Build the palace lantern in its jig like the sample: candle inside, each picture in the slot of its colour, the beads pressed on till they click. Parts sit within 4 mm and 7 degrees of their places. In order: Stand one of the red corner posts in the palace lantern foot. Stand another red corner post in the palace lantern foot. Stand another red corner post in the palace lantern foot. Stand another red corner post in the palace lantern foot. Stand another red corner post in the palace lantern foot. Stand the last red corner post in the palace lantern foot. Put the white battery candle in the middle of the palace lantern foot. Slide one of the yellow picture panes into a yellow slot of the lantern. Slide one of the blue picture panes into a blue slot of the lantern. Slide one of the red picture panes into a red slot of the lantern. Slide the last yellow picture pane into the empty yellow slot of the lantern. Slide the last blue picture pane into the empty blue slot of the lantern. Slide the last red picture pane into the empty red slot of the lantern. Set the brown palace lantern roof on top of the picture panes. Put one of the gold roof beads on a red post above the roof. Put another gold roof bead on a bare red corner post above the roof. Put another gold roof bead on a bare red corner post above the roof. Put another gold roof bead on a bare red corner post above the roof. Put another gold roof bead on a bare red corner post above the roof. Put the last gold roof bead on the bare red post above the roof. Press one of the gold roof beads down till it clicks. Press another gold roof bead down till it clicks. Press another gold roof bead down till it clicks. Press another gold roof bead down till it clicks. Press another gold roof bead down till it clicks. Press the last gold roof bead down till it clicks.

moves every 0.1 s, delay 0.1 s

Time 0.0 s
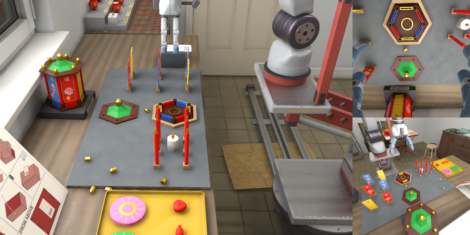C534 R496617531501600500499500400126t518426647i518574647m482574647r482426647e578516557

hold
Rt500504500i500496500m500496500r500504500
R500499500t500507500i500493500m500493500r500507500
Rt500510500i500490500m500490500r500510500
R500499500t500510500i500490500m500490500r500510500
Rt500509500i500490500m500490500r500510500
Rt500506500i500490500m500490500r500510500
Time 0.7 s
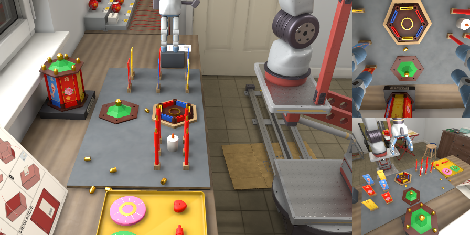C534 R496617531501600500499500400110t518437647i518563647m482563647r482437647e578516557

Rt500505500i500489500m500489500r500511500
Rt500505500i500489500m500489500r500511500
R500501500t500507500i500489500m500489500r500511500
Rt500508500i500489500m500489500r500511500e497494498
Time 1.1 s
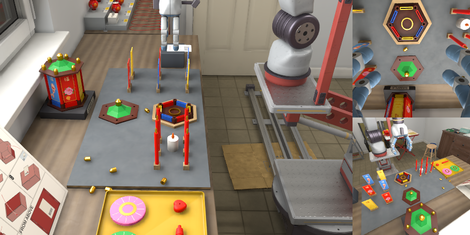C534 R496617531500600500499500400089t518445647i518550647m482550647r482450647e578516557

Rt500508500i500489500m500489500r500511500e495489497
Rt500508500i500489500m500489500r500511500e494487497
Rt500508500i500488500m500488500r500512500e494489497
Rt500508500i500488500m500488500r500512500e495489497
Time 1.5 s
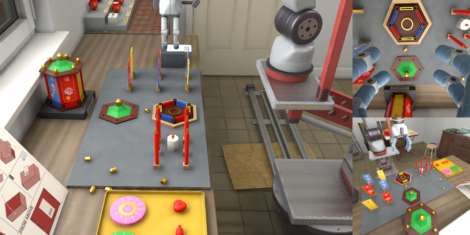C534 R496617531501600500499500400066t518455647i518537647m482537647r482463647e577513556

R500500500t500509500i500488500m500488500r500512500e496491498
R500499500t500510499i500494499m500494499r500506499e498494499
Rt500511500i500494500m500494500r500506500
Rt500511500i500496500m500496500r500504500
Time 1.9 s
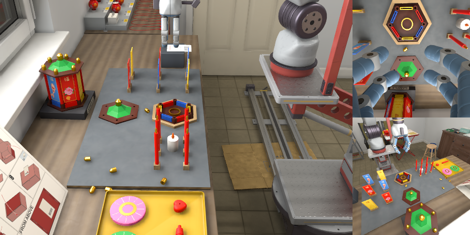C534 R496617531501600500499500400042t518466647i518524647m482524647r482476647e575509555

Rt500511500
Rt500509497i500485495m500485495r500515495
Rt500501500i500499500m500499500r500501500
R500501498t500500501
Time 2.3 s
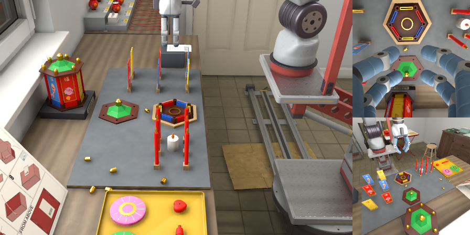C534 R496617531500600500499500400022t518480646i518518646m482518646r482482646e575509555

R501504494500499500500
R503509488500498500500t500501500
R506516478500496500500
R507523469500494500500
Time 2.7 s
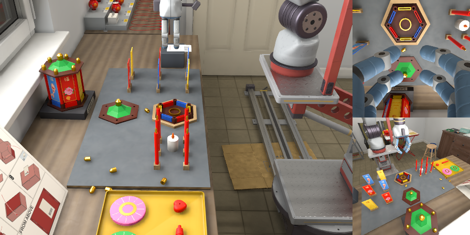C534 R497619529501600500501500400024t518479647i518519647m482519647r482481647e574509554

R509529461500492500500
R511533456500491500500
R511534454500491500500
R510533455499491500500
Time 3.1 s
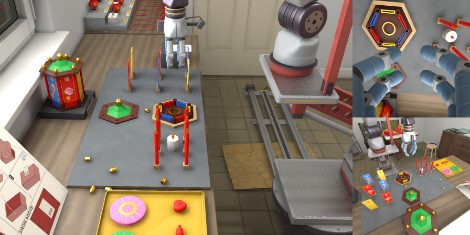C534 R501631513501600501512501401024t518480646i518520647m482520647r482480647e569513546

R510531458499492500500
R509526465499494500500
R506520475500496500500
R504515485500497500500
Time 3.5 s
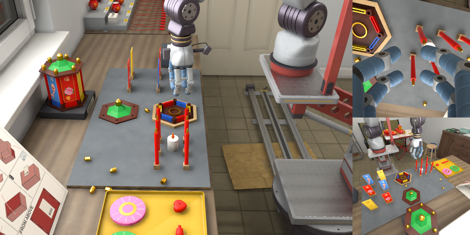C534 R505644496501600501523500403024t518480646i518520647m482520647r482480647e563519534

R502513493
R500510498
hold
hold
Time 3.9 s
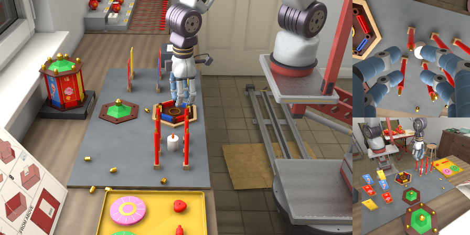C534 R506649492501600501525501403024t518480646i518520647m482520647r482480647e561522530

hold
R500504500
R500510500
R499517500
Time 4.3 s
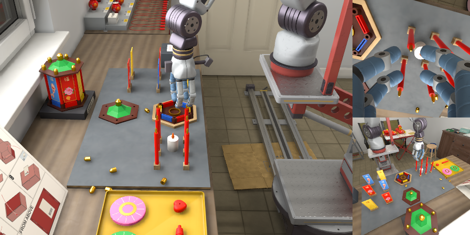C534 R506650492501600501525500403024t518480646i518520647m482520647r482480647e561522530

R499520500
R499518500499500501500
R499512500
R500506500
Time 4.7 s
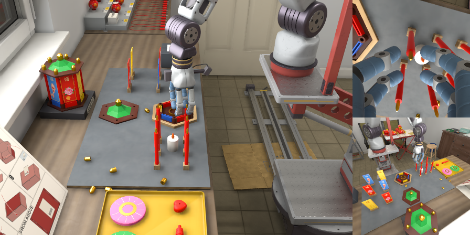C534 R505658492500600500525500403024t518480646i518520647m482520647r482480647e557525528

hold
R500500500
hold
Rt500501500i500498500m500498500r500502500
Rt500505500i500494500m500494500r500506500
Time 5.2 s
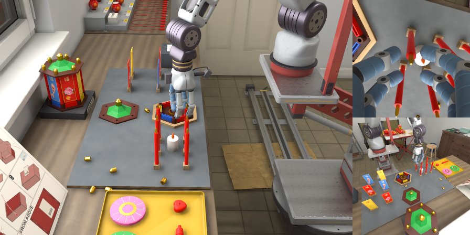C534 R505659492500600500525500403024t518480646i518520647m482520647r482480647e556526527

hold
Rt500505500i500494500m500494500r500506500
Rt500505500i500494500m500494500r500506500
Rt500504500i500494500m500494500r500506500
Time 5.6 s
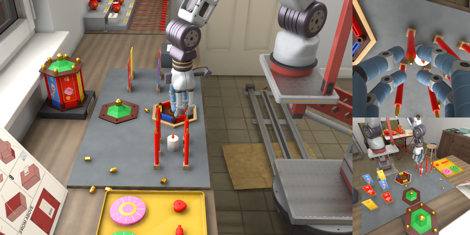C534 R505659492500600500525500403013t518485646i518514647m482514647r482486647e556526527

Ri500497500m500494500r500506500
Rt500499500i500499499m500494500r500506500
Rt500504498i500492496m500495497r500505497
Rt500512495i500482492m500486492r500514492
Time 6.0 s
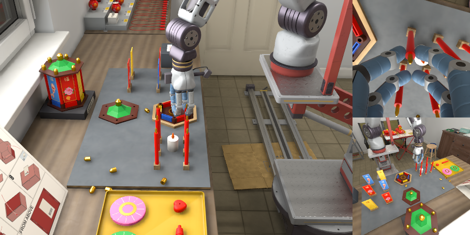C534 R505659492500600500525500403009t518487647i518512648m482507647r482493647e556526527

Rt500519491i500473486m500477486r500523486
Rt500520490i500472485m500476485r500524485
R500499500
R500494500
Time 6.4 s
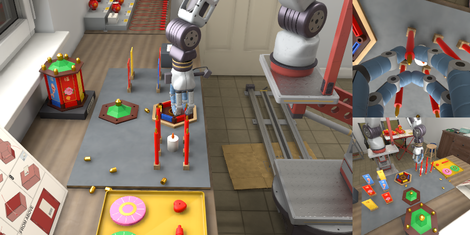C534 R505659492500600500525500403005t518488646i518510646m482505645r482495645e556526527

R500487500
R500482500
R499480502
R498485512500501500500
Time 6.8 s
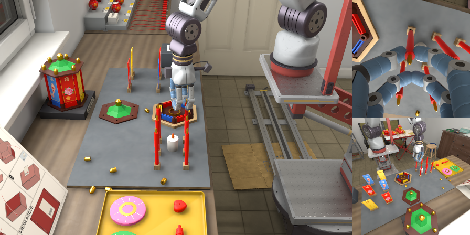C534 R505654492500600500525500403005t518488646i518510646m482505645r482495645e559524529

R496493525500502499500
R494497540500503499500
R492497551501504500500
R491495558501506501500
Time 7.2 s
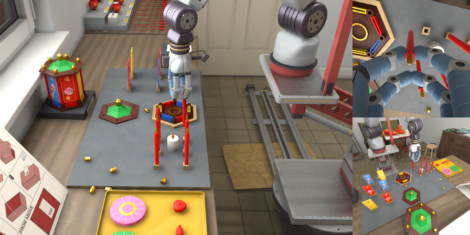C534 R503650504501600500522499402005t518488646i518510646m482505645r482495645e560520535

R491496561500506500500
R491496562500507500500
R490496562501508500500
R491496558501509500500
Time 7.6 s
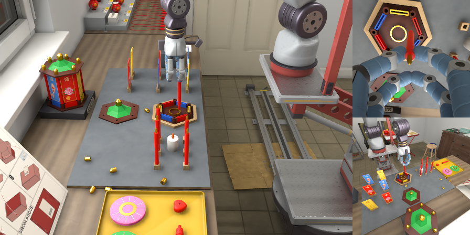C534 R499649530500600499512499401005t518488646i518510646m482505645r482495645e560517548

R492498551501509500500
R494500537501507500500
R496503524501505500500
R498507512
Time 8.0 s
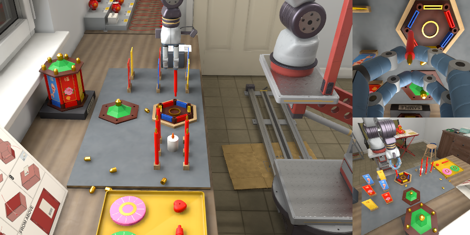C534 R496648549500600500501500400005t518488646i518510646m482505645r482495645e559516558

R500511504500501500500
R500508500
hold
hold
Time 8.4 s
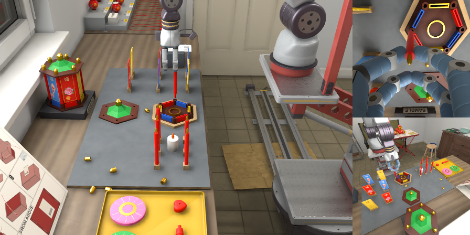C534 R496651551500600500499500400005t518488646i518510646m482505645r482495645e557517559

hold
R500501499
R500502499
R499503499
R499505499
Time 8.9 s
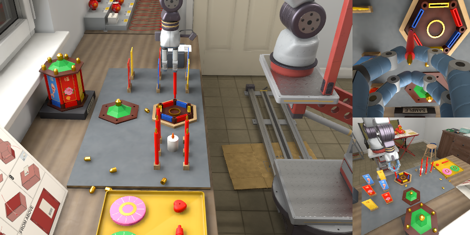C534 R495652551500600500499500400005t518488646i518510646m482505645r482495645e556517559

R500506499
R501506500
R501505500
R500506500
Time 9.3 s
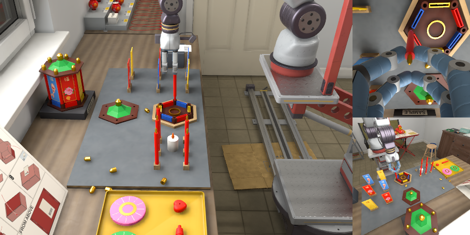C534 R495654550500600500499500400005t518488646i518510646m482505645r482495645e555518558

R500506500
R500506500
R501505499
R500506499
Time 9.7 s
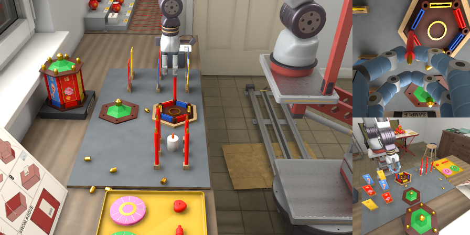C534 R495656550500600500499500400005t518488646i518510646m482505645r482495645e553519558

R500504500
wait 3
Rt500512495i500483493m500485493r500515493
Rt500502499i500497499m500497499r500503499
Rt500499500i500501500m500501500r500499500
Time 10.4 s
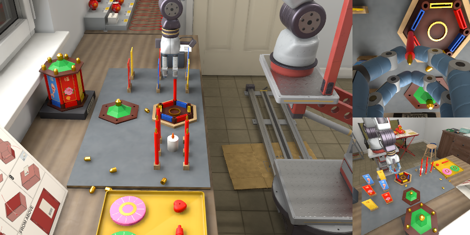C534 R496658550500600500499500400007t518488646i518510647m482506645r482494645e552520558

hold
Rt500499499m500500499r500500499
Rt500499500i500500499m500500499r500500499
Rt500496500i500504500m500503500r500497500
Rt500492500i500510500m500511501r500489501
Rt500493500i500508500m500511501r500489501
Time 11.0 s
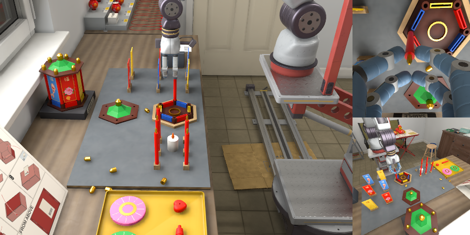C534 R496658550500600500499500400014t518483646i518514647m482509645r482491645e552520558

Rt500497500m500509501r500491501
Rt500501500
hold
R500498500
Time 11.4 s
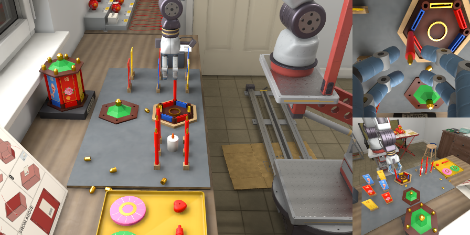C534 R496658550500600500499500400025t518479646i518520646m482519646r482481646e552520558

R500493500m500501500r500499500
R500485499
R500477498500498500500
R498473493500496500500
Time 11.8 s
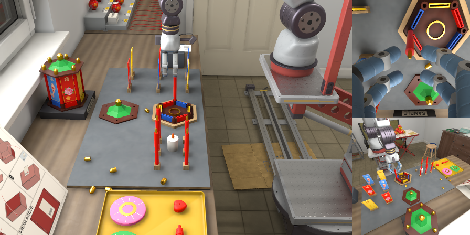C534 R496653550500600500500500400025t518480646i518520646m482520646r482480646e554519558

R494475480500494500500
R490481465500492499500
R488487452500492499500
R487494444500493500500
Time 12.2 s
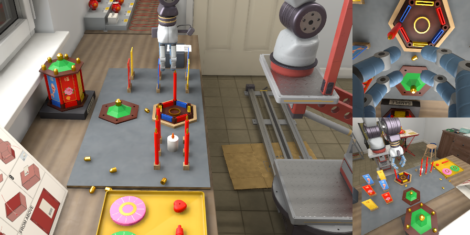C534 R493644540500600500509500400025t518480646i518520646m482520646r482480646e559516555

R487499441500493500500
R487504441500494500500
R487506441500495500500
R488508442499495500500
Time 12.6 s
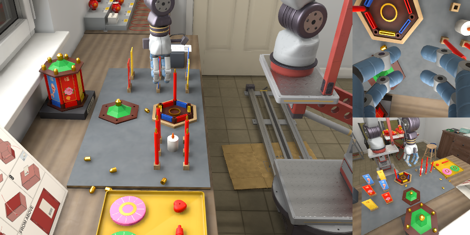C534 R487644515500600501519501402025t518480646i518520646m482520646r482480646e555521544

R490509448499496500500
R492510458499497500500
R494512471499497500500
R496516484
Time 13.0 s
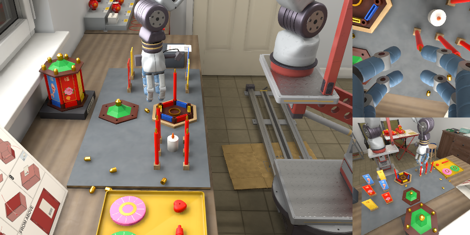C534 R483648494501600501524500403025t518480646i518520646m482520646r482480646e550528532

R499522494
R500525498
R500521500
R500513500
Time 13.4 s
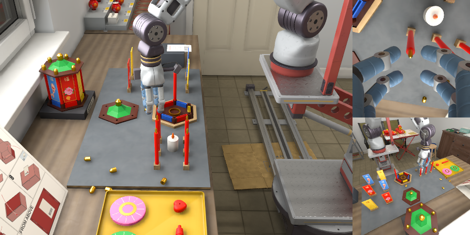C534 R483657491501600500525500403025t518480646i518520646m482520646r482480646e546534528

R501506501
hold
R500500500
hold
Rt500502500i500498500m500498500r500502500
Rt500504500i500495500m500496500r500504500
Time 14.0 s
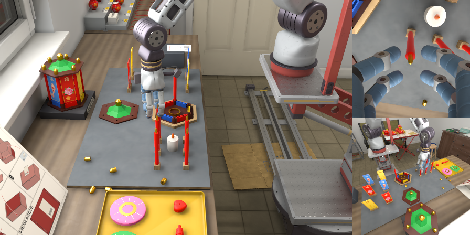C534 R483659491501600500525500403024t518480646i518520646m482520646r482480646e544535527

Rm500496500r500504500
Rt500504500i500495500m500496500r500504500
Rt500504500i500495500m500496500r500504500
Rt500504500i500495500m500496500r500504500
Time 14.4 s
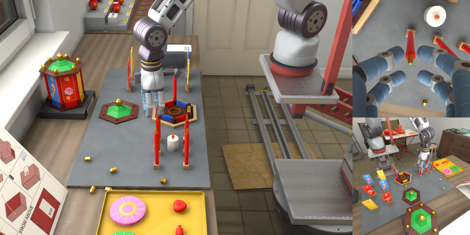C534 R483659491501600500525500403014t518485646i518515646m482515646r482485646e544535527

Rt500504500i500495500m500496500r500504500
Rt500504500i500495500m500495500r500505500
Rt500499500i500500499
Ri500500499m500495500r500505500
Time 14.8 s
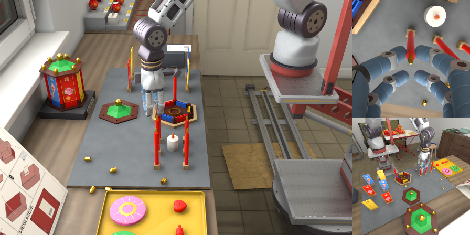C534 R483659491501600500525500403009t518488647i518512647m482510646r482490646e544535527

Rm500495500r500505500
Rm500495500r500505500
Rt500507498i500491497m500493497r500507497
Rt500514494i500481491m500483490r500517490
Rt500520490i500472485m500474483r500526483
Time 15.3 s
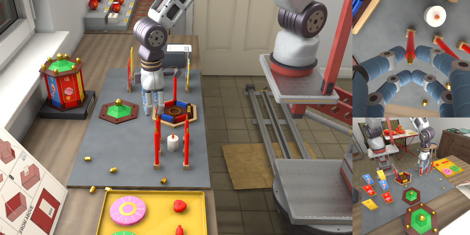C534 R483659491501600500525500403009t518487646i518512646m482506647r482494647e544535527

Rt500519491m500475485r500525485
R500498500
R500491500i500474486
R500485500
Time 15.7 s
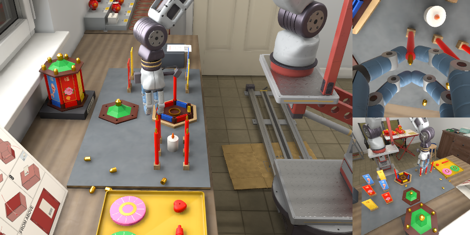C534 R483659491501600500525500403005t518489646i518510646m482505645r482495645e545535527

R500481501
R500482507501501500500
R500487520500504500500
R500494535500507500500
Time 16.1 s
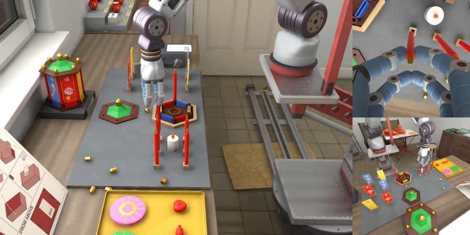C534 R483651494500600500524500403005t518489646i518510646m482505645r482495645e547532529

R499496549500509500500
R499496558500510500500
R499496564500510500500
R499496563501510500500
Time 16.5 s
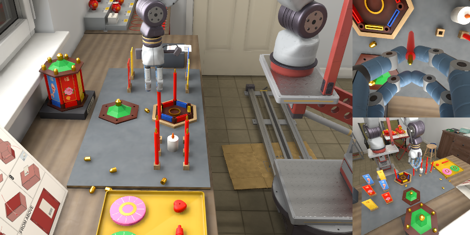C534 R483649515500600500511500401005t518489646i518510646m482505645r482495645e549526540

R499496560501508500500
R500496552501505500500
R500498538500503500500
R500502523500502500500
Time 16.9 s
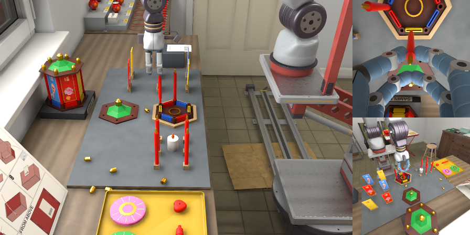C534 R482648539500600500501500400005t518489646i518510646m482505645r482495645e550522552

R500508511
R500511503
R500507499501500500500
hold
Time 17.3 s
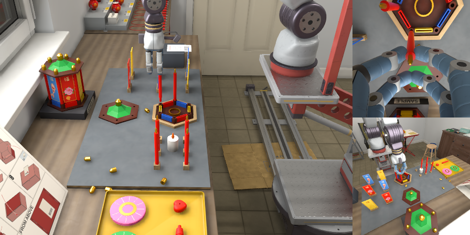C534 R482651543500600500499500400005t518489646i518510646m482505645r482495645e549523555

hold
R500500500
hold
R500502500
R500504500
R500505500
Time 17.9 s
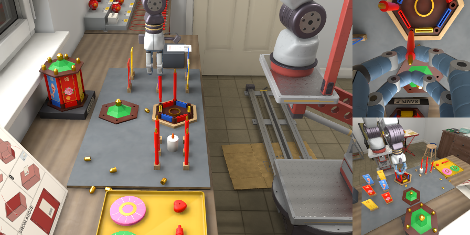C534 R482651543500600500499500400005t518489646i518510646m482505645r482495645e549523554

R500506500
R500506500
R500506500
R500505500
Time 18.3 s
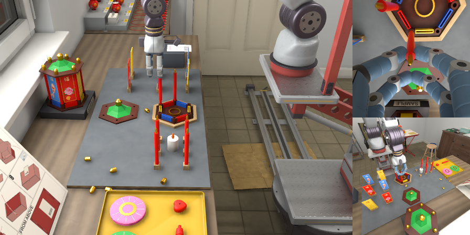C534 R482654543500600500499500400005t518489646i518510646m482505645r482495645e547524554

R500506499
R500506499
R500506500
R500505500
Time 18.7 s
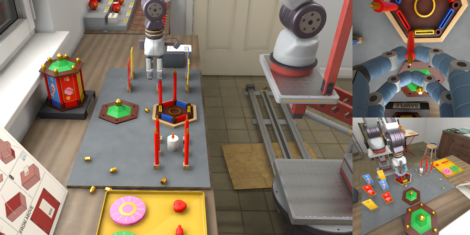C534 R482656543500600500499500400005t518489646i518510646m482505645r482495645e546525554

R500504500
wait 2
Rt500517492i500475487m500477487r500523487
Rt500508497i500487495m500488495r500512495
Rt500499500i500499500m500499500r500501500
Ri500501500m500501500r500499500
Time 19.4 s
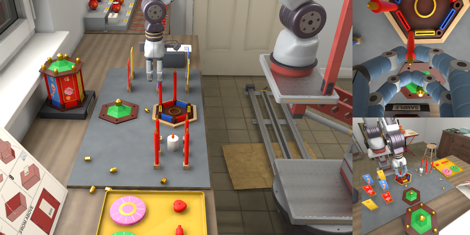C534 R482658543500600500499500400006t518488646i518511646m482506646r482494646e545526554

hold
Rt500500499i500501499m500500499r500500499
Rt500499499m500501499r500499499
Rt500495500i500505500m500505500r500495500
Rt500491500i500509500m500511500r500489500
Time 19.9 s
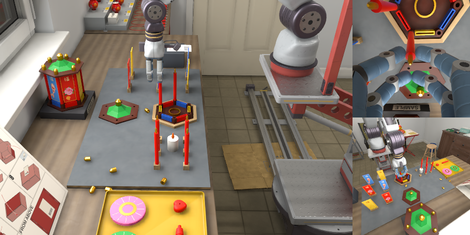C534 R482658543500600500499500400011t518486646i518513646m482508646r482492646e545526554

Rt500493501i500507501m500511501r500489501
Rt500497501i500503501
Rt500501501
Rt500502500m500502500r500498500
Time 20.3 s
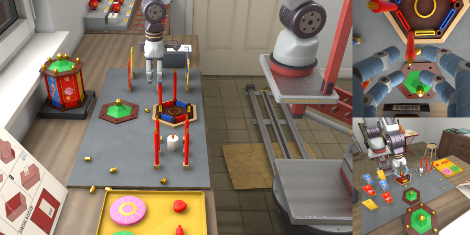C534 R482658543500600500499500400025t518479647i518520647m482519646r482481646e545526554

R500496500
R500490500
R500482499500501500500
R500474497500503500500
R499471486500506500500
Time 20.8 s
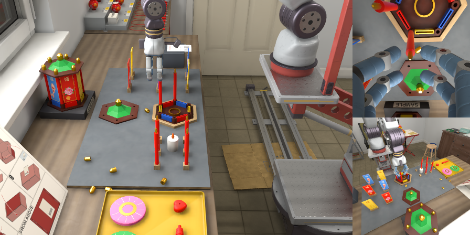C534 R482654543500600500499500400023t518480647i518520647m482520646r482480646e547524554

R499474470500508500500
R499484454500509499500
R500494443500509499500
R500503438500507500500
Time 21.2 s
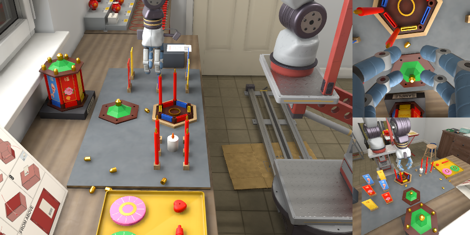C534 R482643531500600501488501401023t518480647i518520647m482520646r482480646e552521550

R501505437499505500500
R502506438499505500500
R501506438499504500500
R501506440500503500500
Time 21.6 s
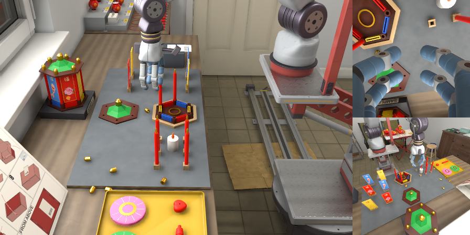C534 R482645505501600501479501402023t518480647i518520647m482520646r482480646e550526537

R500507445500503500500
R500507456499503500500
R499510471499502500500
R499516485
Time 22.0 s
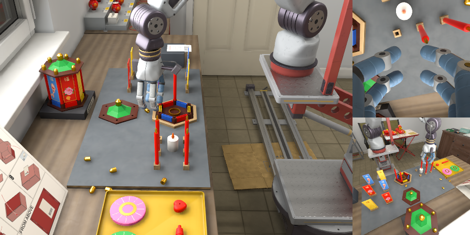C534 R483648482501600501475501403023t518480647i518520647m482520646r482480646e548533524

R500524494
R500524499
R500520500
R500512501
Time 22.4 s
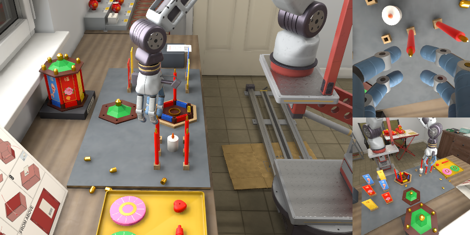C534 R483656477501600501474501403023t518480647i518520647m482520646r482480646e545539520

hold
hold
R500500500
Ri500499500
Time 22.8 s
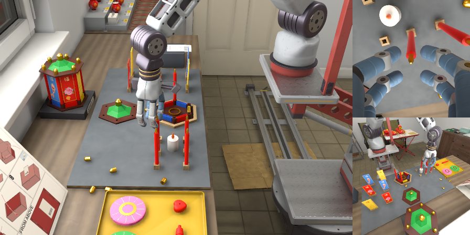C534 R483659478501600500474501403023t518480647i518520647m482520646r482480646e544540520

Rt500504500i500496500m500497500r500503500
Rt500505500i500495500m500496500r500504500
Rt500505500i500495500m500496500r500504500
Rt500505500i500494500m500496500r500504500
Rt500505500i500494500m500496500r500504500
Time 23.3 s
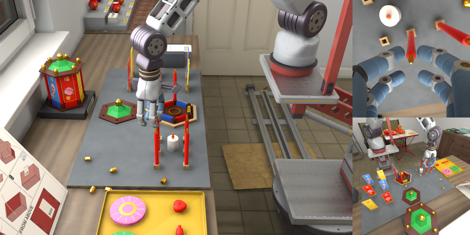C534 R483659478501600500474501403013t518485647i518515647m482516646r482484646e544540520

Rt500505500i500494500m500496500r500504500
Rt500499500i500499499m500495500r500505500
Rt500499499m500495500r500505500
Rm500495500r500505500
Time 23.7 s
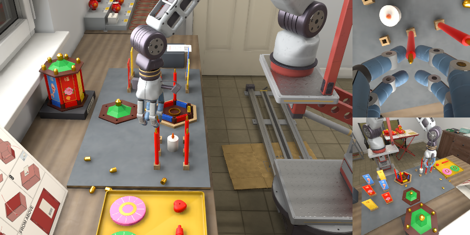C534 R483659478501600500474501403010t518487647i518512647m482511646r482489646e544540520

Rm500495500r500505500
Rm500495500r500505500
Rt500504499i500493498m500495498r500505498
Rt500511496i500483493m500485492r500515492
Rt500518491i500474486m500476485r500524485
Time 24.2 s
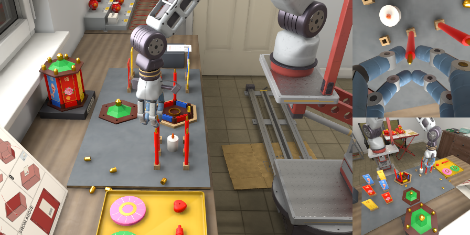C534 R483659478501600500474501403009t518487646i518512646m482507647r482493647e544540520

R500496500t500518491i500474486m500476485r500524485
R500490500t500519491i500474486m500475485r500525485
R500484500
R500480500500501500500
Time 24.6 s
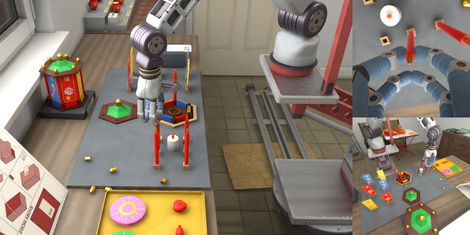C534 R483657478501600500474501403006t518488646i518510646m482505645r482495645e545539520

R502482508
R504489519500502500500
R508494533500504500500
R513495544500505500500
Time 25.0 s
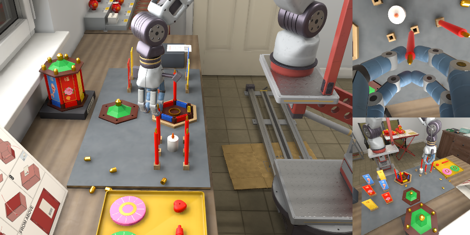C534 R483651481501600500472500404005t518489646i518510646m482505645r482495645e548534524

R518495552500505500500
R523497555500506500500
R526498556501506500500
R527499556501506500500
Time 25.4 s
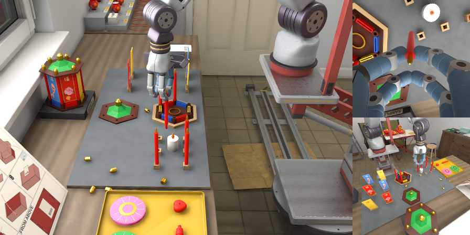C534 R491649502500600500465500406005t518489646i518510646m482505645r482495645e553524535

R528499556500506499500
R527498556500506499500
R525498553501506500500
R521497549501506500500
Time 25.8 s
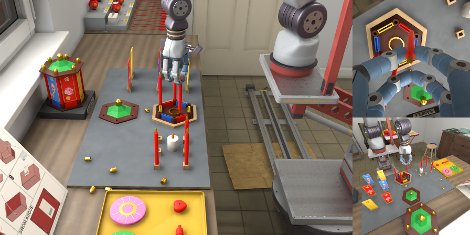C534 R502649526501600499456500410005t518489646i518510646m482505645r482495645e561516548

R516498540501505500500
R510500528501503499500
R506505515500502499500
R502509506500501500500
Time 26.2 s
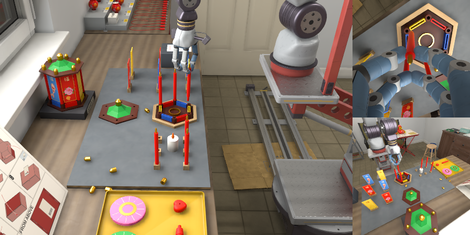C534 R509648543500600500450500413005t518489646i518510646m482505645r482495645e567512556

R500509501
hold
hold
hold
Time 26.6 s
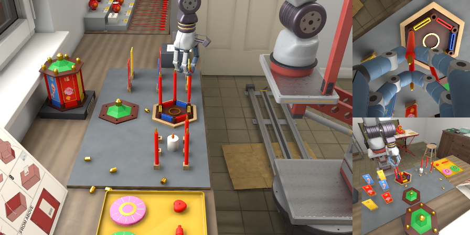C534 R510651545500600500450500414005t518489646i518510646m482505645r482495645e565513556

hold
R500502500
R500504501
R501505501
R501505500
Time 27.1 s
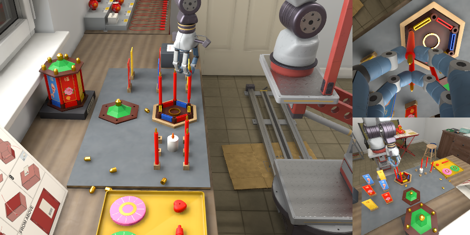C534 R510652545500600500450500414005t518489646i518510646m482505645r482495645e564513556

R500506500
R500506500
R500506500
R500506499
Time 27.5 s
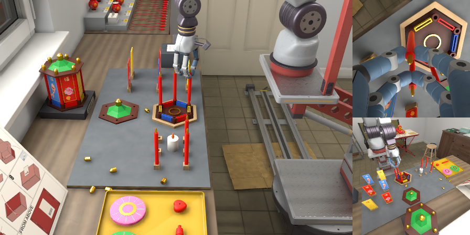C534 R510654545500600500450500414005t518489646i518510646m482505645r482495645e563514556

R499506499
R499505499
R499505499
R500505500
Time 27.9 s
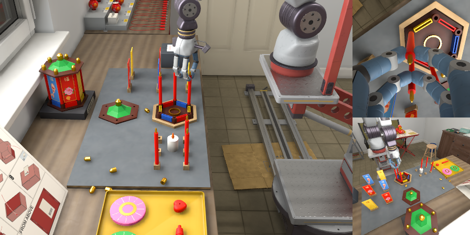C534 R510657545501600500450500414005t518489646i518510646m482505645r482495645e560516555

R500503500
hold
hold
Rt500510496i500485494m500486493r500514493
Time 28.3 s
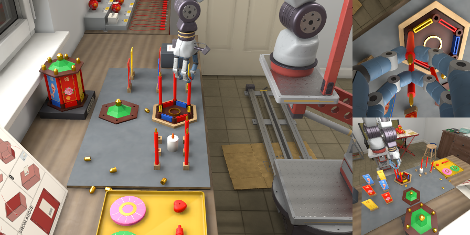C534 R509658545500600500450500414007t518488646i518511647m482506646r482494646e559516555

Rt500501500i500498500m500498500r500502500
Rt500499500i500501500m500501500r500499500
hold
Rt500500499i500500499m500500499r500500499
Rt500499499i500500499m500500499r500500499
Rt500496500i500504500m500504500r500496500
Rt500491500i500509500m500511500r500489500
Rt500493501i500507501m500511501r500489501
Rt500497501m500509501r500491501
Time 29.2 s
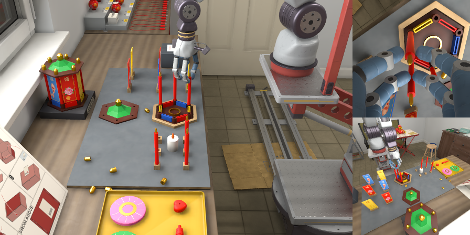C534 R509658545500600500450500414017t518482646i518516646m482511646r482489646e559516555

Rt500501500i500501500
hold
R500497500t500501500
R500491500
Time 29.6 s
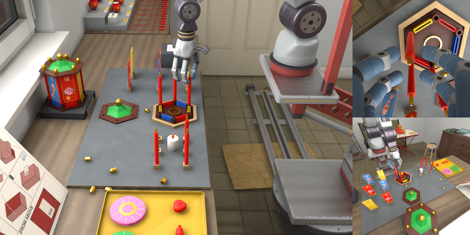C534 R509658545500600500450500414024t518480646i518520647m482519647r482481647e559516555

R500483499500499500500
R500476498500498500500
R499474489500495500500
R497478473500492500500
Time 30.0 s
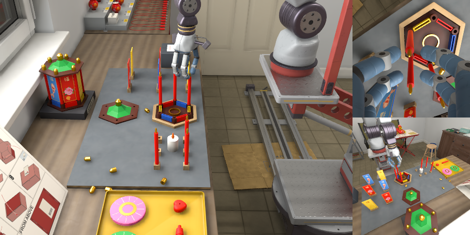C534 R510651544500600500451500413024t518480647i518520646m482520647r482481647e565513556

R495487456500492500500
R494497444500493500500
R494503438500494500500
R495504436500495500500
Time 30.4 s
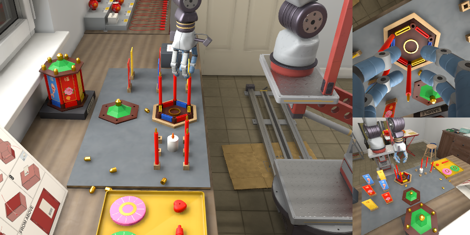C534 R508645528500600500461500408024t518480647i518520646m482520647r482480647e567513549

R495502436499495500500
R496502436499495500500
R497502438499496500500
R498503441500496500500
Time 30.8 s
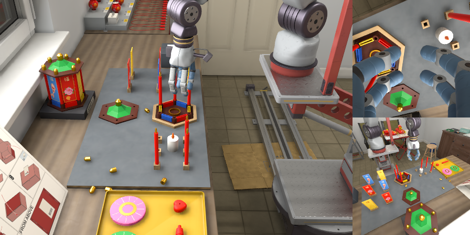C534 R506646501500600501468501405024t518480647i518520646m482520647r482480647e563518536

R498505451500496500500
R498508465499497500500
R499513480499498500500
R500521491
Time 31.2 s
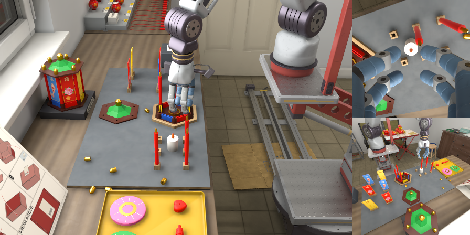C534 R505649480500600501473501404024t518480647i518520646m482520647r482480647e561525524

R500526498
R500522501
R500514501
R500506500
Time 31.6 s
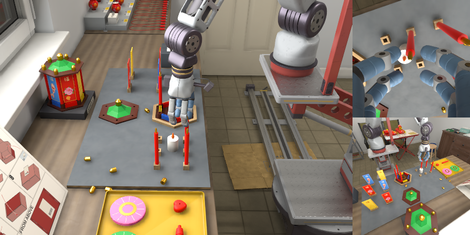C534 R505658477500600501474501404024t518480647i518520646m482520647r482480647e557529520

R500502500
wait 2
Rt500503500i500497500m500497500r500503500
Rt500505500i500495500m500495500r500505500
Rt500505500m500495500r500505500
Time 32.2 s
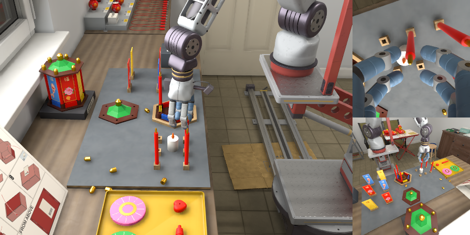C534 R505659477500600501474501404023t518481647i518519646m482519647r482481647e556530520

Rt500505500i500495500m500495500r500505500
Rt500505500i500495500m500495500r500505500
Rt500505500i500495500m500495500r500505500
Rt500503500i500498500m500495500r500505500
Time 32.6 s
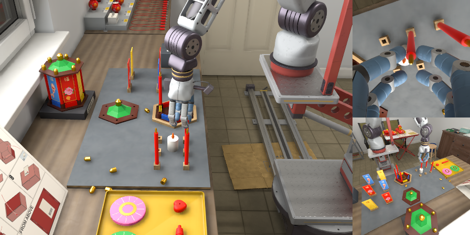C534 R505659477500600501474501404010t518487647i518514647m482513647r482487647e556530520

Rt500500499i500500499m500495500r500505500
Ri500500499m500495500r500505500
Rt500504498i500495498m500496498r500504498
Rt500512496i500484494m500487493r500513493
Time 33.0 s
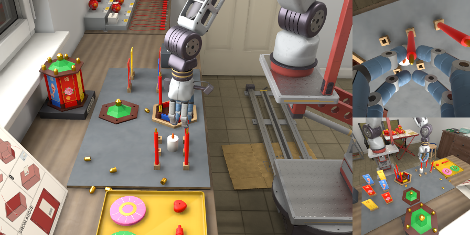C534 R505659477500600501474501404010t518488647i518514647m482508647r482492647e556530520

Rt500518492i500475488m500478487r500522487
R500497500t500520490i500472485m500476485r500524485
R500491500
R500484501m500477486r500523486
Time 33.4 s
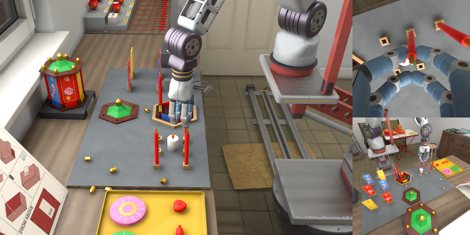C534 R505659477500600501474501404006t518490646i518512646m482505645r482495645e556530520

R500480502
R500482508
R502489520
R503494535
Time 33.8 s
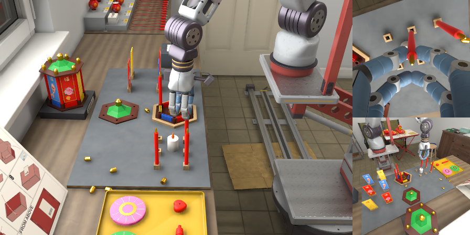C534 R505652479500600501474501404005t518490646i518512646m482505645r482495645e559526523

R505496549
R505495559
R505495563
R504495562
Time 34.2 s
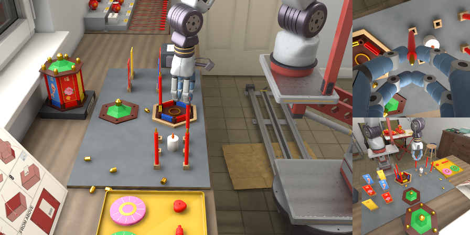C534 R507650498500600500474500404005t518490646i518512646m482505645r482495645e562520534

R504496559
R503497550
R503500537
R502503522
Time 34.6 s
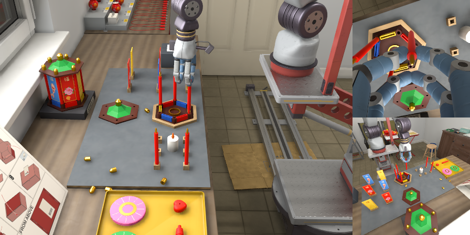C534 R508648523500600500474500404005t518490646i518512646m482505645r482495645e565514547

R501509509
R500510502
R500506500
hold
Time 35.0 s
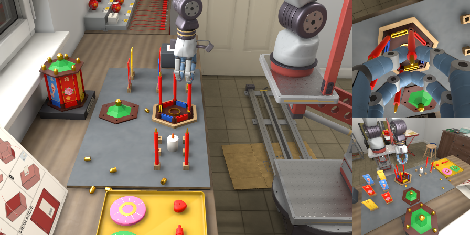C534 R509651528500600500474500404005t518490646i518512646m482505645r482495645e564515549

hold
R500501500
R500502500
R500504500
R500505500
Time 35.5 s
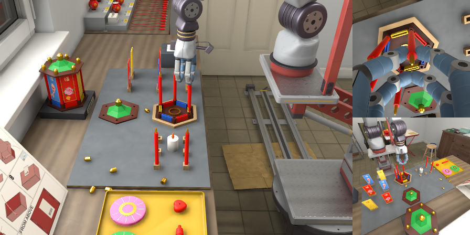C534 R509651528500600500474500404005t518490646i518512646m482505645r482495645e564515548

R500506500
R500505500
R500506500
R500506500
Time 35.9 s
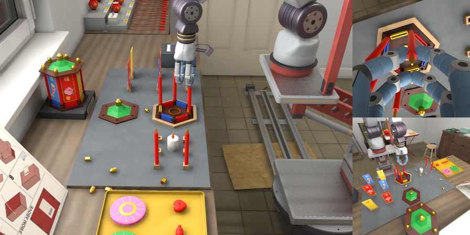C534 R509654528500600500474501404005t518490646i518512646m482505645r482495645e562516548

R500506500
R500505500
R500506500
R501506501
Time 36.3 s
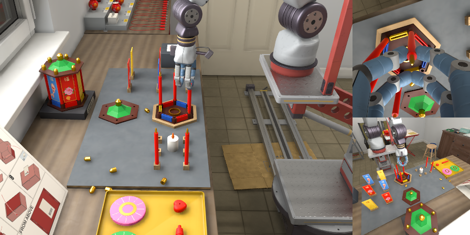C534 R509656528500600500474501404005t518490646i518512646m482505645r482495645e560517547

hold
R500501500
hold
hold
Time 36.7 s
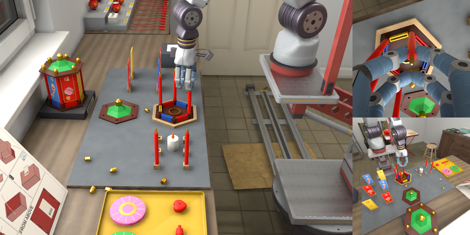C534 R509658529500600500474500404005t518490646i518512646m482505645r482495645e559518547

Rt500517492i500475487m500479488r500521488
Rt500508497i500488496m500490496r500510496
Rt500499500i500499500m500499500r500501500
Ri500501500m500501500r500499500
hold
Rt500500499i500501499m500500499r500500499
Rt500499499i500501499m500501499r500499499
Rt500494500i500505500m500506500r500494500
Rt500491500i500508500m500511501r500489501
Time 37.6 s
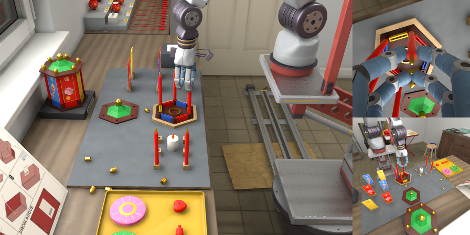C534 R509658529500600500474500404011t518488646i518515646m482507645r482493645e559518547

Rt500494500m500511501r500489501
Rt500497500i500503500
Ri500499501m500504501
hold
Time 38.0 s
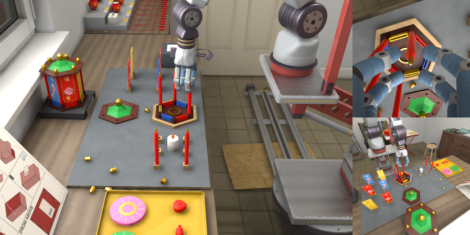C534 R509658529500600500474501404025t518480646i518522646m482518646r482482646e559518547

R500496500i500499500
R500489500r500499501
R500480499500499500500
R499473496500497500500
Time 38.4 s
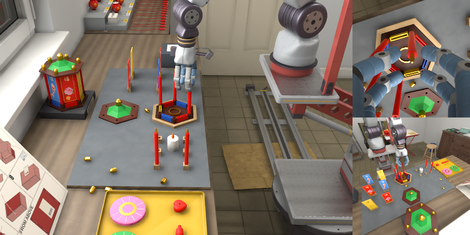C534 R509656529500600500474501404024t518480646i518520647m482520647r482480646e561517547

R499472483500493500500
R497476465500489499500
R495486449500489499500
R494497440500491500500
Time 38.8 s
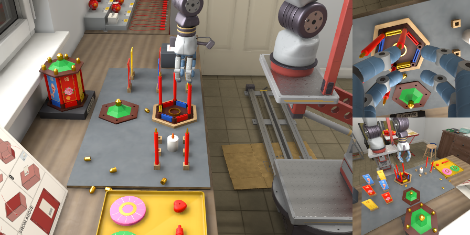C534 R509645521500600501483501401024t518480646i518520646m482520647r482480647e567513547

R494503436500493500500
R495505436499494500500
R496505436499496500500
R496505436499497500500
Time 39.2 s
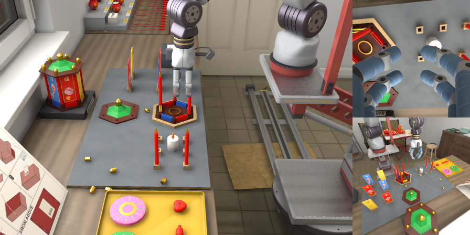C534 R506645495501600501494501400024t518480646i518520646m482520647r482480647e564519534

R497505438499497500500
R497506443
R498507454500499500500
R498510469500499500500
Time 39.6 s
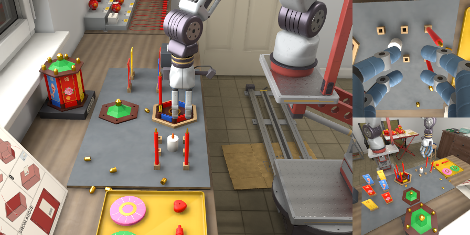C534 R505647469501600501498501400024t518480646i518520646m482520647r482480647e560528519

R499516484
R500524494
R500525499
R500520500
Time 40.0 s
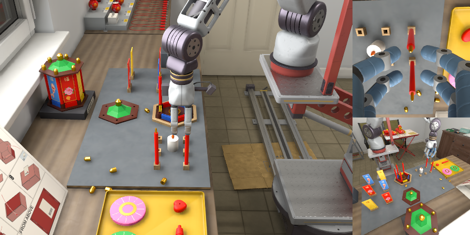C534 R505654460501600501499501400024t518480646i518520646m482520647r482480647e557534512

R500512501
hold
hold
R500500500
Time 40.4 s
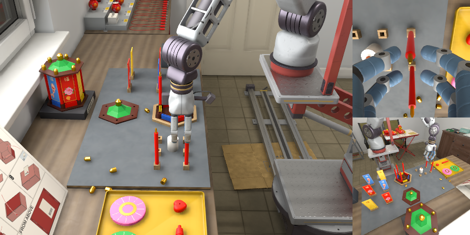C534 R505659460501600501499501400024t518480646i518520646m482520647r482480647e556536511

Rm500499499r500502499
Rt500503500i500496500m500495499r500505499
Rt500504500i500495500m500495500r500506500
Rt500504500
Rt500504500i500495500m500496500r500504500
Rt500504500i500495500m500495500r500505500
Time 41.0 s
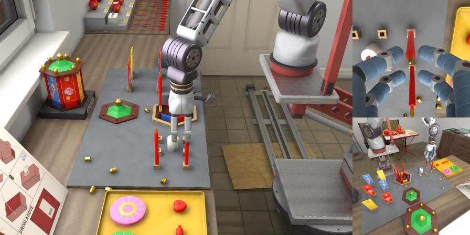C534 R505659460501600501499501400017t518484646i518516646m482516647r482485647e556536511

Rt500504500i500495500m500495500r500505500
Rt500504500i500495500m500495500r500505500
Rt500499500i500500499m500495500r500505500
Rm500495500r500505500
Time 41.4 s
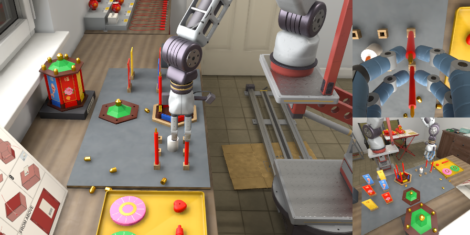C534 R505659460501600501499501400009t518487647i518512647m482511647r482490647e556536511

Rm500495500r500505500
Rt500507498i500491497m500493497r500507496
Rt500514494i500480492m500484490r500517490
Rt500520491i500472486m500475484r500525484
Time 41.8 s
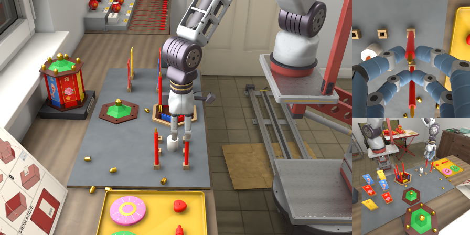C534 R505659460501600501499501400010t518487646i518512646m482507647r482494647e556536511

hold
R500496500t500519491
R500490500
R500483500
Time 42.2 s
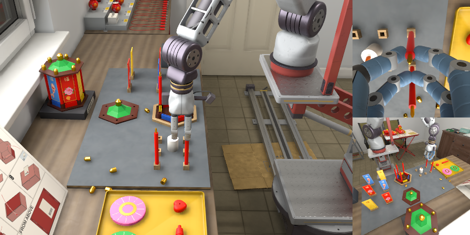C534 R505659460501600501499501400006t518488646i518510646m482505645r482495645e556536511

R500479501
R499481509500501500500
R498486520500502500500
R497488535500504500500
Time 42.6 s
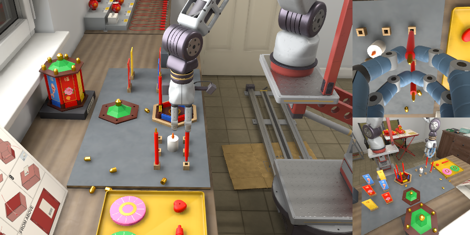C534 R505651462501600501499501400006t518488646i518510646m482505645r482495645e558532514

R495488547500505500500
R492489556500506500500
R489493559500507500500
R484498560500507500500
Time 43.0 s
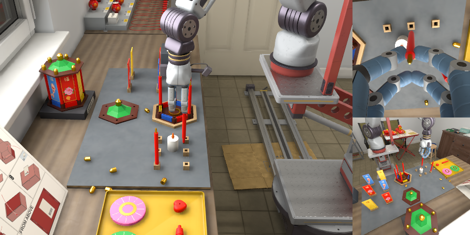C534 R502646480501600500492500400006t518488646i518510646m482505645r482495645e560525525

R479503559501507500500
R475505557501507500500
R474505556501506500500
R474503553500506500500
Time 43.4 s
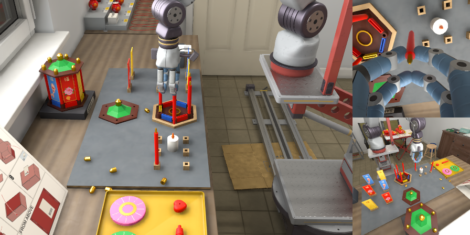C534 R494647505501600500481500402006t518488646i518510646m482505645r482495645e556522537

R475501548500505500500
R481501538501503500500
R488502526501502500500
R494506514
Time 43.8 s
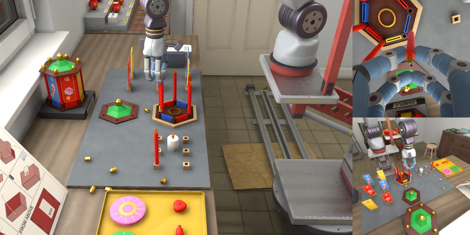C534 R484648525501600500475500403006t518488646i518510646m482505645r482495645e551523546

R497511505
R499509501
R500504499
hold
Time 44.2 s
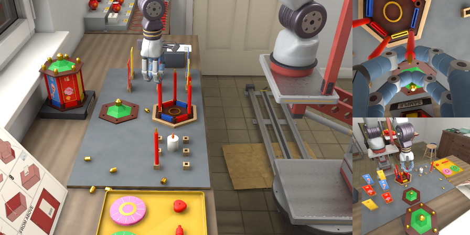C534 R482651529501600500474500403006t518488646i518510646m482505645r482495645e548525548

hold
hold
R500500501
R500502501
R500504500
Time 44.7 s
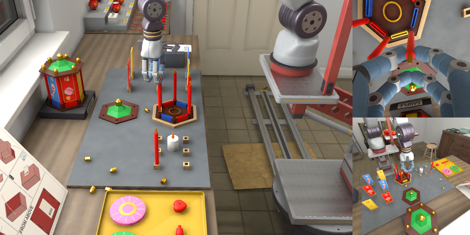C534 R482651529501600500474501403006t518488646i518510646m482505645r482495645e548525547

R500505500
R500505500
R500506500
R500506500
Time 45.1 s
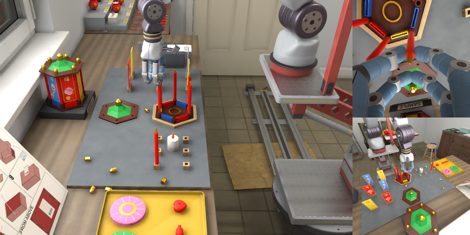C534 R482653529501600500474500403006t518488646i518510646m482505645r482495645e547526547

R500506500
R500506499
R500506499
R500506499
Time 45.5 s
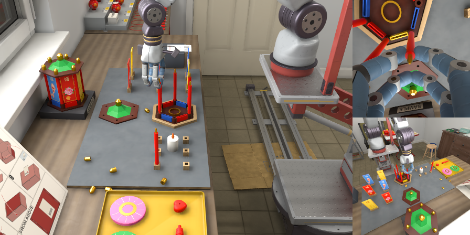C534 R482656529501600500474501403006t518488646i518510646m482505645r482495645e546527547

R500505500
R500503500
R500501500
hold
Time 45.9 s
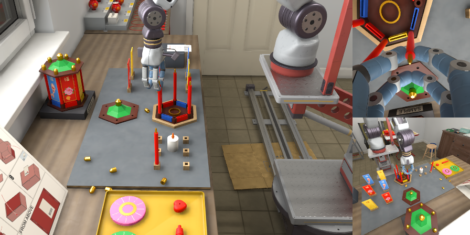C534 R482658528501600500474501403006t518488646i518510646m482505645r482495645e545528546

hold
Rt500510496i500486494m500488494r500513494
Rt500501500i500499500m500499500r500501500
Rt500499500i500501500m500501500r500499500
hold
Rt500499499i500500499m500500499r500500499
Ri500500499m500501499r500499499
Rt500495500i500504500m500504500r500496500
Rt500491501i500509501m500511501r500489501
Rt500493500i500508501r500489501
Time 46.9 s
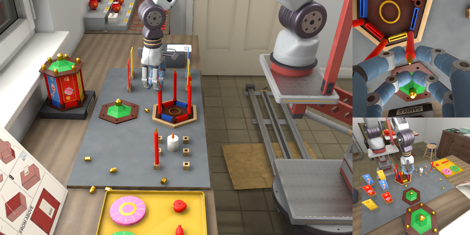C534 R482658528501600500474501403012t518485646i518513646m482509645r482492645e545528546

Rt500498500i500504500m500508501r500491501
Ri500501500
Rt500502500m500502500
R500497500
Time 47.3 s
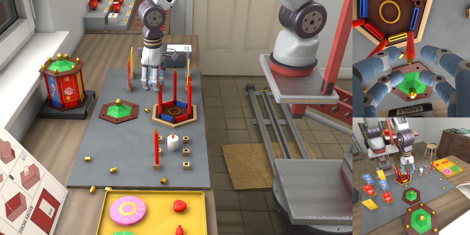C534 R482658528501600500474501403025t518479646i518520646m482519646r482481646e545528546

R500490500
R500482499
R500475497
R501473487
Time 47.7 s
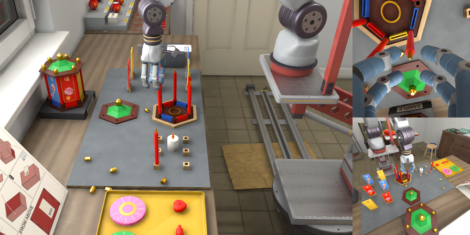C534 R482654528501600500474501403024t518480646i518520646m482520646r482481647e547526547

R502477471
R503484454
R503490443
R503494437
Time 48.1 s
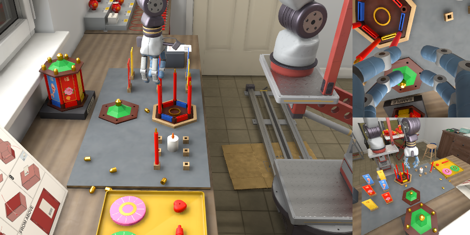C534 R483644517501600500474501404024t518480646i518520646m482520646r482480647e552523543

R502497435
R500499436
R499501436
R498505438
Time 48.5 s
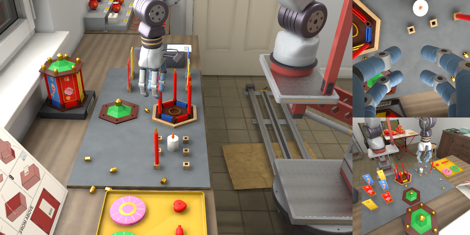C534 R484642490501600501474501404024t518480646i518520646m482520646r482480647e551528530

R497511442
R496515454
R498516468
R499519482
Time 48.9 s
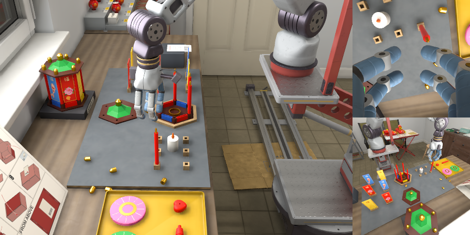C534 R483646466501600501474501403024t518480646i518520646m482520646r482480647e548539516

R499525493
R499526499
R500521500
R501513500
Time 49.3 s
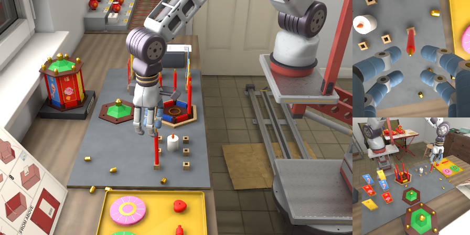C534 R482656461501600501474501404024t518480646i518520646m482520646r482480647e545545512

R500506500
hold
hold
hold
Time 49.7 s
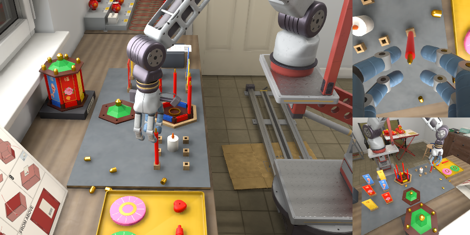C534 R482659461501600500474501403024t518480646i518520646m482520646r482480647e544547511

Rt500503500i500497500m500497500r500504500
Rt500504500i500495500m500495500r500505500
Rt500504500r500505500
Rt500504500i500495500m500495500r500505500
Rt500504500i500495500m500495500r500505500
Rt500504500i500495500m500495500r500505500
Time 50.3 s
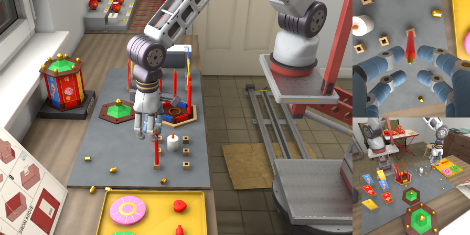C534 R482659461501600500474501403014t518485646i518515646m482515646r482486647e544547511

Rt500504500i500495500m500495500r500505500
Rt500499500i500500499m500495500r500505500
Rm500495500r500505500
Rm500495500r500505500
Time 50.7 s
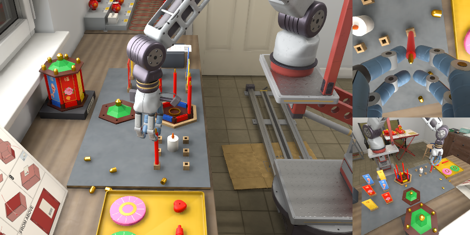C534 R482659461501600500474501403009t518487647i518513647m482509647r482491647e544547511

Rt500508498i500489497m500492496r500509496
Rt500515494i500479491m500482490r500518489
Rt500520490i500472486m500475484r500526483
hold
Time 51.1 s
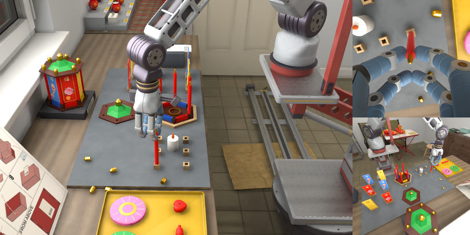C534 R482659461501600500474501403007t518488646i518511646m482506646r482495646e544547511

R500496500t500519490
R500490500t500519491r500524485
R500484501500501501500
R500480501
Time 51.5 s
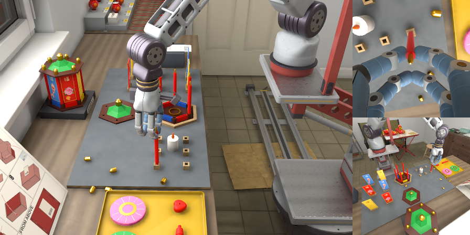C534 R482658461501600500474501403005t518489646i518510646m482505645r482495645e544546511

R501481507500502500500
R502486519500504499500
R504489534500506500500
R506491547500508500500
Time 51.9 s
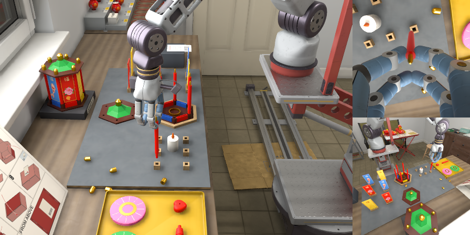C534 R483650465501600500471501404005t518489646i518510646m482505645r482495645e547541515

R509492557500508500500
R510495561500507500500
R513498562500506500500
R516501562501506499500
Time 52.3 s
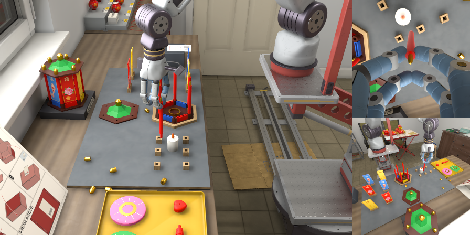C534 R486647488500600500460500408005t518489646i518510646m482505645r482495645e551529528

R517501559501506499500
R517501554501506500500
R515502545501505500500
R511502532500503500500
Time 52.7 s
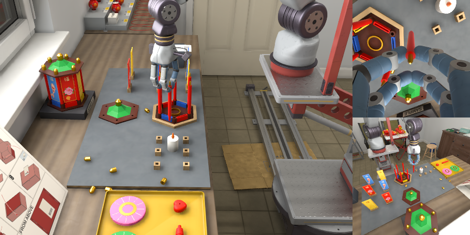C534 R493648513500600500452500412005t518489646i518510646m482505645r482495645e556521541

R505505518500502500500
R502509507
R500510501
hold
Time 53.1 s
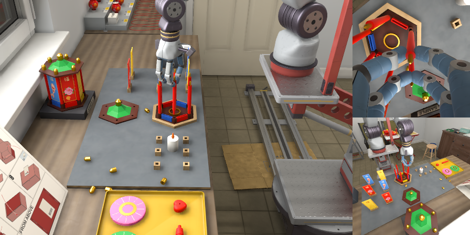C534 R496650522500600500449500414005t518489646i518510646m482505645r482495645e557519545

hold
hold
R500501500
R501502500
R501504500
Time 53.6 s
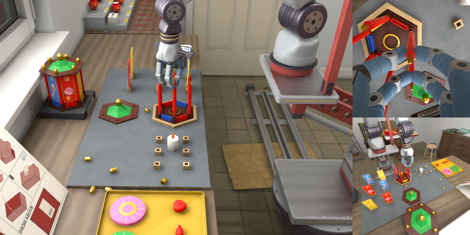C534 R496651522500600500449500414005t518489646i518510646m482505645r482495645e556520545

R501505500
R500506500
R500505500
R500506500
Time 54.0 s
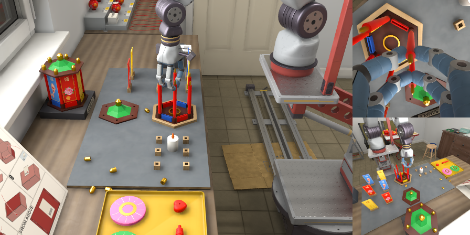C534 R496653522500600500449500414005t518489646i518510646m482505645r482495645e555521544

R500506500
R500506500
R500506500
R499506500
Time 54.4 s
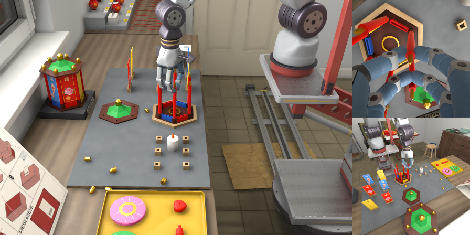C534 R496656522500600500449500414005t518489646i518510646m482505645r482495645e554522544

R499505500
R500503500
hold
hold
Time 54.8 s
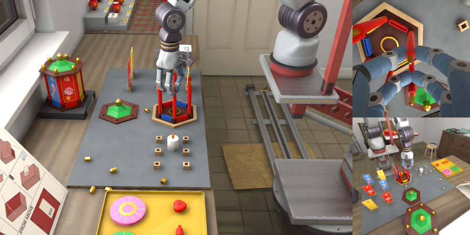C534 R496658522500600500449500414005t518489646i518510646m482505645r482495645e552523543

Rt500516492i500476488m500479488r500521488
R500499500t500507497i500490496m500491496r500509496
Rt500499500i500500501m500500501r500500501
Ri500501500m500501500r500499500
hold
R500499500t500500499i500501499m500500499r500500499
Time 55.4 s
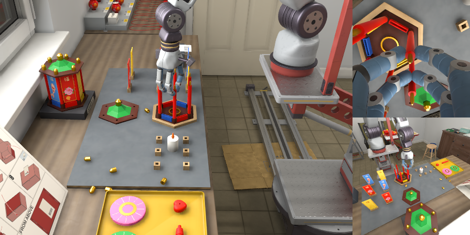C534 R496658522500600500449500414009t518487647i518512647m482507646r482493647e552523543

R500494500t500498499i500502499m500502499r500499499
R500487499t500494500i500506500m500507500r500493500
R500479498t500491500i500509500m500512500r500487500
R500475493500501500500t500489501i500511501m500515501r500484501
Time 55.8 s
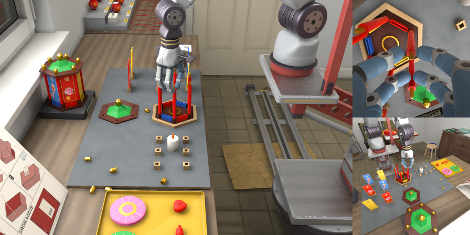C534 R496654522500600500449500414017t518483646i518516646m482511646r482490646e554521544

R502479478500503500500m500512501r500487501
R505488462500504499500t500497500
R506505450500505499500
R505521446500506500500
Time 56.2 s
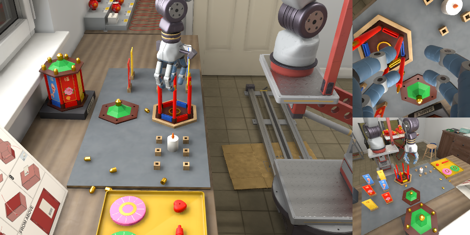C534 R497647510501600500445500416035t518474647i518525647m482524647r482475647e559519541

R504535447500506500500
R503539452500506500500
R501539461499506500500
R499534472499505501500
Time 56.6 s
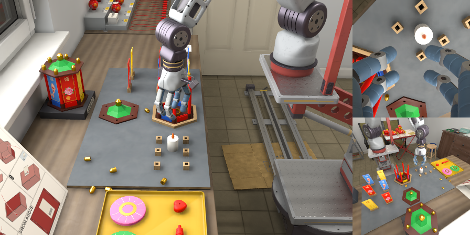C534 R499661489501600501438502421035t518475646i518525647m482525647r482475647e553529527

R499525485
R500517495
R500509500
hold
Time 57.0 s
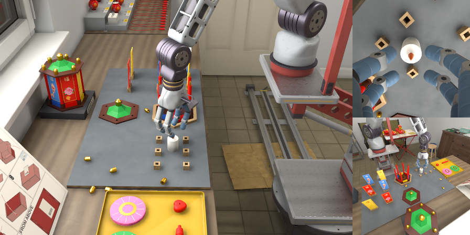C534 R499671483500600501435501424035t518475646i518525647m482525647r482475647e548536519

hold
hold
hold
R500505501
R500510501
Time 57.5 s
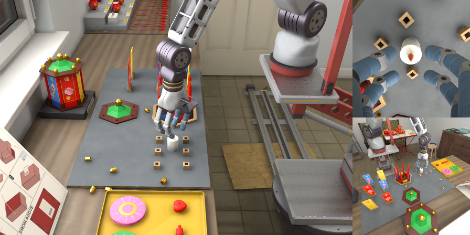C534 R499671483500600500436500424035t518475646i518525647m482525647r482475647e548537519

R500518500
R500522500
R500520500
R500513500
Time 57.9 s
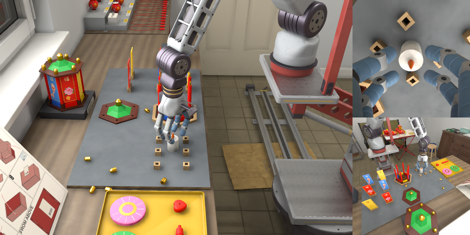C534 R499678483500600500436500424035t518475646i518525647m482525647r482475647e545541517

R500507500
hold
hold
hold
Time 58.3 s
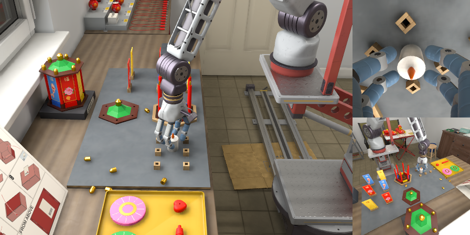C534 R499682483500600500436500424035t518475646i518525647m482525647r482475647e544543516

Rt500503500i500496500m500496500r500504500
Rt500504500i500495500m500495500r500506500
Rt500504500i500495500m500495500
Rt500504500i500495500m500495500r500506500
Rt500504500i500495500m500495500r500506500
Rt500504500i500495500m500495500r500506500
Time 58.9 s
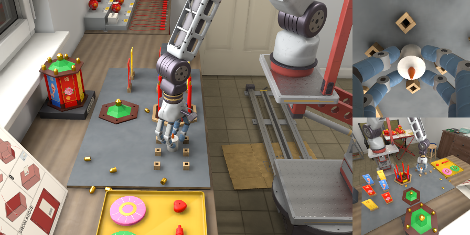C534 R499682483500600500436500424025t518479646i518520647m482520647r482481647e544543516

Rt500504500i500494500m500495500r500506500
Rt500504501i500494500m500495500r500501500
Rt500502500i500500499m500500499
Rt500504498i500492497m500492497r500510496
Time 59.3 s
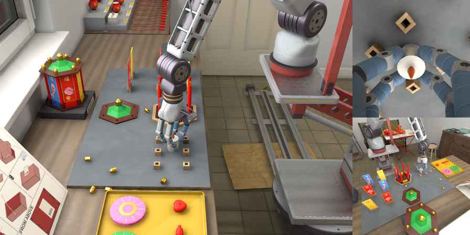C534 R499681483500600500436500424016t518483647i518516648m482516647r482485648e544543516

Rt500509495i500485493m500485493r500518492
Rt500509496m500485494r500517493
R500496500500501499500r500515494
R500490500
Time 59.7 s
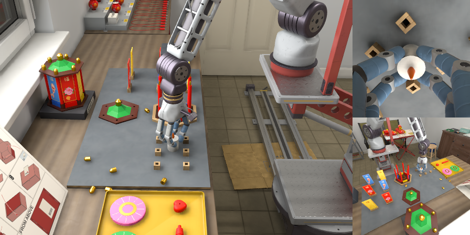C534 R499682483500600500436500424013t519485646i518514646m482514646r482487646e544543516

R499478502500502500500i500485494r500515494
R499465506500505500500m500486494r500516494
R499453514500508500500t500508497m500485494
R498447524500510500500t500509497r500516493
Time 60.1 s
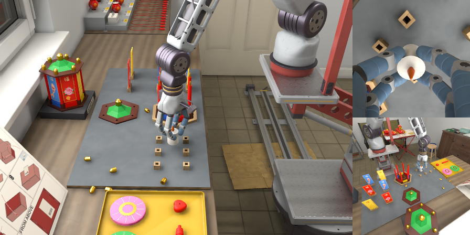C534 R499673485501600500432501426013t519485646i518514646m482514646r482487646e547537519

R496447534500510500500i500484494
R493451542500509500500t499510496i500483493m500484493r500518492
R492457547501508500500t499511495i500481492m500482492r500520491
R492462552501507500500
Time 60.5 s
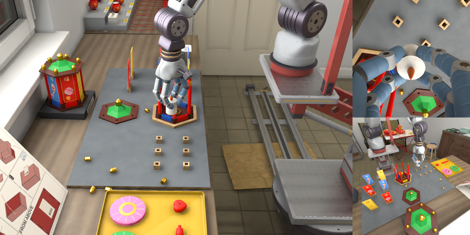C534 R497651498500600500423500436012t519485646i518514646m482514646r482487646e556524533

R495474554501506500500
R500489554500506499500t500511495
R506510549500505499500
R512530543501505500500
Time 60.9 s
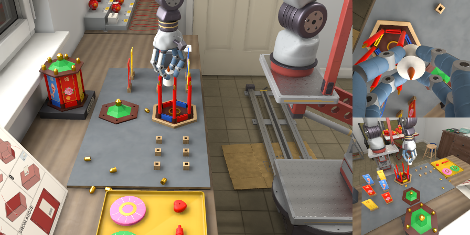C534 R495640520501600500417500444012t519486646i518514646m482514646r482487646e562516547

R513546531501504500500
R510555519500504500500
R506556509
R503552503
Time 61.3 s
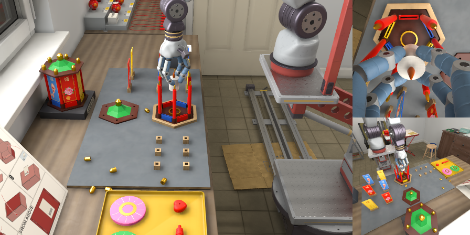C534 R499657534501600500414501450012t519486646i518514646m482513646r482487646e554520550

R501540500
R500527499
R500514499
R500506500
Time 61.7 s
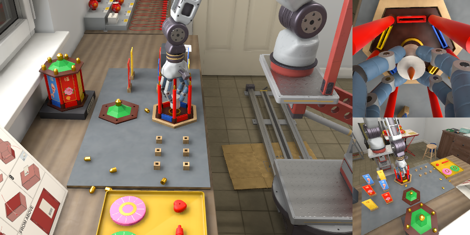C534 R500675535501600500413501450012t519486646i518514646m482513646r482487646e543529547

hold
hold
hold
R499501500
R499503500
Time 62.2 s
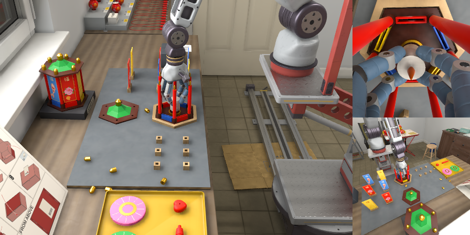C534 R500676535501600500413501450012t519486646i518514646m482513646r482487646e542530547

R499505500
R500506500
R500506500
R500506500
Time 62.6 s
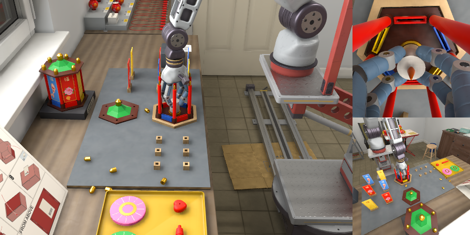C534 R500678535501600500413501450012t519486646i518514646m482513646r482487646e540531546

R500505500
R500503500
hold
hold
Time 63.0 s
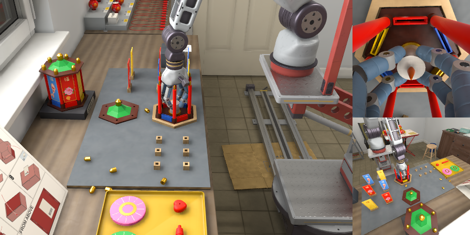C534 R500680535501600500413501450012t519486646i518514646m482513646r482487646e539533546

Rt499508497i501485494m501486495r501515494
Rt500503499i500495498m500495498r500505498
Rt500499500i500501500m500501500r500499500
hold
Rt500499500
Ri500501500m500501500r500500499
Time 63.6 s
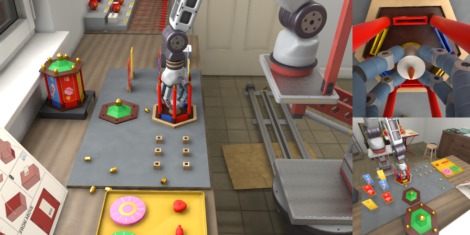C534 R500680535501600500413501450016t519484646i518516647m482515646r482485647e539533546

Rt500497500i500503500m500503500r500498500
Rt500494500i500506500m500506500r500493500
Ri500506500m500506500r500492500
Rt499497500i500504500m500504500r500495500
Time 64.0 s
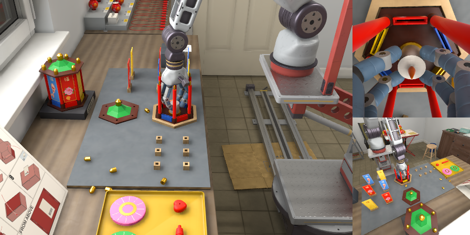C534 R500680535501600500413501450024t519480646i518520647m482519646r482481647e539533546

Rt499500500i500501500m500501500r500499500
R500495500
R500487500
R500475500t500500501
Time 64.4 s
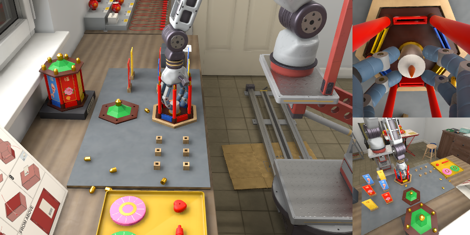C534 R500678535501600500413501450028t518479646i518522647m482521646r482478647e540532546

R500465500
R500457500500501500500
R501454502501503500500
R503455510501509500500
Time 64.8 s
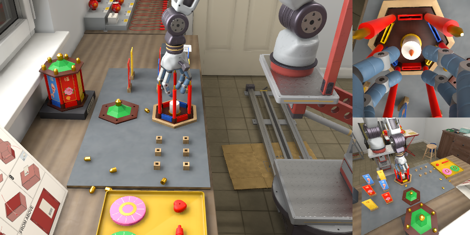C534 R500663535501600500413500451028t518478647i518522647m482521646r482479647e549524549

R506459520500516500500
R511467534500520500500
R516475545500519500500
R520490551500517499500
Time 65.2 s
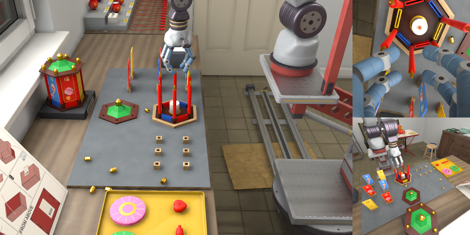C534 R503647546500600500404500472028t518478647i518522647m482521646r482479647e563514556

R521503553500515499500
R518514551500512500500
R515517548501510500500
R511516540501508500500
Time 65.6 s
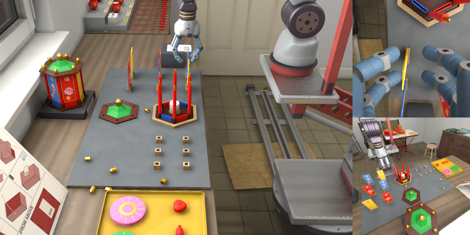C534 R511649568500600499400500493028t518478647i518522647m482521646r482479647e568511566

R507513530501506500500
R503514517
R501517507
R500517502500501500500
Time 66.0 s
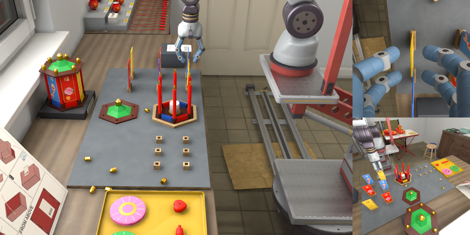C534 R514655579500600500400500500028t518478647i518522647m482521646r482479647e565513572

R500514500
R500508499
hold
hold
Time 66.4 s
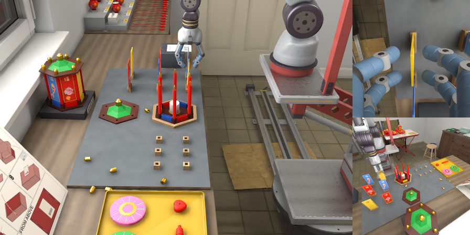C534 R514660579501600500400501501028t518478647i518522647m482521646r482479647e560515573

hold
Rt500504500i500496500m500497500r500503500
Rt500506500i500495500m500496500r500505500
Rt500506500i500495500m500496500r500505500
Rt500506500i500495500m500496500r500505500
Rt500506500i500495500m500496500r500505500
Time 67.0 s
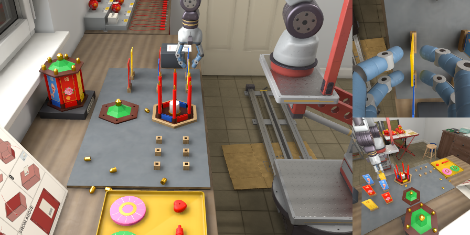C534 R514660579500600500400500501018t518484647i518518647m482518646r482482647e560515573

Rt500506500i500495500m500496500r500505500
Rt500506500i500495500m500496500r500505500
Rt500506500i500495500m500496500r500505500
Rt500505500i500495500m500496500r500505500
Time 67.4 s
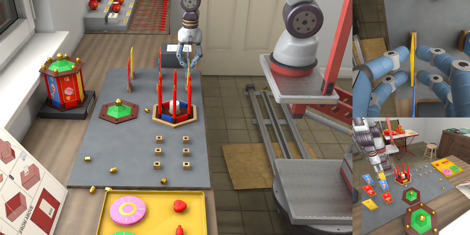C534 R514660579500600500400500501005t518491647i518512647m482514646r482488647e560515573

Ri500494500m500495500r500505500
Rt500501499i500499499m500495500r500505500
Rm500498500
Rt500511495i500486494m500489495r500511494
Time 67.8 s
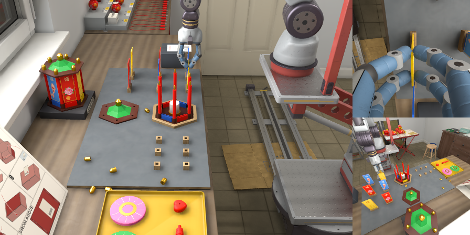C534 R514660579500600500400500501001t518493647i518510647m482510647r482493647e560515573

Rt500519491i500474487m500478488r500522487
Rt500524486i500466479m500469480r500530479
Rm500470481r500529481
R500497500i500467480m500471482
R500491501r500528482
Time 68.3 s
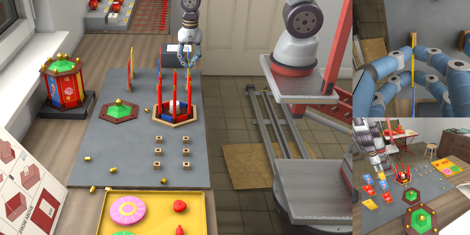C534 R514660579500600500400500501000t518496646i518509646m482508646r482495646e560515573

R500485500
R501481500
R502483494
R503489484
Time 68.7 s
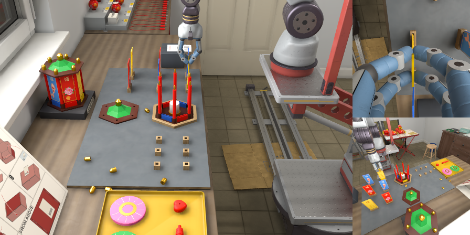C534 R514655579500600500400500501000t518496646i518509647m482508646r482495646e565513572

R506494470
R510494458
R514494450
R517494446
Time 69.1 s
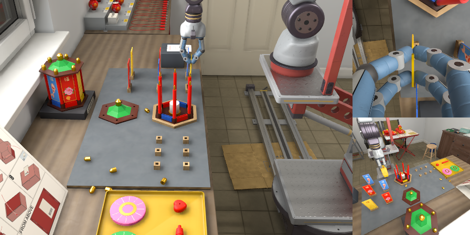C534 R517651567500600500400500501000t518496646i518509647m482508646r482495646e570510566

R518497445
R516501447
R510505455
R503508466
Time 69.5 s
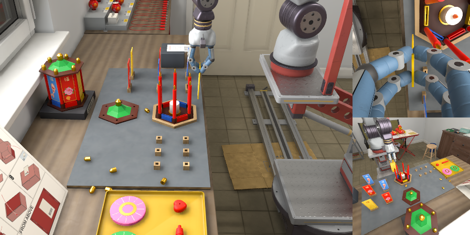C534 R524650545500600501400500501000t518496646i518509647m482508646r482495646e575509557

R493508479
R484506491
R481504498
R482502500
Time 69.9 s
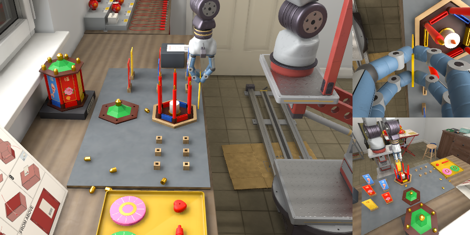C534 R522652535501600500400501501000t518496646i518509647m482508646r482495646e571511552

R488501500
hold
hold
hold
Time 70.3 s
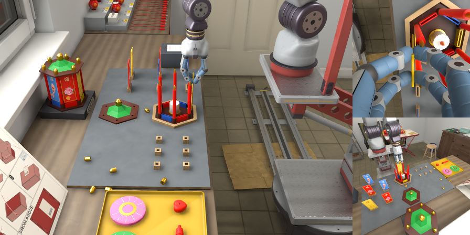C534 R517653534501600500400501501000t518496646i518509647m482508646r482495646e567513551

hold
hold
R498500500
R495500500500499499500
R494501499499499499500
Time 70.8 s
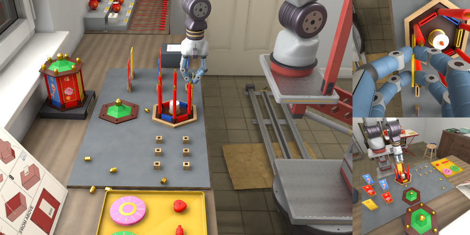C534 R516653534501600500400501501000t518496646i518509647m482508646r482495646e567513551

R494501499499499499500
R495501499
R497503499
R500505500
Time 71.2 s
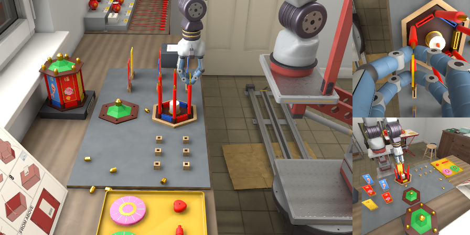C534 R514654534502600499400502499000t518496646i518509647m482508646r482495646e565514551

R501506500
R500506500
R500506500
R500506500
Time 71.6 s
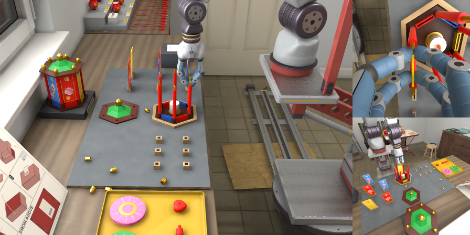C534 R514656534502600499400502499000t518496646i518509647m482508646r482495646e563515550

R500506500
R500506500
R500505500
hold
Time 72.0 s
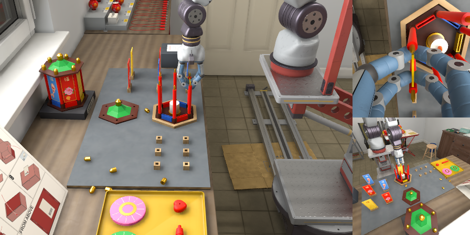C534 R514659534502600499400502499000t518496646i518509647m482508646r482495646e561516550

hold
R500500502
R500500504
hold
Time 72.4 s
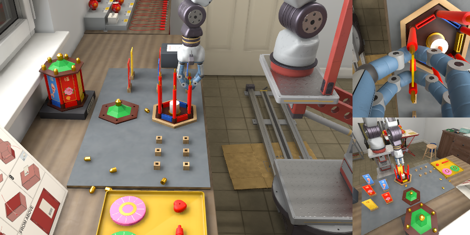C534 R514659534502600499400502499000t518496646i518509647m482508646r482495646e560516550

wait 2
Rt500511494i500482492m500484492r500515492
Rt500501500i500499500m500499500r500501500
Rt500499500i500501500m500501500r500499500
hold
Rt500500499i500500499m500500499r500500499
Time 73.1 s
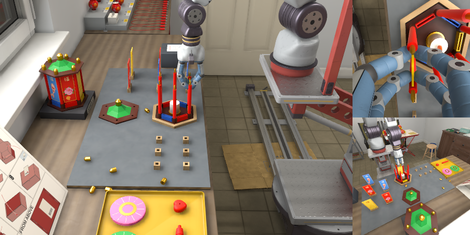C534 R514659535502600499400502499000t518495647i518510647m482510646r482494646e561516550

Rt500499499i500500499m500500499r500499499
Rt500495500i500504500m500504500r500495500
Rt500489500i500508500m500510500r500490500
Ri500507500m500509501r500492501
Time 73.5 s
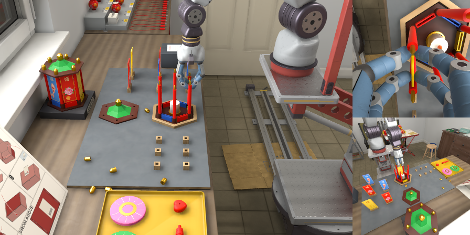C534 R514659535502600499400502499003t518492646i518512646m482511646r482492646e560516550

Rt500495500i500503500m500504501
Ri500499500
Rm500498500
R500497500m500497500
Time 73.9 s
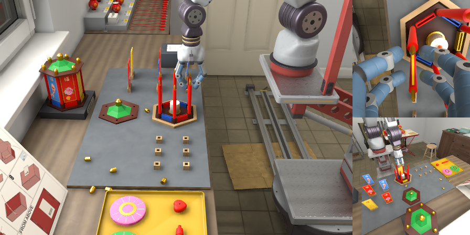C534 R514659535502600499400502499018t518484646i518517647m482519647r482484646e560516550

R500491500m500498500
R500481500
R500470500
R499470502
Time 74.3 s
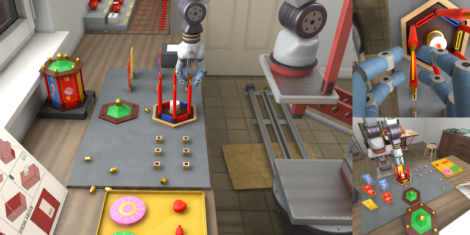C534 R514655535502600499400502499016t518484647i518516647m482516647r482484647e564514551

R497479505
R491490513
R483496524
R475501536
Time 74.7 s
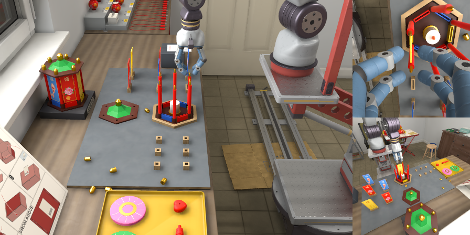C534 R512645537502600499400502499016t518484647i518516647m482516647r482484647e570511554

R470503546501501500500
R467504551501501501500
R466505553
R467506552
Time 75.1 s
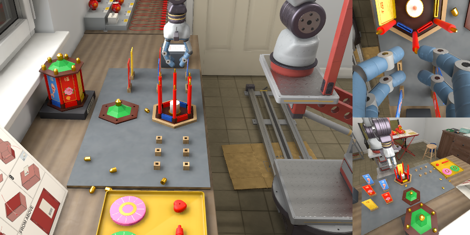C534 R500646555502600499400502500016t518484647i518516647m482516647r482484647e562514561

R468508549501500501500
R473508541
R480508530
R488508518
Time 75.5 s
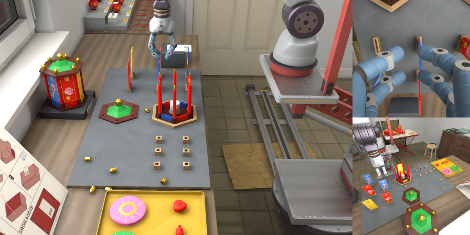C534 R487649576501600499400501500016t518484647i518516647m482516647r482484647e552520571

R495510507
R499509501
hold
hold
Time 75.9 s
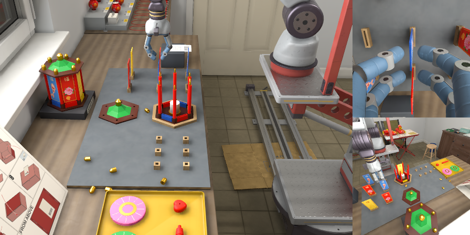C534 R483653580501600500400501500016t518484647i518516647m482516647r482484647e548523573

hold
R500507499
R500514499500501500500
R501517498
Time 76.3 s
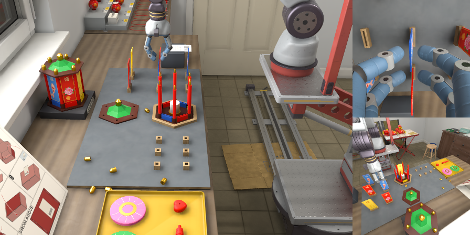C534 R483654580500600500400500500016t518484647i518516647m482516647r482484647e548523573

R501514498
R500509499
hold
hold
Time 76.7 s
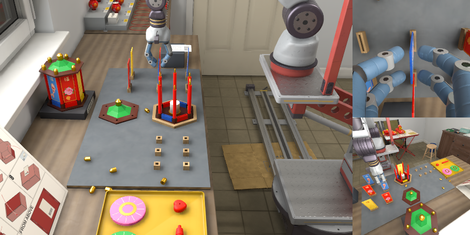C534 R484660580501600500400501501016t518484647i518516647m482516647r482484647e544526573

hold
Rt500503500i500497500m500496500r500503500
Rt500505500i500495500m500495500r500505500
Rt500505500i500495500m500495500
Rt500505500i500495500m500494500r500505500
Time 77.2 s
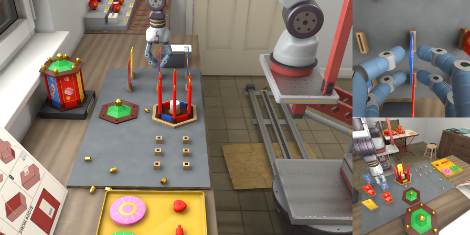C534 R484660580501600500400501501012t518486647i518514647m482514647r482486647e544526573

Rt500505500i500495500m500495500r500505500
Rt500505500i500495500m500494500r500505500
Rt500505500i500495500m500495500r500505500
Rt500504498i500493497m500492497r500507497
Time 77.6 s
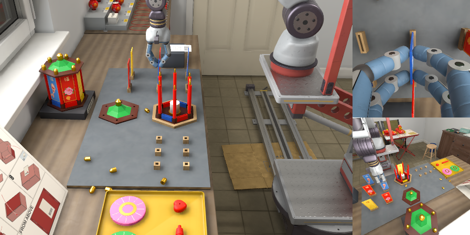C534 R484660580501600500400501501001t518492647i518509647m482508647r482491647e544526573

Rt500512493i500481490m500481489r500518490
Rt500520488i500471482m500470481r500528482
R500497500t500521487i500470480m500469479r500530480
R501490500i500471481m500470480r500529481
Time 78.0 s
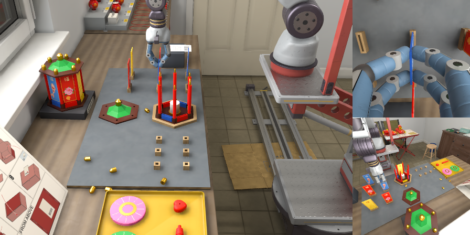C534 R483660580501600500400501501000t518494646i518507646m482506646r482493646e544526573

R501484500t500520488m500470481
R501482499500499500500i500471482r500529482
R503485497500494500500
R508492494500487500500
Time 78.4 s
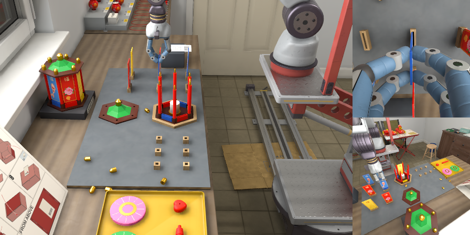C534 R484654579500600500400500500000t518494646i518507646m482506646r482493646e548523573

R517497488500479500500
R527498480500472500500
R535498472500468500500
R540499467500466499500
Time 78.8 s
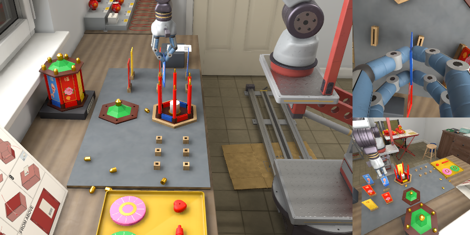C534 R491652574500600500404500472000t518494646i518507646m482506646r482493646e553519570

R540499467500466499500
R536500469500467500500
R528500475500471500500
R517501483500476500500
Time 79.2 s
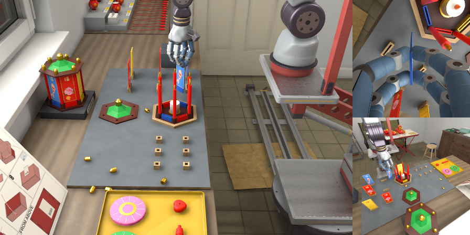C534 R507652561500600500429500430000t518494646i518507646m482506646r482493646e563513563

R506501486499484499500
R497502484499492499500
R491502484
R491503485
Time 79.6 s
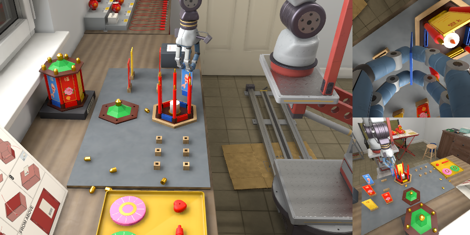C534 R511652554501600500449500414000t518494646i518507646m482506646r482493646e565513560

R493502489500500500500
hold
hold
hold
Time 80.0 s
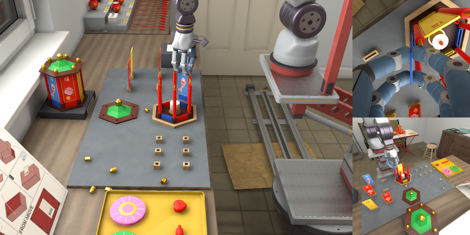C534 R508653549501600500450500414000t518494646i518507646m482506646r482493646e562514558

R500500499
R498500497500499500500
R497500495
R497500495501499500500
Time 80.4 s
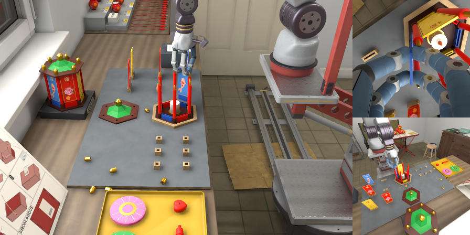C534 R508653548501600500450500413000t518494646i518507646m482506646r482493646e562514558

R497500495501499499500
R497502496
R499504498
R500505500
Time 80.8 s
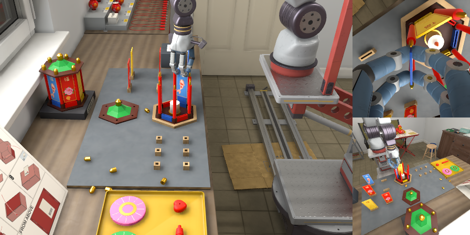C534 R507654547502600501451502413000t518494646i518507646m482506646r482493646e561515556

R500506500
R500506500
R500506500
R500506500
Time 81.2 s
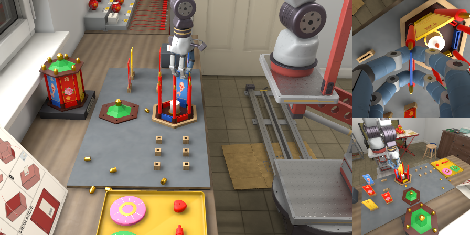C534 R507656547502600501451502413000t518494646i518507646m482506646r482493646e559516556

R500506500
R500505500
R500504500
hold
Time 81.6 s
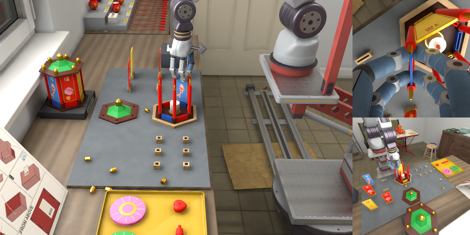C534 R507658547502600501451502413000t518494646i518507646m482506646r482493646e557517556

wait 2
Rt500510495i500484492m500484492r500516492
Rt500501500i500499500m500499500r500501500
Rt500499500i500501500m500501500r500499500
hold
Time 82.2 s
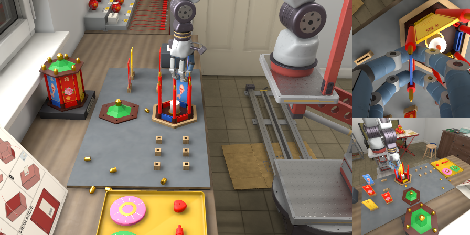C534 R507659547502600501451502413000t518493646i518508647m482507647r482492646e557518556

Rt500500499i500500499m500500499r500500499
Rt500499499i500500499m500500499r500500499
Rt500495500i500504500m500504500r500496500
Rt500492500i500508500m500509500r500492500
Ri500507500m500508500
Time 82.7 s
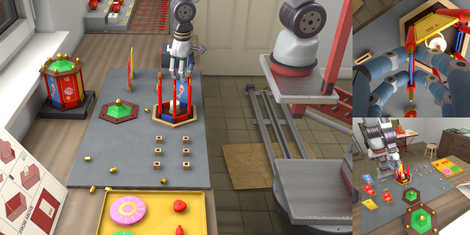C534 R507659547502600501451502413006t518489646i518511646m482510646r482489646e557517556

Rt500497500i500504500m500504500r500496500
hold
hold
R500497500
R500490500
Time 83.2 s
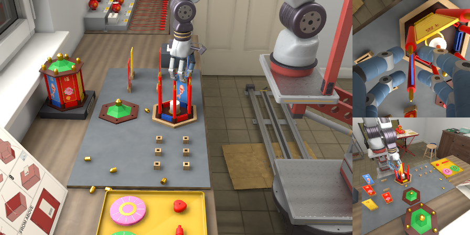C534 R507659547502600501451502413016t518484646i518516646m482516646r482484646e557517556

R500481500
R500473500
R498474502500502500500
R493482504500506500500
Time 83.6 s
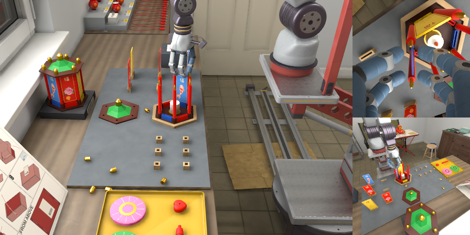C534 R507651547502600501451502413016t518484646i518516646m482516646r482484646e562514557

R481490509500513500500
R467494517500521500500
R455498526500526501500
R449503532500527501500
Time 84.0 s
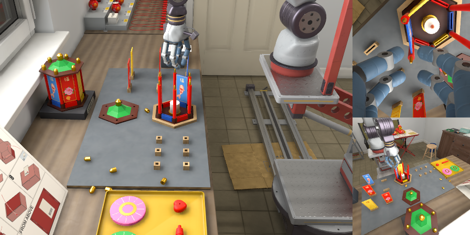C534 R499646551502600501436501423016t518484646i518516646m482516646r482484646e562514559

R446507536500527500500
R446509537500526500500
R447510537500526501500
R447510536501528501500
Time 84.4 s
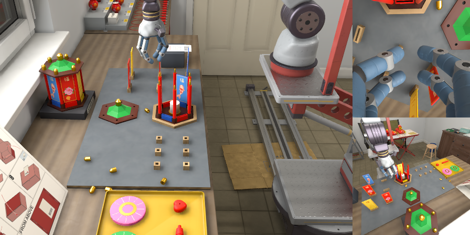C534 R477648565502600500411502454016t518484646i518516646m482516646r482484646e547524565

R453510532501527501500
R462509524500524501500
R475510516500519501500
R488515507500511501500
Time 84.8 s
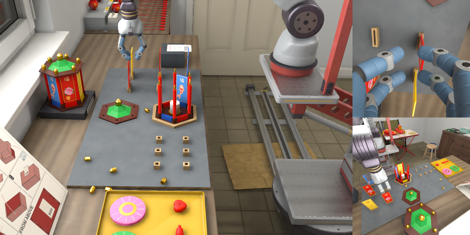C534 R457652578501600500400501491016t518484646i518516646m482516646r482484646e533536572

R497517502
R499517500
R500513500
hold
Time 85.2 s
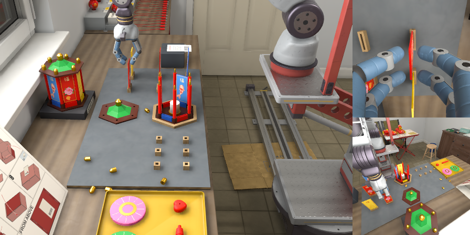C534 R453659580501600499400501501016t518484646i518516646m482516646r482484646e529541573

hold
R500500500
R500500500500501500500
hold
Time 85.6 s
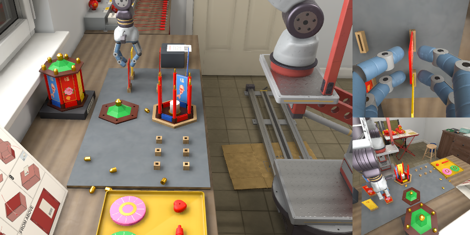C534 R453660580500600499400500501016t518484646i518516646m482516646r482484646e529542573

hold
Rt500502500i500498500m500497500r500502500
Rt500504500i500496500m500495500r500504500
hold
Rt500504500i500496500m500495500r500504500
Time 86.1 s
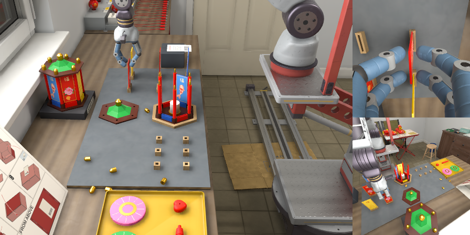C534 R453660580500600499400500502011t518487646i518514646m482513646r482486646e529542573

Rt500504500i500496500m500495500r500504500
Rm500495500r500504500
Rt500504501i500496501m500495500r500504501
Rt500504501i500496501m500498500r500504501
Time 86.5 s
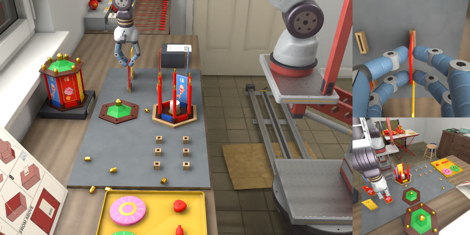C534 R453660580500600499400500502003t518491646i518510646m482508647r482490646e529542573

Rt500499500i500495500m500500499r500502500
Rt500504497i500493496m500491496r500507496
R500501500t500513493i500482490m500479489r500519490
Rt500522488i500473483m500470482r500528483
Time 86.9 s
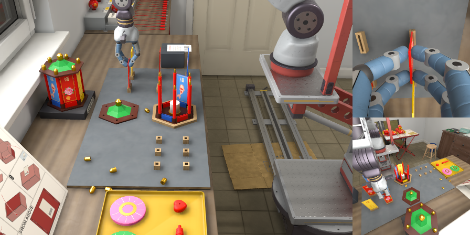C534 R453660580500600499400501502000t518491646i518507646m482507646r482492646e529542573

R500497500t500522488i500472482m500469481r500530481
R500490500r500530481
R501484500
R501481500500501500500
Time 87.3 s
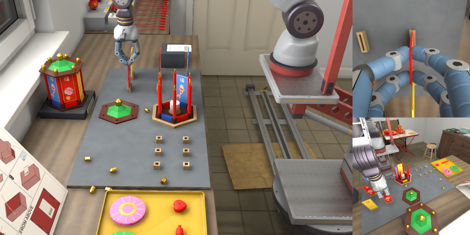C534 R453657580500600499400500502000t518493646i518506646m482506646r482493646e529541573

R504485497500505500500
R509492493500512500500
R518497486500520500500
R528499480500527500500
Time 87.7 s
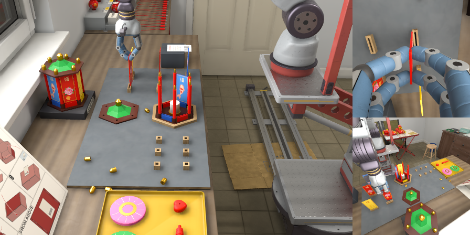C534 R456652578500600500401500514000t518493646i518506646m482506646r482493646e533537572

R537499473500532500500
R542499468500534499500
R545499466500534499500
R544500468500533500500
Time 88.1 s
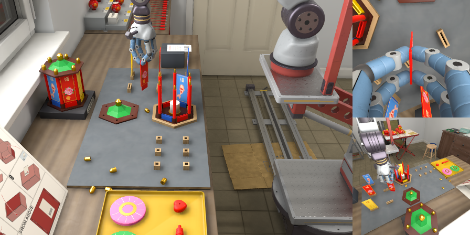C534 R472652566500600500418500557000t518493646i518506646m482506646r482493646e541528567

R538500474500529500500
R527500482500524499500
R518500486500516499500
R513501485500508500500
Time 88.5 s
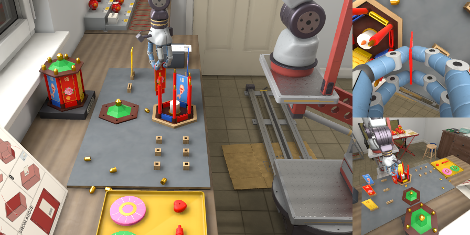C534 R487652557500600500446500584000t518493646i518506646m482506646r482493646e550521561

R510502483
R508502485
R506502489499500499500
R503501495
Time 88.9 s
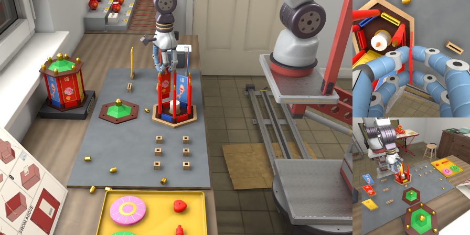C534 R491653550500600500450500586000t518493646i518506646m482506646r482493646e553520558

hold
hold
hold
R501500499
R502500497
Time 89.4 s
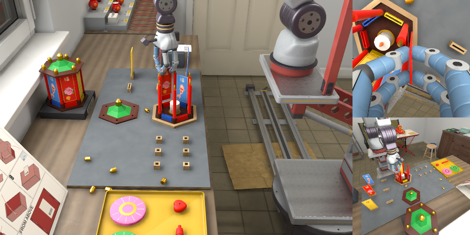C534 R492653549501600500450501587000t518493646i518506646m482506646r482493646e553520558

R502499495499500500500
R502500495
R503500495499499499500
R503501496
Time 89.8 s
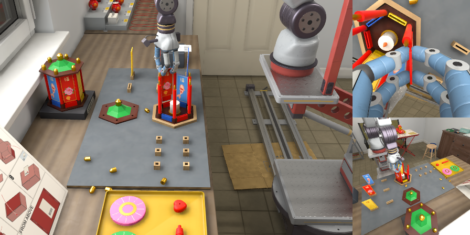C534 R493653547501600499450502586000t518493646i518506646m482506646r482493646e553520557

R501503498
R500505499
R500506500
R500506500
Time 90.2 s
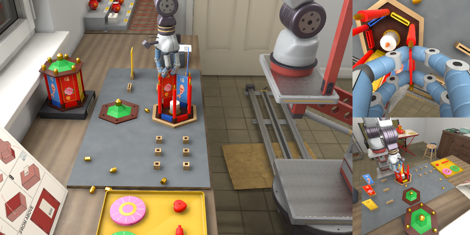C534 R493655547502600498449502586000t518493646i518506646m482506646r482493646e552520557

R500506500
R500506500
R500506500
R500506500
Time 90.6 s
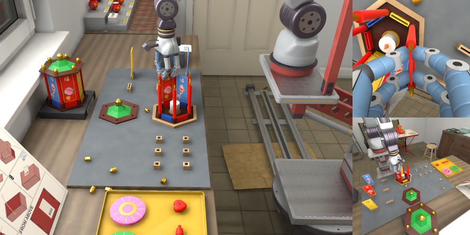C534 R493657547502600498449502586000t518493646i518506646m482506646r482493646e551521557

R500505500
hold
hold
Rt500518490i500475485m500474485r500526484
Rt500508497i500489495m500488495r500512495
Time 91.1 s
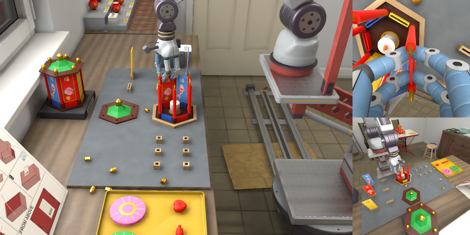C534 R493659547502600498449502586000t518493646i518506646m482506646r482493646e550522556

Rt500499500i500500501m500499500r500500501
Ri500501500m500501500r500499500
hold
Rt500500499i500500499m500500499r500500499
Rt500498499i500502499m500502499r500498499
Rt500494500i500506500m500507500r500494500
Rt500492500i500508500m500509500r500493500
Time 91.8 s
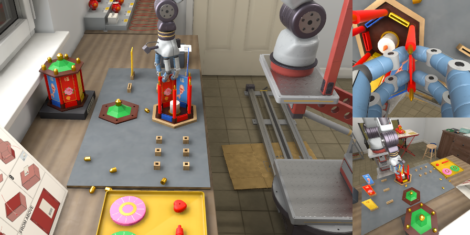C534 R493659547502600498449502586002t518490646i518509646m482508646r482490646e550522556

Rt500495501i500506501m500506501
Rr500498500
R500495500
R500489500
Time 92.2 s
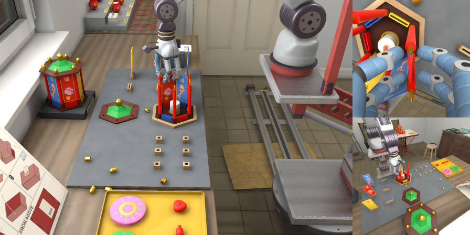C534 R493659547502600498449502586016t518484646i518516646m482516647r482484646e550522556

R500480500
R500473500
R498475503500499500500
R494483508500497500500
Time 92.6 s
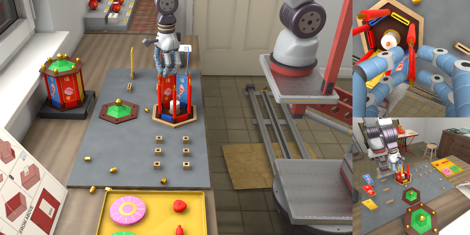C534 R493651547502600498449502586016t518484647i518516647m482516647r482484646e555519557

R487488519500493500500
R481489530500488500500
R474492541500482501500
R469495548500477501500
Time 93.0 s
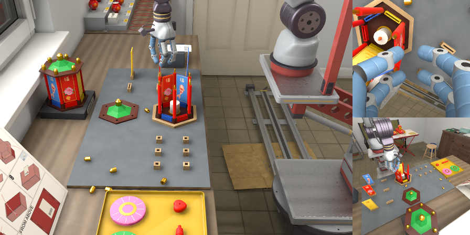C534 R488645554502600498441502580016t518484647i518516647m482516647r482484646e556518561

R467500551500474501500
R467505552501473501500
R468508552501472501500
R468510551501472501500
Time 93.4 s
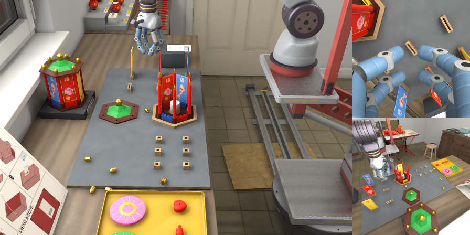C534 R474644575501600498416502554016t518484647i518516647m482516647r482484646e547523570

R468510551501473501500
R469510550501475501500
R472511544501480500500
R478513536501484500500
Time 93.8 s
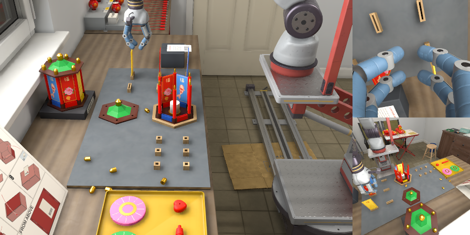C534 R460648597501600499402501518016t518484647i518516647m482516647r482484646e537534581

R486517523501490501500
R493521510501495501500
R498521502
R500517500
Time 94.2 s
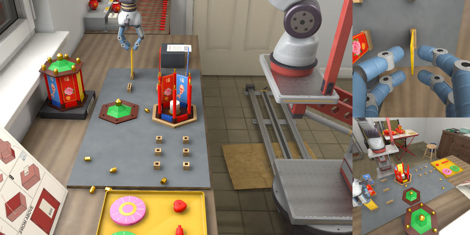C534 R454655607501600500400501501016t518484647i518516647m482516647r482484646e530542587

R500509500
hold
hold
Rt500501500i500499500m500498500
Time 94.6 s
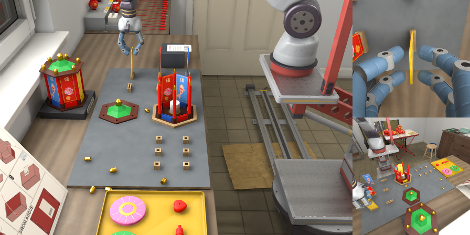C534 R454660607500600500400500501016t518484647i518516647m482516647r482484646e529544587

Rt500505500i500495500m500495500r500504500
Rm500494500
Rt500505500i500495500m500494500r500504500
Rt500505500i500495500m500494500r500504500
Rt500505500i500495500m500494499r500504500
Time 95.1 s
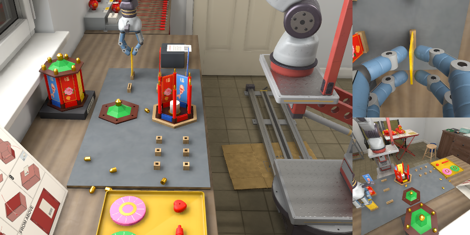C534 R454660607500600500400500501007t518489647i518511647m482511647r482488646e529544587

Rt500505500i500495500m500495499r500504500
Rt500500499i500495499m500499499r500505500
R500501500t500500499i500499499r500502500
Rt500509496i500489494m500488494r500510495
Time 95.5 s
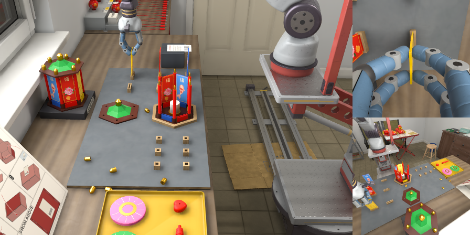C534 R454660607500600500400500501000t518492647i518508647m482508647r482491647e529544587

Rt500518492i500478488m500476488r500520489
Rt500524487i500469481m500467480r500530481
R500499500i500469480
R500495500i500469481m500469481
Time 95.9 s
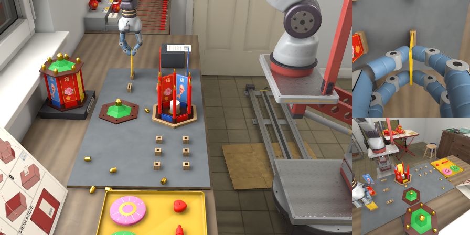C534 R454660607500600500400500501000t518493646i518506646m482506646r482493646e529545587

R500489500i500470481
R501483499m500470481
R502480498
R504484489
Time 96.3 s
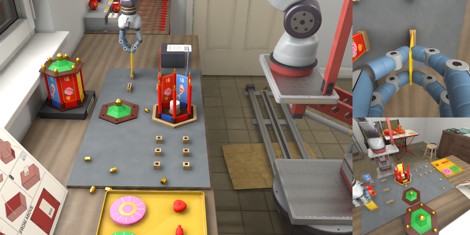C534 R454656607500600500400500501000t518493646i518506646m482506646r482493646e530543587

R507492478
R510495464
R513495453500499500500
R514494445
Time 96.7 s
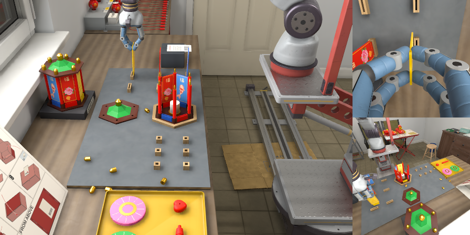C534 R457652598500600500400500501000t518494646i518506646m482506646r482493646e534537582

R514495442
R514497440
R514499440
R514502441
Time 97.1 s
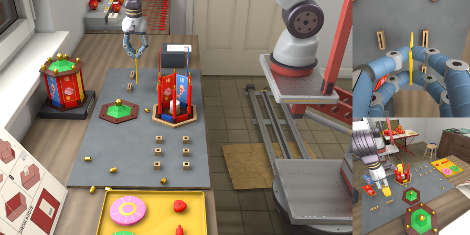C534 R463650574500600501400500500000t518494646i518506646m482506646r482493646e538531570

R516503441
R517504443
R517504447
R515504457
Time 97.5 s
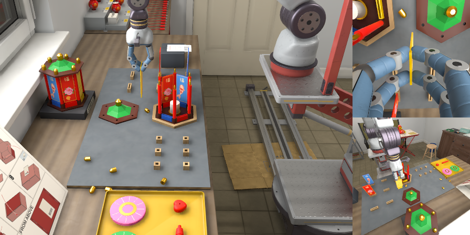C534 R470651549500600501400500501000t518494646i518506646m482506646r482493646e542528557

R513503469
R515503483
R519503493
R520502499
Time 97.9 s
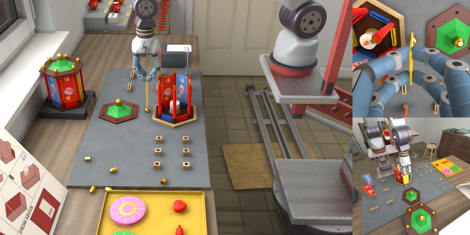C534 R476652535500600501400500500000t518494646i518506646m482506646r482493646e545527550

R517501500
R510501500
hold
hold
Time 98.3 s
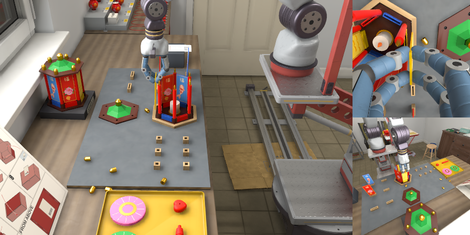C534 R483653535500600500400500501000t518494646i518506646m482506646r482493646e548524550

hold
R501500500499499499500
R503500500
R505500499500499499500
R506500499500499499500
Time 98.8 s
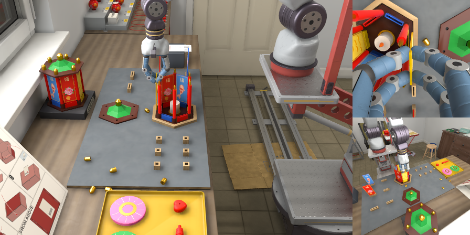C534 R484653535501600500400501500000t518494646i518506646m482506646r482493646e548524551

R505500499500499498500
R504501500
R503503500
R501505500r500530481
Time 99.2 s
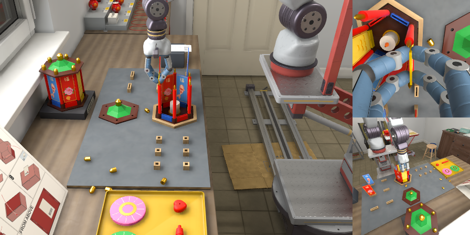C534 R486653535503600500400503498000t518494646i518506646m482506646r482493646e549524550

R500506500
R500506500
R500506500
R500506500
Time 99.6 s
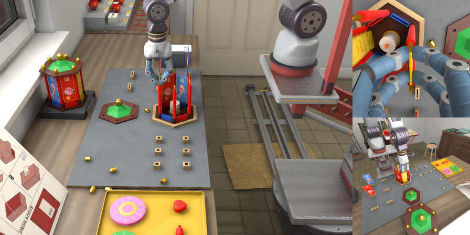C534 R486655535503600500400503498000t518494646i518506646m482506646r482493646e547525550

R500506500
R500506500
R500505500
hold
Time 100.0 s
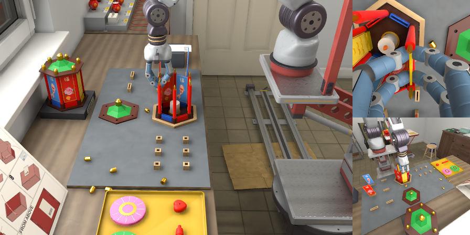C534 R486658535503600500400503498000t518494646i518506646m482506646r482493646e546526550

hold
R500500500t500520489i500473484m500473484r500527483
Rt500509496i500487494m500487494r500513494
Rt500499500i500499500m500499500r500500501
Ri500501500m500501500r500499500
hold
Rt500500499i500500499m500500499r500500499
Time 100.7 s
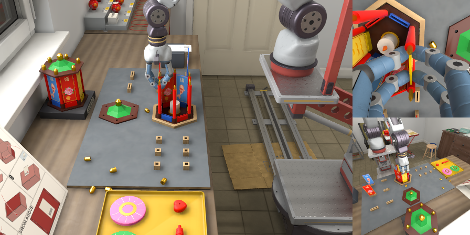C534 R486659535503600500400503498000t518491647i518508647m482507647r482491647e546526550

Rt500499499i500501499m500501499r500499499
Rt500494500i500506500m500506500r500495500
Rt500492500i500509500m500509500r500492500
Rt500494500i500507500m500507500r500494500
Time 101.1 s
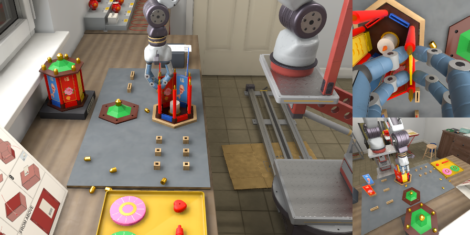C534 R486659535503600500400503498004t518489646i518510646m482509646r482489646e546526550

Rt500498500i500503500r500497500
hold
hold
R500496500
R500489500
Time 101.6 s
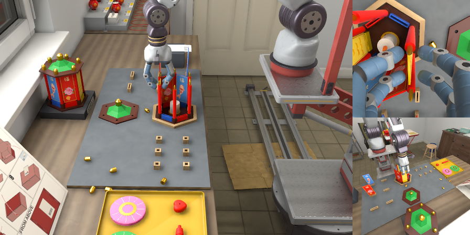C534 R486659535503600500400503498016t518484646i518516646m482516646r482484646e546526550

R500479500
R500472500
R501474505
R502482512
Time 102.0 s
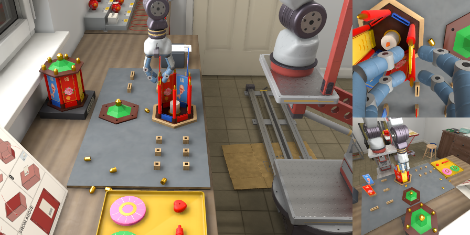C534 R486651535503600500400503498016t518484646i518516646m482516646r482484646e550523551

R507488525
R514490539
R522494550500501500500
R527499555
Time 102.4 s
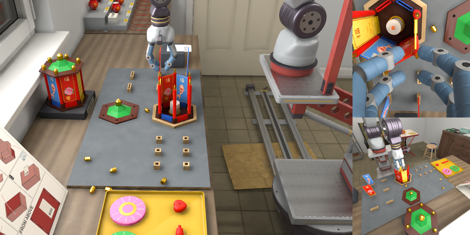C534 R489644545503600500400503498016t518484646i518516646m482516646r482484646e556518557

R528504557
R528508558501500501500
R527511558
R525511558
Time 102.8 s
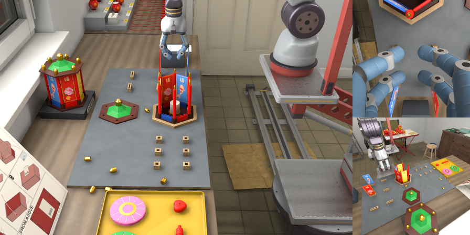C534 R501646569502600499400502499016t518484646i518516646m482516646r482484646e563514567

R522512559
R520512559501501500500
R516511552
R512508542501501501500
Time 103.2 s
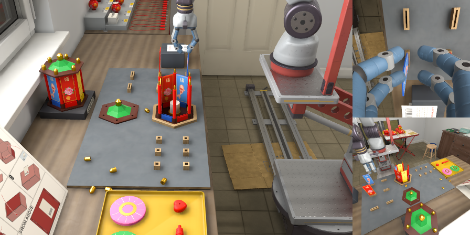C534 R510651594501600499400501500016t518484646i518516646m482516646r482484646e565513579

R506510528
R503514515
R500516505
R500515501
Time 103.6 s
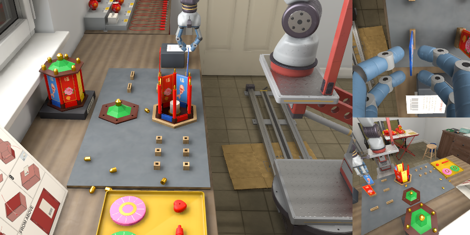C534 R514656607501600500400501501016t518484646i518516646m482516646r482484646e563516586

R500512500
hold
hold
hold
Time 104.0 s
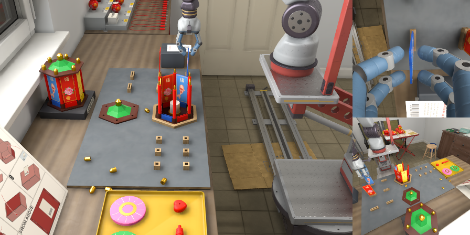C534 R514660607501600500400501501016t518484646i518516646m482516646r482484646e560518587

Rt500502500i500498500m500499500r500501500
Rt500504500i500496500m500496500r500504500
Rt500504500
Rt500504500i500496500m500496500r500504500
Rt500504500i500496500m500496500r500504500
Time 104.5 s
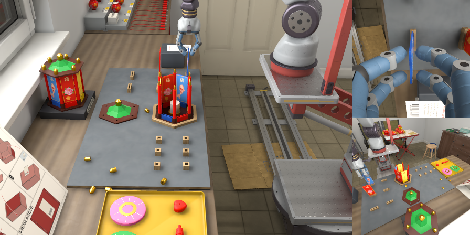C534 R514660607501600500400501501010t518487646i518513646m482514646r482486646e560518587

Rt500504500i500496500m500496500r500504500
Rt500504500i500496500m500496500r500504500
Rt500504500i500496500m500496500r500504500
Rt500499500i500501500m500496500r500504500
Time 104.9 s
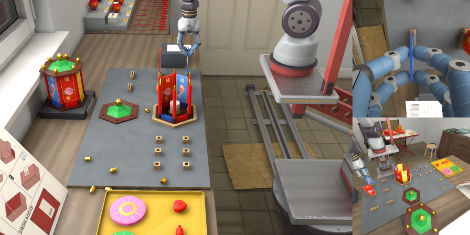C534 R514660607501600500400501501001t518492647i518509647m482509646r482491646e560518587

Rt500501500i500498500m500499500r500501500
Rt500510495i500486493m500487494r500513494
Rt500519490i500474486m500476486r500524486
R500498500t500522487i500469480m500469480r500530480
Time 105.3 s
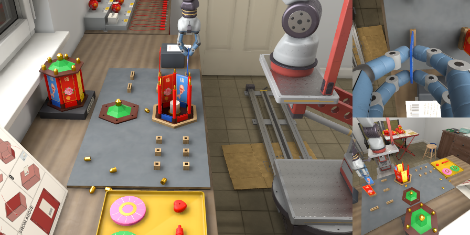C534 R514660607501600500400501501000t518493647i518508647m482508647r482492647e560518587

R500492500i500470481m500470481r500529481
R500486499m500471482r500528482
R499482498
R496482495500498500500
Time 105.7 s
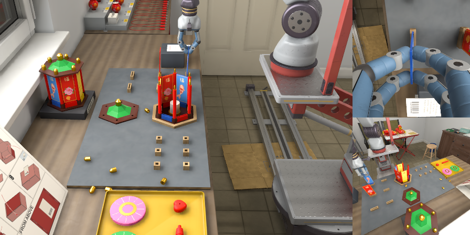C534 R514657607501600500400501501000t518494646i518507646m482507646r482494645e562516586

R488487486500496500500
R478493475500493500500
R469495463500491500500
R464494455499489500500
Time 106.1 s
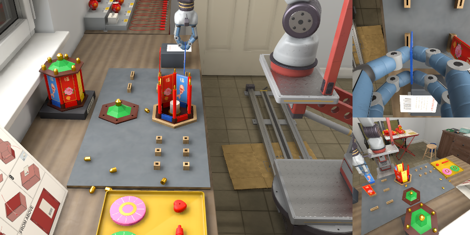C534 R509651601500600500400500495000t518494646i518507646m482507646r482494645e563515582

R462494450499488500500
R463494448500487500500
R464495445500486500500
R466495444499486500500
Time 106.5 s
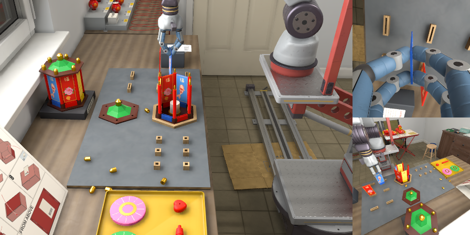C534 R493649581501600500402501478000t518494646i518507646m482507646r482494645e557517572

R469496443499486500500
R473496442499485501500
R477497440499484501500
R483499438500484500500
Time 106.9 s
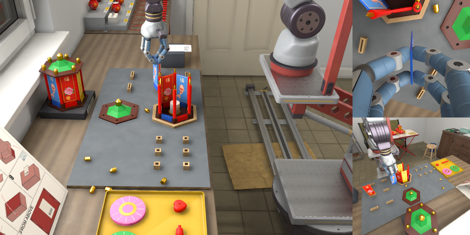C534 R480647556501600500410501457000t518494646i518507646m482507646r482494645e550522561

R490501436500482500500
R500504437499480500500
R513508442499478500500
R523511451499477500500
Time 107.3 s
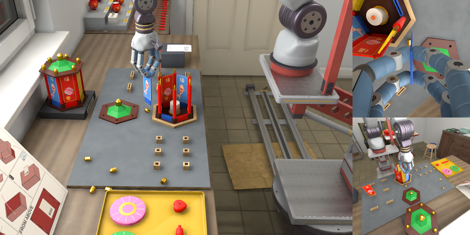C534 R476647529501600501424501435000t518494646i518507646m482507646r482494645e547526548

R527511467499479501500
R525509484499483500500
R519506502500490500500
R513504513500496500500
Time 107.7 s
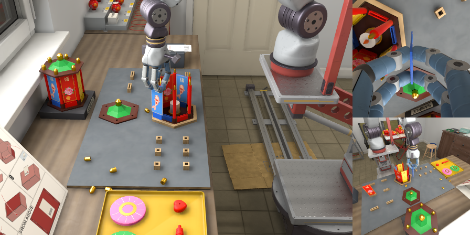C534 R486652515501600500447500415000t518494646i518507646m482507646r482494645e550525541

R510502516
R507502514
R504501508
hold
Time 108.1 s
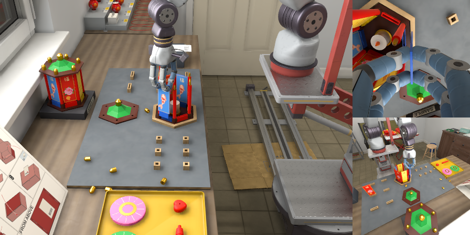C534 R491653520500600500450500413000t518494646i518507646m482507646r482494645e552523543

hold
hold
R501500501
R502500503500499500500
R503500505501499500500
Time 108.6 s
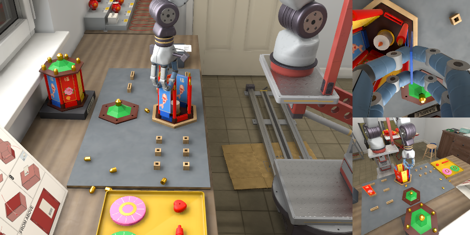C534 R492653521501600500450500413000t518494646i518507646m482507646r482494645e552523544

R503500505
R503500505501499500500
R503501504
R502503502
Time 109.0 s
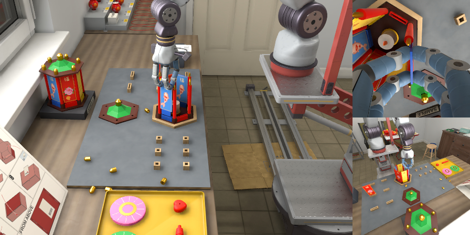C534 R493653523500600501451501413000t518494646i518507646m482507646r482494645e553522544

R500505501
R500506500
R500506500
R500506500
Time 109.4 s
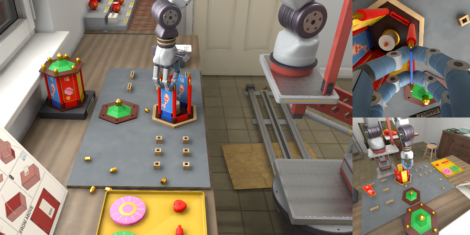C534 R493655524501600502451502413000t518494646i518507646m482507646r482494645e552523544

R500506500i500470481r500527483
R500506500
R500506500
R500505500
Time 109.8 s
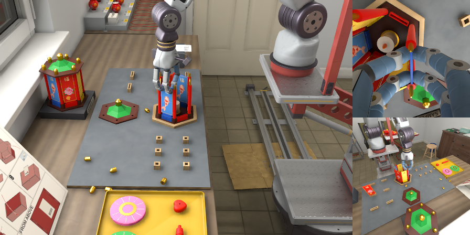C534 R493658524501600502451502413000t518494646i518507646m482507646r482494645e551524544

hold
hold
Rt500518490i500474485m500475486r500524487
Rt500508496i500488494m500489495r500511495
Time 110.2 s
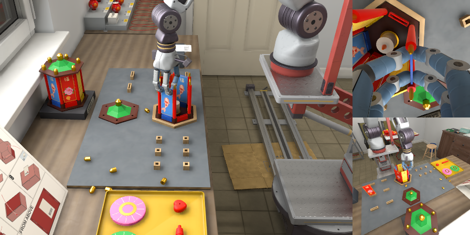C534 R493659524501600502451502413000t518494646i518507646m482507646r482494645e550524543

Rt500499500i500499500m500499500r500500501
Ri500501500m500501500r500499500
hold
R500501500t500500499i500501499m500500499r500500499
Rt500498499i500502499m500502499r500499499
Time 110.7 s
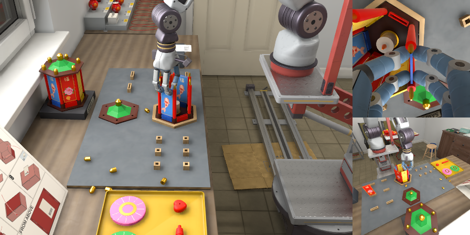C534 R493659524500600502451502413001t518492646i518509646m482509646r482492646e550524543

Rt500493500i500506500m500506500r500494500
Rt500492500i500507500m500508500r500492500
Rt500495501i500505501m500505501r500494501
hold
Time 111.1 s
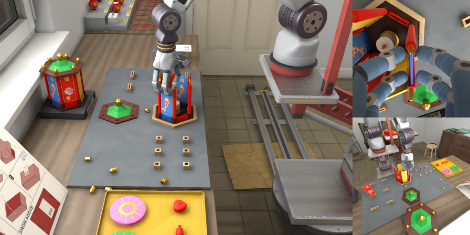C534 R493659524500600502451502413014t518485646i518515646m482515646r482486646e550524543

R500495500
R500489500
R500479500
R500473500
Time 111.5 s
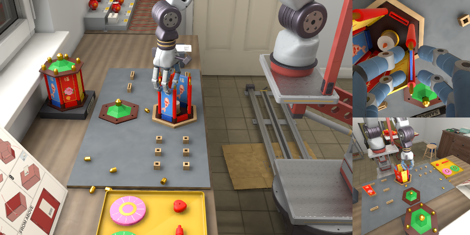C534 R493656524500600501451501413016t518484646i518516647m482516646r482484647e551523544

R499474503500503500500
R498481508500507500500
R497488522500514500500
R495493538500521500500
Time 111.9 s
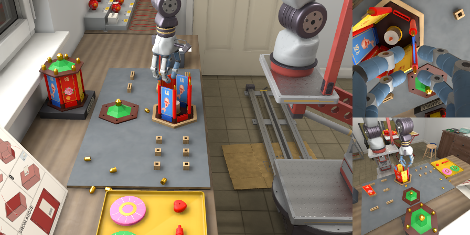C534 R493646526500600501445501416016t518485646i518516647m482516646r482484647e557519547

R493498551500524500500
R492502558500524500500
R493505561500523500500
R493507561500522500500
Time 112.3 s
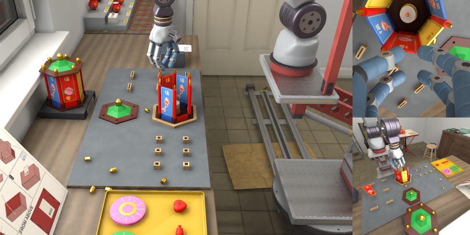C534 R489645548501600501420501440016t518485646i518516647m482516646r482484647e557518556

R494508561500520500500
R494508561500519500500
R495507561500519501500
R494508561501518500500
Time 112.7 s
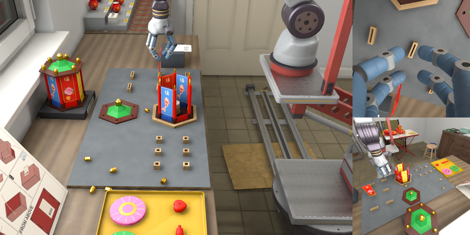C534 R487649574501600499406501466016t518485646i518516647m482516646r482484647e553519568

R495508560501517500500
R496508557501517500500
R497506548500515500500
R497506537500512500500
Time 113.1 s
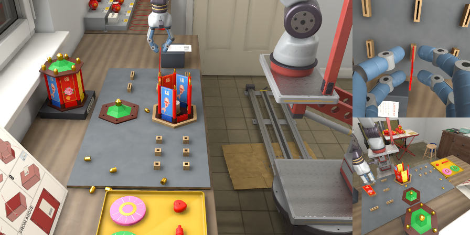C534 R485652599501600500400501491016t518485646i518516647m482516646r482484647e550523580

R498510523501507500500
R499515511501503501500
R499517503
R500515501
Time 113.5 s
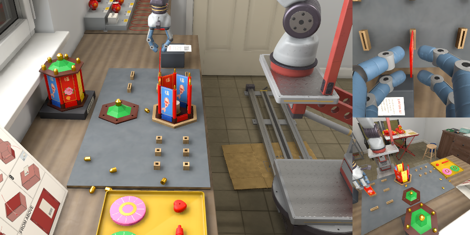C534 R484657607500600499400500500016t518485646i518516647m482516646r482484647e546526587

R500510500
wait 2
Rt500501500i500499500m500499500r500501500
Rt500504500i500496500m500496500r500504500
Rt500505500i500495500m500495500r500505500
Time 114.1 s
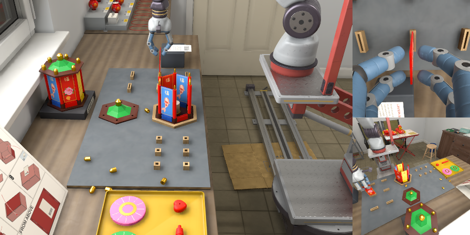C534 R484660607500600500400500500015t518485646i518516647m482516646r482484647e544528587

Rt500505500i500495500m500495500r500505500
Rt500505500i500495500m500495500r500505500
Rt500505500i500495500m500495500r500505500
Rt500505500i500495500m500495500r500505500
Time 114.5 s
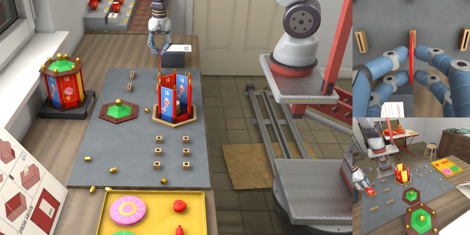C534 R484660607500600500400500500004t518491646i518511647m482510647r482490647e544528587

Rt500501500i500499500m500497500r500503500
Rt500507497i500489495m500489495r500510495
Rt500515491i500477487m500478487r500522487
Rt500522487i500468480m500469480r500531480
R500495500i500470481r500529481
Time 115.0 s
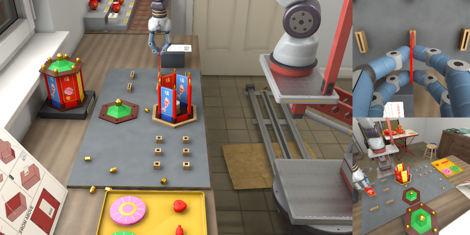C534 R484660607500600500400500500000t518494646i518508646m482507646r482493646e544528587

R500488500t500520488m500471481
R501482499
R503482497500501499500
R510486489500502499500
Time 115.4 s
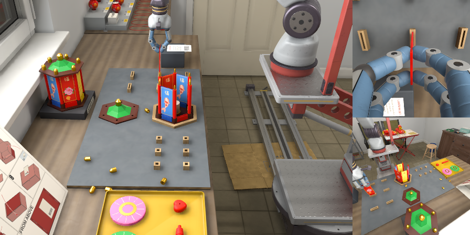C534 R484656607500600500400500500000t518495646i518507646m482506646r482494646e547526587

R518494478500504500500
R527497465500506500500
R534497456500508500500
R537494450500510500500
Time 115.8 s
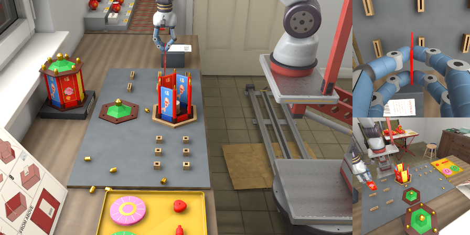C534 R491652598500600500400500506000t518495646i518507646m482506646r482494646e553521581

R538493448500511500500
R536493446499511499500
R535492446499512499500
R532492444499514499500
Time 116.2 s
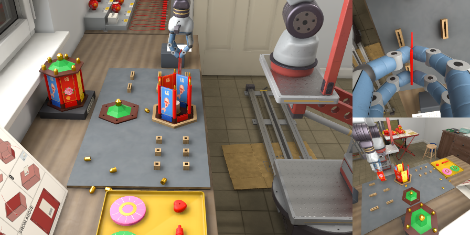C534 R507650577500600500402500521000t518495646i518507646m482506646r482494646e565513570

R530491443499515500500
R525492441500516500500
R521492439500518500500
R512496437499520500500
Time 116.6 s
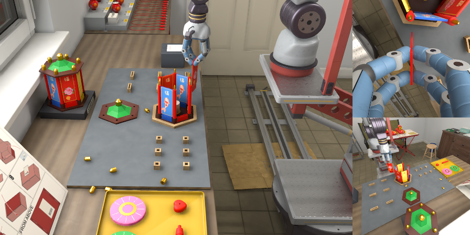C534 R520646553500600501409500542000t518495646i518507646m482506646r482494646e576508561

R504500436499521499500
R489507439499523499500
R478513445499525500500
R473516459499524500500
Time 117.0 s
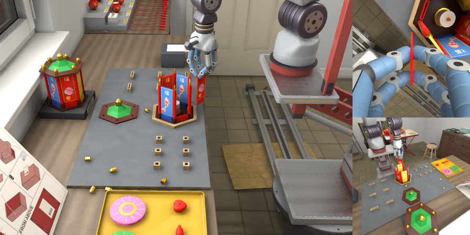C534 R522646527501600501426500567000t518495646i518507646m482506646r482494646e575510550

R474515474499520500500
R479511493499513500500
R485507508499507500500
R489503516
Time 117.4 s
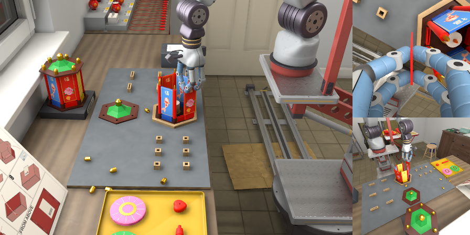C534 R512652515501600501448500585000t518495646i518507646m482506646r482494646e564516542

R490503515
R494501510
hold
hold
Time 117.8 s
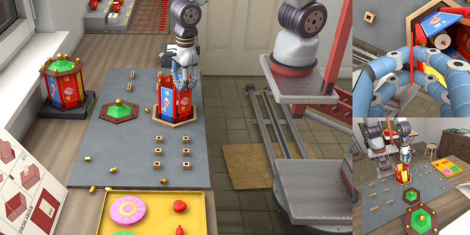C534 R508653520501600500450501587000t518495646i518507646m482506646r482494646e561517544

hold
R499500501
R498500502500499500500
R497500504
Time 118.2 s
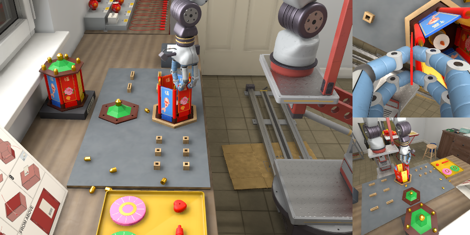C534 R508653521501600500450501587000t518495646i518507646m482506646r482494646e562517544

R497500505500498500500
R497501505
R498502504499499500500
R499504502
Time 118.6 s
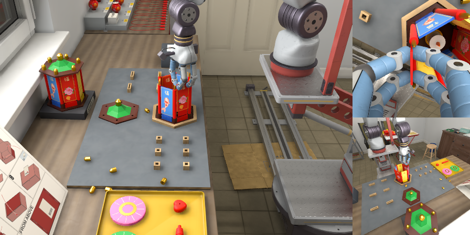C534 R507653523501600500448501585000t518495646i518507646m482506646r482494646e561517545

R500505501
R500506500
R500506500
R500506500m500471482r500528483
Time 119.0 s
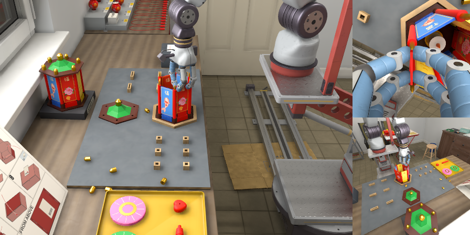C534 R506655523501600499448502585000t518495646i518507646m482506646r482494646e559518545

R500506500
R500506500
R500506500
R500504500
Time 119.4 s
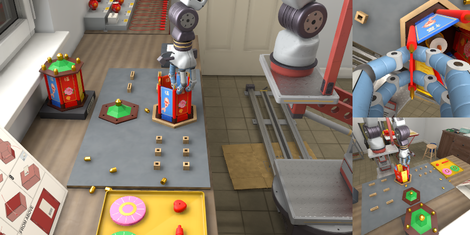C534 R506658523501600499448501585000t518495646i518507646m482506646r482494646e558519544

R500502500
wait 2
Rt500510495i500484492m500484492r500515493
R500499500t500499500i500499500m500499500r500501500
Ri500501500m500501500r500499500
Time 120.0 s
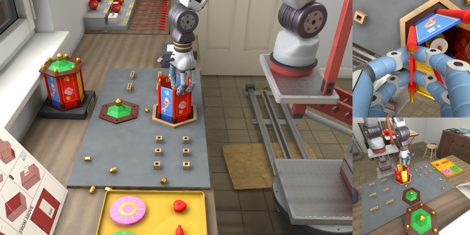C534 R506659523501600499448501585000t518494646i518507646m482507646r482494646e557520544

hold
Rt500500499i500500499m500500499r500500499
R500499500i500500499m500500499r500500499
R500494500t500495500i500504500m500504500r500496500
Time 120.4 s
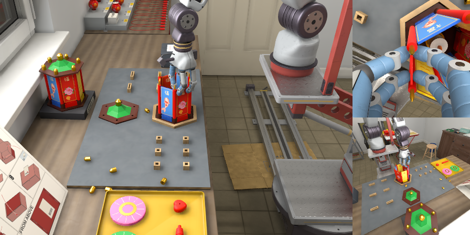C534 R506659523501600499448501585001t518492646i518509646m482509646r482491646e557520544

R500487500t500490500i500510500m500509500r500490500
R500477500t500488500i500512500m500512500r500487500
R499470500t500488500i500512500m500513500r500487500
R497473500t500491501i500509501m500510501r500490501
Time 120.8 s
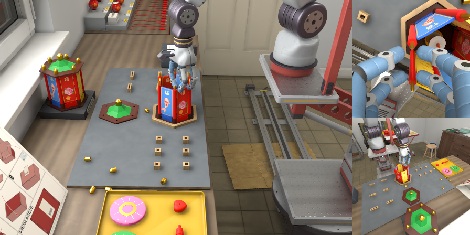C534 R506653523501600499448501585018t518483646i518517646m482516646r482484646e561517546

R493482500
R482492500
R469498500i500501500m500501500r500499500
R455504500
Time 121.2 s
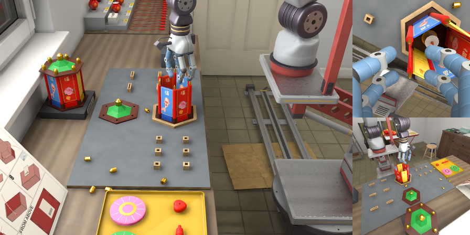C534 R503645523501600499448501585035t518474647i518526647m482525647r482474647e564515547

R446507502
R443515507
R445521511
R449527517
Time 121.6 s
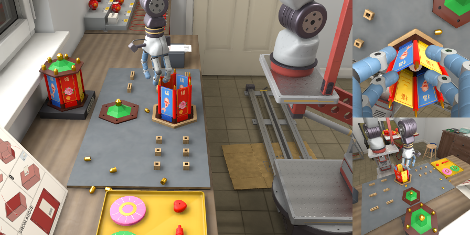C534 R482648524502600499448502585036t518474647i518526647m482526647r482474647e549524546

R453530522501501501500
R457532526
R461532527
R470530523500501501500
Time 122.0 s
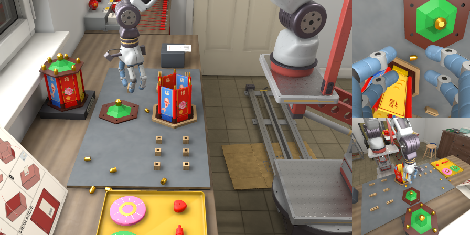C534 R461660532502600500449501586036t518474647i518526647m482526647r482474647e532539548

R480528516
R490522508
R496516503501500501500
R500508500
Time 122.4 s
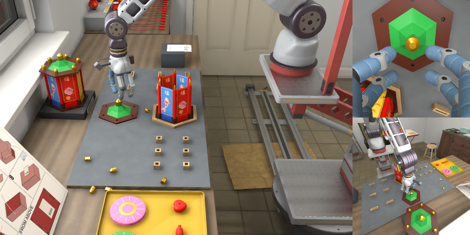C534 R451672540501600499449501586036t518474647i518526647m482526647r482474647e523550551

hold
hold
hold
R500506500
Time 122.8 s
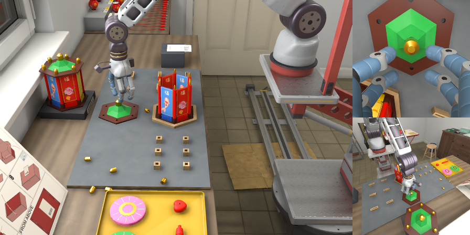C534 R451674540501600500449500586036t518474647i518526647m482526647r482474647e523551551

R499513500
R499517500
R500515500
R501510500
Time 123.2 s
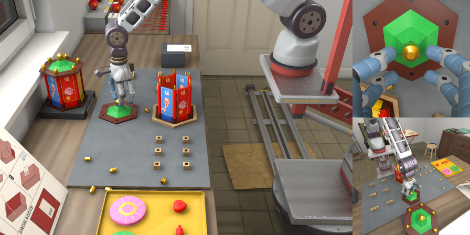C534 R451679540501600500449500586036t518474647i518526647m482526647r482474647e521554551

hold
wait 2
Rt500504500i500496500m500496500r500504500
Rt500506500i500494500m500495500r500505500
Rt500506500m500495500r500505500
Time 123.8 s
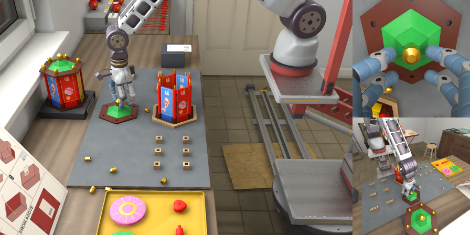C534 R451681540500600500449500586034t518475647i518525647m482525647r482474647e520555551

Rt500506500i500494500m500495500r500505500
Rt500506500i500494500m500495500r500505500
Rt500506500i500494500m500495500r500505500
Rt500501500i500499500m500495500r500505500
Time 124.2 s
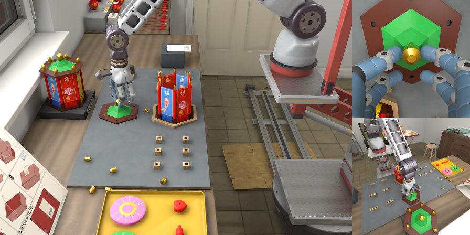C534 R451681540500600500449500586020t518483647i518519647m482519647r482481647e520555551

Rm500495500r500505500
Rm500495500r500505500
Ri500499499m500495500r500505500
Rm500494500r500505500
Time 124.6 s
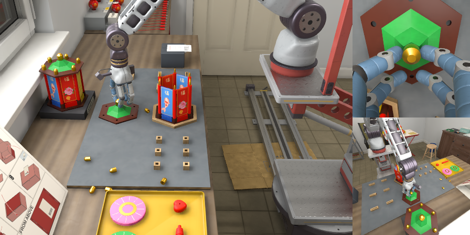C534 R451681540500600500449500586020t518483647i518519647m482513647r482486647e520555551

Rm500494500r500505500
Rm500494500r500506500
Rt500503499i500498499m500498499r500501499
Rt500513495i500483493m500486492r500514492
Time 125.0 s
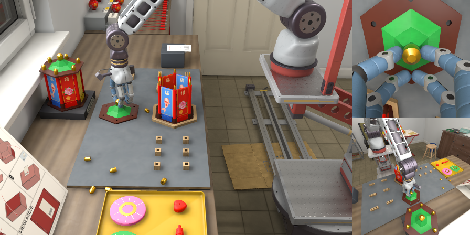C534 R451681540500600500449500586020t518483647i518519647m482507647r482492647e520555551

Rt500523489i500469485m500472482r500528482
Rt500528484i500460477m500465474r500535475
Rt500527485m500466475
R499496500m500466476
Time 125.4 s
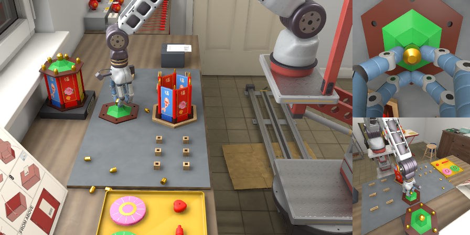C534 R451681540501600500449500586015t518486646i518517646m482504645r482495645e520555551

R499490500t500521490i500469484m500473483r500527484
R502479501t500514494i500477490m500481490r500519490
R507467502t500512495i500481492m500485492r500515492
R512454502t500514494i500479491m500483491r500517491
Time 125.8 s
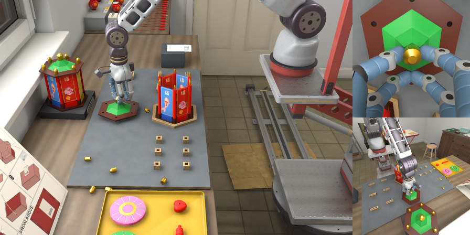C534 R451677540501600500449500586015t518486646i518517646m482504645r482494645e522553551

R518446503t500517492i500475489m500479488r500521488
R523442502t500520491i500472487m500475485r500525486
R526442501t500522489i500468484m500472482r500528483
R533448499t500525487i500465481m500469479r500531480
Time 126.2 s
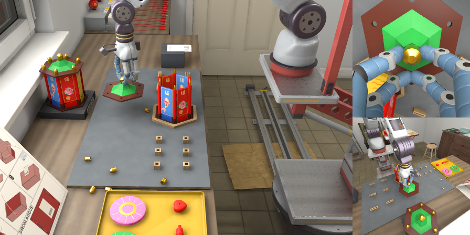C534 R459655541500600500449500586016t518485646i518517646m482504645r482494645e533537553

R542456496t500527485i500462477m500466475r500534476
R550469494
R557482492i500462478m500466476
R559493493500499499500
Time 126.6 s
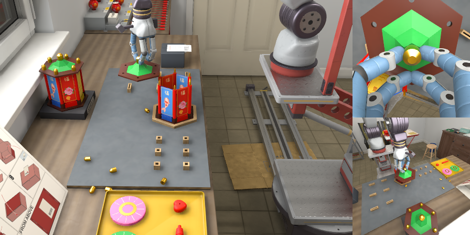C534 R476637540500600500449500586015t518486646i518517646m482504645r482495645e552521554

R556500494
R545503496
R532504497
R518506498
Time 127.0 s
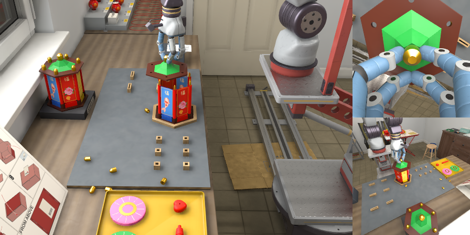C534 R499636538500600500449500586015t518486646i518517646m482504645r482495645e568512555

R508510500
R502510500
hold
hold
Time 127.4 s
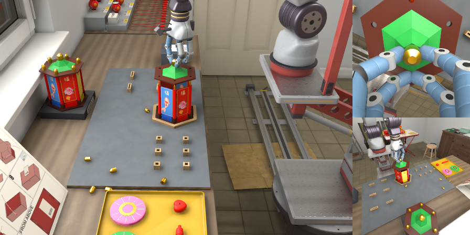C534 R504639537501600500449500586015t518486646i518517646m482504645r482495645e569511555

hold
R499501499
R499502499
R499503498
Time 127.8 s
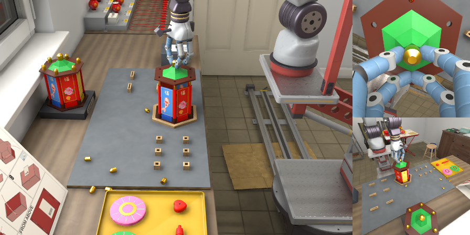C534 R504640537501600500449500586015t518486646i518517646m482504645r482495645e569512554

R500504499
R500506500
R500506500
R500505500
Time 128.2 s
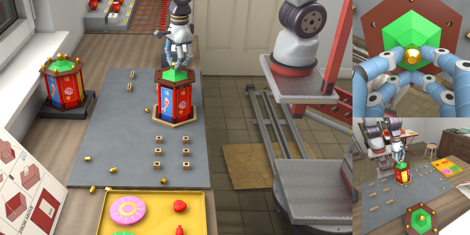C534 R504642537501600500449500586015t518486646i518517646m482504645r482495645e567512554

R500505500
R500506500
R500506500
R500505500
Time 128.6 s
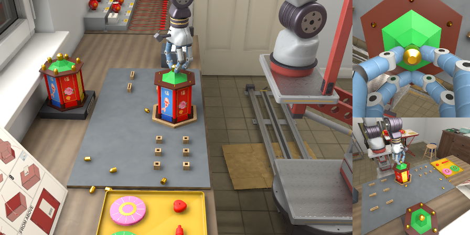C534 R503644537501600500449500586015t518486646i518517646m482504645r482495645e566513553

hold
hold
hold
R500500500t500514494i500479491m500481490r500519490
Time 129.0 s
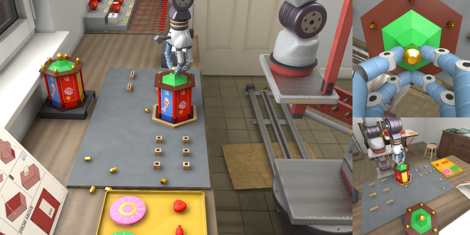C534 R504646537501600500449500586015t518486646i518517646m482504645r482495645e565514553

Rt500499500i500499500m500499500r500501500
Ri500501500m500501500r500499500
hold
Rt500500499m500500499r500500499
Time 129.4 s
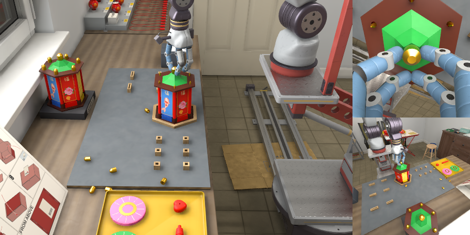C534 R504646537501600500449500586019t518484646i518519647m482506646r482493646e565514553

Ri500500499m500500499r500500499
Rt500496500i500504500m500504500r500496500
Rt500491500i500509500m500512501r500488501
Rm500515501r500486501
Rt500496500i500504500
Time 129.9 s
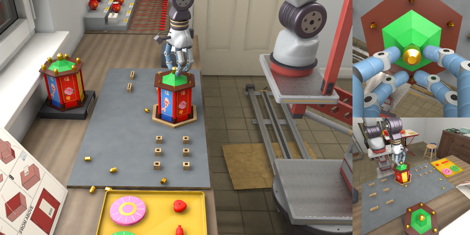C534 R504646537501600500449500586031t518477646i518524646m482513646r482486646e565514553

Rt500500501i500500501m500507500r500493500
Rt500502500i500498500
R500497500i500497500
R500491500t500501500i500497500r500499501
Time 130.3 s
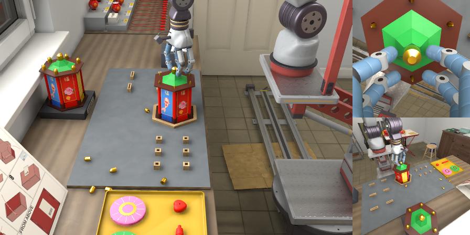C534 R504646537501600500449500586034t518476646i518526647m482523646r482477646e565514553

R498484497500501500500
R494478493500502500500
R485480482500502500500
R475488468500502500500
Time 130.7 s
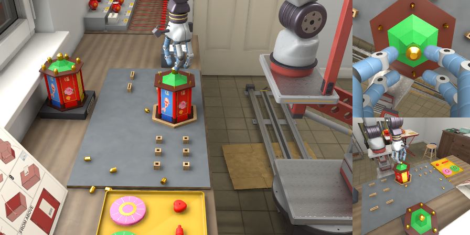C534 R502638535500600500450500587031t518477647i518524647m482523646r482476647e568512554

R469501457500503500500
R468512452
R469521451500502500500
R470527452
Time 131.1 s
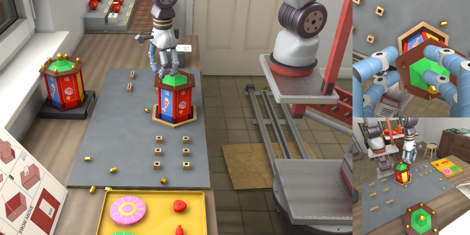C534 R489640516501600501453500588031t518477647i518523647m482523646r482476647e559518545

R472530453
R473533454499501501500
R473534455
R473534455499501500500
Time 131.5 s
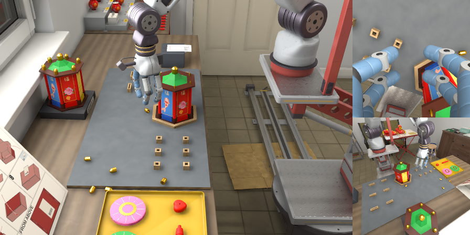C534 R477653496501600501455500589031t518477647i518523647m482523646r482476647e545532532

R472533455
R472533455499501501500
R471532455
R470531454500501501500
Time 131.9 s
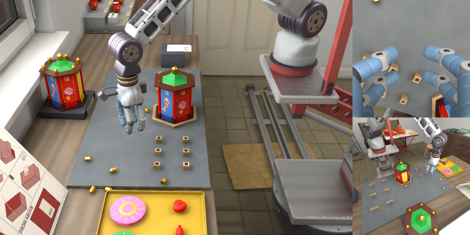C534 R465667477501600500456500590031t518477647i518523647m482523646r482476647e534551520

R471528456
R473523460
R475518467499501501500
R480515475
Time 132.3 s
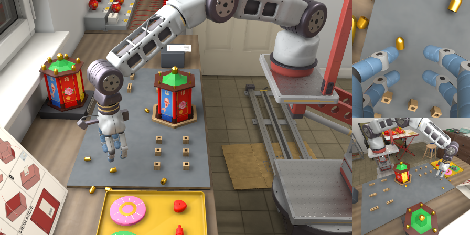C534 R454678459501600501456500590031t518477647i518523647m482523646r482476647e527578509

R487512484
R494511492
R498509497
R499505500
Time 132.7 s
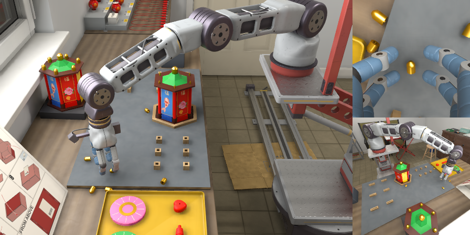C534 R449683453501600501457500590031t518477647i518523647m482523646r482476647e524598505

hold
hold
hold
R500505499
R500510499500499500500
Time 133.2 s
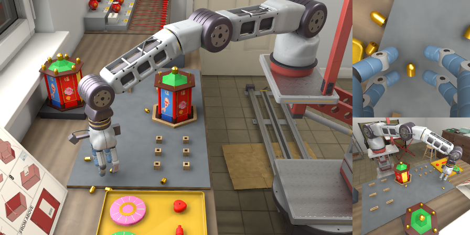C534 R449684453500600500457500590031t518477647i518523647m482523646r482476647e524599505

R500512499500498500500
R500510499
R500507499500499500500
hold
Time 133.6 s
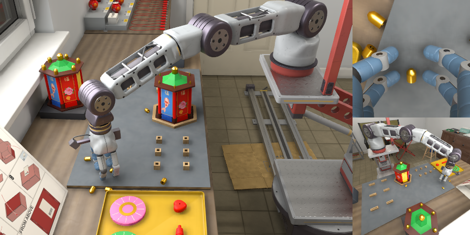C534 R449688453500600500455500590031t518477647i518523647m482523646r482476647e524603505

hold
Rt500502500i500498500m500499500r500502500
Rt500505500i500495500m500496500r500506500
Ri500495500
Rt500505500i500495500m500496501
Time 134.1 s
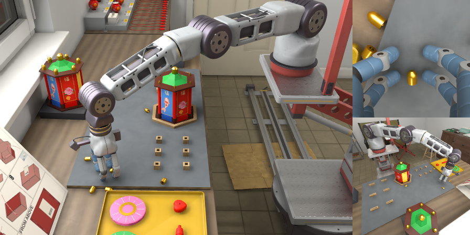C534 R449688452500600500455500589027t518479647i518522647m482522646r482477647e524604505

Rt500505500i500494500m500496500r500506499
Rt500505500i500495500m500495500r500506500
Rt500505500i500494500m500495500r500506500
Rt500505500i500494500m500495500r500505500
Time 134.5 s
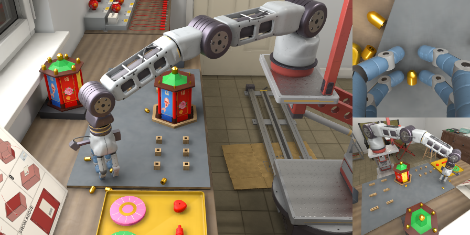C534 R449689453500600500455500589014t518485647i518516647m482517647r482483647e524604505

Rt500505500i500494500m500495500r500506500
Rt500505500i500494500m500495500r500507500
Rt500505500i500494500m500500499r500502499
Rt500501500i500498499m500497499r500504498
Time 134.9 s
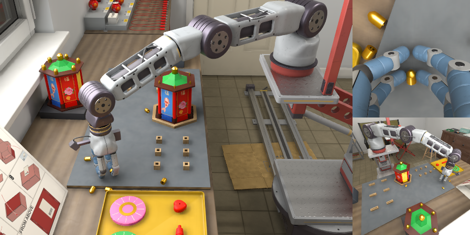C534 R449688452500600500455500589002t518491647i518509647m482513647r482485648e524604505

R500501500t500503498i500494497m500491497r500510496
R500496500t500508496i500487493m500484494r500518493
R500490501t500513493i500480489m500477489r500524489
R504487504503496498500t500506497i500490495m500486494r500515494
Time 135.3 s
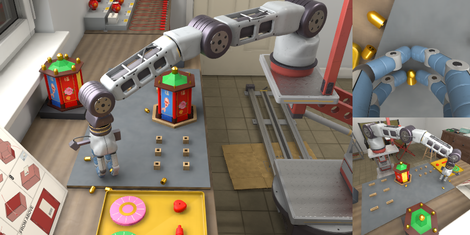C534 R449688453500600500455500589000t518494646i518506646m482512647r482487647e524603505

R509488509506491495500t500500499i500498499m500494498r500506498
R518487515509484492500i500499499r500506498
R525483521511478489500t500500499
R529480525512475485500
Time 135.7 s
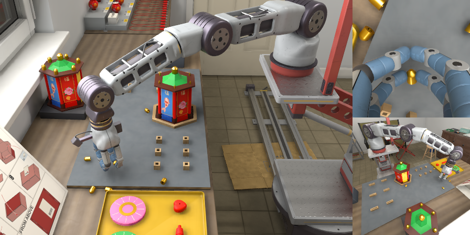C534 R453683457506599508444497583000t518493646i518506646m482513647r482487647e525600504

R530481527513473483500
R531481526511472482500i500498499
R530481525510472481500t500502499
R528483526508473480500
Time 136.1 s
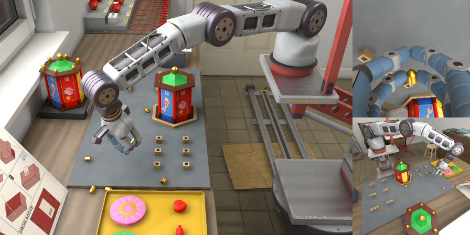C534 R466674468521593530416501555000t518492645i518506645m482513647r482487647e527592503

R528484525507473480500t500503500i500497499
R527484524505472479500
R526484523504472478500t500502500
R524485523502473478500
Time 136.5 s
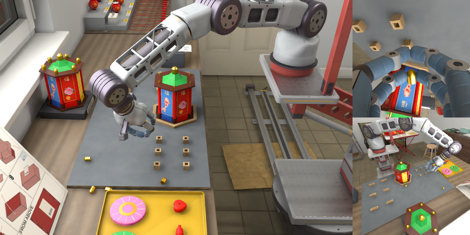C534 R478667479530582549405524519000t518493646i518506646m482513647r482487647e530583502

R524485522501474478500
R522486521500474477500
R521487521500474477500
R520487520500475477500
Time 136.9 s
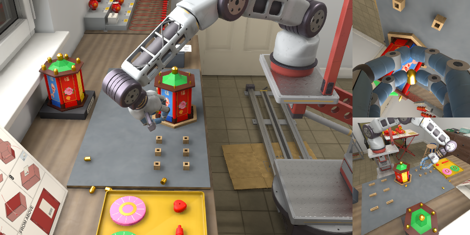C534 R488660489533571563417553483000t518493646i518506646m482513647r482487647e533574502

R519487519499475477500
R517488519499475476500
R517488519499475476500
R516489517499475476500
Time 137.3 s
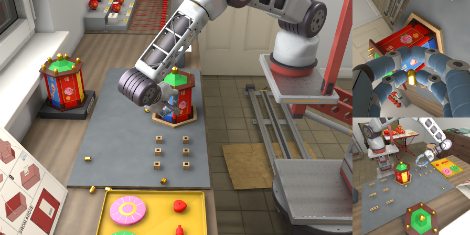C534 R496655498529561574451576457000t518493646i518506646m482513647r482487647e538565503

R515489517499475476500
R513491516500475476500
R513490516501475477500
R513491515503475478500
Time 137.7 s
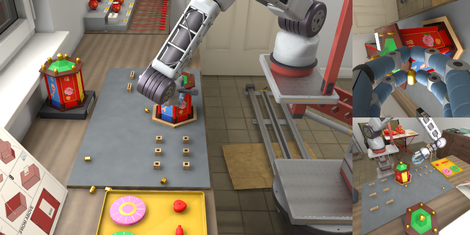C534 R502650506520553583498585447000t518493646i518506646m482513647r482487647e543557503

R512491515504474478500
R511492513505474478500
R511492513506474479500
R510494512508473481500
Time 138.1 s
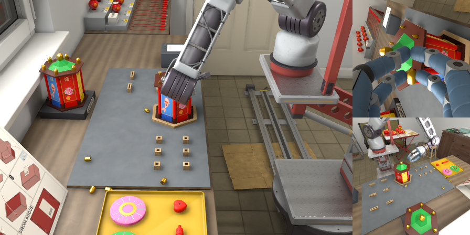C534 R507646513503544590544580459000t518493646i518506646m482513647r482487647e550550502

R510493512510473482500
R509494511511473483500
R508495511513473484500
R509496510515473485500
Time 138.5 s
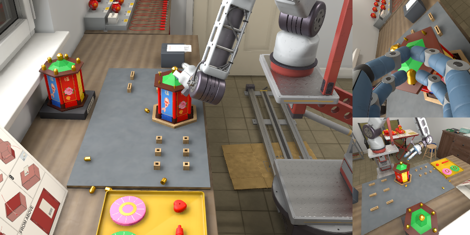C534 R510643518477534591574567494000t518493646i518506646m482513647r482487647e558543501

R508496510516473486500
R508496510517473488500
R507497510518474489500
R507498510520475490500
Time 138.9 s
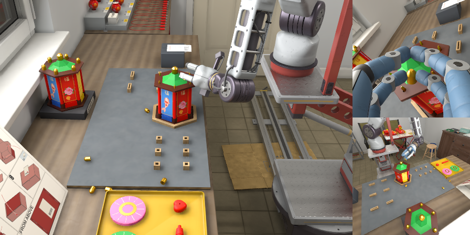C534 R512641522447521583580547539000t518493646i518506646m482513647r482487647e565540499

R506499510522475491500
R505499508522477492500
R504500507521480493500
R503503505517485496500
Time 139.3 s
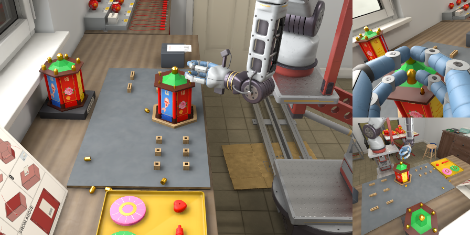C534 R514639525422507563563518576000t518493646i518506646m482513647r482487647e568542495

R502505503512489497500
R501508501506495499500
R500511501502499500500
R499509500
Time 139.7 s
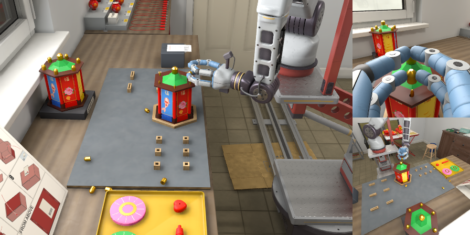C534 R515641527413500549549500587000t518493646i518506646m482513647r482487647e567547491

R500503501500500500500
hold
hold
hold
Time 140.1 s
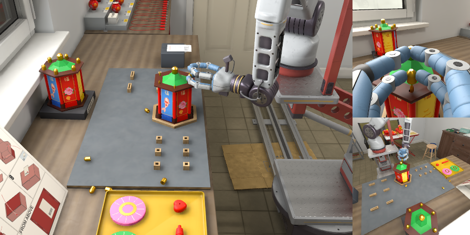C534 R514643527413500549549500587000t518493646i518506646m482513647r482487647e566550490

R500501499498500500500
R500502499497500500500
R500504499
R500505500499500500500
R500506500
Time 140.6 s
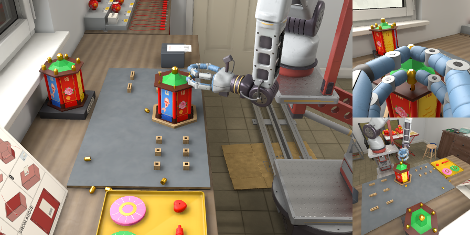C534 R514644526413501549549502587000t518493646i518506646m482513647r482487647e566550490

R500506500
R500506500
hold
hold
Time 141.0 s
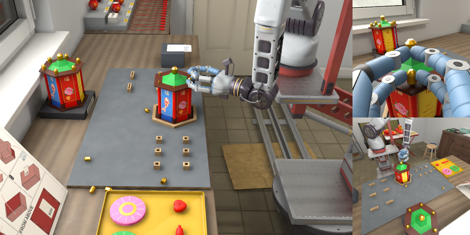C534 R514647526413501549549502587000t518493646i518506646m482513647r482487647e565552488

hold
Rt500501499i500498499m500495497r500506497
Rt500496500i500504500m500499498r500501498
Rt500490501i500511501m500504500r500496500
Rt500489501i500512501m500506500r500494500
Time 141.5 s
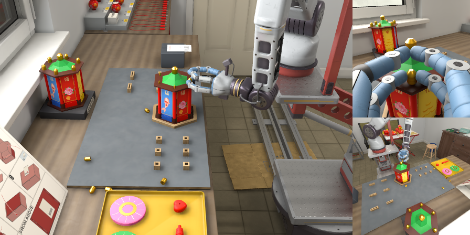C534 R514647526413501549549503587000t518492646i518507646m482513647r482487647e565552488

Rm500506500r500494500
Ri500505500m500504500r500497500
hold
Ri500501500
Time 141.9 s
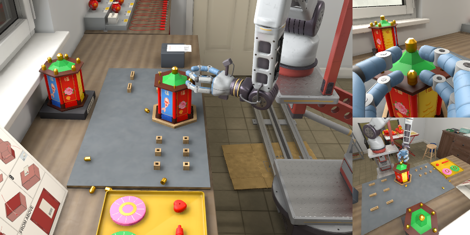C534 R514647526413501549549503587021t518481647i518518646m482519647r482481647e565552488

R500497500
R500491500
R499485498498503499500
R498481495494507498500
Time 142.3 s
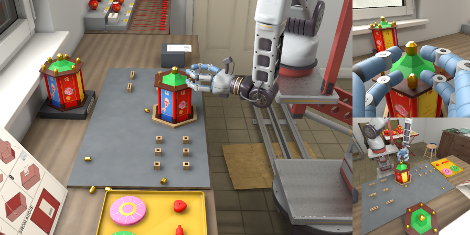C534 R514645526413501550550503587022t518481647i518519646m482520647r482481647e566551489

R495482489489513498500
R489485481485520498500
R484491475483525497500
R482497474482526498500
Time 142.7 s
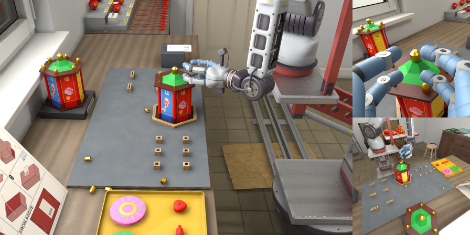C534 R512638521427514567568515571022t518481647i518519646m482520647r482481647e570539497

R480502475482527499500
R478506478483528500500
R477509481484529501500
R476511483484529503500
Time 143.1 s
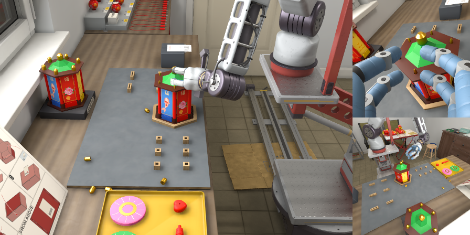C534 R504640511459535584591527533022t518481647i518519646m482520647r482481647e564539501

R475512486485529504500
R474514489487530505500
R473516493488530506500
R472517497489530507500
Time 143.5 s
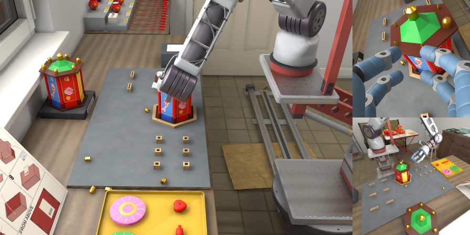C534 R495646505495552585592535484022t518481647i518519646m482520647r482481647e550550502

R472517502490530508500
R473518506490531507500
R475517509491531507500
R476517513491531506500
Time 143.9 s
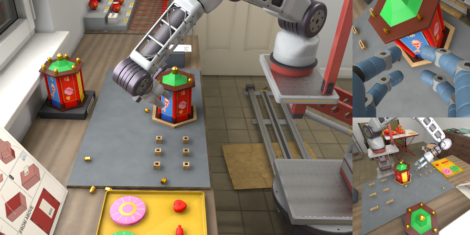C534 R484654506525565572571538441022t518481647i518519646m482520647r482481647e535563507

R478516517491531505500
R480514520491532503500
R483513521491532502500
R486512523490531500500
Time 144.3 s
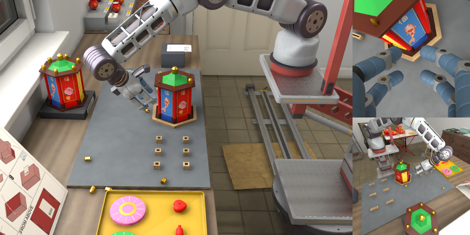C534 R476661512549575545533532411022t518481647i518519646m482520647r482481647e523572519

R489510525489531499500
R491510526488531497500
R494508526488531496500
R497509527488530494500
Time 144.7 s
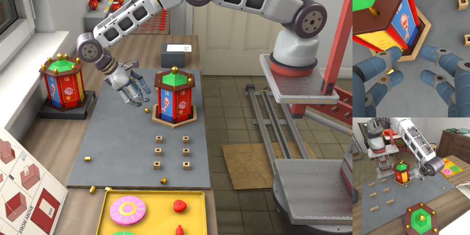C534 R472665521563577507490517402022t518481647i518519646m482520647r482481647e514575537

R500508528487530493500
R502509529487530492500
R505510528488527492500
R508514524489524492500
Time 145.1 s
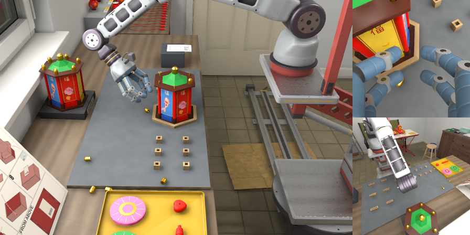C534 R472668532565568465450503414022t518481647i518519646m482520647r482481647e510575557

R508518517492518493500
R505521509495511495500
R502522502
R500518500
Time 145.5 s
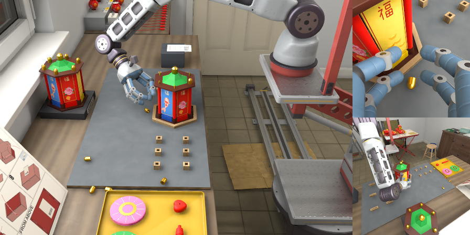C534 R474676537560557444432500427022t518481647i518519646m482520647r482481647e509579569

R500512499500500500500
R500506500
hold
hold
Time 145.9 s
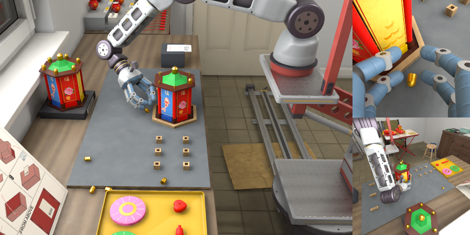C534 R474680537560557444431500427022t518481647i518519646m482520647r482481647e508583570

hold
R500505500500501500500
R500509500500502500500
R500512501500502500500
R500511501
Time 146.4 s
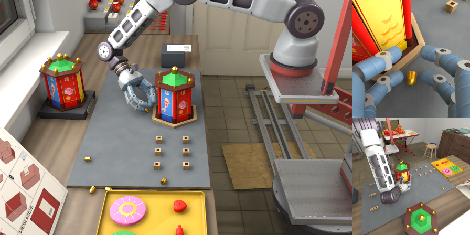C534 R474683537559557443430500428022t518481647i518519646m482520647r482481647e507584570

R500507500500501500500
hold
R500500500
hold
Rt500502500i500499500m500498500r500502500
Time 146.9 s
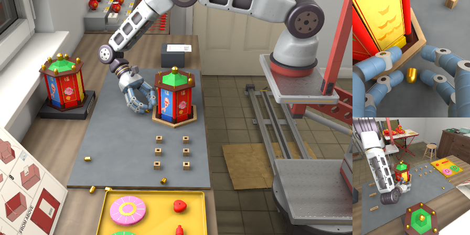C534 R474685537558557442429500429022t518481647i518519646m482520647r482481647e507586570

Rt500505500i500495500m500495500r500505500
Rt500505500r500505500
Rt500505500i500495500m500495500r500505500
Rt500505500i500495500m500495500r500505500
Rt500505500i500495500m500495500r500505500
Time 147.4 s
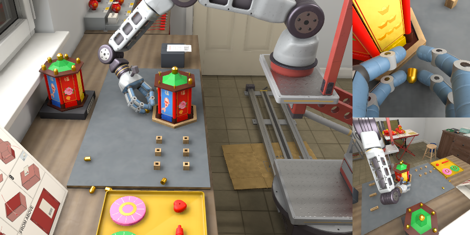C534 R474685537558557442429500429011t518487647i518514646m482515647r482486647e507586570

Rt500505500i500495500m500499500r500501500
Rt500505500i500495500r500500499
Rt500505500i500495500
Ri500495500
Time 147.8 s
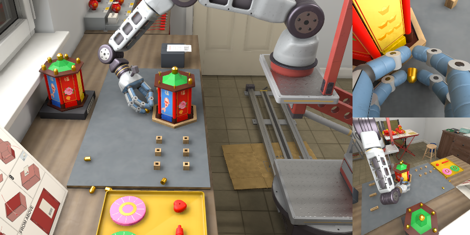C534 R474685537558557442429500429000t518493647i518508647m482515647r482486647e507586570

R500499500t500503498i500495497m500492497r500508497
R500495500i500495497r500508498
R500489500i500496497r500507498
R500484500501500501500
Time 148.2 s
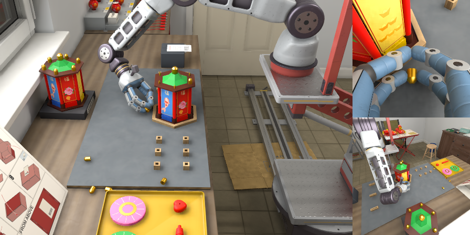C534 R474684537558557442429500429000t518494646i518507646m482514647r482487646e507586570

R499483498503501502500
R496483494509502503500
R493483488515504505500
R490479479521505508500
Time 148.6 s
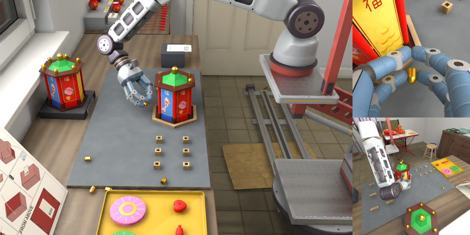C534 R473677536555564446428504431000t518494646i518507646m482514647r482487647e509577569

R489475471526506511500
R492470464529506512500
R498469461529506513500
R508469461529506513500
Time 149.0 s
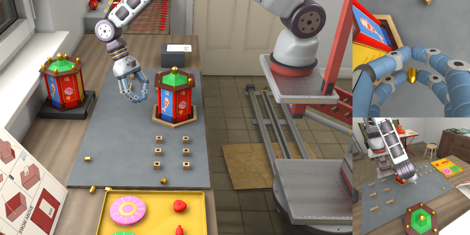C534 R469667524539587471421517442000t518494646i518507646m482514647r482487647e518559555

R519469464530506513500
R531471472530506513500
R540475481529506513500
R545479492529505513500t500502499i500497499
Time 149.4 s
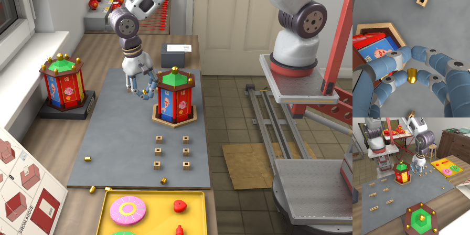C534 R478655512520598510412522457000t518494646i518507646m482514647r482487647e534541536

R546483499529505513500
R541487504527506512500
R534490506524505510500
R522495506518504508500
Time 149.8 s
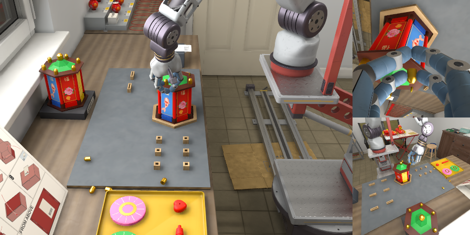C534 R496648513504588547406519472000t518494646i518507646m482514647r482487647e551531525

R513500504511503505500
R505507502506502502500
R502510500
R500508500
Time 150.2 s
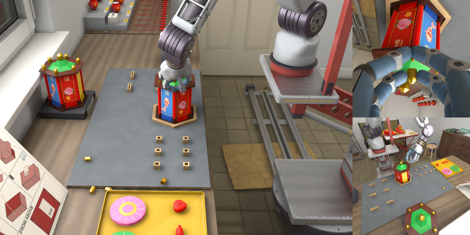C534 R501648515500581559404516478000t518494646i518507646m482514647r482487647e554532520

hold
hold
hold
R500501499499500503500
R501502499498500507500
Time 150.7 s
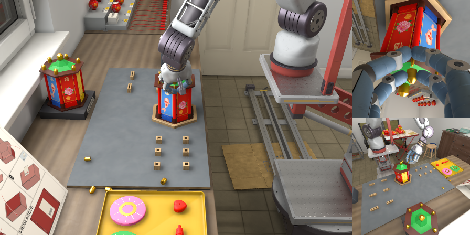C534 R501650515500581559404516478000t518494646i518507646m482514647r482487647e553533519

R502503499498500507500
R502505500499500504500
R501506500
R500506500
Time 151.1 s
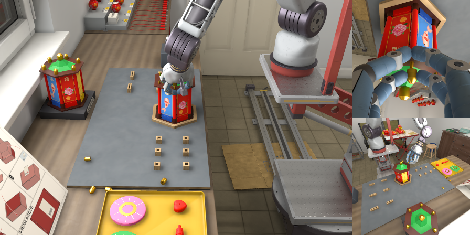C534 R501651514493582557403508478000t518494646i518507646m482514647r482487647e555531519

R500506500
R500505500
hold
hold
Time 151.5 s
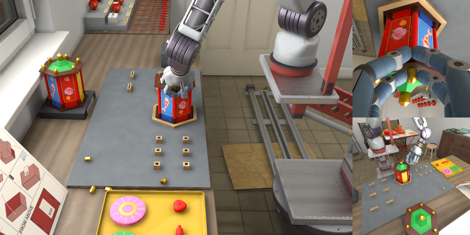C534 R501653514493582557403508478000t518494646i518507646m482514647r482487647e554532518

hold
Rt500501499i500498499m500495498r500505498
Rt500495500i500504500m500499499r500500499
Rt500488501i500511501m500505500r500494500
Rt500487501i500513501m500506500r500493500
Rm500506500r500493500
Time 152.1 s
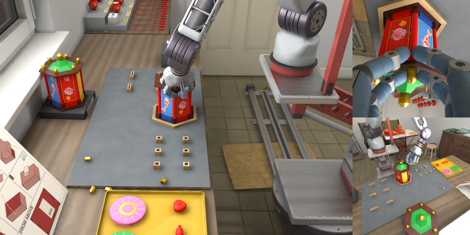C534 R501654514493582557403508478006t518489646i518511646m482515647r482486646e554532518

Ri500505500r500496500
Rm500501500
hold
R500497500
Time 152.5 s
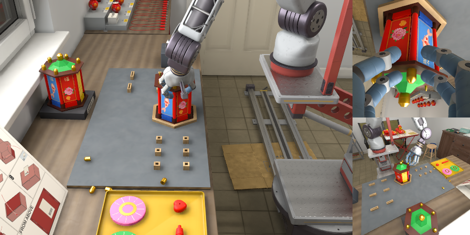C534 R501654514493582557403508478024t518480647i518520647m482521647r482479646e554532518

R500491500
R499488500498501500500
R499490500493502498500
R500493499486504496500
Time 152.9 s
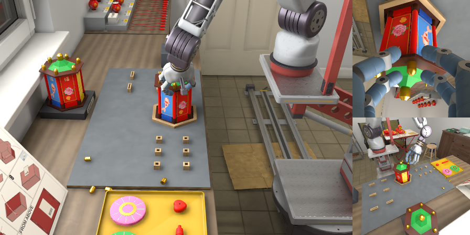C534 R501650514494583556403507479024t518480647i518520647m482520647r482479646e555531520

R500496496479506494500
R499498493473507492500
R499500490469508491500
R499502485468509492500
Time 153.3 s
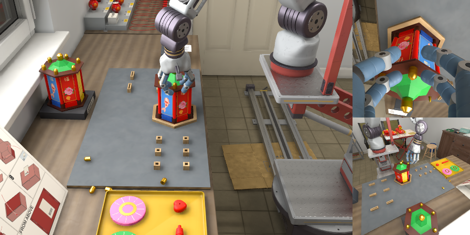C534 R501649511507596526402511484024t518480647i518520647m482520647r482479646e556525530

R499505481467509492500
R499509475467510493500
R498513469467511495500
R497517459468512497500
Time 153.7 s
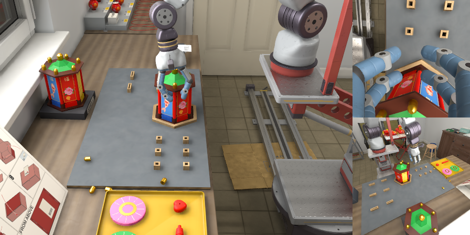C534 R501652500518596478402516492024t518480647i518520647m482520647r482479646e552524539

R495520450470512499500
R493524444475513502500
R492524442480513504500
R492524441484513505500
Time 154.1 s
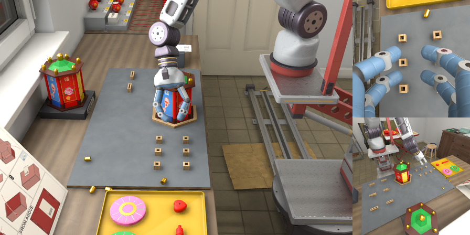C534 R499660478510580440401515503024t518480647i518521647m482520647r482479646e543532538

R492524440486513506500
R492524442488514507500
R491523446489515509500
R494523457491515509500
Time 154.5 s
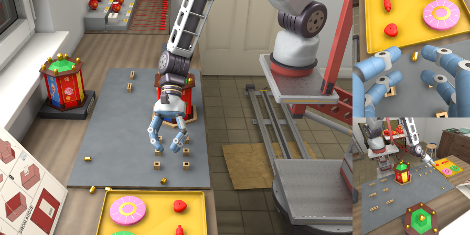C534 R494669453490567426402508520025t518480647i518521647m482520647r482479646e539543524

R498525473492514508500
R500524487494511507500
R501521496
R501513499
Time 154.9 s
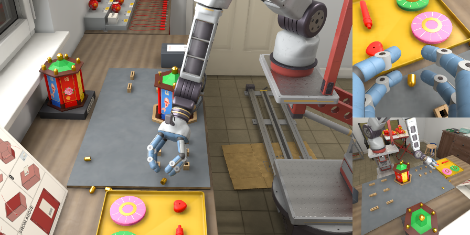C534 R492678443470557424407501537025t518480647i518521647m482520647r482479646e538553512

hold
hold
hold
R500505499500501500500
R500510499500502500500
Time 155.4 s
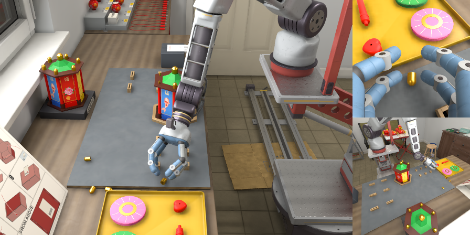C534 R492680443470557424407500537025t518480647i518521647m482520647r482479646e537556510

R500512499500503500500
R500510500
R500507500500501500500
R500503500
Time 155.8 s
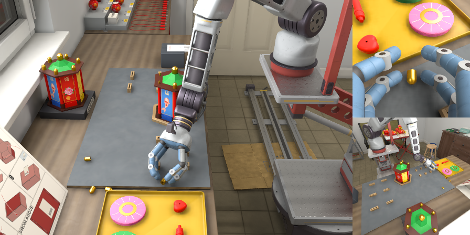C534 R492685443467557425408500540025t518480647i518521647m482520647r482479646e536560508

hold
hold
Rt500504500i500496500m500496500r500503500
Rt500506500i500495500m500495500r500505500
Rt500506500i500495500
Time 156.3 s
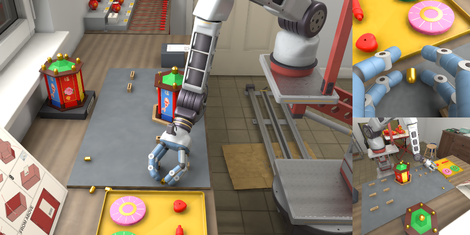C534 R492685443467557425409500540023t518481647i518520647m482520647r482480646e536560508

Rt500506500i500495500m500494500r500505500
Rt500506500i500495500m500494500r500505501
Rt500506500i500495500m500493499r500505500
Rt500506500i500494500m500492499r500505500
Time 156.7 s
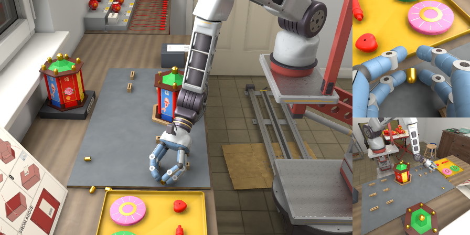C534 R492685443467557425409500540009t518489647i518514647m482517648r482485647e536560508

Rt500505500i500494500m500492499r500506500
Ri500494500m500497499r500501500
Rt500502499i500498499m500495498r500504498
R500498499t500506496i500491495m500488495r500511495
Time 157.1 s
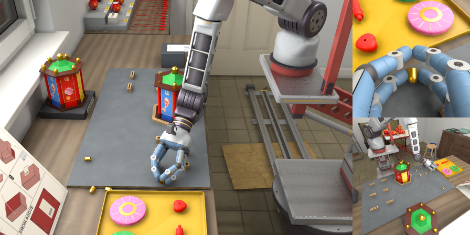C534 R492685443467557425409500540000t518494647i518508647m482515648r482488648e536560508

R500493500t500504498i500495497m500491497r500507497
R500487501500500498500
R500484504500499494500
R500479512500498489500
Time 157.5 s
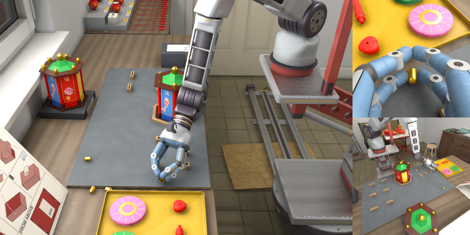C534 R492682443467557425409501540000t518495647i518508646m482515647r482488647e537558509

R500472525500498484500
R499468539501499481500t500503498i500496498
R497469549503499480500
R495471554504500480500
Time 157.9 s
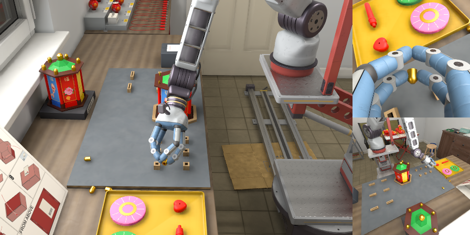C534 R492672453482563425410520539000t518495647i518508646m482515647r482488647e537547520

R493473556506501480500i500496498
R492474556508501481500t500502499
R491475557509502481500
R491476557512503480500
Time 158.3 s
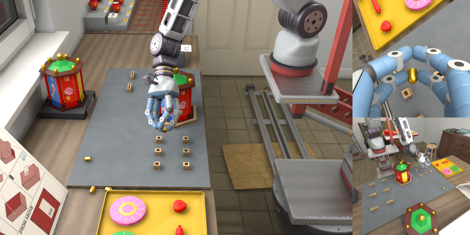C534 R490660476500572430419541542000t518495646i518508646m482514647r482488647e538536538

R490478557516503479500i500497499
R490480554520503479500
R489482551524503479500
R490485544527503481500
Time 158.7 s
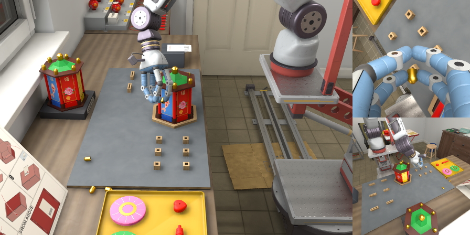C534 R487651500520582446435552556000t518495646i518508646m482514647r482488647e539532549

R491489536530502483500
R493492528532501486500
R494495522533500488500
R495497516532499490500
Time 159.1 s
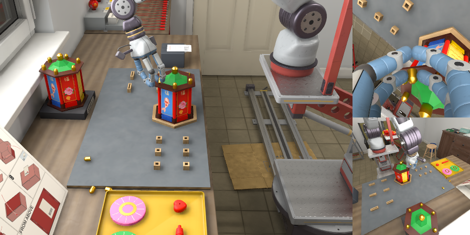C534 R483646517539590482449537577000t518495646i518508646m482515647r482488647e535537547

R496501511530498492500
R498504506525498495500
R500506501518498497500
R500508500511499498500
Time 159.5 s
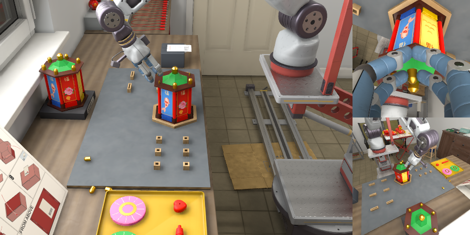C534 R482646524549585520450508587000t518495646i518508646m482514647r482488647e529547538

R500511499
R500510500
hold
hold
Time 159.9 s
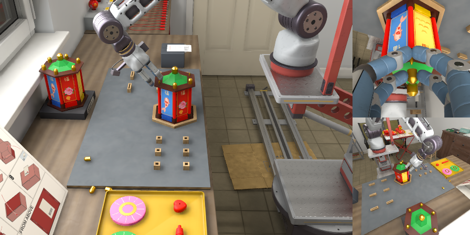C534 R482649524550582529450500586000t518495646i518508646m482514647r482488647e527551534

hold
R501501499
R501503499
R501505499
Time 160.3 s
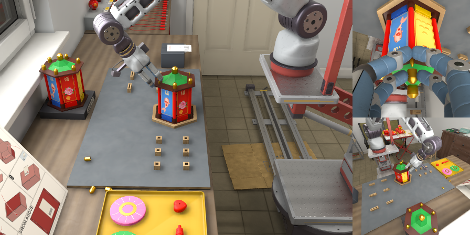C534 R482650524550582529450500586000t518495646i518508646m482514647r482488647e527551534

R500505499
R500505499
R500506500
R501507500
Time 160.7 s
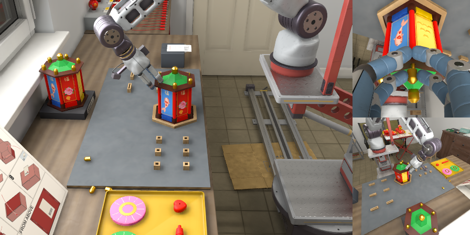C534 R482652524550582529450500586000t518495646i518508646m482514647r482488647e527552534

R500505500
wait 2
Rt500503499
hold
Rt500501499i500498499m500493498r500505498
Rt500494500i500504500m500498499r500500499
Rt500486500i500511500m500504499r500494499
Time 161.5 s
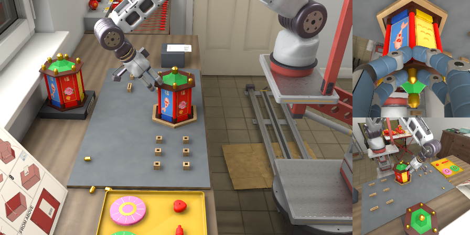C534 R482654524550582529450500586000t518495646i518508646m482515647r482488647e526553534

Rt500485500i500512500m500506499r500492499
Rt500490501m500506500r500492500
Rm500504500r500495500
Rm500501500r500498500
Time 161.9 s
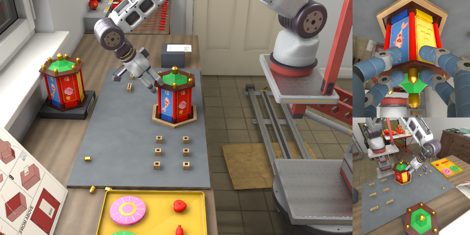C534 R482654524550582529450500586023t518480646i518519646m482519647r482481646e526553534

hold
R500497500
R500490500
R499485501
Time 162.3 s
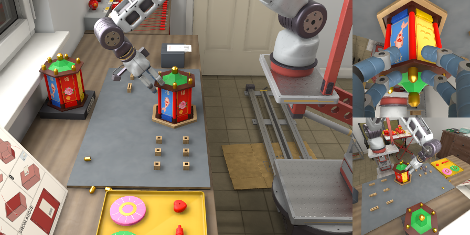C534 R482653524550582529450500586025t518479647i518520646m482521647r482479646e526553534

R497483502499499502500
R489482505497499506500
R478480510495499512500
R465478516491500519500
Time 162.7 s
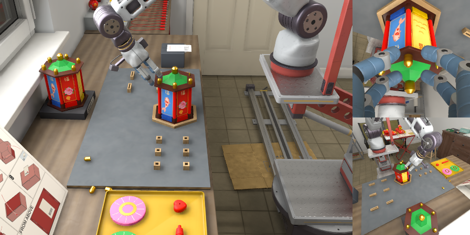C534 R479645525544585527449500586025t518479647i518520646m482521647r482479646e529548536

R456474520486500524500
R454473522485500525500
R457477522486500523500
R466482518489500517500
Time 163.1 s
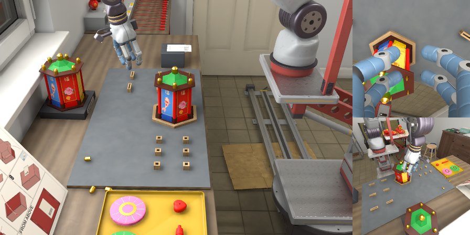C534 R460635533514599509449499586025t518479647i518520646m482520647r482479646e535537546

R477488512493500510500
R488493506497500505500
hold
hold
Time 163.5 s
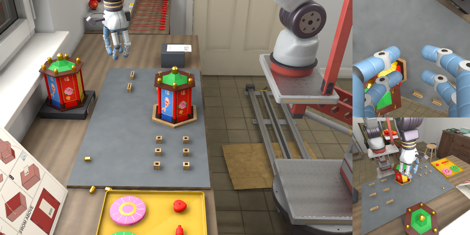C534 R451631537501600500449500586025t518479647i518520646m482520647r482479646e537534552

R500501499
hold
B500502500
B500509500
B500520500
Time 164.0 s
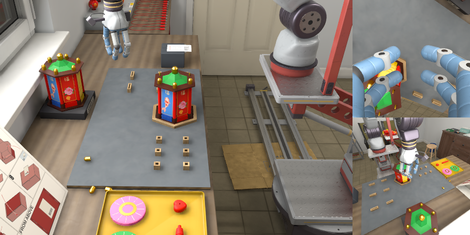C534 R451631537500600500449500586025t518479647i518520646m482520647r482479646e537534552

B500531500
B500541500
B500549500
B500556500
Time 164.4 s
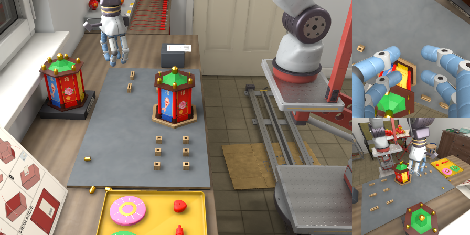C534 R451631523500600500449500586025t518479647i518520646m482520647r482479646e537534540

B500561500
B500565500
B500568500
B500570500
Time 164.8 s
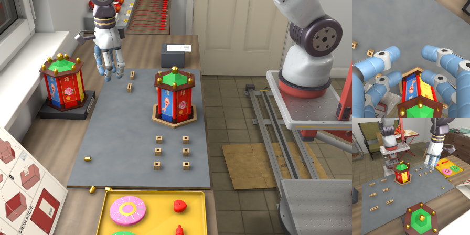C534 R451631496500600500449500586025t518479647i518520646m482520647r482479646e537534515

B500569501
B500566501
B500562500
B500557500
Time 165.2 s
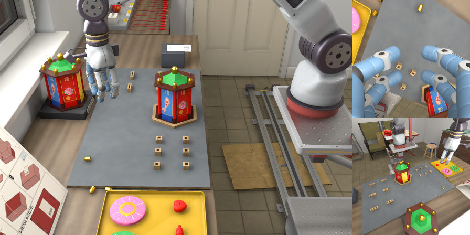C534 R451631467500600500449500586025t518479647i518520646m482520647r482479646e537534485

B500550500
B500542500
B500532500
B500522500
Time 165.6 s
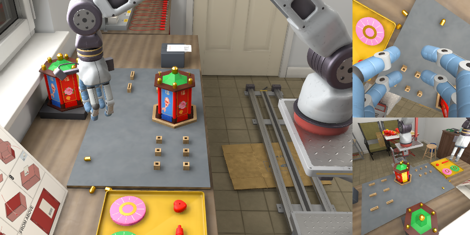C534 R451631446500600500449500586025t518479647i518520646m482520647r482479646e537534463

B500512500
hold
hold
hold
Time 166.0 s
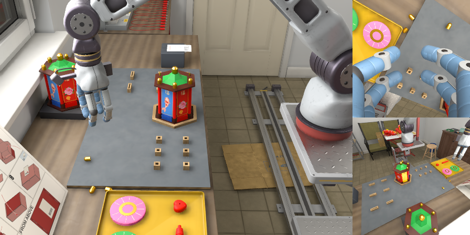C534 R451631442500600500449500586025t518479647i518520646m482520647r482479646e537534457

hold
hold
R497506503500501500500
R494513507500502500500
R488525512500504500500
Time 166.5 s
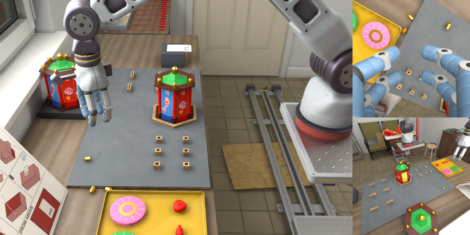C534 R450633443500600500450500587025t518479647i518520646m482520647r482479646e536534457

R483536517500507500500
R478547523500511500500
R476551526500514500500
R475554528500515500500
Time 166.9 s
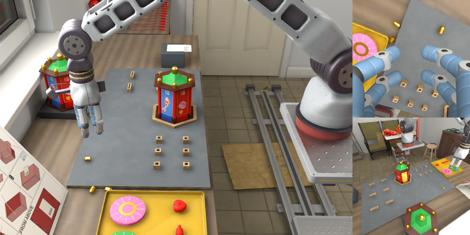C534 R442649450501600500461500592025t518479647i518520646m482520647r482479646e528543460

R475554527500515501500
R476551526500515501500
R478547524500513501500
R482538520500509501500
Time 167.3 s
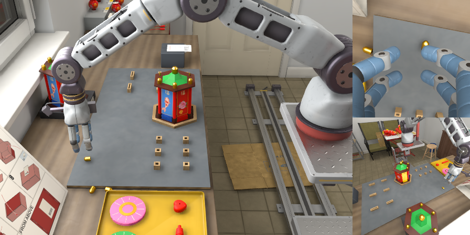C534 R432671462501600500482500598025t518479647i518520646m482520647r482479646e515562465

R488528514500506501500
R493519507
R498515502501501500500
R500508499
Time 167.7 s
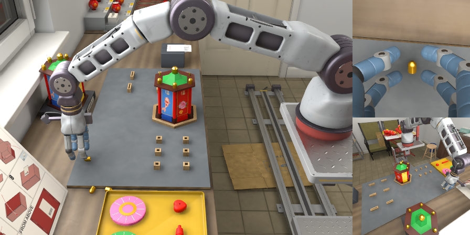C534 R427682467500600500490500600025t518479647i518520646m482520647r482479646e510575468

hold
hold
hold
R500505501
R500509501500501500500
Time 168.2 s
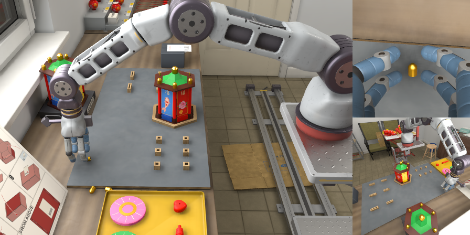C534 R427684467501600500490500600025t518479647i518520646m482520647r482479646e510576468

R500512501
R500510500499501501500
R500507500
hold
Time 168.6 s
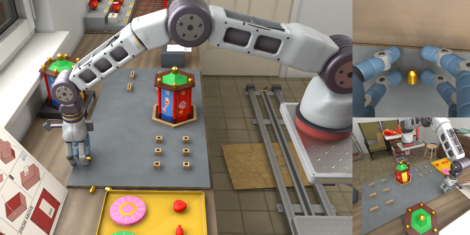C534 R427688467500600500492500600025t518479647i518520646m482520647r482479646e509579468

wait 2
Rt500505499i500498500m500496500r500503500
Rt500506499i500496500m500495500r500504500
Rt500506500m500495500
Rt500505500i500496500m500495500r500504500
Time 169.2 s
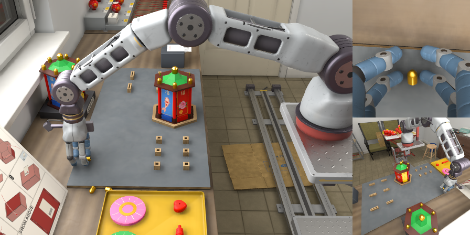C534 R427689467500600500492500600020t518483646i518519646m482518647r482481646e509579468

Rt500504500i500496500m500495500r500504500
Rt500505500i500496500m500495500r500504500
Rt500505500i500496500m500494500r500504500
Rt500505500i500496500m500499499r500499500
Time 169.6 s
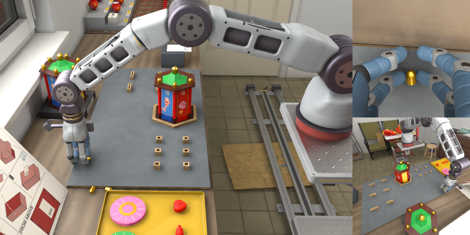C534 R427688467500600500492500600010t518489647i518514646m482514647r482485646e509579469

Rt500505500i500496500m500500499r500499500
Rt500504500i500496500
Ri500496500
Ri500496500
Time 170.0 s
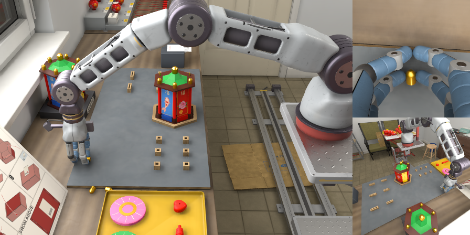C534 R427688467500600500492500600000t518495647i518510646m482513647r482484647e509579468

R500497500i500495500
R500491500t500502499i500498499m500497499r500503499
R504484504498498500500t500504498i500495497m500495498r500506498
R510478511493495499500m500495498
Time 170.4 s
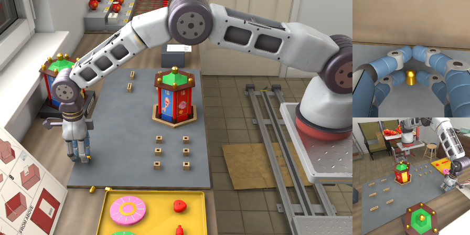C534 R427686467500600499491501600000t518495647i518508647m482513646r482485647e509578468

R520473521488492499500t500504498i500495498m500495498
R530470530485490501500
R537468536483489503500
R540469538482488506500
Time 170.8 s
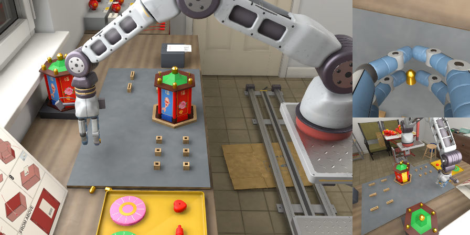C534 R437674476500598481479518596000t518496646i518508646m482512646r482486646e514564478

R541469538482489508500
R542468538483490511500
R542468537484491514500
R543467536484492517500
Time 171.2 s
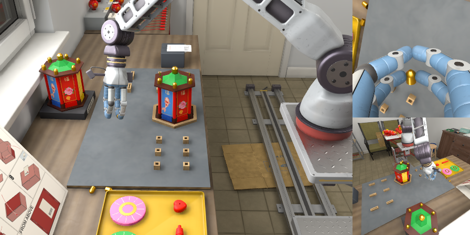C534 R454661491491590457461537584000t518496646i518508646m482512646r482486646e527547495

R543467535484494520500i500496498
R543467535485497522500
R543468534486499525500
R544470534487501527500
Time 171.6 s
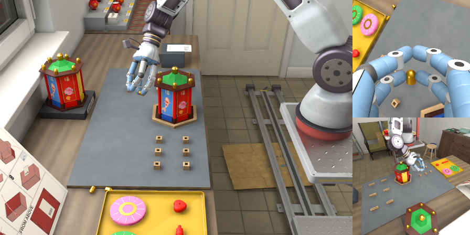C534 R472646506470572437444540573000t518496646i518508646m482512646r482486646e544535509

R545473535489504529500t500503499
R546477536491507530500
R548483537492509529500
R549491539493510528500
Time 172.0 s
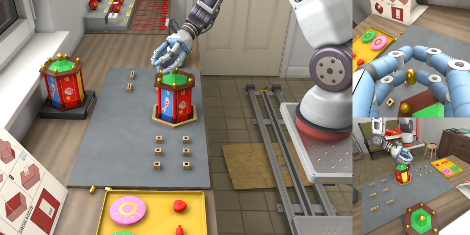C534 R490634521439541432436525573000t518496646i518508646m482512646r482486646e561530522

R548499539495511527500
R546508539497512525500
R538517533499511520500
R527525523500509516500
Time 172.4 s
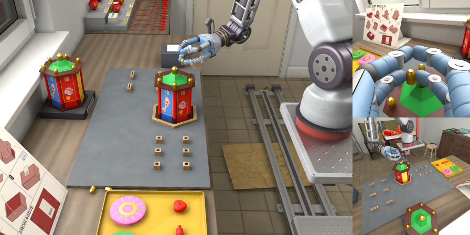C534 R509634538418510443444506582000t518496647i518508646m482512646r482486646e574537541

R515526512500506510500
R506522505t500502499i500497499
R501513501500500501500
R499506500t500502498
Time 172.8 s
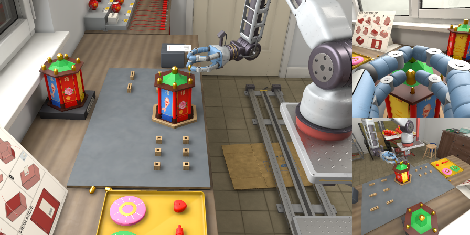C534 R515643543414500449449500586000t518496647i518508646m482512646r482486646e577551554

hold
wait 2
R500501500
Ri500496498
R500503501
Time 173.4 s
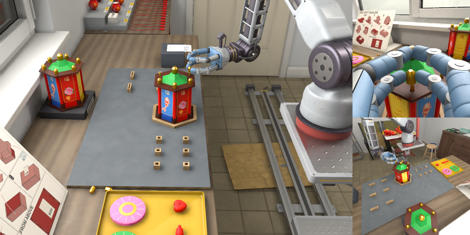C534 R515644543414499449449500586000t518495646i518508646m482512646r482486646e577552555

R500504500
R500506500i500497499
R500506500
R500506500
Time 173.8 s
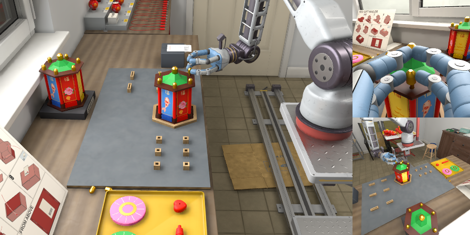C534 R515645543414499449449500586000t518495646i518508646m482512646r482486646e576554556

R500504500
R500502500
hold
hold
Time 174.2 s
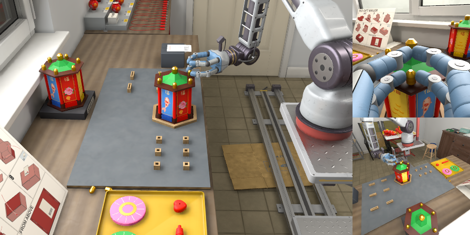C534 R515647544414499449449500586000t518495646i518508646m482512646r482486646e576555557

Rt500501500i500498499m500496499r500504499
Rt500494500i500504500m500501500r500500499
Rt500487501i500510501m500505501r500497500
Rt500486500i500512501m500507500r500495500
Rm500506500
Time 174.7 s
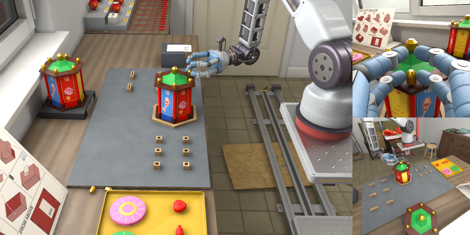C534 R515647544414499449449500586011t518486646i518514646m482515647r482484646e576555557

Rt500496500i500504500m500503500
Rr500499500
Rt500501500i500499500
R500497500t500501500
R500491500
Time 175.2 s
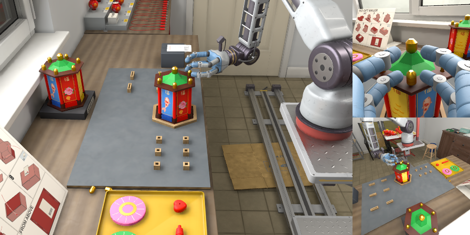C534 R515647544414499449449500586023t518480646i518519647m482519647r482481646e576555557

R500484500502497500500
R499478500507491500500
R498473498511483500500
R496469495514477501500
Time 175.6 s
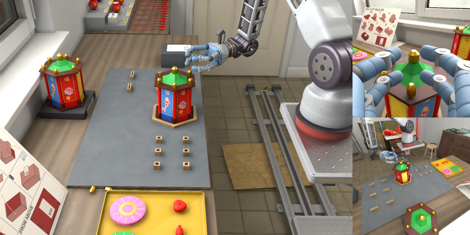C534 R515640543419503442442494581022t518481646i518519647m482519647r482481646e577550553

R493468491515473501500
R492469488515470501500
R490474484514469502500
R488478480513469502500
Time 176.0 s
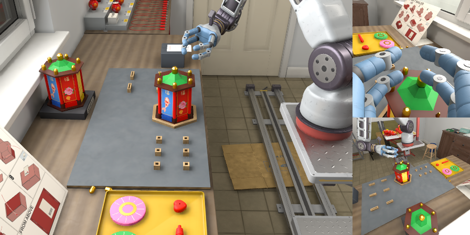C534 R513627538448518416415479548022t518481646i518519647m482519647r482481646e573540543

R486483476512469502500
R484488474511469502500
R482496471509469503500
R480503469509468504500
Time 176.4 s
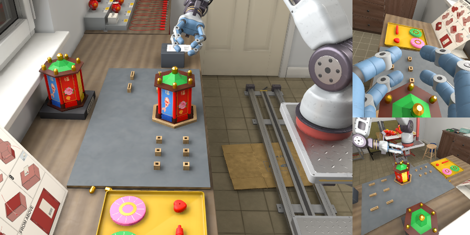C534 R508621527489533406404471501022t518481646i518519647m482519647r482481646e562538533

R478510468508468505500
R477516467507468506500
R475523466505468507500
R474528465504468508500
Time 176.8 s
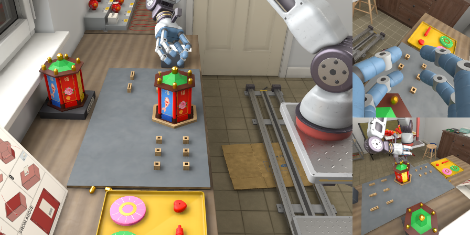C534 R500626514529544415418466454022t518481646i518519647m482519647r482481646e545543523

R472533464504469509500
R471535462503469511500
R468537461502469511500
R467537461502469511500
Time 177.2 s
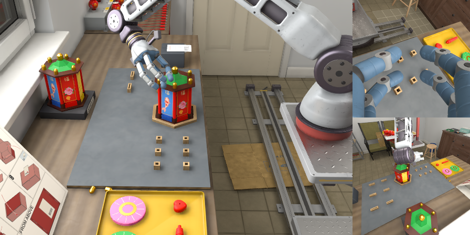C534 R489641499557554438453460422022t518481646i518519647m482519647r482481646e528554509

R467535460502469511500
R468531459503469510500
R468528459504468510500
R468524460505468510500
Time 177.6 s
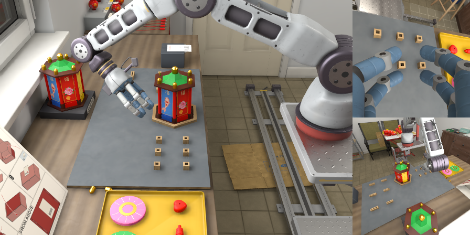C534 R475655483570565470499459409022t518481646i518519647m482519647r482481646e514568490

R469520461507469509500
R471517461509469508500
R473513461510469507500
R475511463510469507500
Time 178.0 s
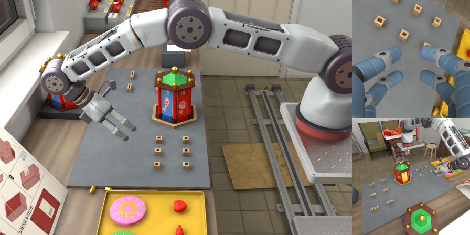C534 R463664467566574511546471416022t518481646i518519647m482519647r482481646e508580468

R476509464511470506500
R477508464513470505500
R477508464514470504500
R477508464514469504500
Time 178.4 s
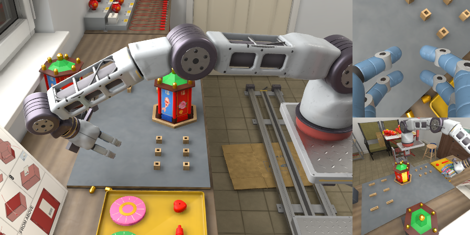C534 R452668453547574549580489441022t518481646i518519647m482519647r482481646e509590447

R479511465514470502500
R482516468514472501500
R487524478512478500500
R494527489508485500500
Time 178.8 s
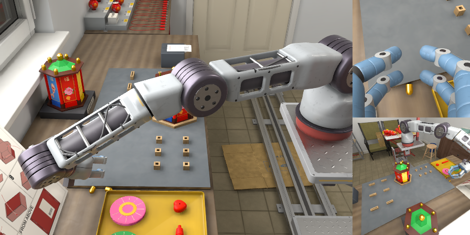C534 R443673439518562577598499478022t518481646i518519647m482519647r482481646e513604429

R498527497504492500500
R500520499
R500514500
R499505500500500500500
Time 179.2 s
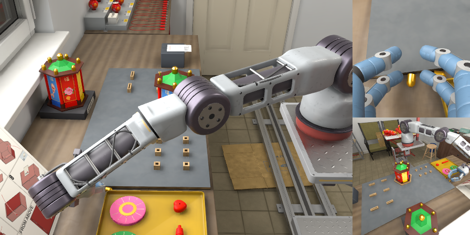C534 R442683438510557581599499488022t518481646i518519647m482519647r482481646e515613425

R500502501
hold
hold
hold
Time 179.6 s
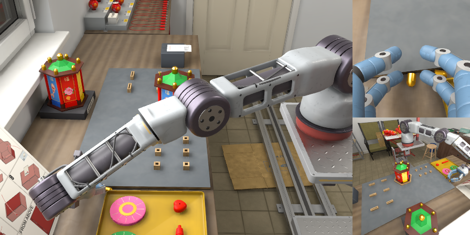C534 R442683438510557581599499488022t518481646i518519647m482519647r482481646e515615425

R500501500
R499503499500499500500
R499506499500498500500
R500506499500498500500
R500506500500498500500
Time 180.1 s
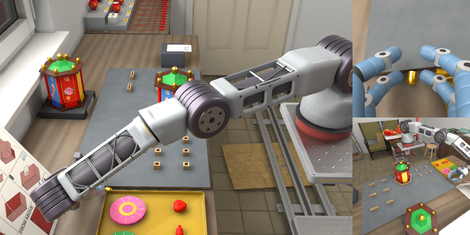C534 R441685438509557581599499490022t518481646i518519647m482519647r482481646e515615425

R500506500500498500500
R500506500500498500500
R500505499
R500504499500499500500
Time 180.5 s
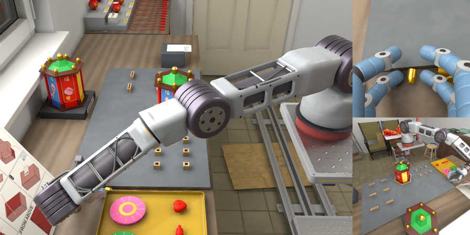C534 R441688438506557582600499493022t518481646i518519647m482519647r482481646e516615424

hold
hold
Rt500501500i500498500m500499500r500501500
Rt500504500i500495500m500495500r500504500
Ri500495500
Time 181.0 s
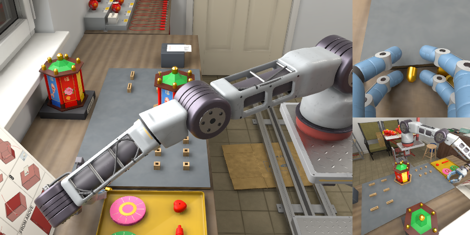C534 R441688438506557582600499493021t518481646i518518647m482519647r482481646e516615424

Rt500504500i500495500m500495500r500505500
Rt500504500i500494500m500495500r500505500
Rt500504500i500494500m500495500r500505500
Rt500504500i500494500m500499500r500500499
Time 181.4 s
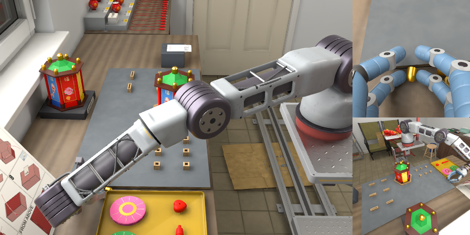C534 R441688438506557582600499493009t518487646i518512647m482514647r482485647e516615424

Rt500504501i500494500r500499500
Rt500504500m500500499
Rt500505500i500497500
R500499500t500502499i500497499m500496499r500503499
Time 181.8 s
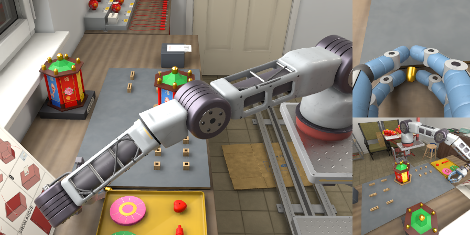C534 R441688438506557582600499493000t518491647i518506647m482514647r482484647e516615424

R500494500t500506497i500490495m500489496r500510496
R499487500
R499480500t500502498i500495497m500495498r500505498
R501478502500501501500t500502499
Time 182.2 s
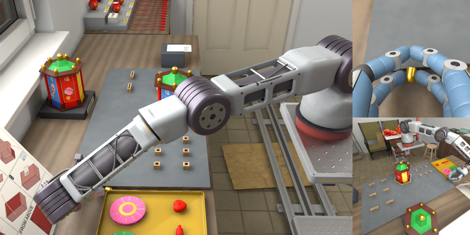C534 R441685438506557582600499493000t518493646i518505646m482512646r482486646e516613424

R503483507500506503500
R505490513500512505500
R507493523501519508500
R510489531503525511500
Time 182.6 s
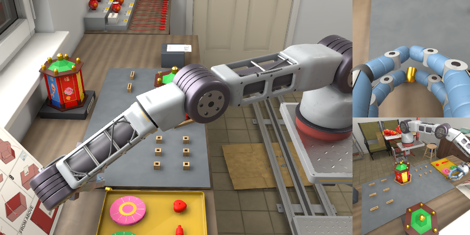C534 R443678441512558581598505481000t518492646i518505646m482512646r482485646e515606426

R512489536504529513500t500502499
R513488536506529514500
R513488537508529515500
R513489536509529516500
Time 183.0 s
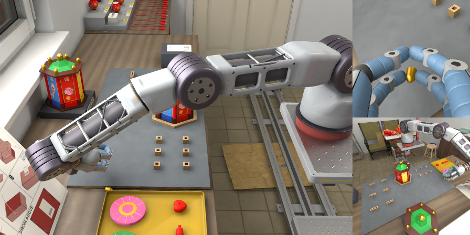C534 R448674456533557575580526445000t518492646i518505646m482512646r482485646e511603435

R512488536510528516500
R512488535511527516500
R511489534513527517500
R511488534514526517500
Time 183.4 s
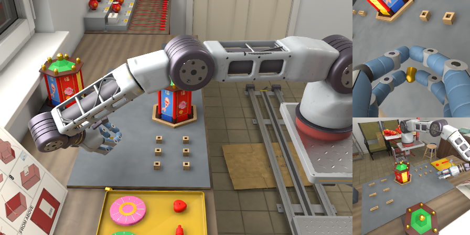C534 R454668471549556567543551426000t518492646i518505646m482512646r482485646e508597446

R511490533514526517500i500496499
R511488533515525517500
R510489532516525516500
R511489531516525516500i500496498
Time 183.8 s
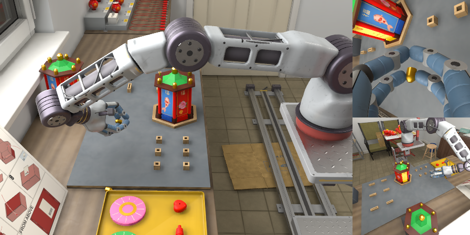C534 R459664485558556559500573431000t518492646i518505647m482512646r482485646e507590457

R511490531517525516500
R510489531517524516500
R510490530518524516500
R511490530518525516500
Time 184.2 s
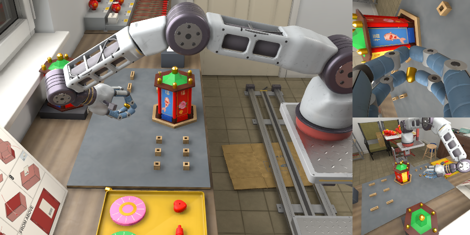C534 R463659498565557550460582458000t518492646i518505646m482512646r482485646e507584467

R511490529518525515500
R511490529517525515500
R510490528517525514500
R511490528517525514500
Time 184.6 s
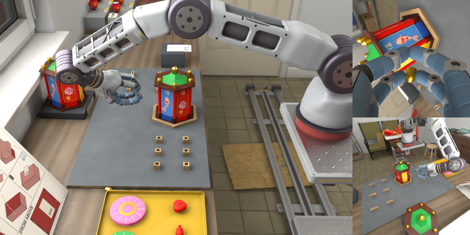C534 R468655510568561541434575499000t518492646i518505646m482512646r482485646e509577477

R511490528517526514500
R511490528517526513500
R511491527516527513500
R512491526515528513500
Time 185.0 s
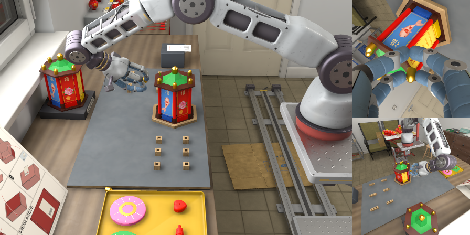C534 R473651522569565530429556543000t518492646i518505646m482512646r482485646e513571487

R512490527514528512500i500497498
R511491526513529511500
R511491525512530511500
R512492524511530510500t500502499
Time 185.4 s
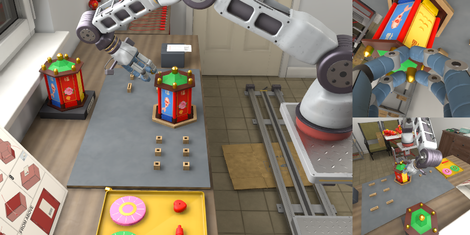C534 R477648532567573515447532579000t518492646i518505646m482512646r482485646e517565497

R511493521509527508500
R509495517506523507500
R505500511503516505500
R503504506502510503500
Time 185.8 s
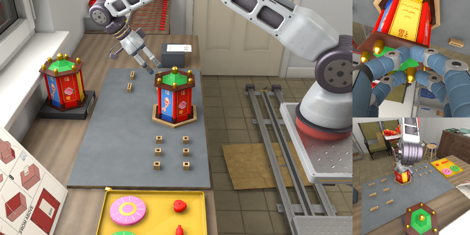C534 R482645540560580499478518596000t518492646i518505646m482512646r482485646e523559506

R500510502
R500512501
R500509500500500500500
hold
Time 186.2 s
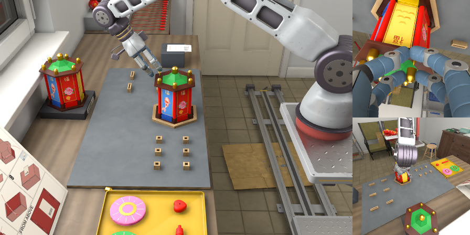C534 R482649541559580497483516597000t518492646i518505646m482512646r482485646e524560508

R500500500
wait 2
R499501500
R498502501
R498503501
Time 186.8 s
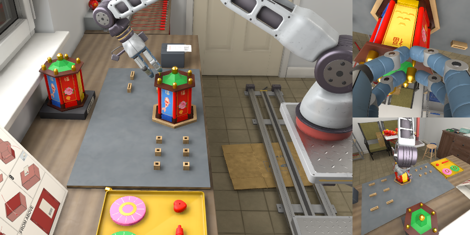C534 R482650541559581497483516597000t518492646i518505646m482512646r482485646e523561509

R500505500
R500506500
R500506500
R500505500
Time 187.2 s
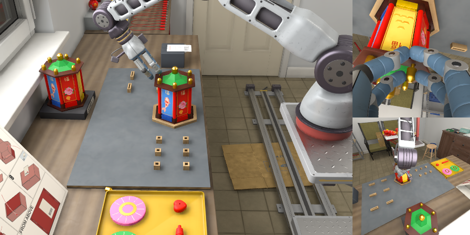C534 R481652541559581497483516597000t518492646i518505646m482512646r482485646e523562509

R501503500
hold
R500500500
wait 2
Rt500498500i500501500m500499499r500502499
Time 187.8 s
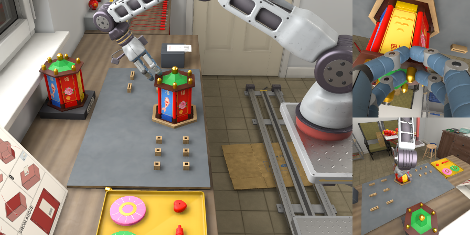C534 R481653541559581497483516597000t518492646i518505646m482512646r482485646e522563509

R500499500t500490501i500511501m500505500r500496500
Rt500486500i500517500m500510500r500493500
Rt500488500i500516500m500510500r500492500
Rt500494500i500509500m500507500r500495500
R500499500m500503500
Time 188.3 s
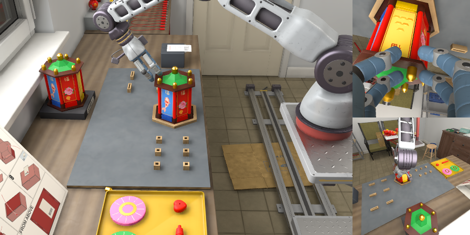C534 R481653541559581497483516597024t518479646i518519646m482520646r482480646e523563509

R500493500
R500487500
R499483498499498501500
R497484493499495503500
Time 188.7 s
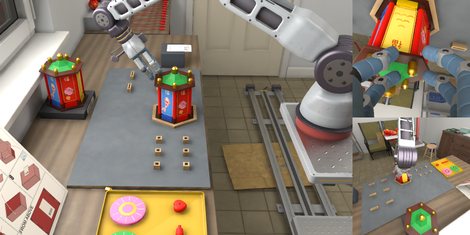C534 R481650541559581497483516597029t518477647i518522646m482523646r482477646e523561509

R493489478497488505500
R488496463495482508500
R484504449492478510500
R483509442491477510500
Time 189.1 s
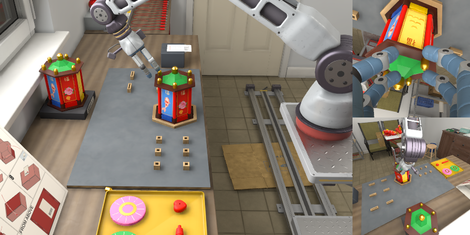C534 R478646533553585502466518592029t518477647i518522646m482523646r482477646e525553502

R483514439489478510500
R485516440488479511500
R486518441487480511500
R486520441487481511500
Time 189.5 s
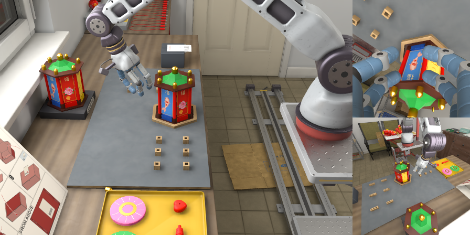C534 R471651508539592504436524573029t518477647i518522646m482523646r482477646e527546488

R487522442486483512500
R487523442485484512500
R487523443485485512500
R487523442484485512500
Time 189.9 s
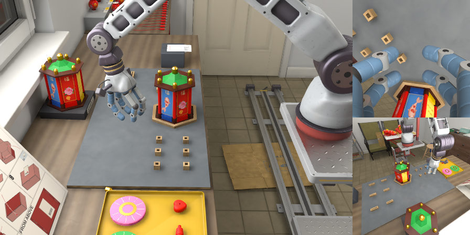C534 R465660482523597493415523548029t518477647i518522646m482523646r482477646e526544479

R487522443484486513500
R487523443484487513500
R486522443485488513500
R486521445485490513500
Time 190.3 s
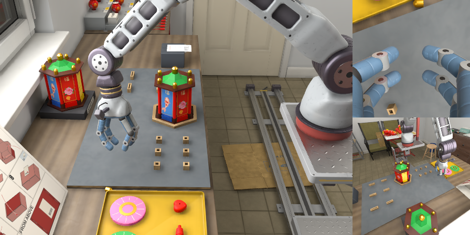C534 R460670457509596475404515524029t518477647i518522646m482523646r482477646e524547472

R488516453487492511500
R490513464490493509500
R493514478494496506500
R496516489497498503500
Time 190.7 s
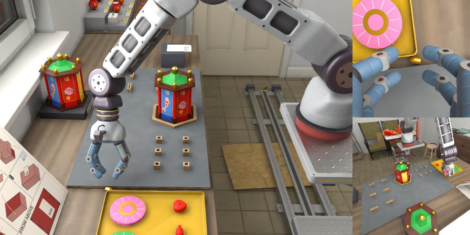C534 R454677437499591459400503509029t518477647i518522646m482523646r482477646e521552466

R499516496
R499515500
R500510501
hold
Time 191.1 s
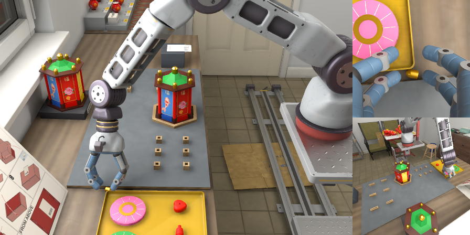C534 R453684434497590456400501507029t518477647i518522646m482523646r482477646e518557465

hold
R500500500
hold
R500502500
R500505500500499500500
R500506500
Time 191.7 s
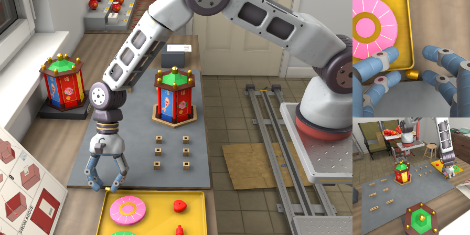C534 R453685434497590456400501508029t518477647i518522646m482523646r482477646e517558465

R500506500500499500500
R500506500
R500500500r500500501
hold
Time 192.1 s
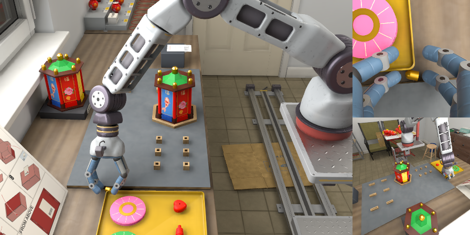C534 R453688434498590456400501506029t518477647i518522646m482523646r482478646e516560465

hold
hold
hold
hold
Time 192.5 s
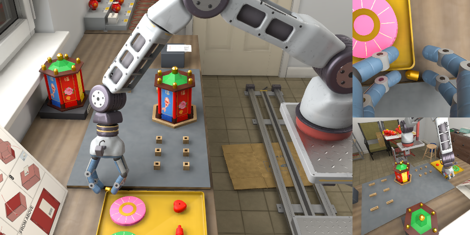C534 R453687434498590456400501506029t518477647i518522646m482523646r482478647e517559465

hold
R500500501
R500501502
R500502502
R500504500
R500506500
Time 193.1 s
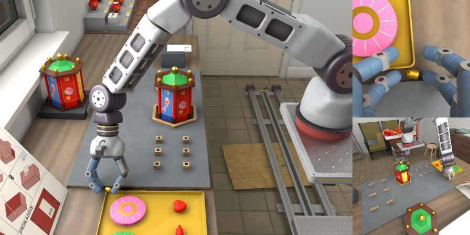C534 R453687434498590456400501506029t518477647i518522646m482523646r482478647e517560465

R500506500
R500504500
hold
R500502500m500500501
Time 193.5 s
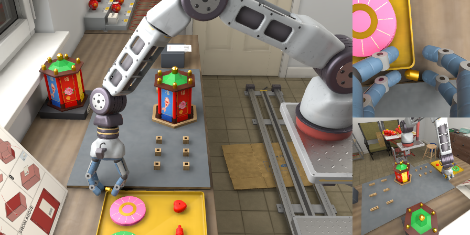C534 R453689434498590456400500506029t518477647i518522646m482522646r482478647e516561465

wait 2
Rt500503500i500497500m500498500r500504500
Rt500505500i500496500m500495500r500506500
Rt500505500i500496500m500495500
Rt500505500i500496500m500495500r500506500
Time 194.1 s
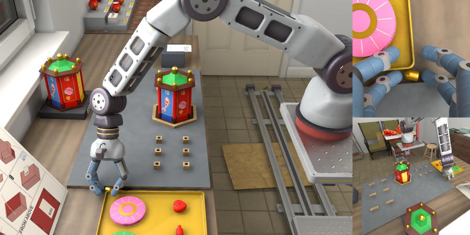C534 R453689434498590456400500506024t518480647i518520646m482521647r482480647e516561465

Rt500505500i500496500m500494500r500506500
Rt500505500i500496500m500494499r500506499
Rt500505500i500496500m500496499r500501499
Rt500505500i500496500m500498499
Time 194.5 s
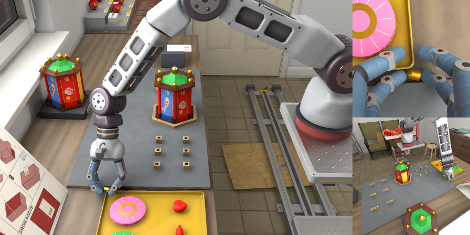C534 R453689434497590456400500506013t518486647i518515646m482519648r482486647e516561465

Rt500505500i500496500
Rt500505500i500496500
Rt500505500i500496500
Ri500495500m500498499r500500501
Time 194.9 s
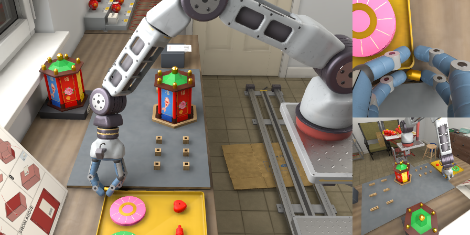C534 R453689434498590456400500506002t518492647i518511646m482520647r482485646e516561465

Ri500495500r500500501
Ri500497500r500501500
R500498500t500505498i500494497m500492498r500506497
R500492500t500504498i500496497m500493498r500505498
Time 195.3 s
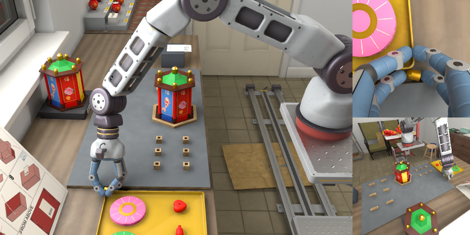C534 R453689434498590456400500506000t518494647i518508647m482520647r482485647e516561465

R500484500t500505498i500495497m500493498r500505498
R500477500t500504498i500495498
R501480505
R504489514502502500500
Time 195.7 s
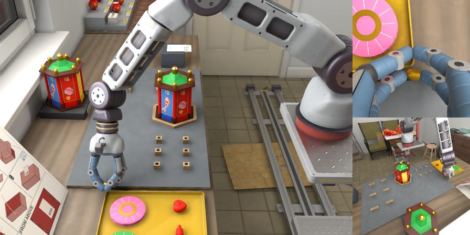C534 R453683434498590456400500506000t518496646i518508646m482518646r482486646e518557465

R509499525502504500500
R512504534501505500500
R512507535499505500500
R510507527498504500500t500503499i500495498
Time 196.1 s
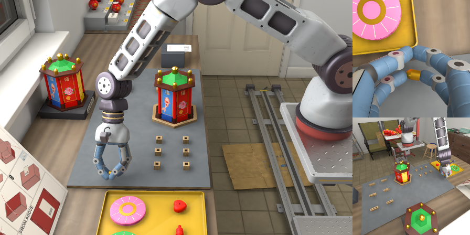C534 R456681444495591458401500511000t518496646i518508647m482518646r482486646e520553470

R506508516498503500500
R502510507
R501510501
Rt500503498i500496498
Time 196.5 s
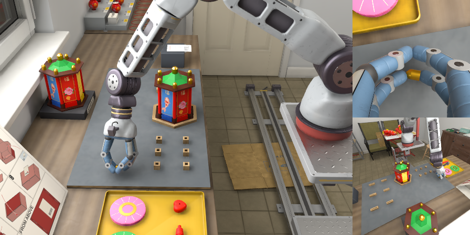C534 R459685452493590456401500515000t518496647i518508647m482518646r482486646e520554476

hold
hold
Rt500500499i500498499m500495499r500504499
Rt500493500i500504499m500499499r500499499
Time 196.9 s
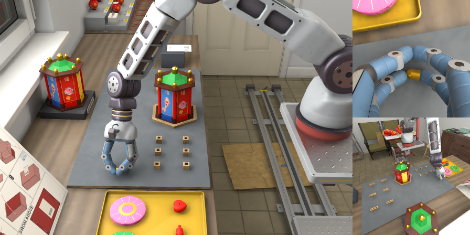C534 R459686452493590456401500515000t518496646i518508646m482518646r482486646e519554476

Rt500485500i500512500m500503500r500494500
Rt500484501i500514501m500504501r500493501
Rm500504501r500494501
hold
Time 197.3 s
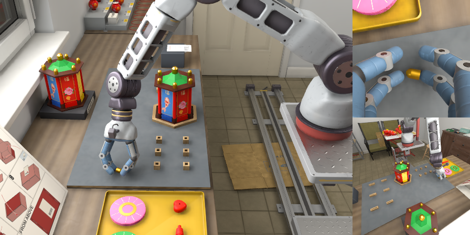C534 R459686452493590456401500515023t518480647i518519646m482520647r482481647e519554476

Ri500502500
Rt500501500i500499500
R500497500t500501500i500499500
R500491500
R500489500501497500500
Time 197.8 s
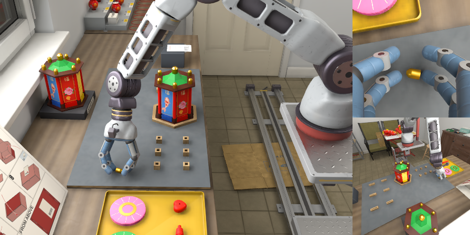C534 R459685452493590456401500515027t518479647i518521647m482521647r482479647e520554476

R501493500503493501500
R502497500505486503500
R503497500507478504500
R503497500509472505500
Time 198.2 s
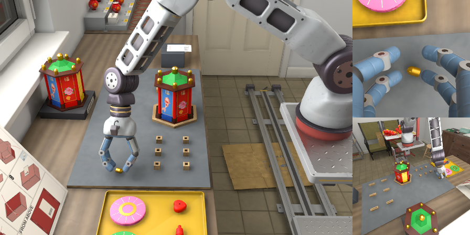C534 R460682452497592460400497500027t518479647i518521647m482521647r482479647e521552475

R503498500510469505500
R503498500510468506500
R503498499510468506500
R503497499510467506500
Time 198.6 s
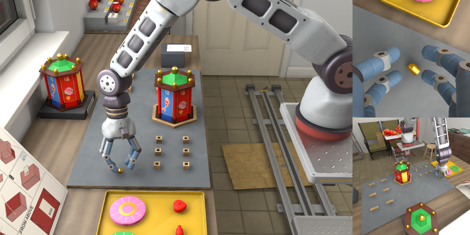C534 R462682452504596474411492456027t518479647i518521647m482521647r482479647e521551470

R502498499511467506500
R502499500510468506500
R503499500510470505500
R503499500509474505500
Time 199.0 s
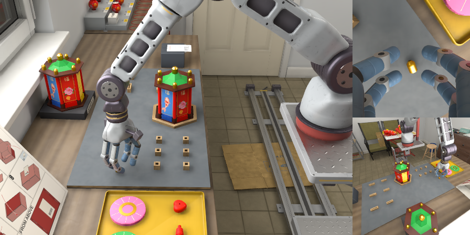C534 R463681453504599490442494419027t518479647i518521647m482521647r482479647e523549464

R504499499507480504500
R503503500504488502500
R501508500
R500510500501499500500
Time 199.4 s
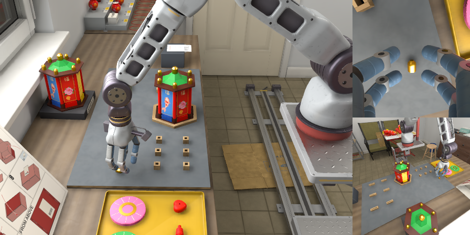C534 R464682453500600500465500406027t518479647i518521647m482521647r482479647e525547460

hold
hold
hold
hold
R500505500500501500500
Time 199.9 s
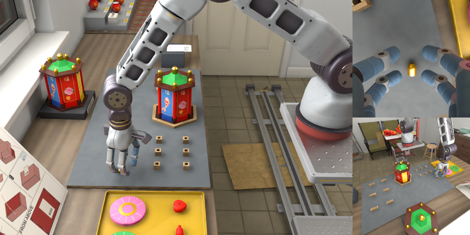C534 R464684453500600500465500406027t518479647i518521647m482521647r482479647e524549460

R500510499
R500512499500501500500
R500510499
R500507500
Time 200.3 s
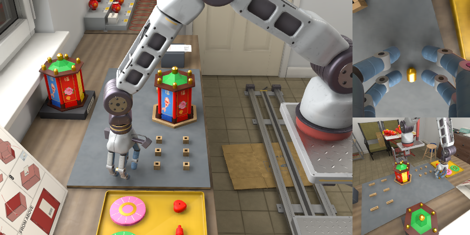C534 R464687453501600500464500407027t518479647i518521647m482521647r482479647e522551460

hold
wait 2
Rt500504500i500496500m500496500r500504500
Rt500506500i500495500m500494500r500506500
Rt500506500i500495500
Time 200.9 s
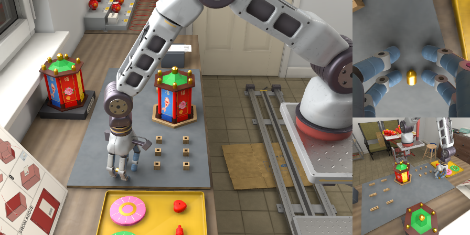C534 R464689453500600500464500407025t518480647i518521647m482521647r482479647e521552459

Rt500506500i500495500m500494500r500506500
Rt500506500i500495500m500494500r500506500
Rt500506500i500495500m500494500r500506500
Rt500506500i500495500m500499500r500502500
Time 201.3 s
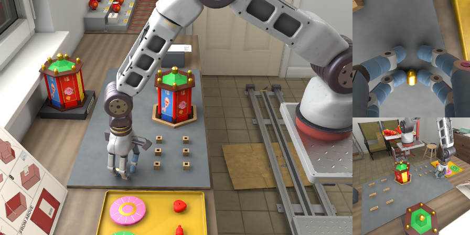C534 R464689453500600500464500407011t518488647i518514647m482515647r482486647e521552459

Rt500506500i500495500m500499499r500501499
Ri500494500
Ri500494500
R500497500t500502498i500497498m500495498r500505498
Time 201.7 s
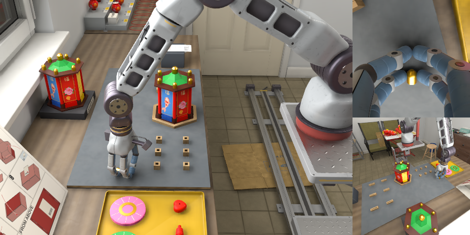C534 R464688453500600500464500407000t518495647i518509647m482514647r482486647e522552459

R500491500t500507496i500491495m500488495r500512495
R502485505497503499500i500491495
R506481514493507497500t500503499i500496498m500494498r500507498
R511476527488512495500
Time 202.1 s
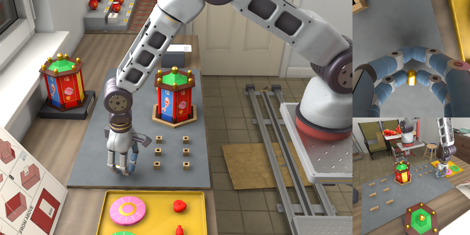C534 R464685453501600499462499407000t518495646i518507646m482513646r482487646e523549461

R516470538484516493500
R520466547481519491500
R522464550480520490500
R522463551479520491500i500496498
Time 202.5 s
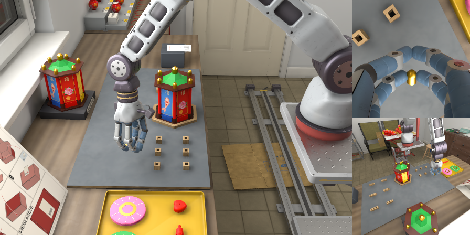C534 R471673467508597476442485420000t518495646i518508646m482513647r482487647e528542477

R523463551478519491500
R523464551478519491500
R522464550477520491500
R523464550476520492500
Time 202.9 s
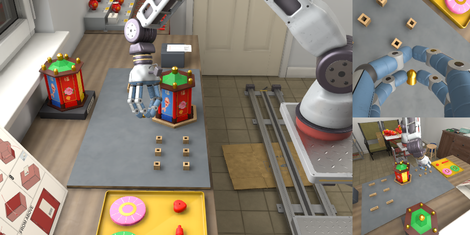C534 R480657488508583445420473447000t518495646i518508646m482513647r482487647e537537499

R522465551476521492500
R522467553475521492500t500502499
R522470554473521493500i500496499
R521475557473520493500
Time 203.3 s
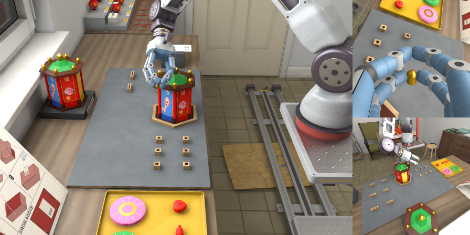C534 R489640509495559419406471485000t518495646i518508646m482513647r482487647e546539519

R520482559473520493500
R519494561472519493500
R517506561473518493500
R514519553476516494500
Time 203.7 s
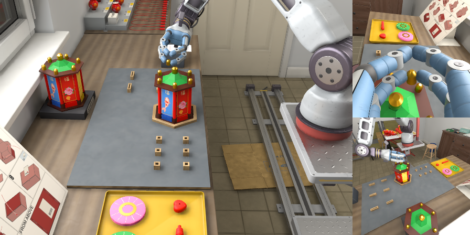C534 R496631534472525407405481523000t518495646i518508647m482513647r482487647e555549540

R510527538480513495500i500497498
R506529522486508496500
R502524509493504498500
R500515502
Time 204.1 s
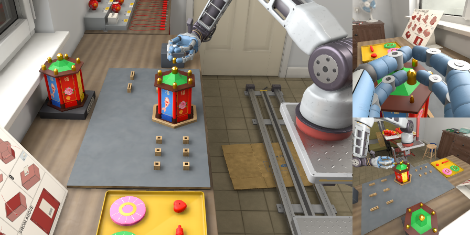C534 R500640551456501410410499544000t518495646i518508646m482513647r482487647e560568555

hold
hold
hold
R500501499
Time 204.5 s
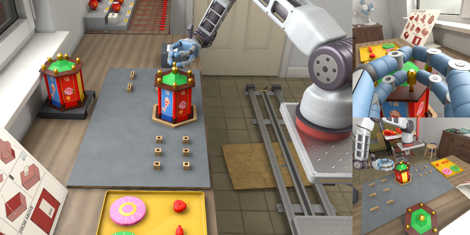C534 R500643552455499411411500545000t518495646i518508646m482513647r482487647e559571556

R501502499502500502500
R502504499502500503500
R501505500
R500506500
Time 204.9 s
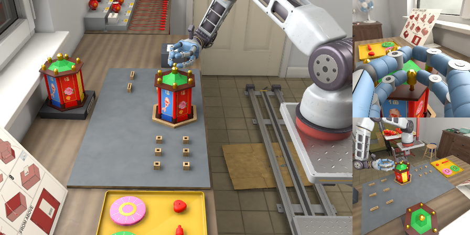C534 R501644552455500411411496545000t518495646i518508646m482513647r482487647e559571556

R500505500
R500505500
R500505500i500496499
hold
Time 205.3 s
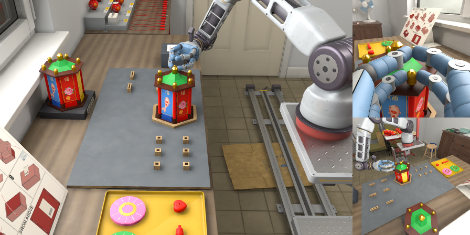C534 R501647552455500411411496545000t518495646i518508646m482513647r482487647e559573557

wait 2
Rt500501499i500498498m500495498r500505498
Rt500494500i500504500m500499499r500500499
Rt500487500i500510500m500505500r500495499
Rt500486501i500512501m500506500r500493500
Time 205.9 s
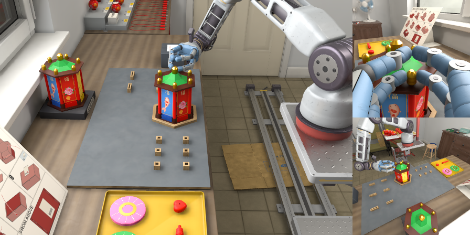C534 R501647552455500411411496545002t518492646i518510646m482514646r482486647e559574557

Ri500509500m500506500
Rt500496500i500504500
Rm500501500
hold
R500498500
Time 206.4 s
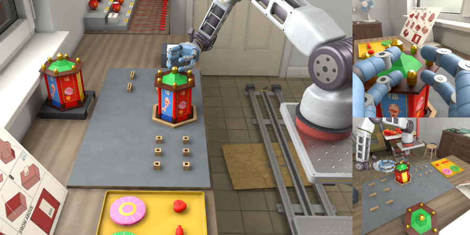C534 R501647552455500411411496545024t518480647i518520646m482520646r482480647e559574557

R500494500
R500488500
R500482500
R500481500
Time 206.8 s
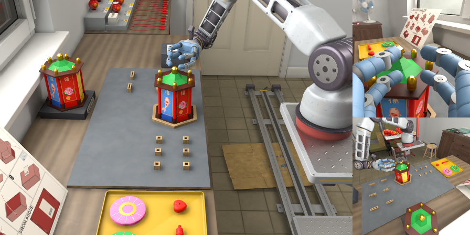C534 R501644552455500411411496545024t518480647i518520646m482520646r482480647e559572557

R500486500
R500492500
R500497500
hold
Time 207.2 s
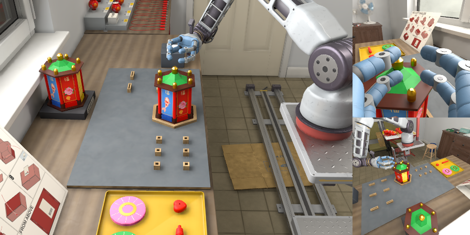C534 R501638552455500411411496545024t518480647i518520646m482520646r482480647e560567555

hold
Rt500497501i500503501m500503501r500497501
Rt500484504i500516504m500516504r500484504
Rt500468505i500535505m500535505r500465504
Rt500459501i500546500m500546500r500454500
Rt500465497i500539496m500539496r500461496
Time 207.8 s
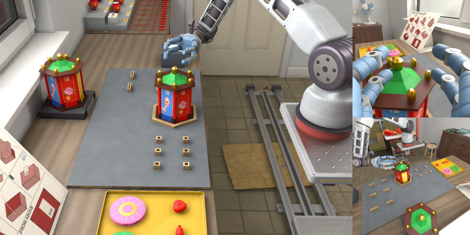C534 R501638552455500411411496545071t518456652i518543652m482543652r482457652e560567555

Rt500477495
hold
hold
hold
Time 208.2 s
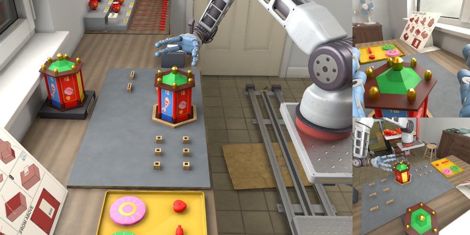C534 R501638552455500411411496545126t518427647i518573647m482574647r482426647e560567555

R500499499503499500500t500504500i500499500m500499500r500501500
R501498498508498499500t500506500i500495500m500495500r500505500
R502496494515496497500
R503495490521494496500t500503499i500496499m500497499r500503499
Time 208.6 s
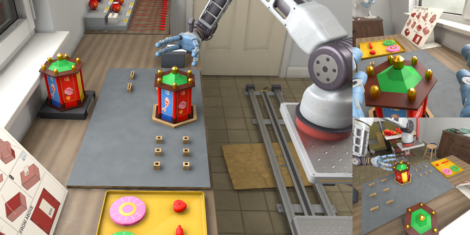C534 R501638551457507410410494543123t518431647i518570647m482570647r482430648e560565554

R504494486527492496500t500503499i500496499m500497499r500503499
R506493483531490495500t500503500i500496500m500496500r500503500
R507492480533490494500t500503500i500495500m500495500r500504500
R508492478533490494500t500503500i500495500m500495500r500504500
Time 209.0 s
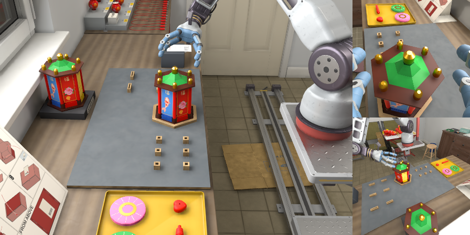C534 R504637545469545416405485527114t518435646i518565647m482566647r482434647e562547543

R509494477533490494500t500503500i500495500m500496500r500504500
R510496475533491494500t500502500i500495500m500496500r500504500
R511499474533491493500t500503500i500495500m500496500r500504500
R512502473533491493500i500495500m500496500r500504500
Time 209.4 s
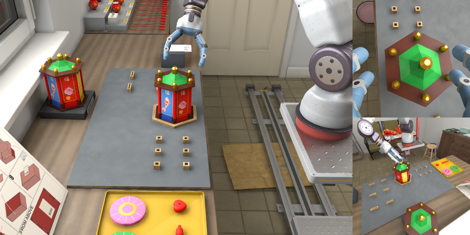C534 R508636535484582444401485507104t518439646i518559647m482560647r482439647e566526521

R511504473532491493500t500503500i500495500m500496500r500504500
R509503473531491494500t500503500i500495500m500496500r500504500
R506502478526492495500t500504500i500495500m500496500r500504500
R503502484519494496500t500504500i500495500m500495500r500504500
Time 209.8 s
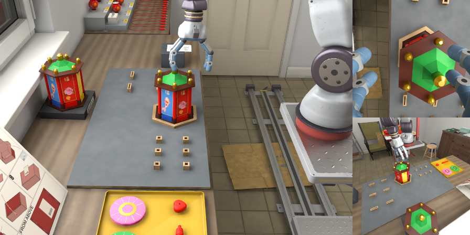C534 R513638525497599486401495489094t518442646i518553646m482556647r482443647e572513498

R501505492511497498500t500504500i500495500m500495500r500504500
R501507497505499499500t500503500i500495500m500495500r500504500
R500505500t500503500i500495500m500495500r500504500
R500503500t500504500i500495498m500495500r500504500
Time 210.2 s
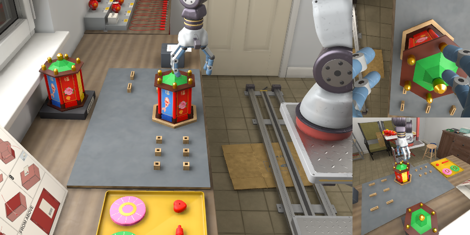C534 R514640523500600500401500484084t518447646i518547646m482550647r482448647e573511491

Rt500504500i500495496m500495500r500504500
Rt500504501i500494494m500495499r500505500
Rt500504500i500495493m500495496
Rt500504500i500495493m500495494r500505499
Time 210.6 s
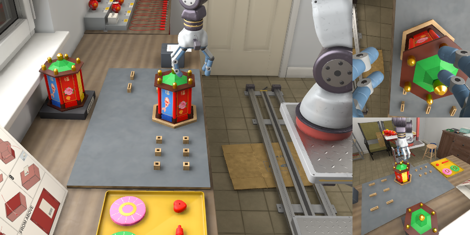C534 R514641523500600500401500484072t518452647i518540642m482544646r482453647e573511491

Rt500504500i500496493m500495493r500505497
Rt500504497i500496493m500496493r500505495
Rt500505495i500496494m500496493r500505493
Rt500505493i500495497m500496493r500504493
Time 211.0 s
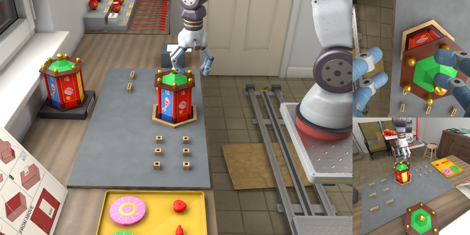C534 R514641523500600500401500484060t518457645i518533633m482537638r482460643e573511491

Rt500505493i500495499m500495494r500504493
Rt500505493i500495500m500495496r500504493
Rt500504494i500495500m500495498r500505493
Rt500504495i500495500m500496500r500505496
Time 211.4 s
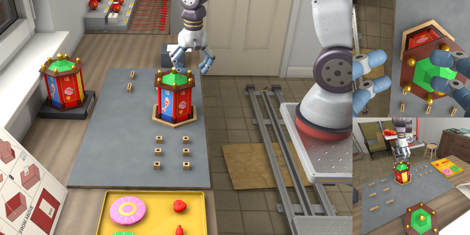C534 R514641523500600500401500484047t518464636i518528631m482531631r482466634e573511491

Rt500504495i500495500m500495500r500505498
Rt500504497i500495500m500495500r500504499
Rt500504499i500495500m500495500r500505500
Rt500503500i500495500m500495500r500505500
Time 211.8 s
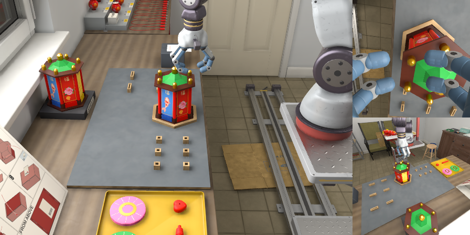C534 R514641523500600500401500484037t518469631i518522631m482525631r482471631e573511491

Rt500504500i500495500m500495500r500505500
Rt500506500i500495500m500495500r500505500
Rt500506500i500495500m500495500r500505500
Rt500505500i500495500m500495500r500505500
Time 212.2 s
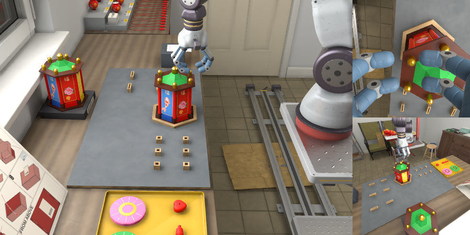C534 R514641523500600500401500484025t518475631i518516631m482520631r482477631e573511491

Rt500504500i500495500m500495500r500505500
Rt500504500i500495500m500495500r500505500
Rt500505500i500495500m500495500r500505500
Rt500505500i500495500m500495500r500505500
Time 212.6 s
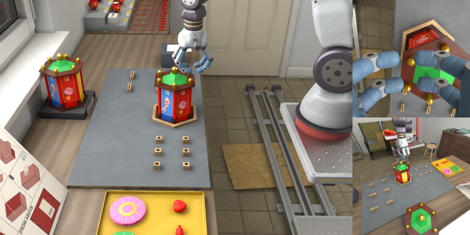C534 R514641523500600500401500484014t518481631i518510631m482514631r482483631e573511491

Rt500505500i500495500m500495500r500505500
Rt500505500i500496500m500495500r500505500
Rt500505500m500495500r500505500
Rt500505500m500495500r500505500
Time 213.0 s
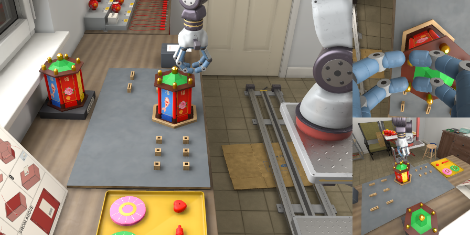C534 R514641523500600500401500484002t518487631i518505631m482508631r482489631e573511491

R500504500t500505500r500505500
R500510500t500505500r500505500
R501518500t500505500
R501524500t500502498i500496498m500496498r500504498
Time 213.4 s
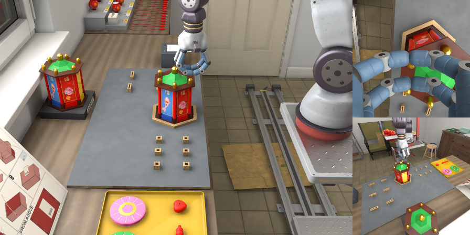C534 R514643523500600500401500484000t518492632i518505631m482506632r482493632e571512492

R501524500t500502497m500495497r500505497
R501520500i500495497
R501515500t500503498
R502515499
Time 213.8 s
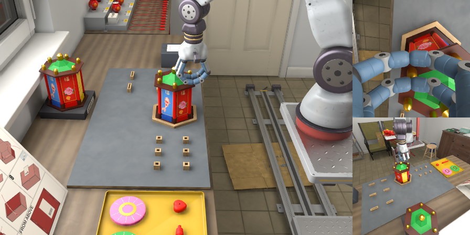C534 R515652523500600500401500484000t518492631i518504631m482505629r482493630e566515495

R502515498m500496500r500504500
R502514498t500502499m500497502
Ri500495498m500496502r500503502
hold
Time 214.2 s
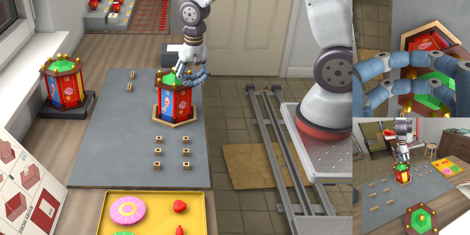C534 R515653523499600502401499484000t518492631i518504631m482505626r482493626e565515495

Ri500497498m500497503
R502509499
R502503499i500498498
R500495498t500502498
R498487498
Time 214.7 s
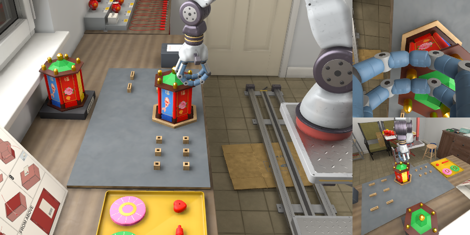C534 R515652523500600501401500484000t518492631i518505630m482505628r482493628e566515495

R495485498498504500500t500501499
R493489497499510500500
R487496495500517500500
R481498492500523500500
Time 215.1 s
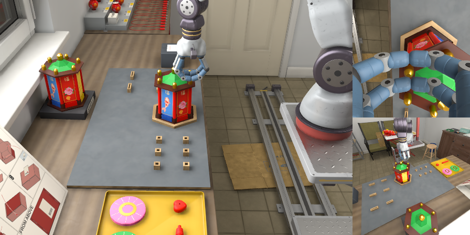C534 R513647521500600500400500494000t518492630i518505630m482505630r482493630e568514493

R476500490500527500500
R475500489500529500500
R478501491500526500500
R484501493499521500500m500498499
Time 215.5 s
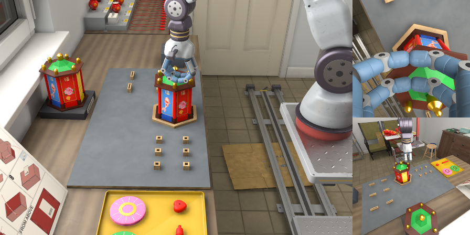C534 R503647517501600500406500533000t518492630i518505630m482505630r482493630e563516492

R489504496499515500500
R492508497500508501500r500502499
R495512498500503501500
R499514499500501500500i500498499
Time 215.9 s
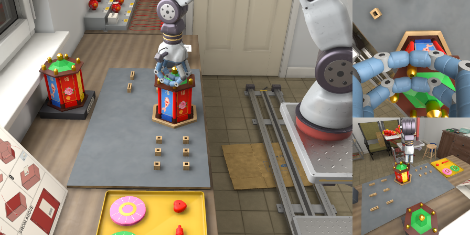C534 R498650515500600500413500550000t518492630i518505630m482506630r482493630e559518492

R501514500t500501499
R502515499r500502500
R502515499r500502501
R502514499r500502502
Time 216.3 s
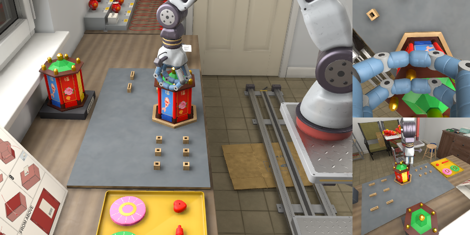C534 R498652515500600501414500551000t518492630i518505630m482506626r482493627e556520492

Rm500498503
hold
R502512499
R502509499i500497498m500497503
R502503499i500498498m500498503
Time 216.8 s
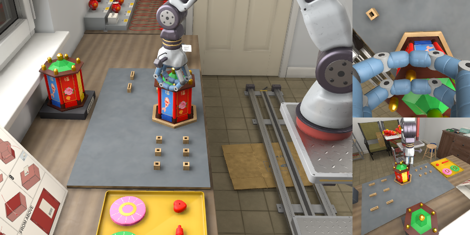C534 R498653515500600501414500551000t518492630i518505630m482506626r482492626e556520492

R501495500i500498499
R499487501
R496485503499504501500
R493489505500510500500
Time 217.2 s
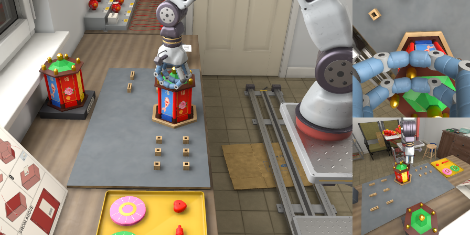C534 R498650515501600500414501551000t518492630i518505630m482506629r482493630e558519492

R488496509500517500500
R482499512500523500500
R478500514500527500500
R477501515500529500500
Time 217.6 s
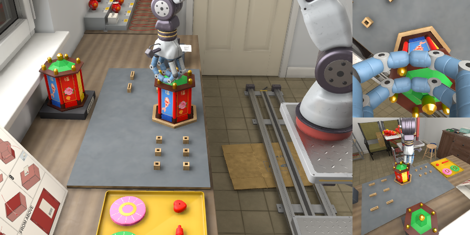C534 R493647519500600500428500569000t518492630i518505630m482506630r482493630e556520493

R480500513500526500500
R485500510500521500500t500502499
R490504507500514501500
R493509505500508501500r500503499
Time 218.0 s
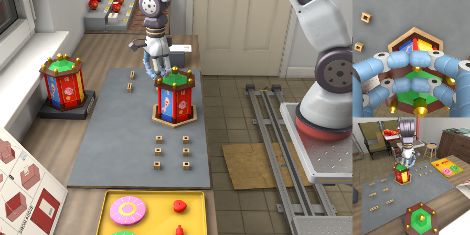C534 R485647524501600500458501591000t518492630i518505630m482506630r482493630e551524496

R496512502
R499515501
R501514500
R502515499
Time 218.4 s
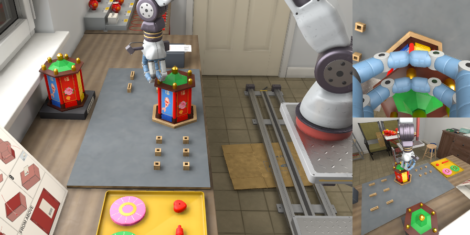C534 R483651525500600500465500594000t518492630i518505630m482506629r482493629e548527498

R501515499r500501501
hold
Rr500502503
hold
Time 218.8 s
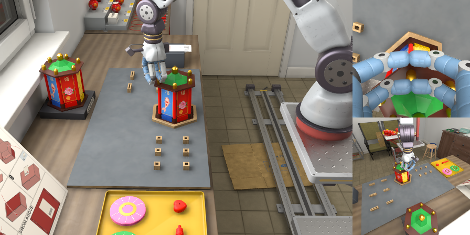C534 R483653525500600500465500594000t518492630i518505630m482506626r482493626e547528498

hold
R502509499
R502504499
R502496500
R501487502
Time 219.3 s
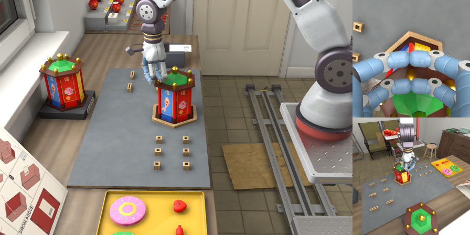C534 R483652525501600500465500594000t518492630i518505630m482506628r482493628e547527498

R500484505500504500500
R499489508500510500500
R499497514500517500500m500497499
R500499521500524500500
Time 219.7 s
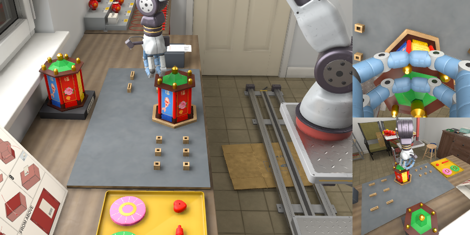C534 R483647528501600500474500597000t518492630i518505630m482506630r482493630e549526498

R499500526500527500500t500501499
R499500528500528501500
R499501523500526500500
R500500517500522500500
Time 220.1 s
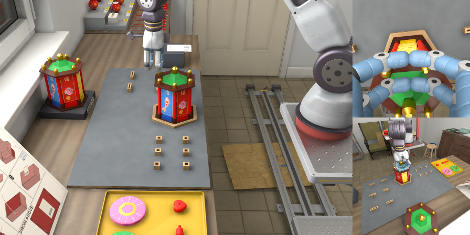C534 R482647539500600499513501599000t518492630i518505630m482506630r482493630e549528503

R499503512500515500500
R500508509500508500500
R500514505
R501515501
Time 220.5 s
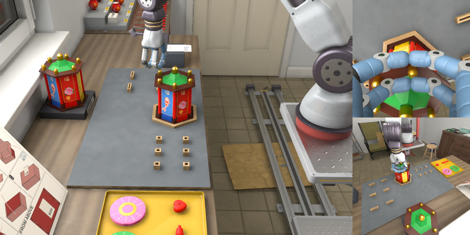C534 R482650543501600499532501595000t518491630i518505630m482506630r482493630e548530506

R501514500t500502499m500498499
R501515499
R501516499
hold
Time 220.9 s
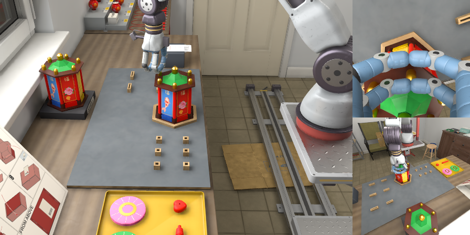C534 R482652544501600499532501595000t518492630i518505630m482506626r482493626e546532507

Ri500496499m500497503
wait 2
R501509498i500497498
R501504498m500496503
R502496499t500501499
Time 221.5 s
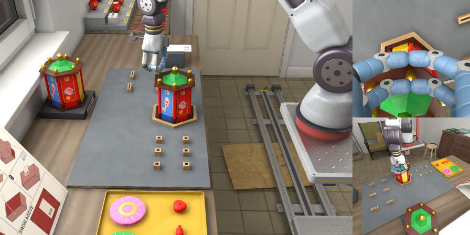C534 R482652544501600499532500595000t518492630i518504631m482506626r482492626e546532507

R503487501i500499499m500498502
R505485503501504501500
R506489504501510501500m500498499
R511497507500517500500
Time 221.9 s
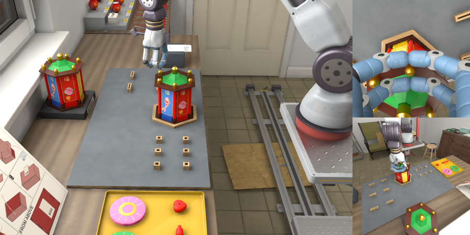C534 R484648544500600500534500594000t518491630i518504630m482505630r482492630e549530506

R517499512500523500500
R521499515500527500500
R522499515500528500500
R519501513500526500500
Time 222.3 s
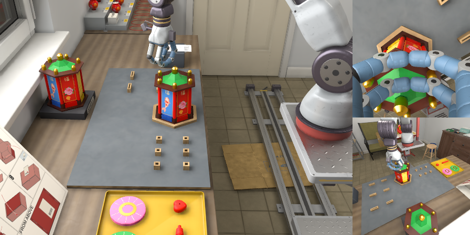C534 R490647549500600500561500579000t518491630i518504630m482505630r482492630e553527508

R514501509500522500500
R509504506500515500500t500502499
R507508505500508500500
R505512503
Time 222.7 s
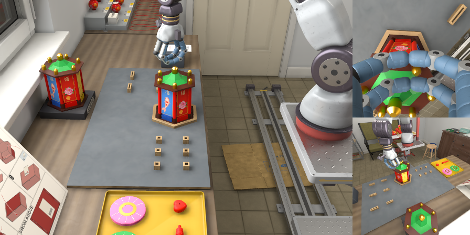C534 R496648553500600499583500555000t518491630i518505630m482505630r482492630e556526510

R503514501
R501515499
R501515499m500499499
R501515499m500499501r500502501
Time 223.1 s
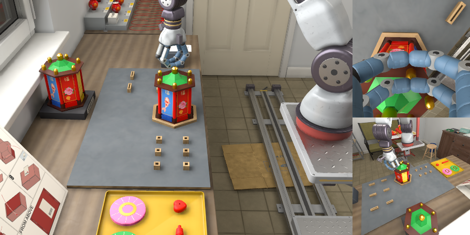C534 R498652554500600499585501553000t518492630i518505630m482505628r482493628e555528512

R501514499
hold
hold
R501507499
R501501499
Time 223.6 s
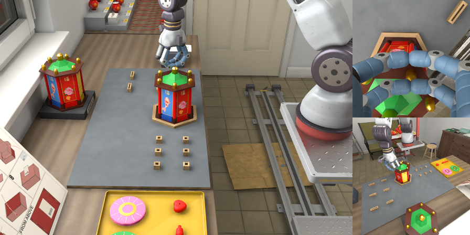C534 R498653554500600499585501553000t518492630i518505630m482506626r482493626e555528512

R502492499
R504485498501501500500
R505486497501506500500
R507492496501512500500r500502499
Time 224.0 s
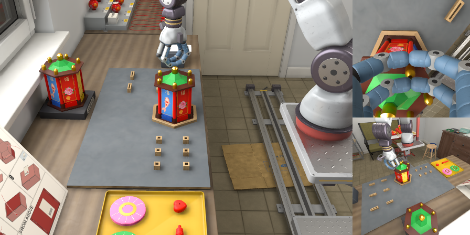C534 R499649553500600499585500553000t518492630i518505630m482506630r482493630e557526511

R513498494500519500500
R520499492500525500500
R523500491500528500500
R523500490500528500500
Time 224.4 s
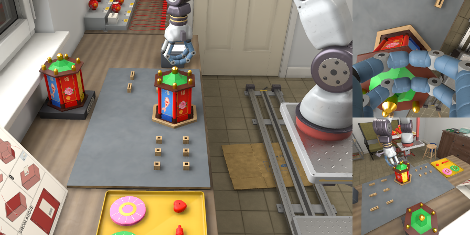C534 R504647551500600500596500529000t518492630i518505630m482506630r482493630e561522508

R518500492500525500500
R513501494500520500500
R509506496500512499500
R507510497500506499500m500497499
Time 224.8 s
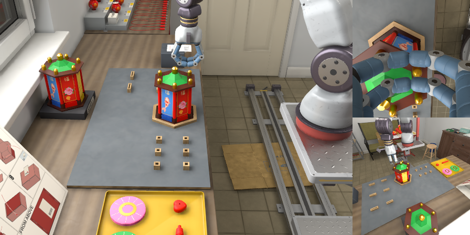C534 R512647547500600500600500493000t518492630i518505630m482506630r482493630e565519506

R504514498r500503499
R502514499
R500514500i500498499
R501516499m500498500r500502500
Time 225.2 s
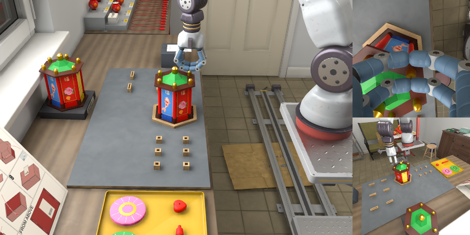C534 R514652547500600500599500487000t518492630i518505630m482505628r482493629e564520507

R501515499
Rm500498503
Ri500496498m500497503
Rr500503504
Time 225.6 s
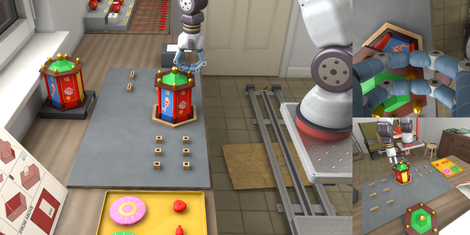C534 R514653547500600499599500487000t518492630i518505630m482506625r482492625e564521508

R501511499i500497499m500497504
R501506499t500496500i500504500m500503505r500497505
R501497499t500487501i500516501m500515506r500486505
R501482500t500481502i500524501m500524505r500478505
R501465500t500484501i500521500m500523502r500478503
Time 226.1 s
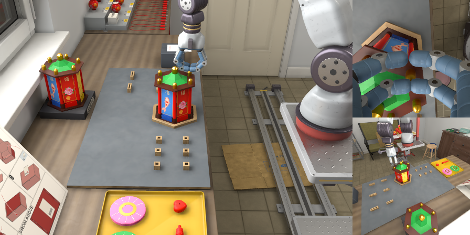C534 R514652546500600499599500487006t518487630i518509630m482508628r482490628e564520507

R504453500t500491501m500513500r500488501
R510452500i500505500m500504500r500496500
R521459500t500499500i500501500
R528470499t500501499r500501500
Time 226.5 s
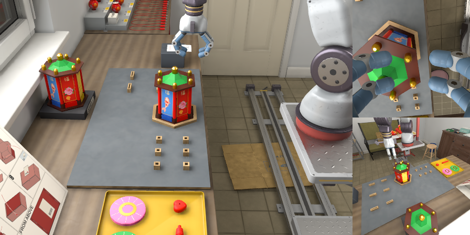C534 R516635546500600500599500488042t518471632i518529631m482529631r482470631e574513500

R525481500499500500500
R516488500t500501499i500499500m500499500r500502500
R508495500r500501500
hold
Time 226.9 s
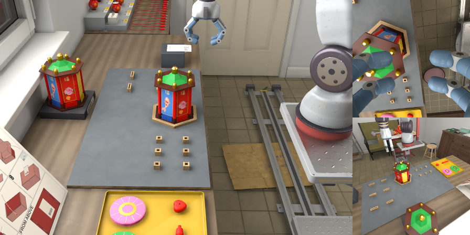C534 R526625546500600499599500488041t518472631i518529631m482529631r482471631e584508495

hold
hold
hold
hold
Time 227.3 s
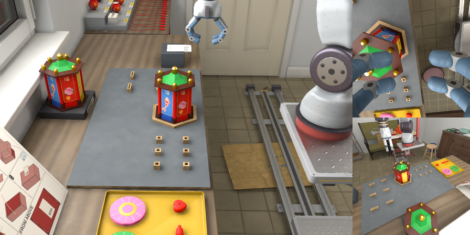C534 R527625546500600499599500488040t518472631i518528631m482528631r482472631e584508495

hold
hold
hold
hold
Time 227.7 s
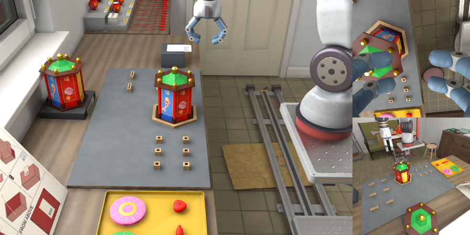C534 R527625546500600499599500488040t518472631i518528631m482528631r482472631e584508495

done
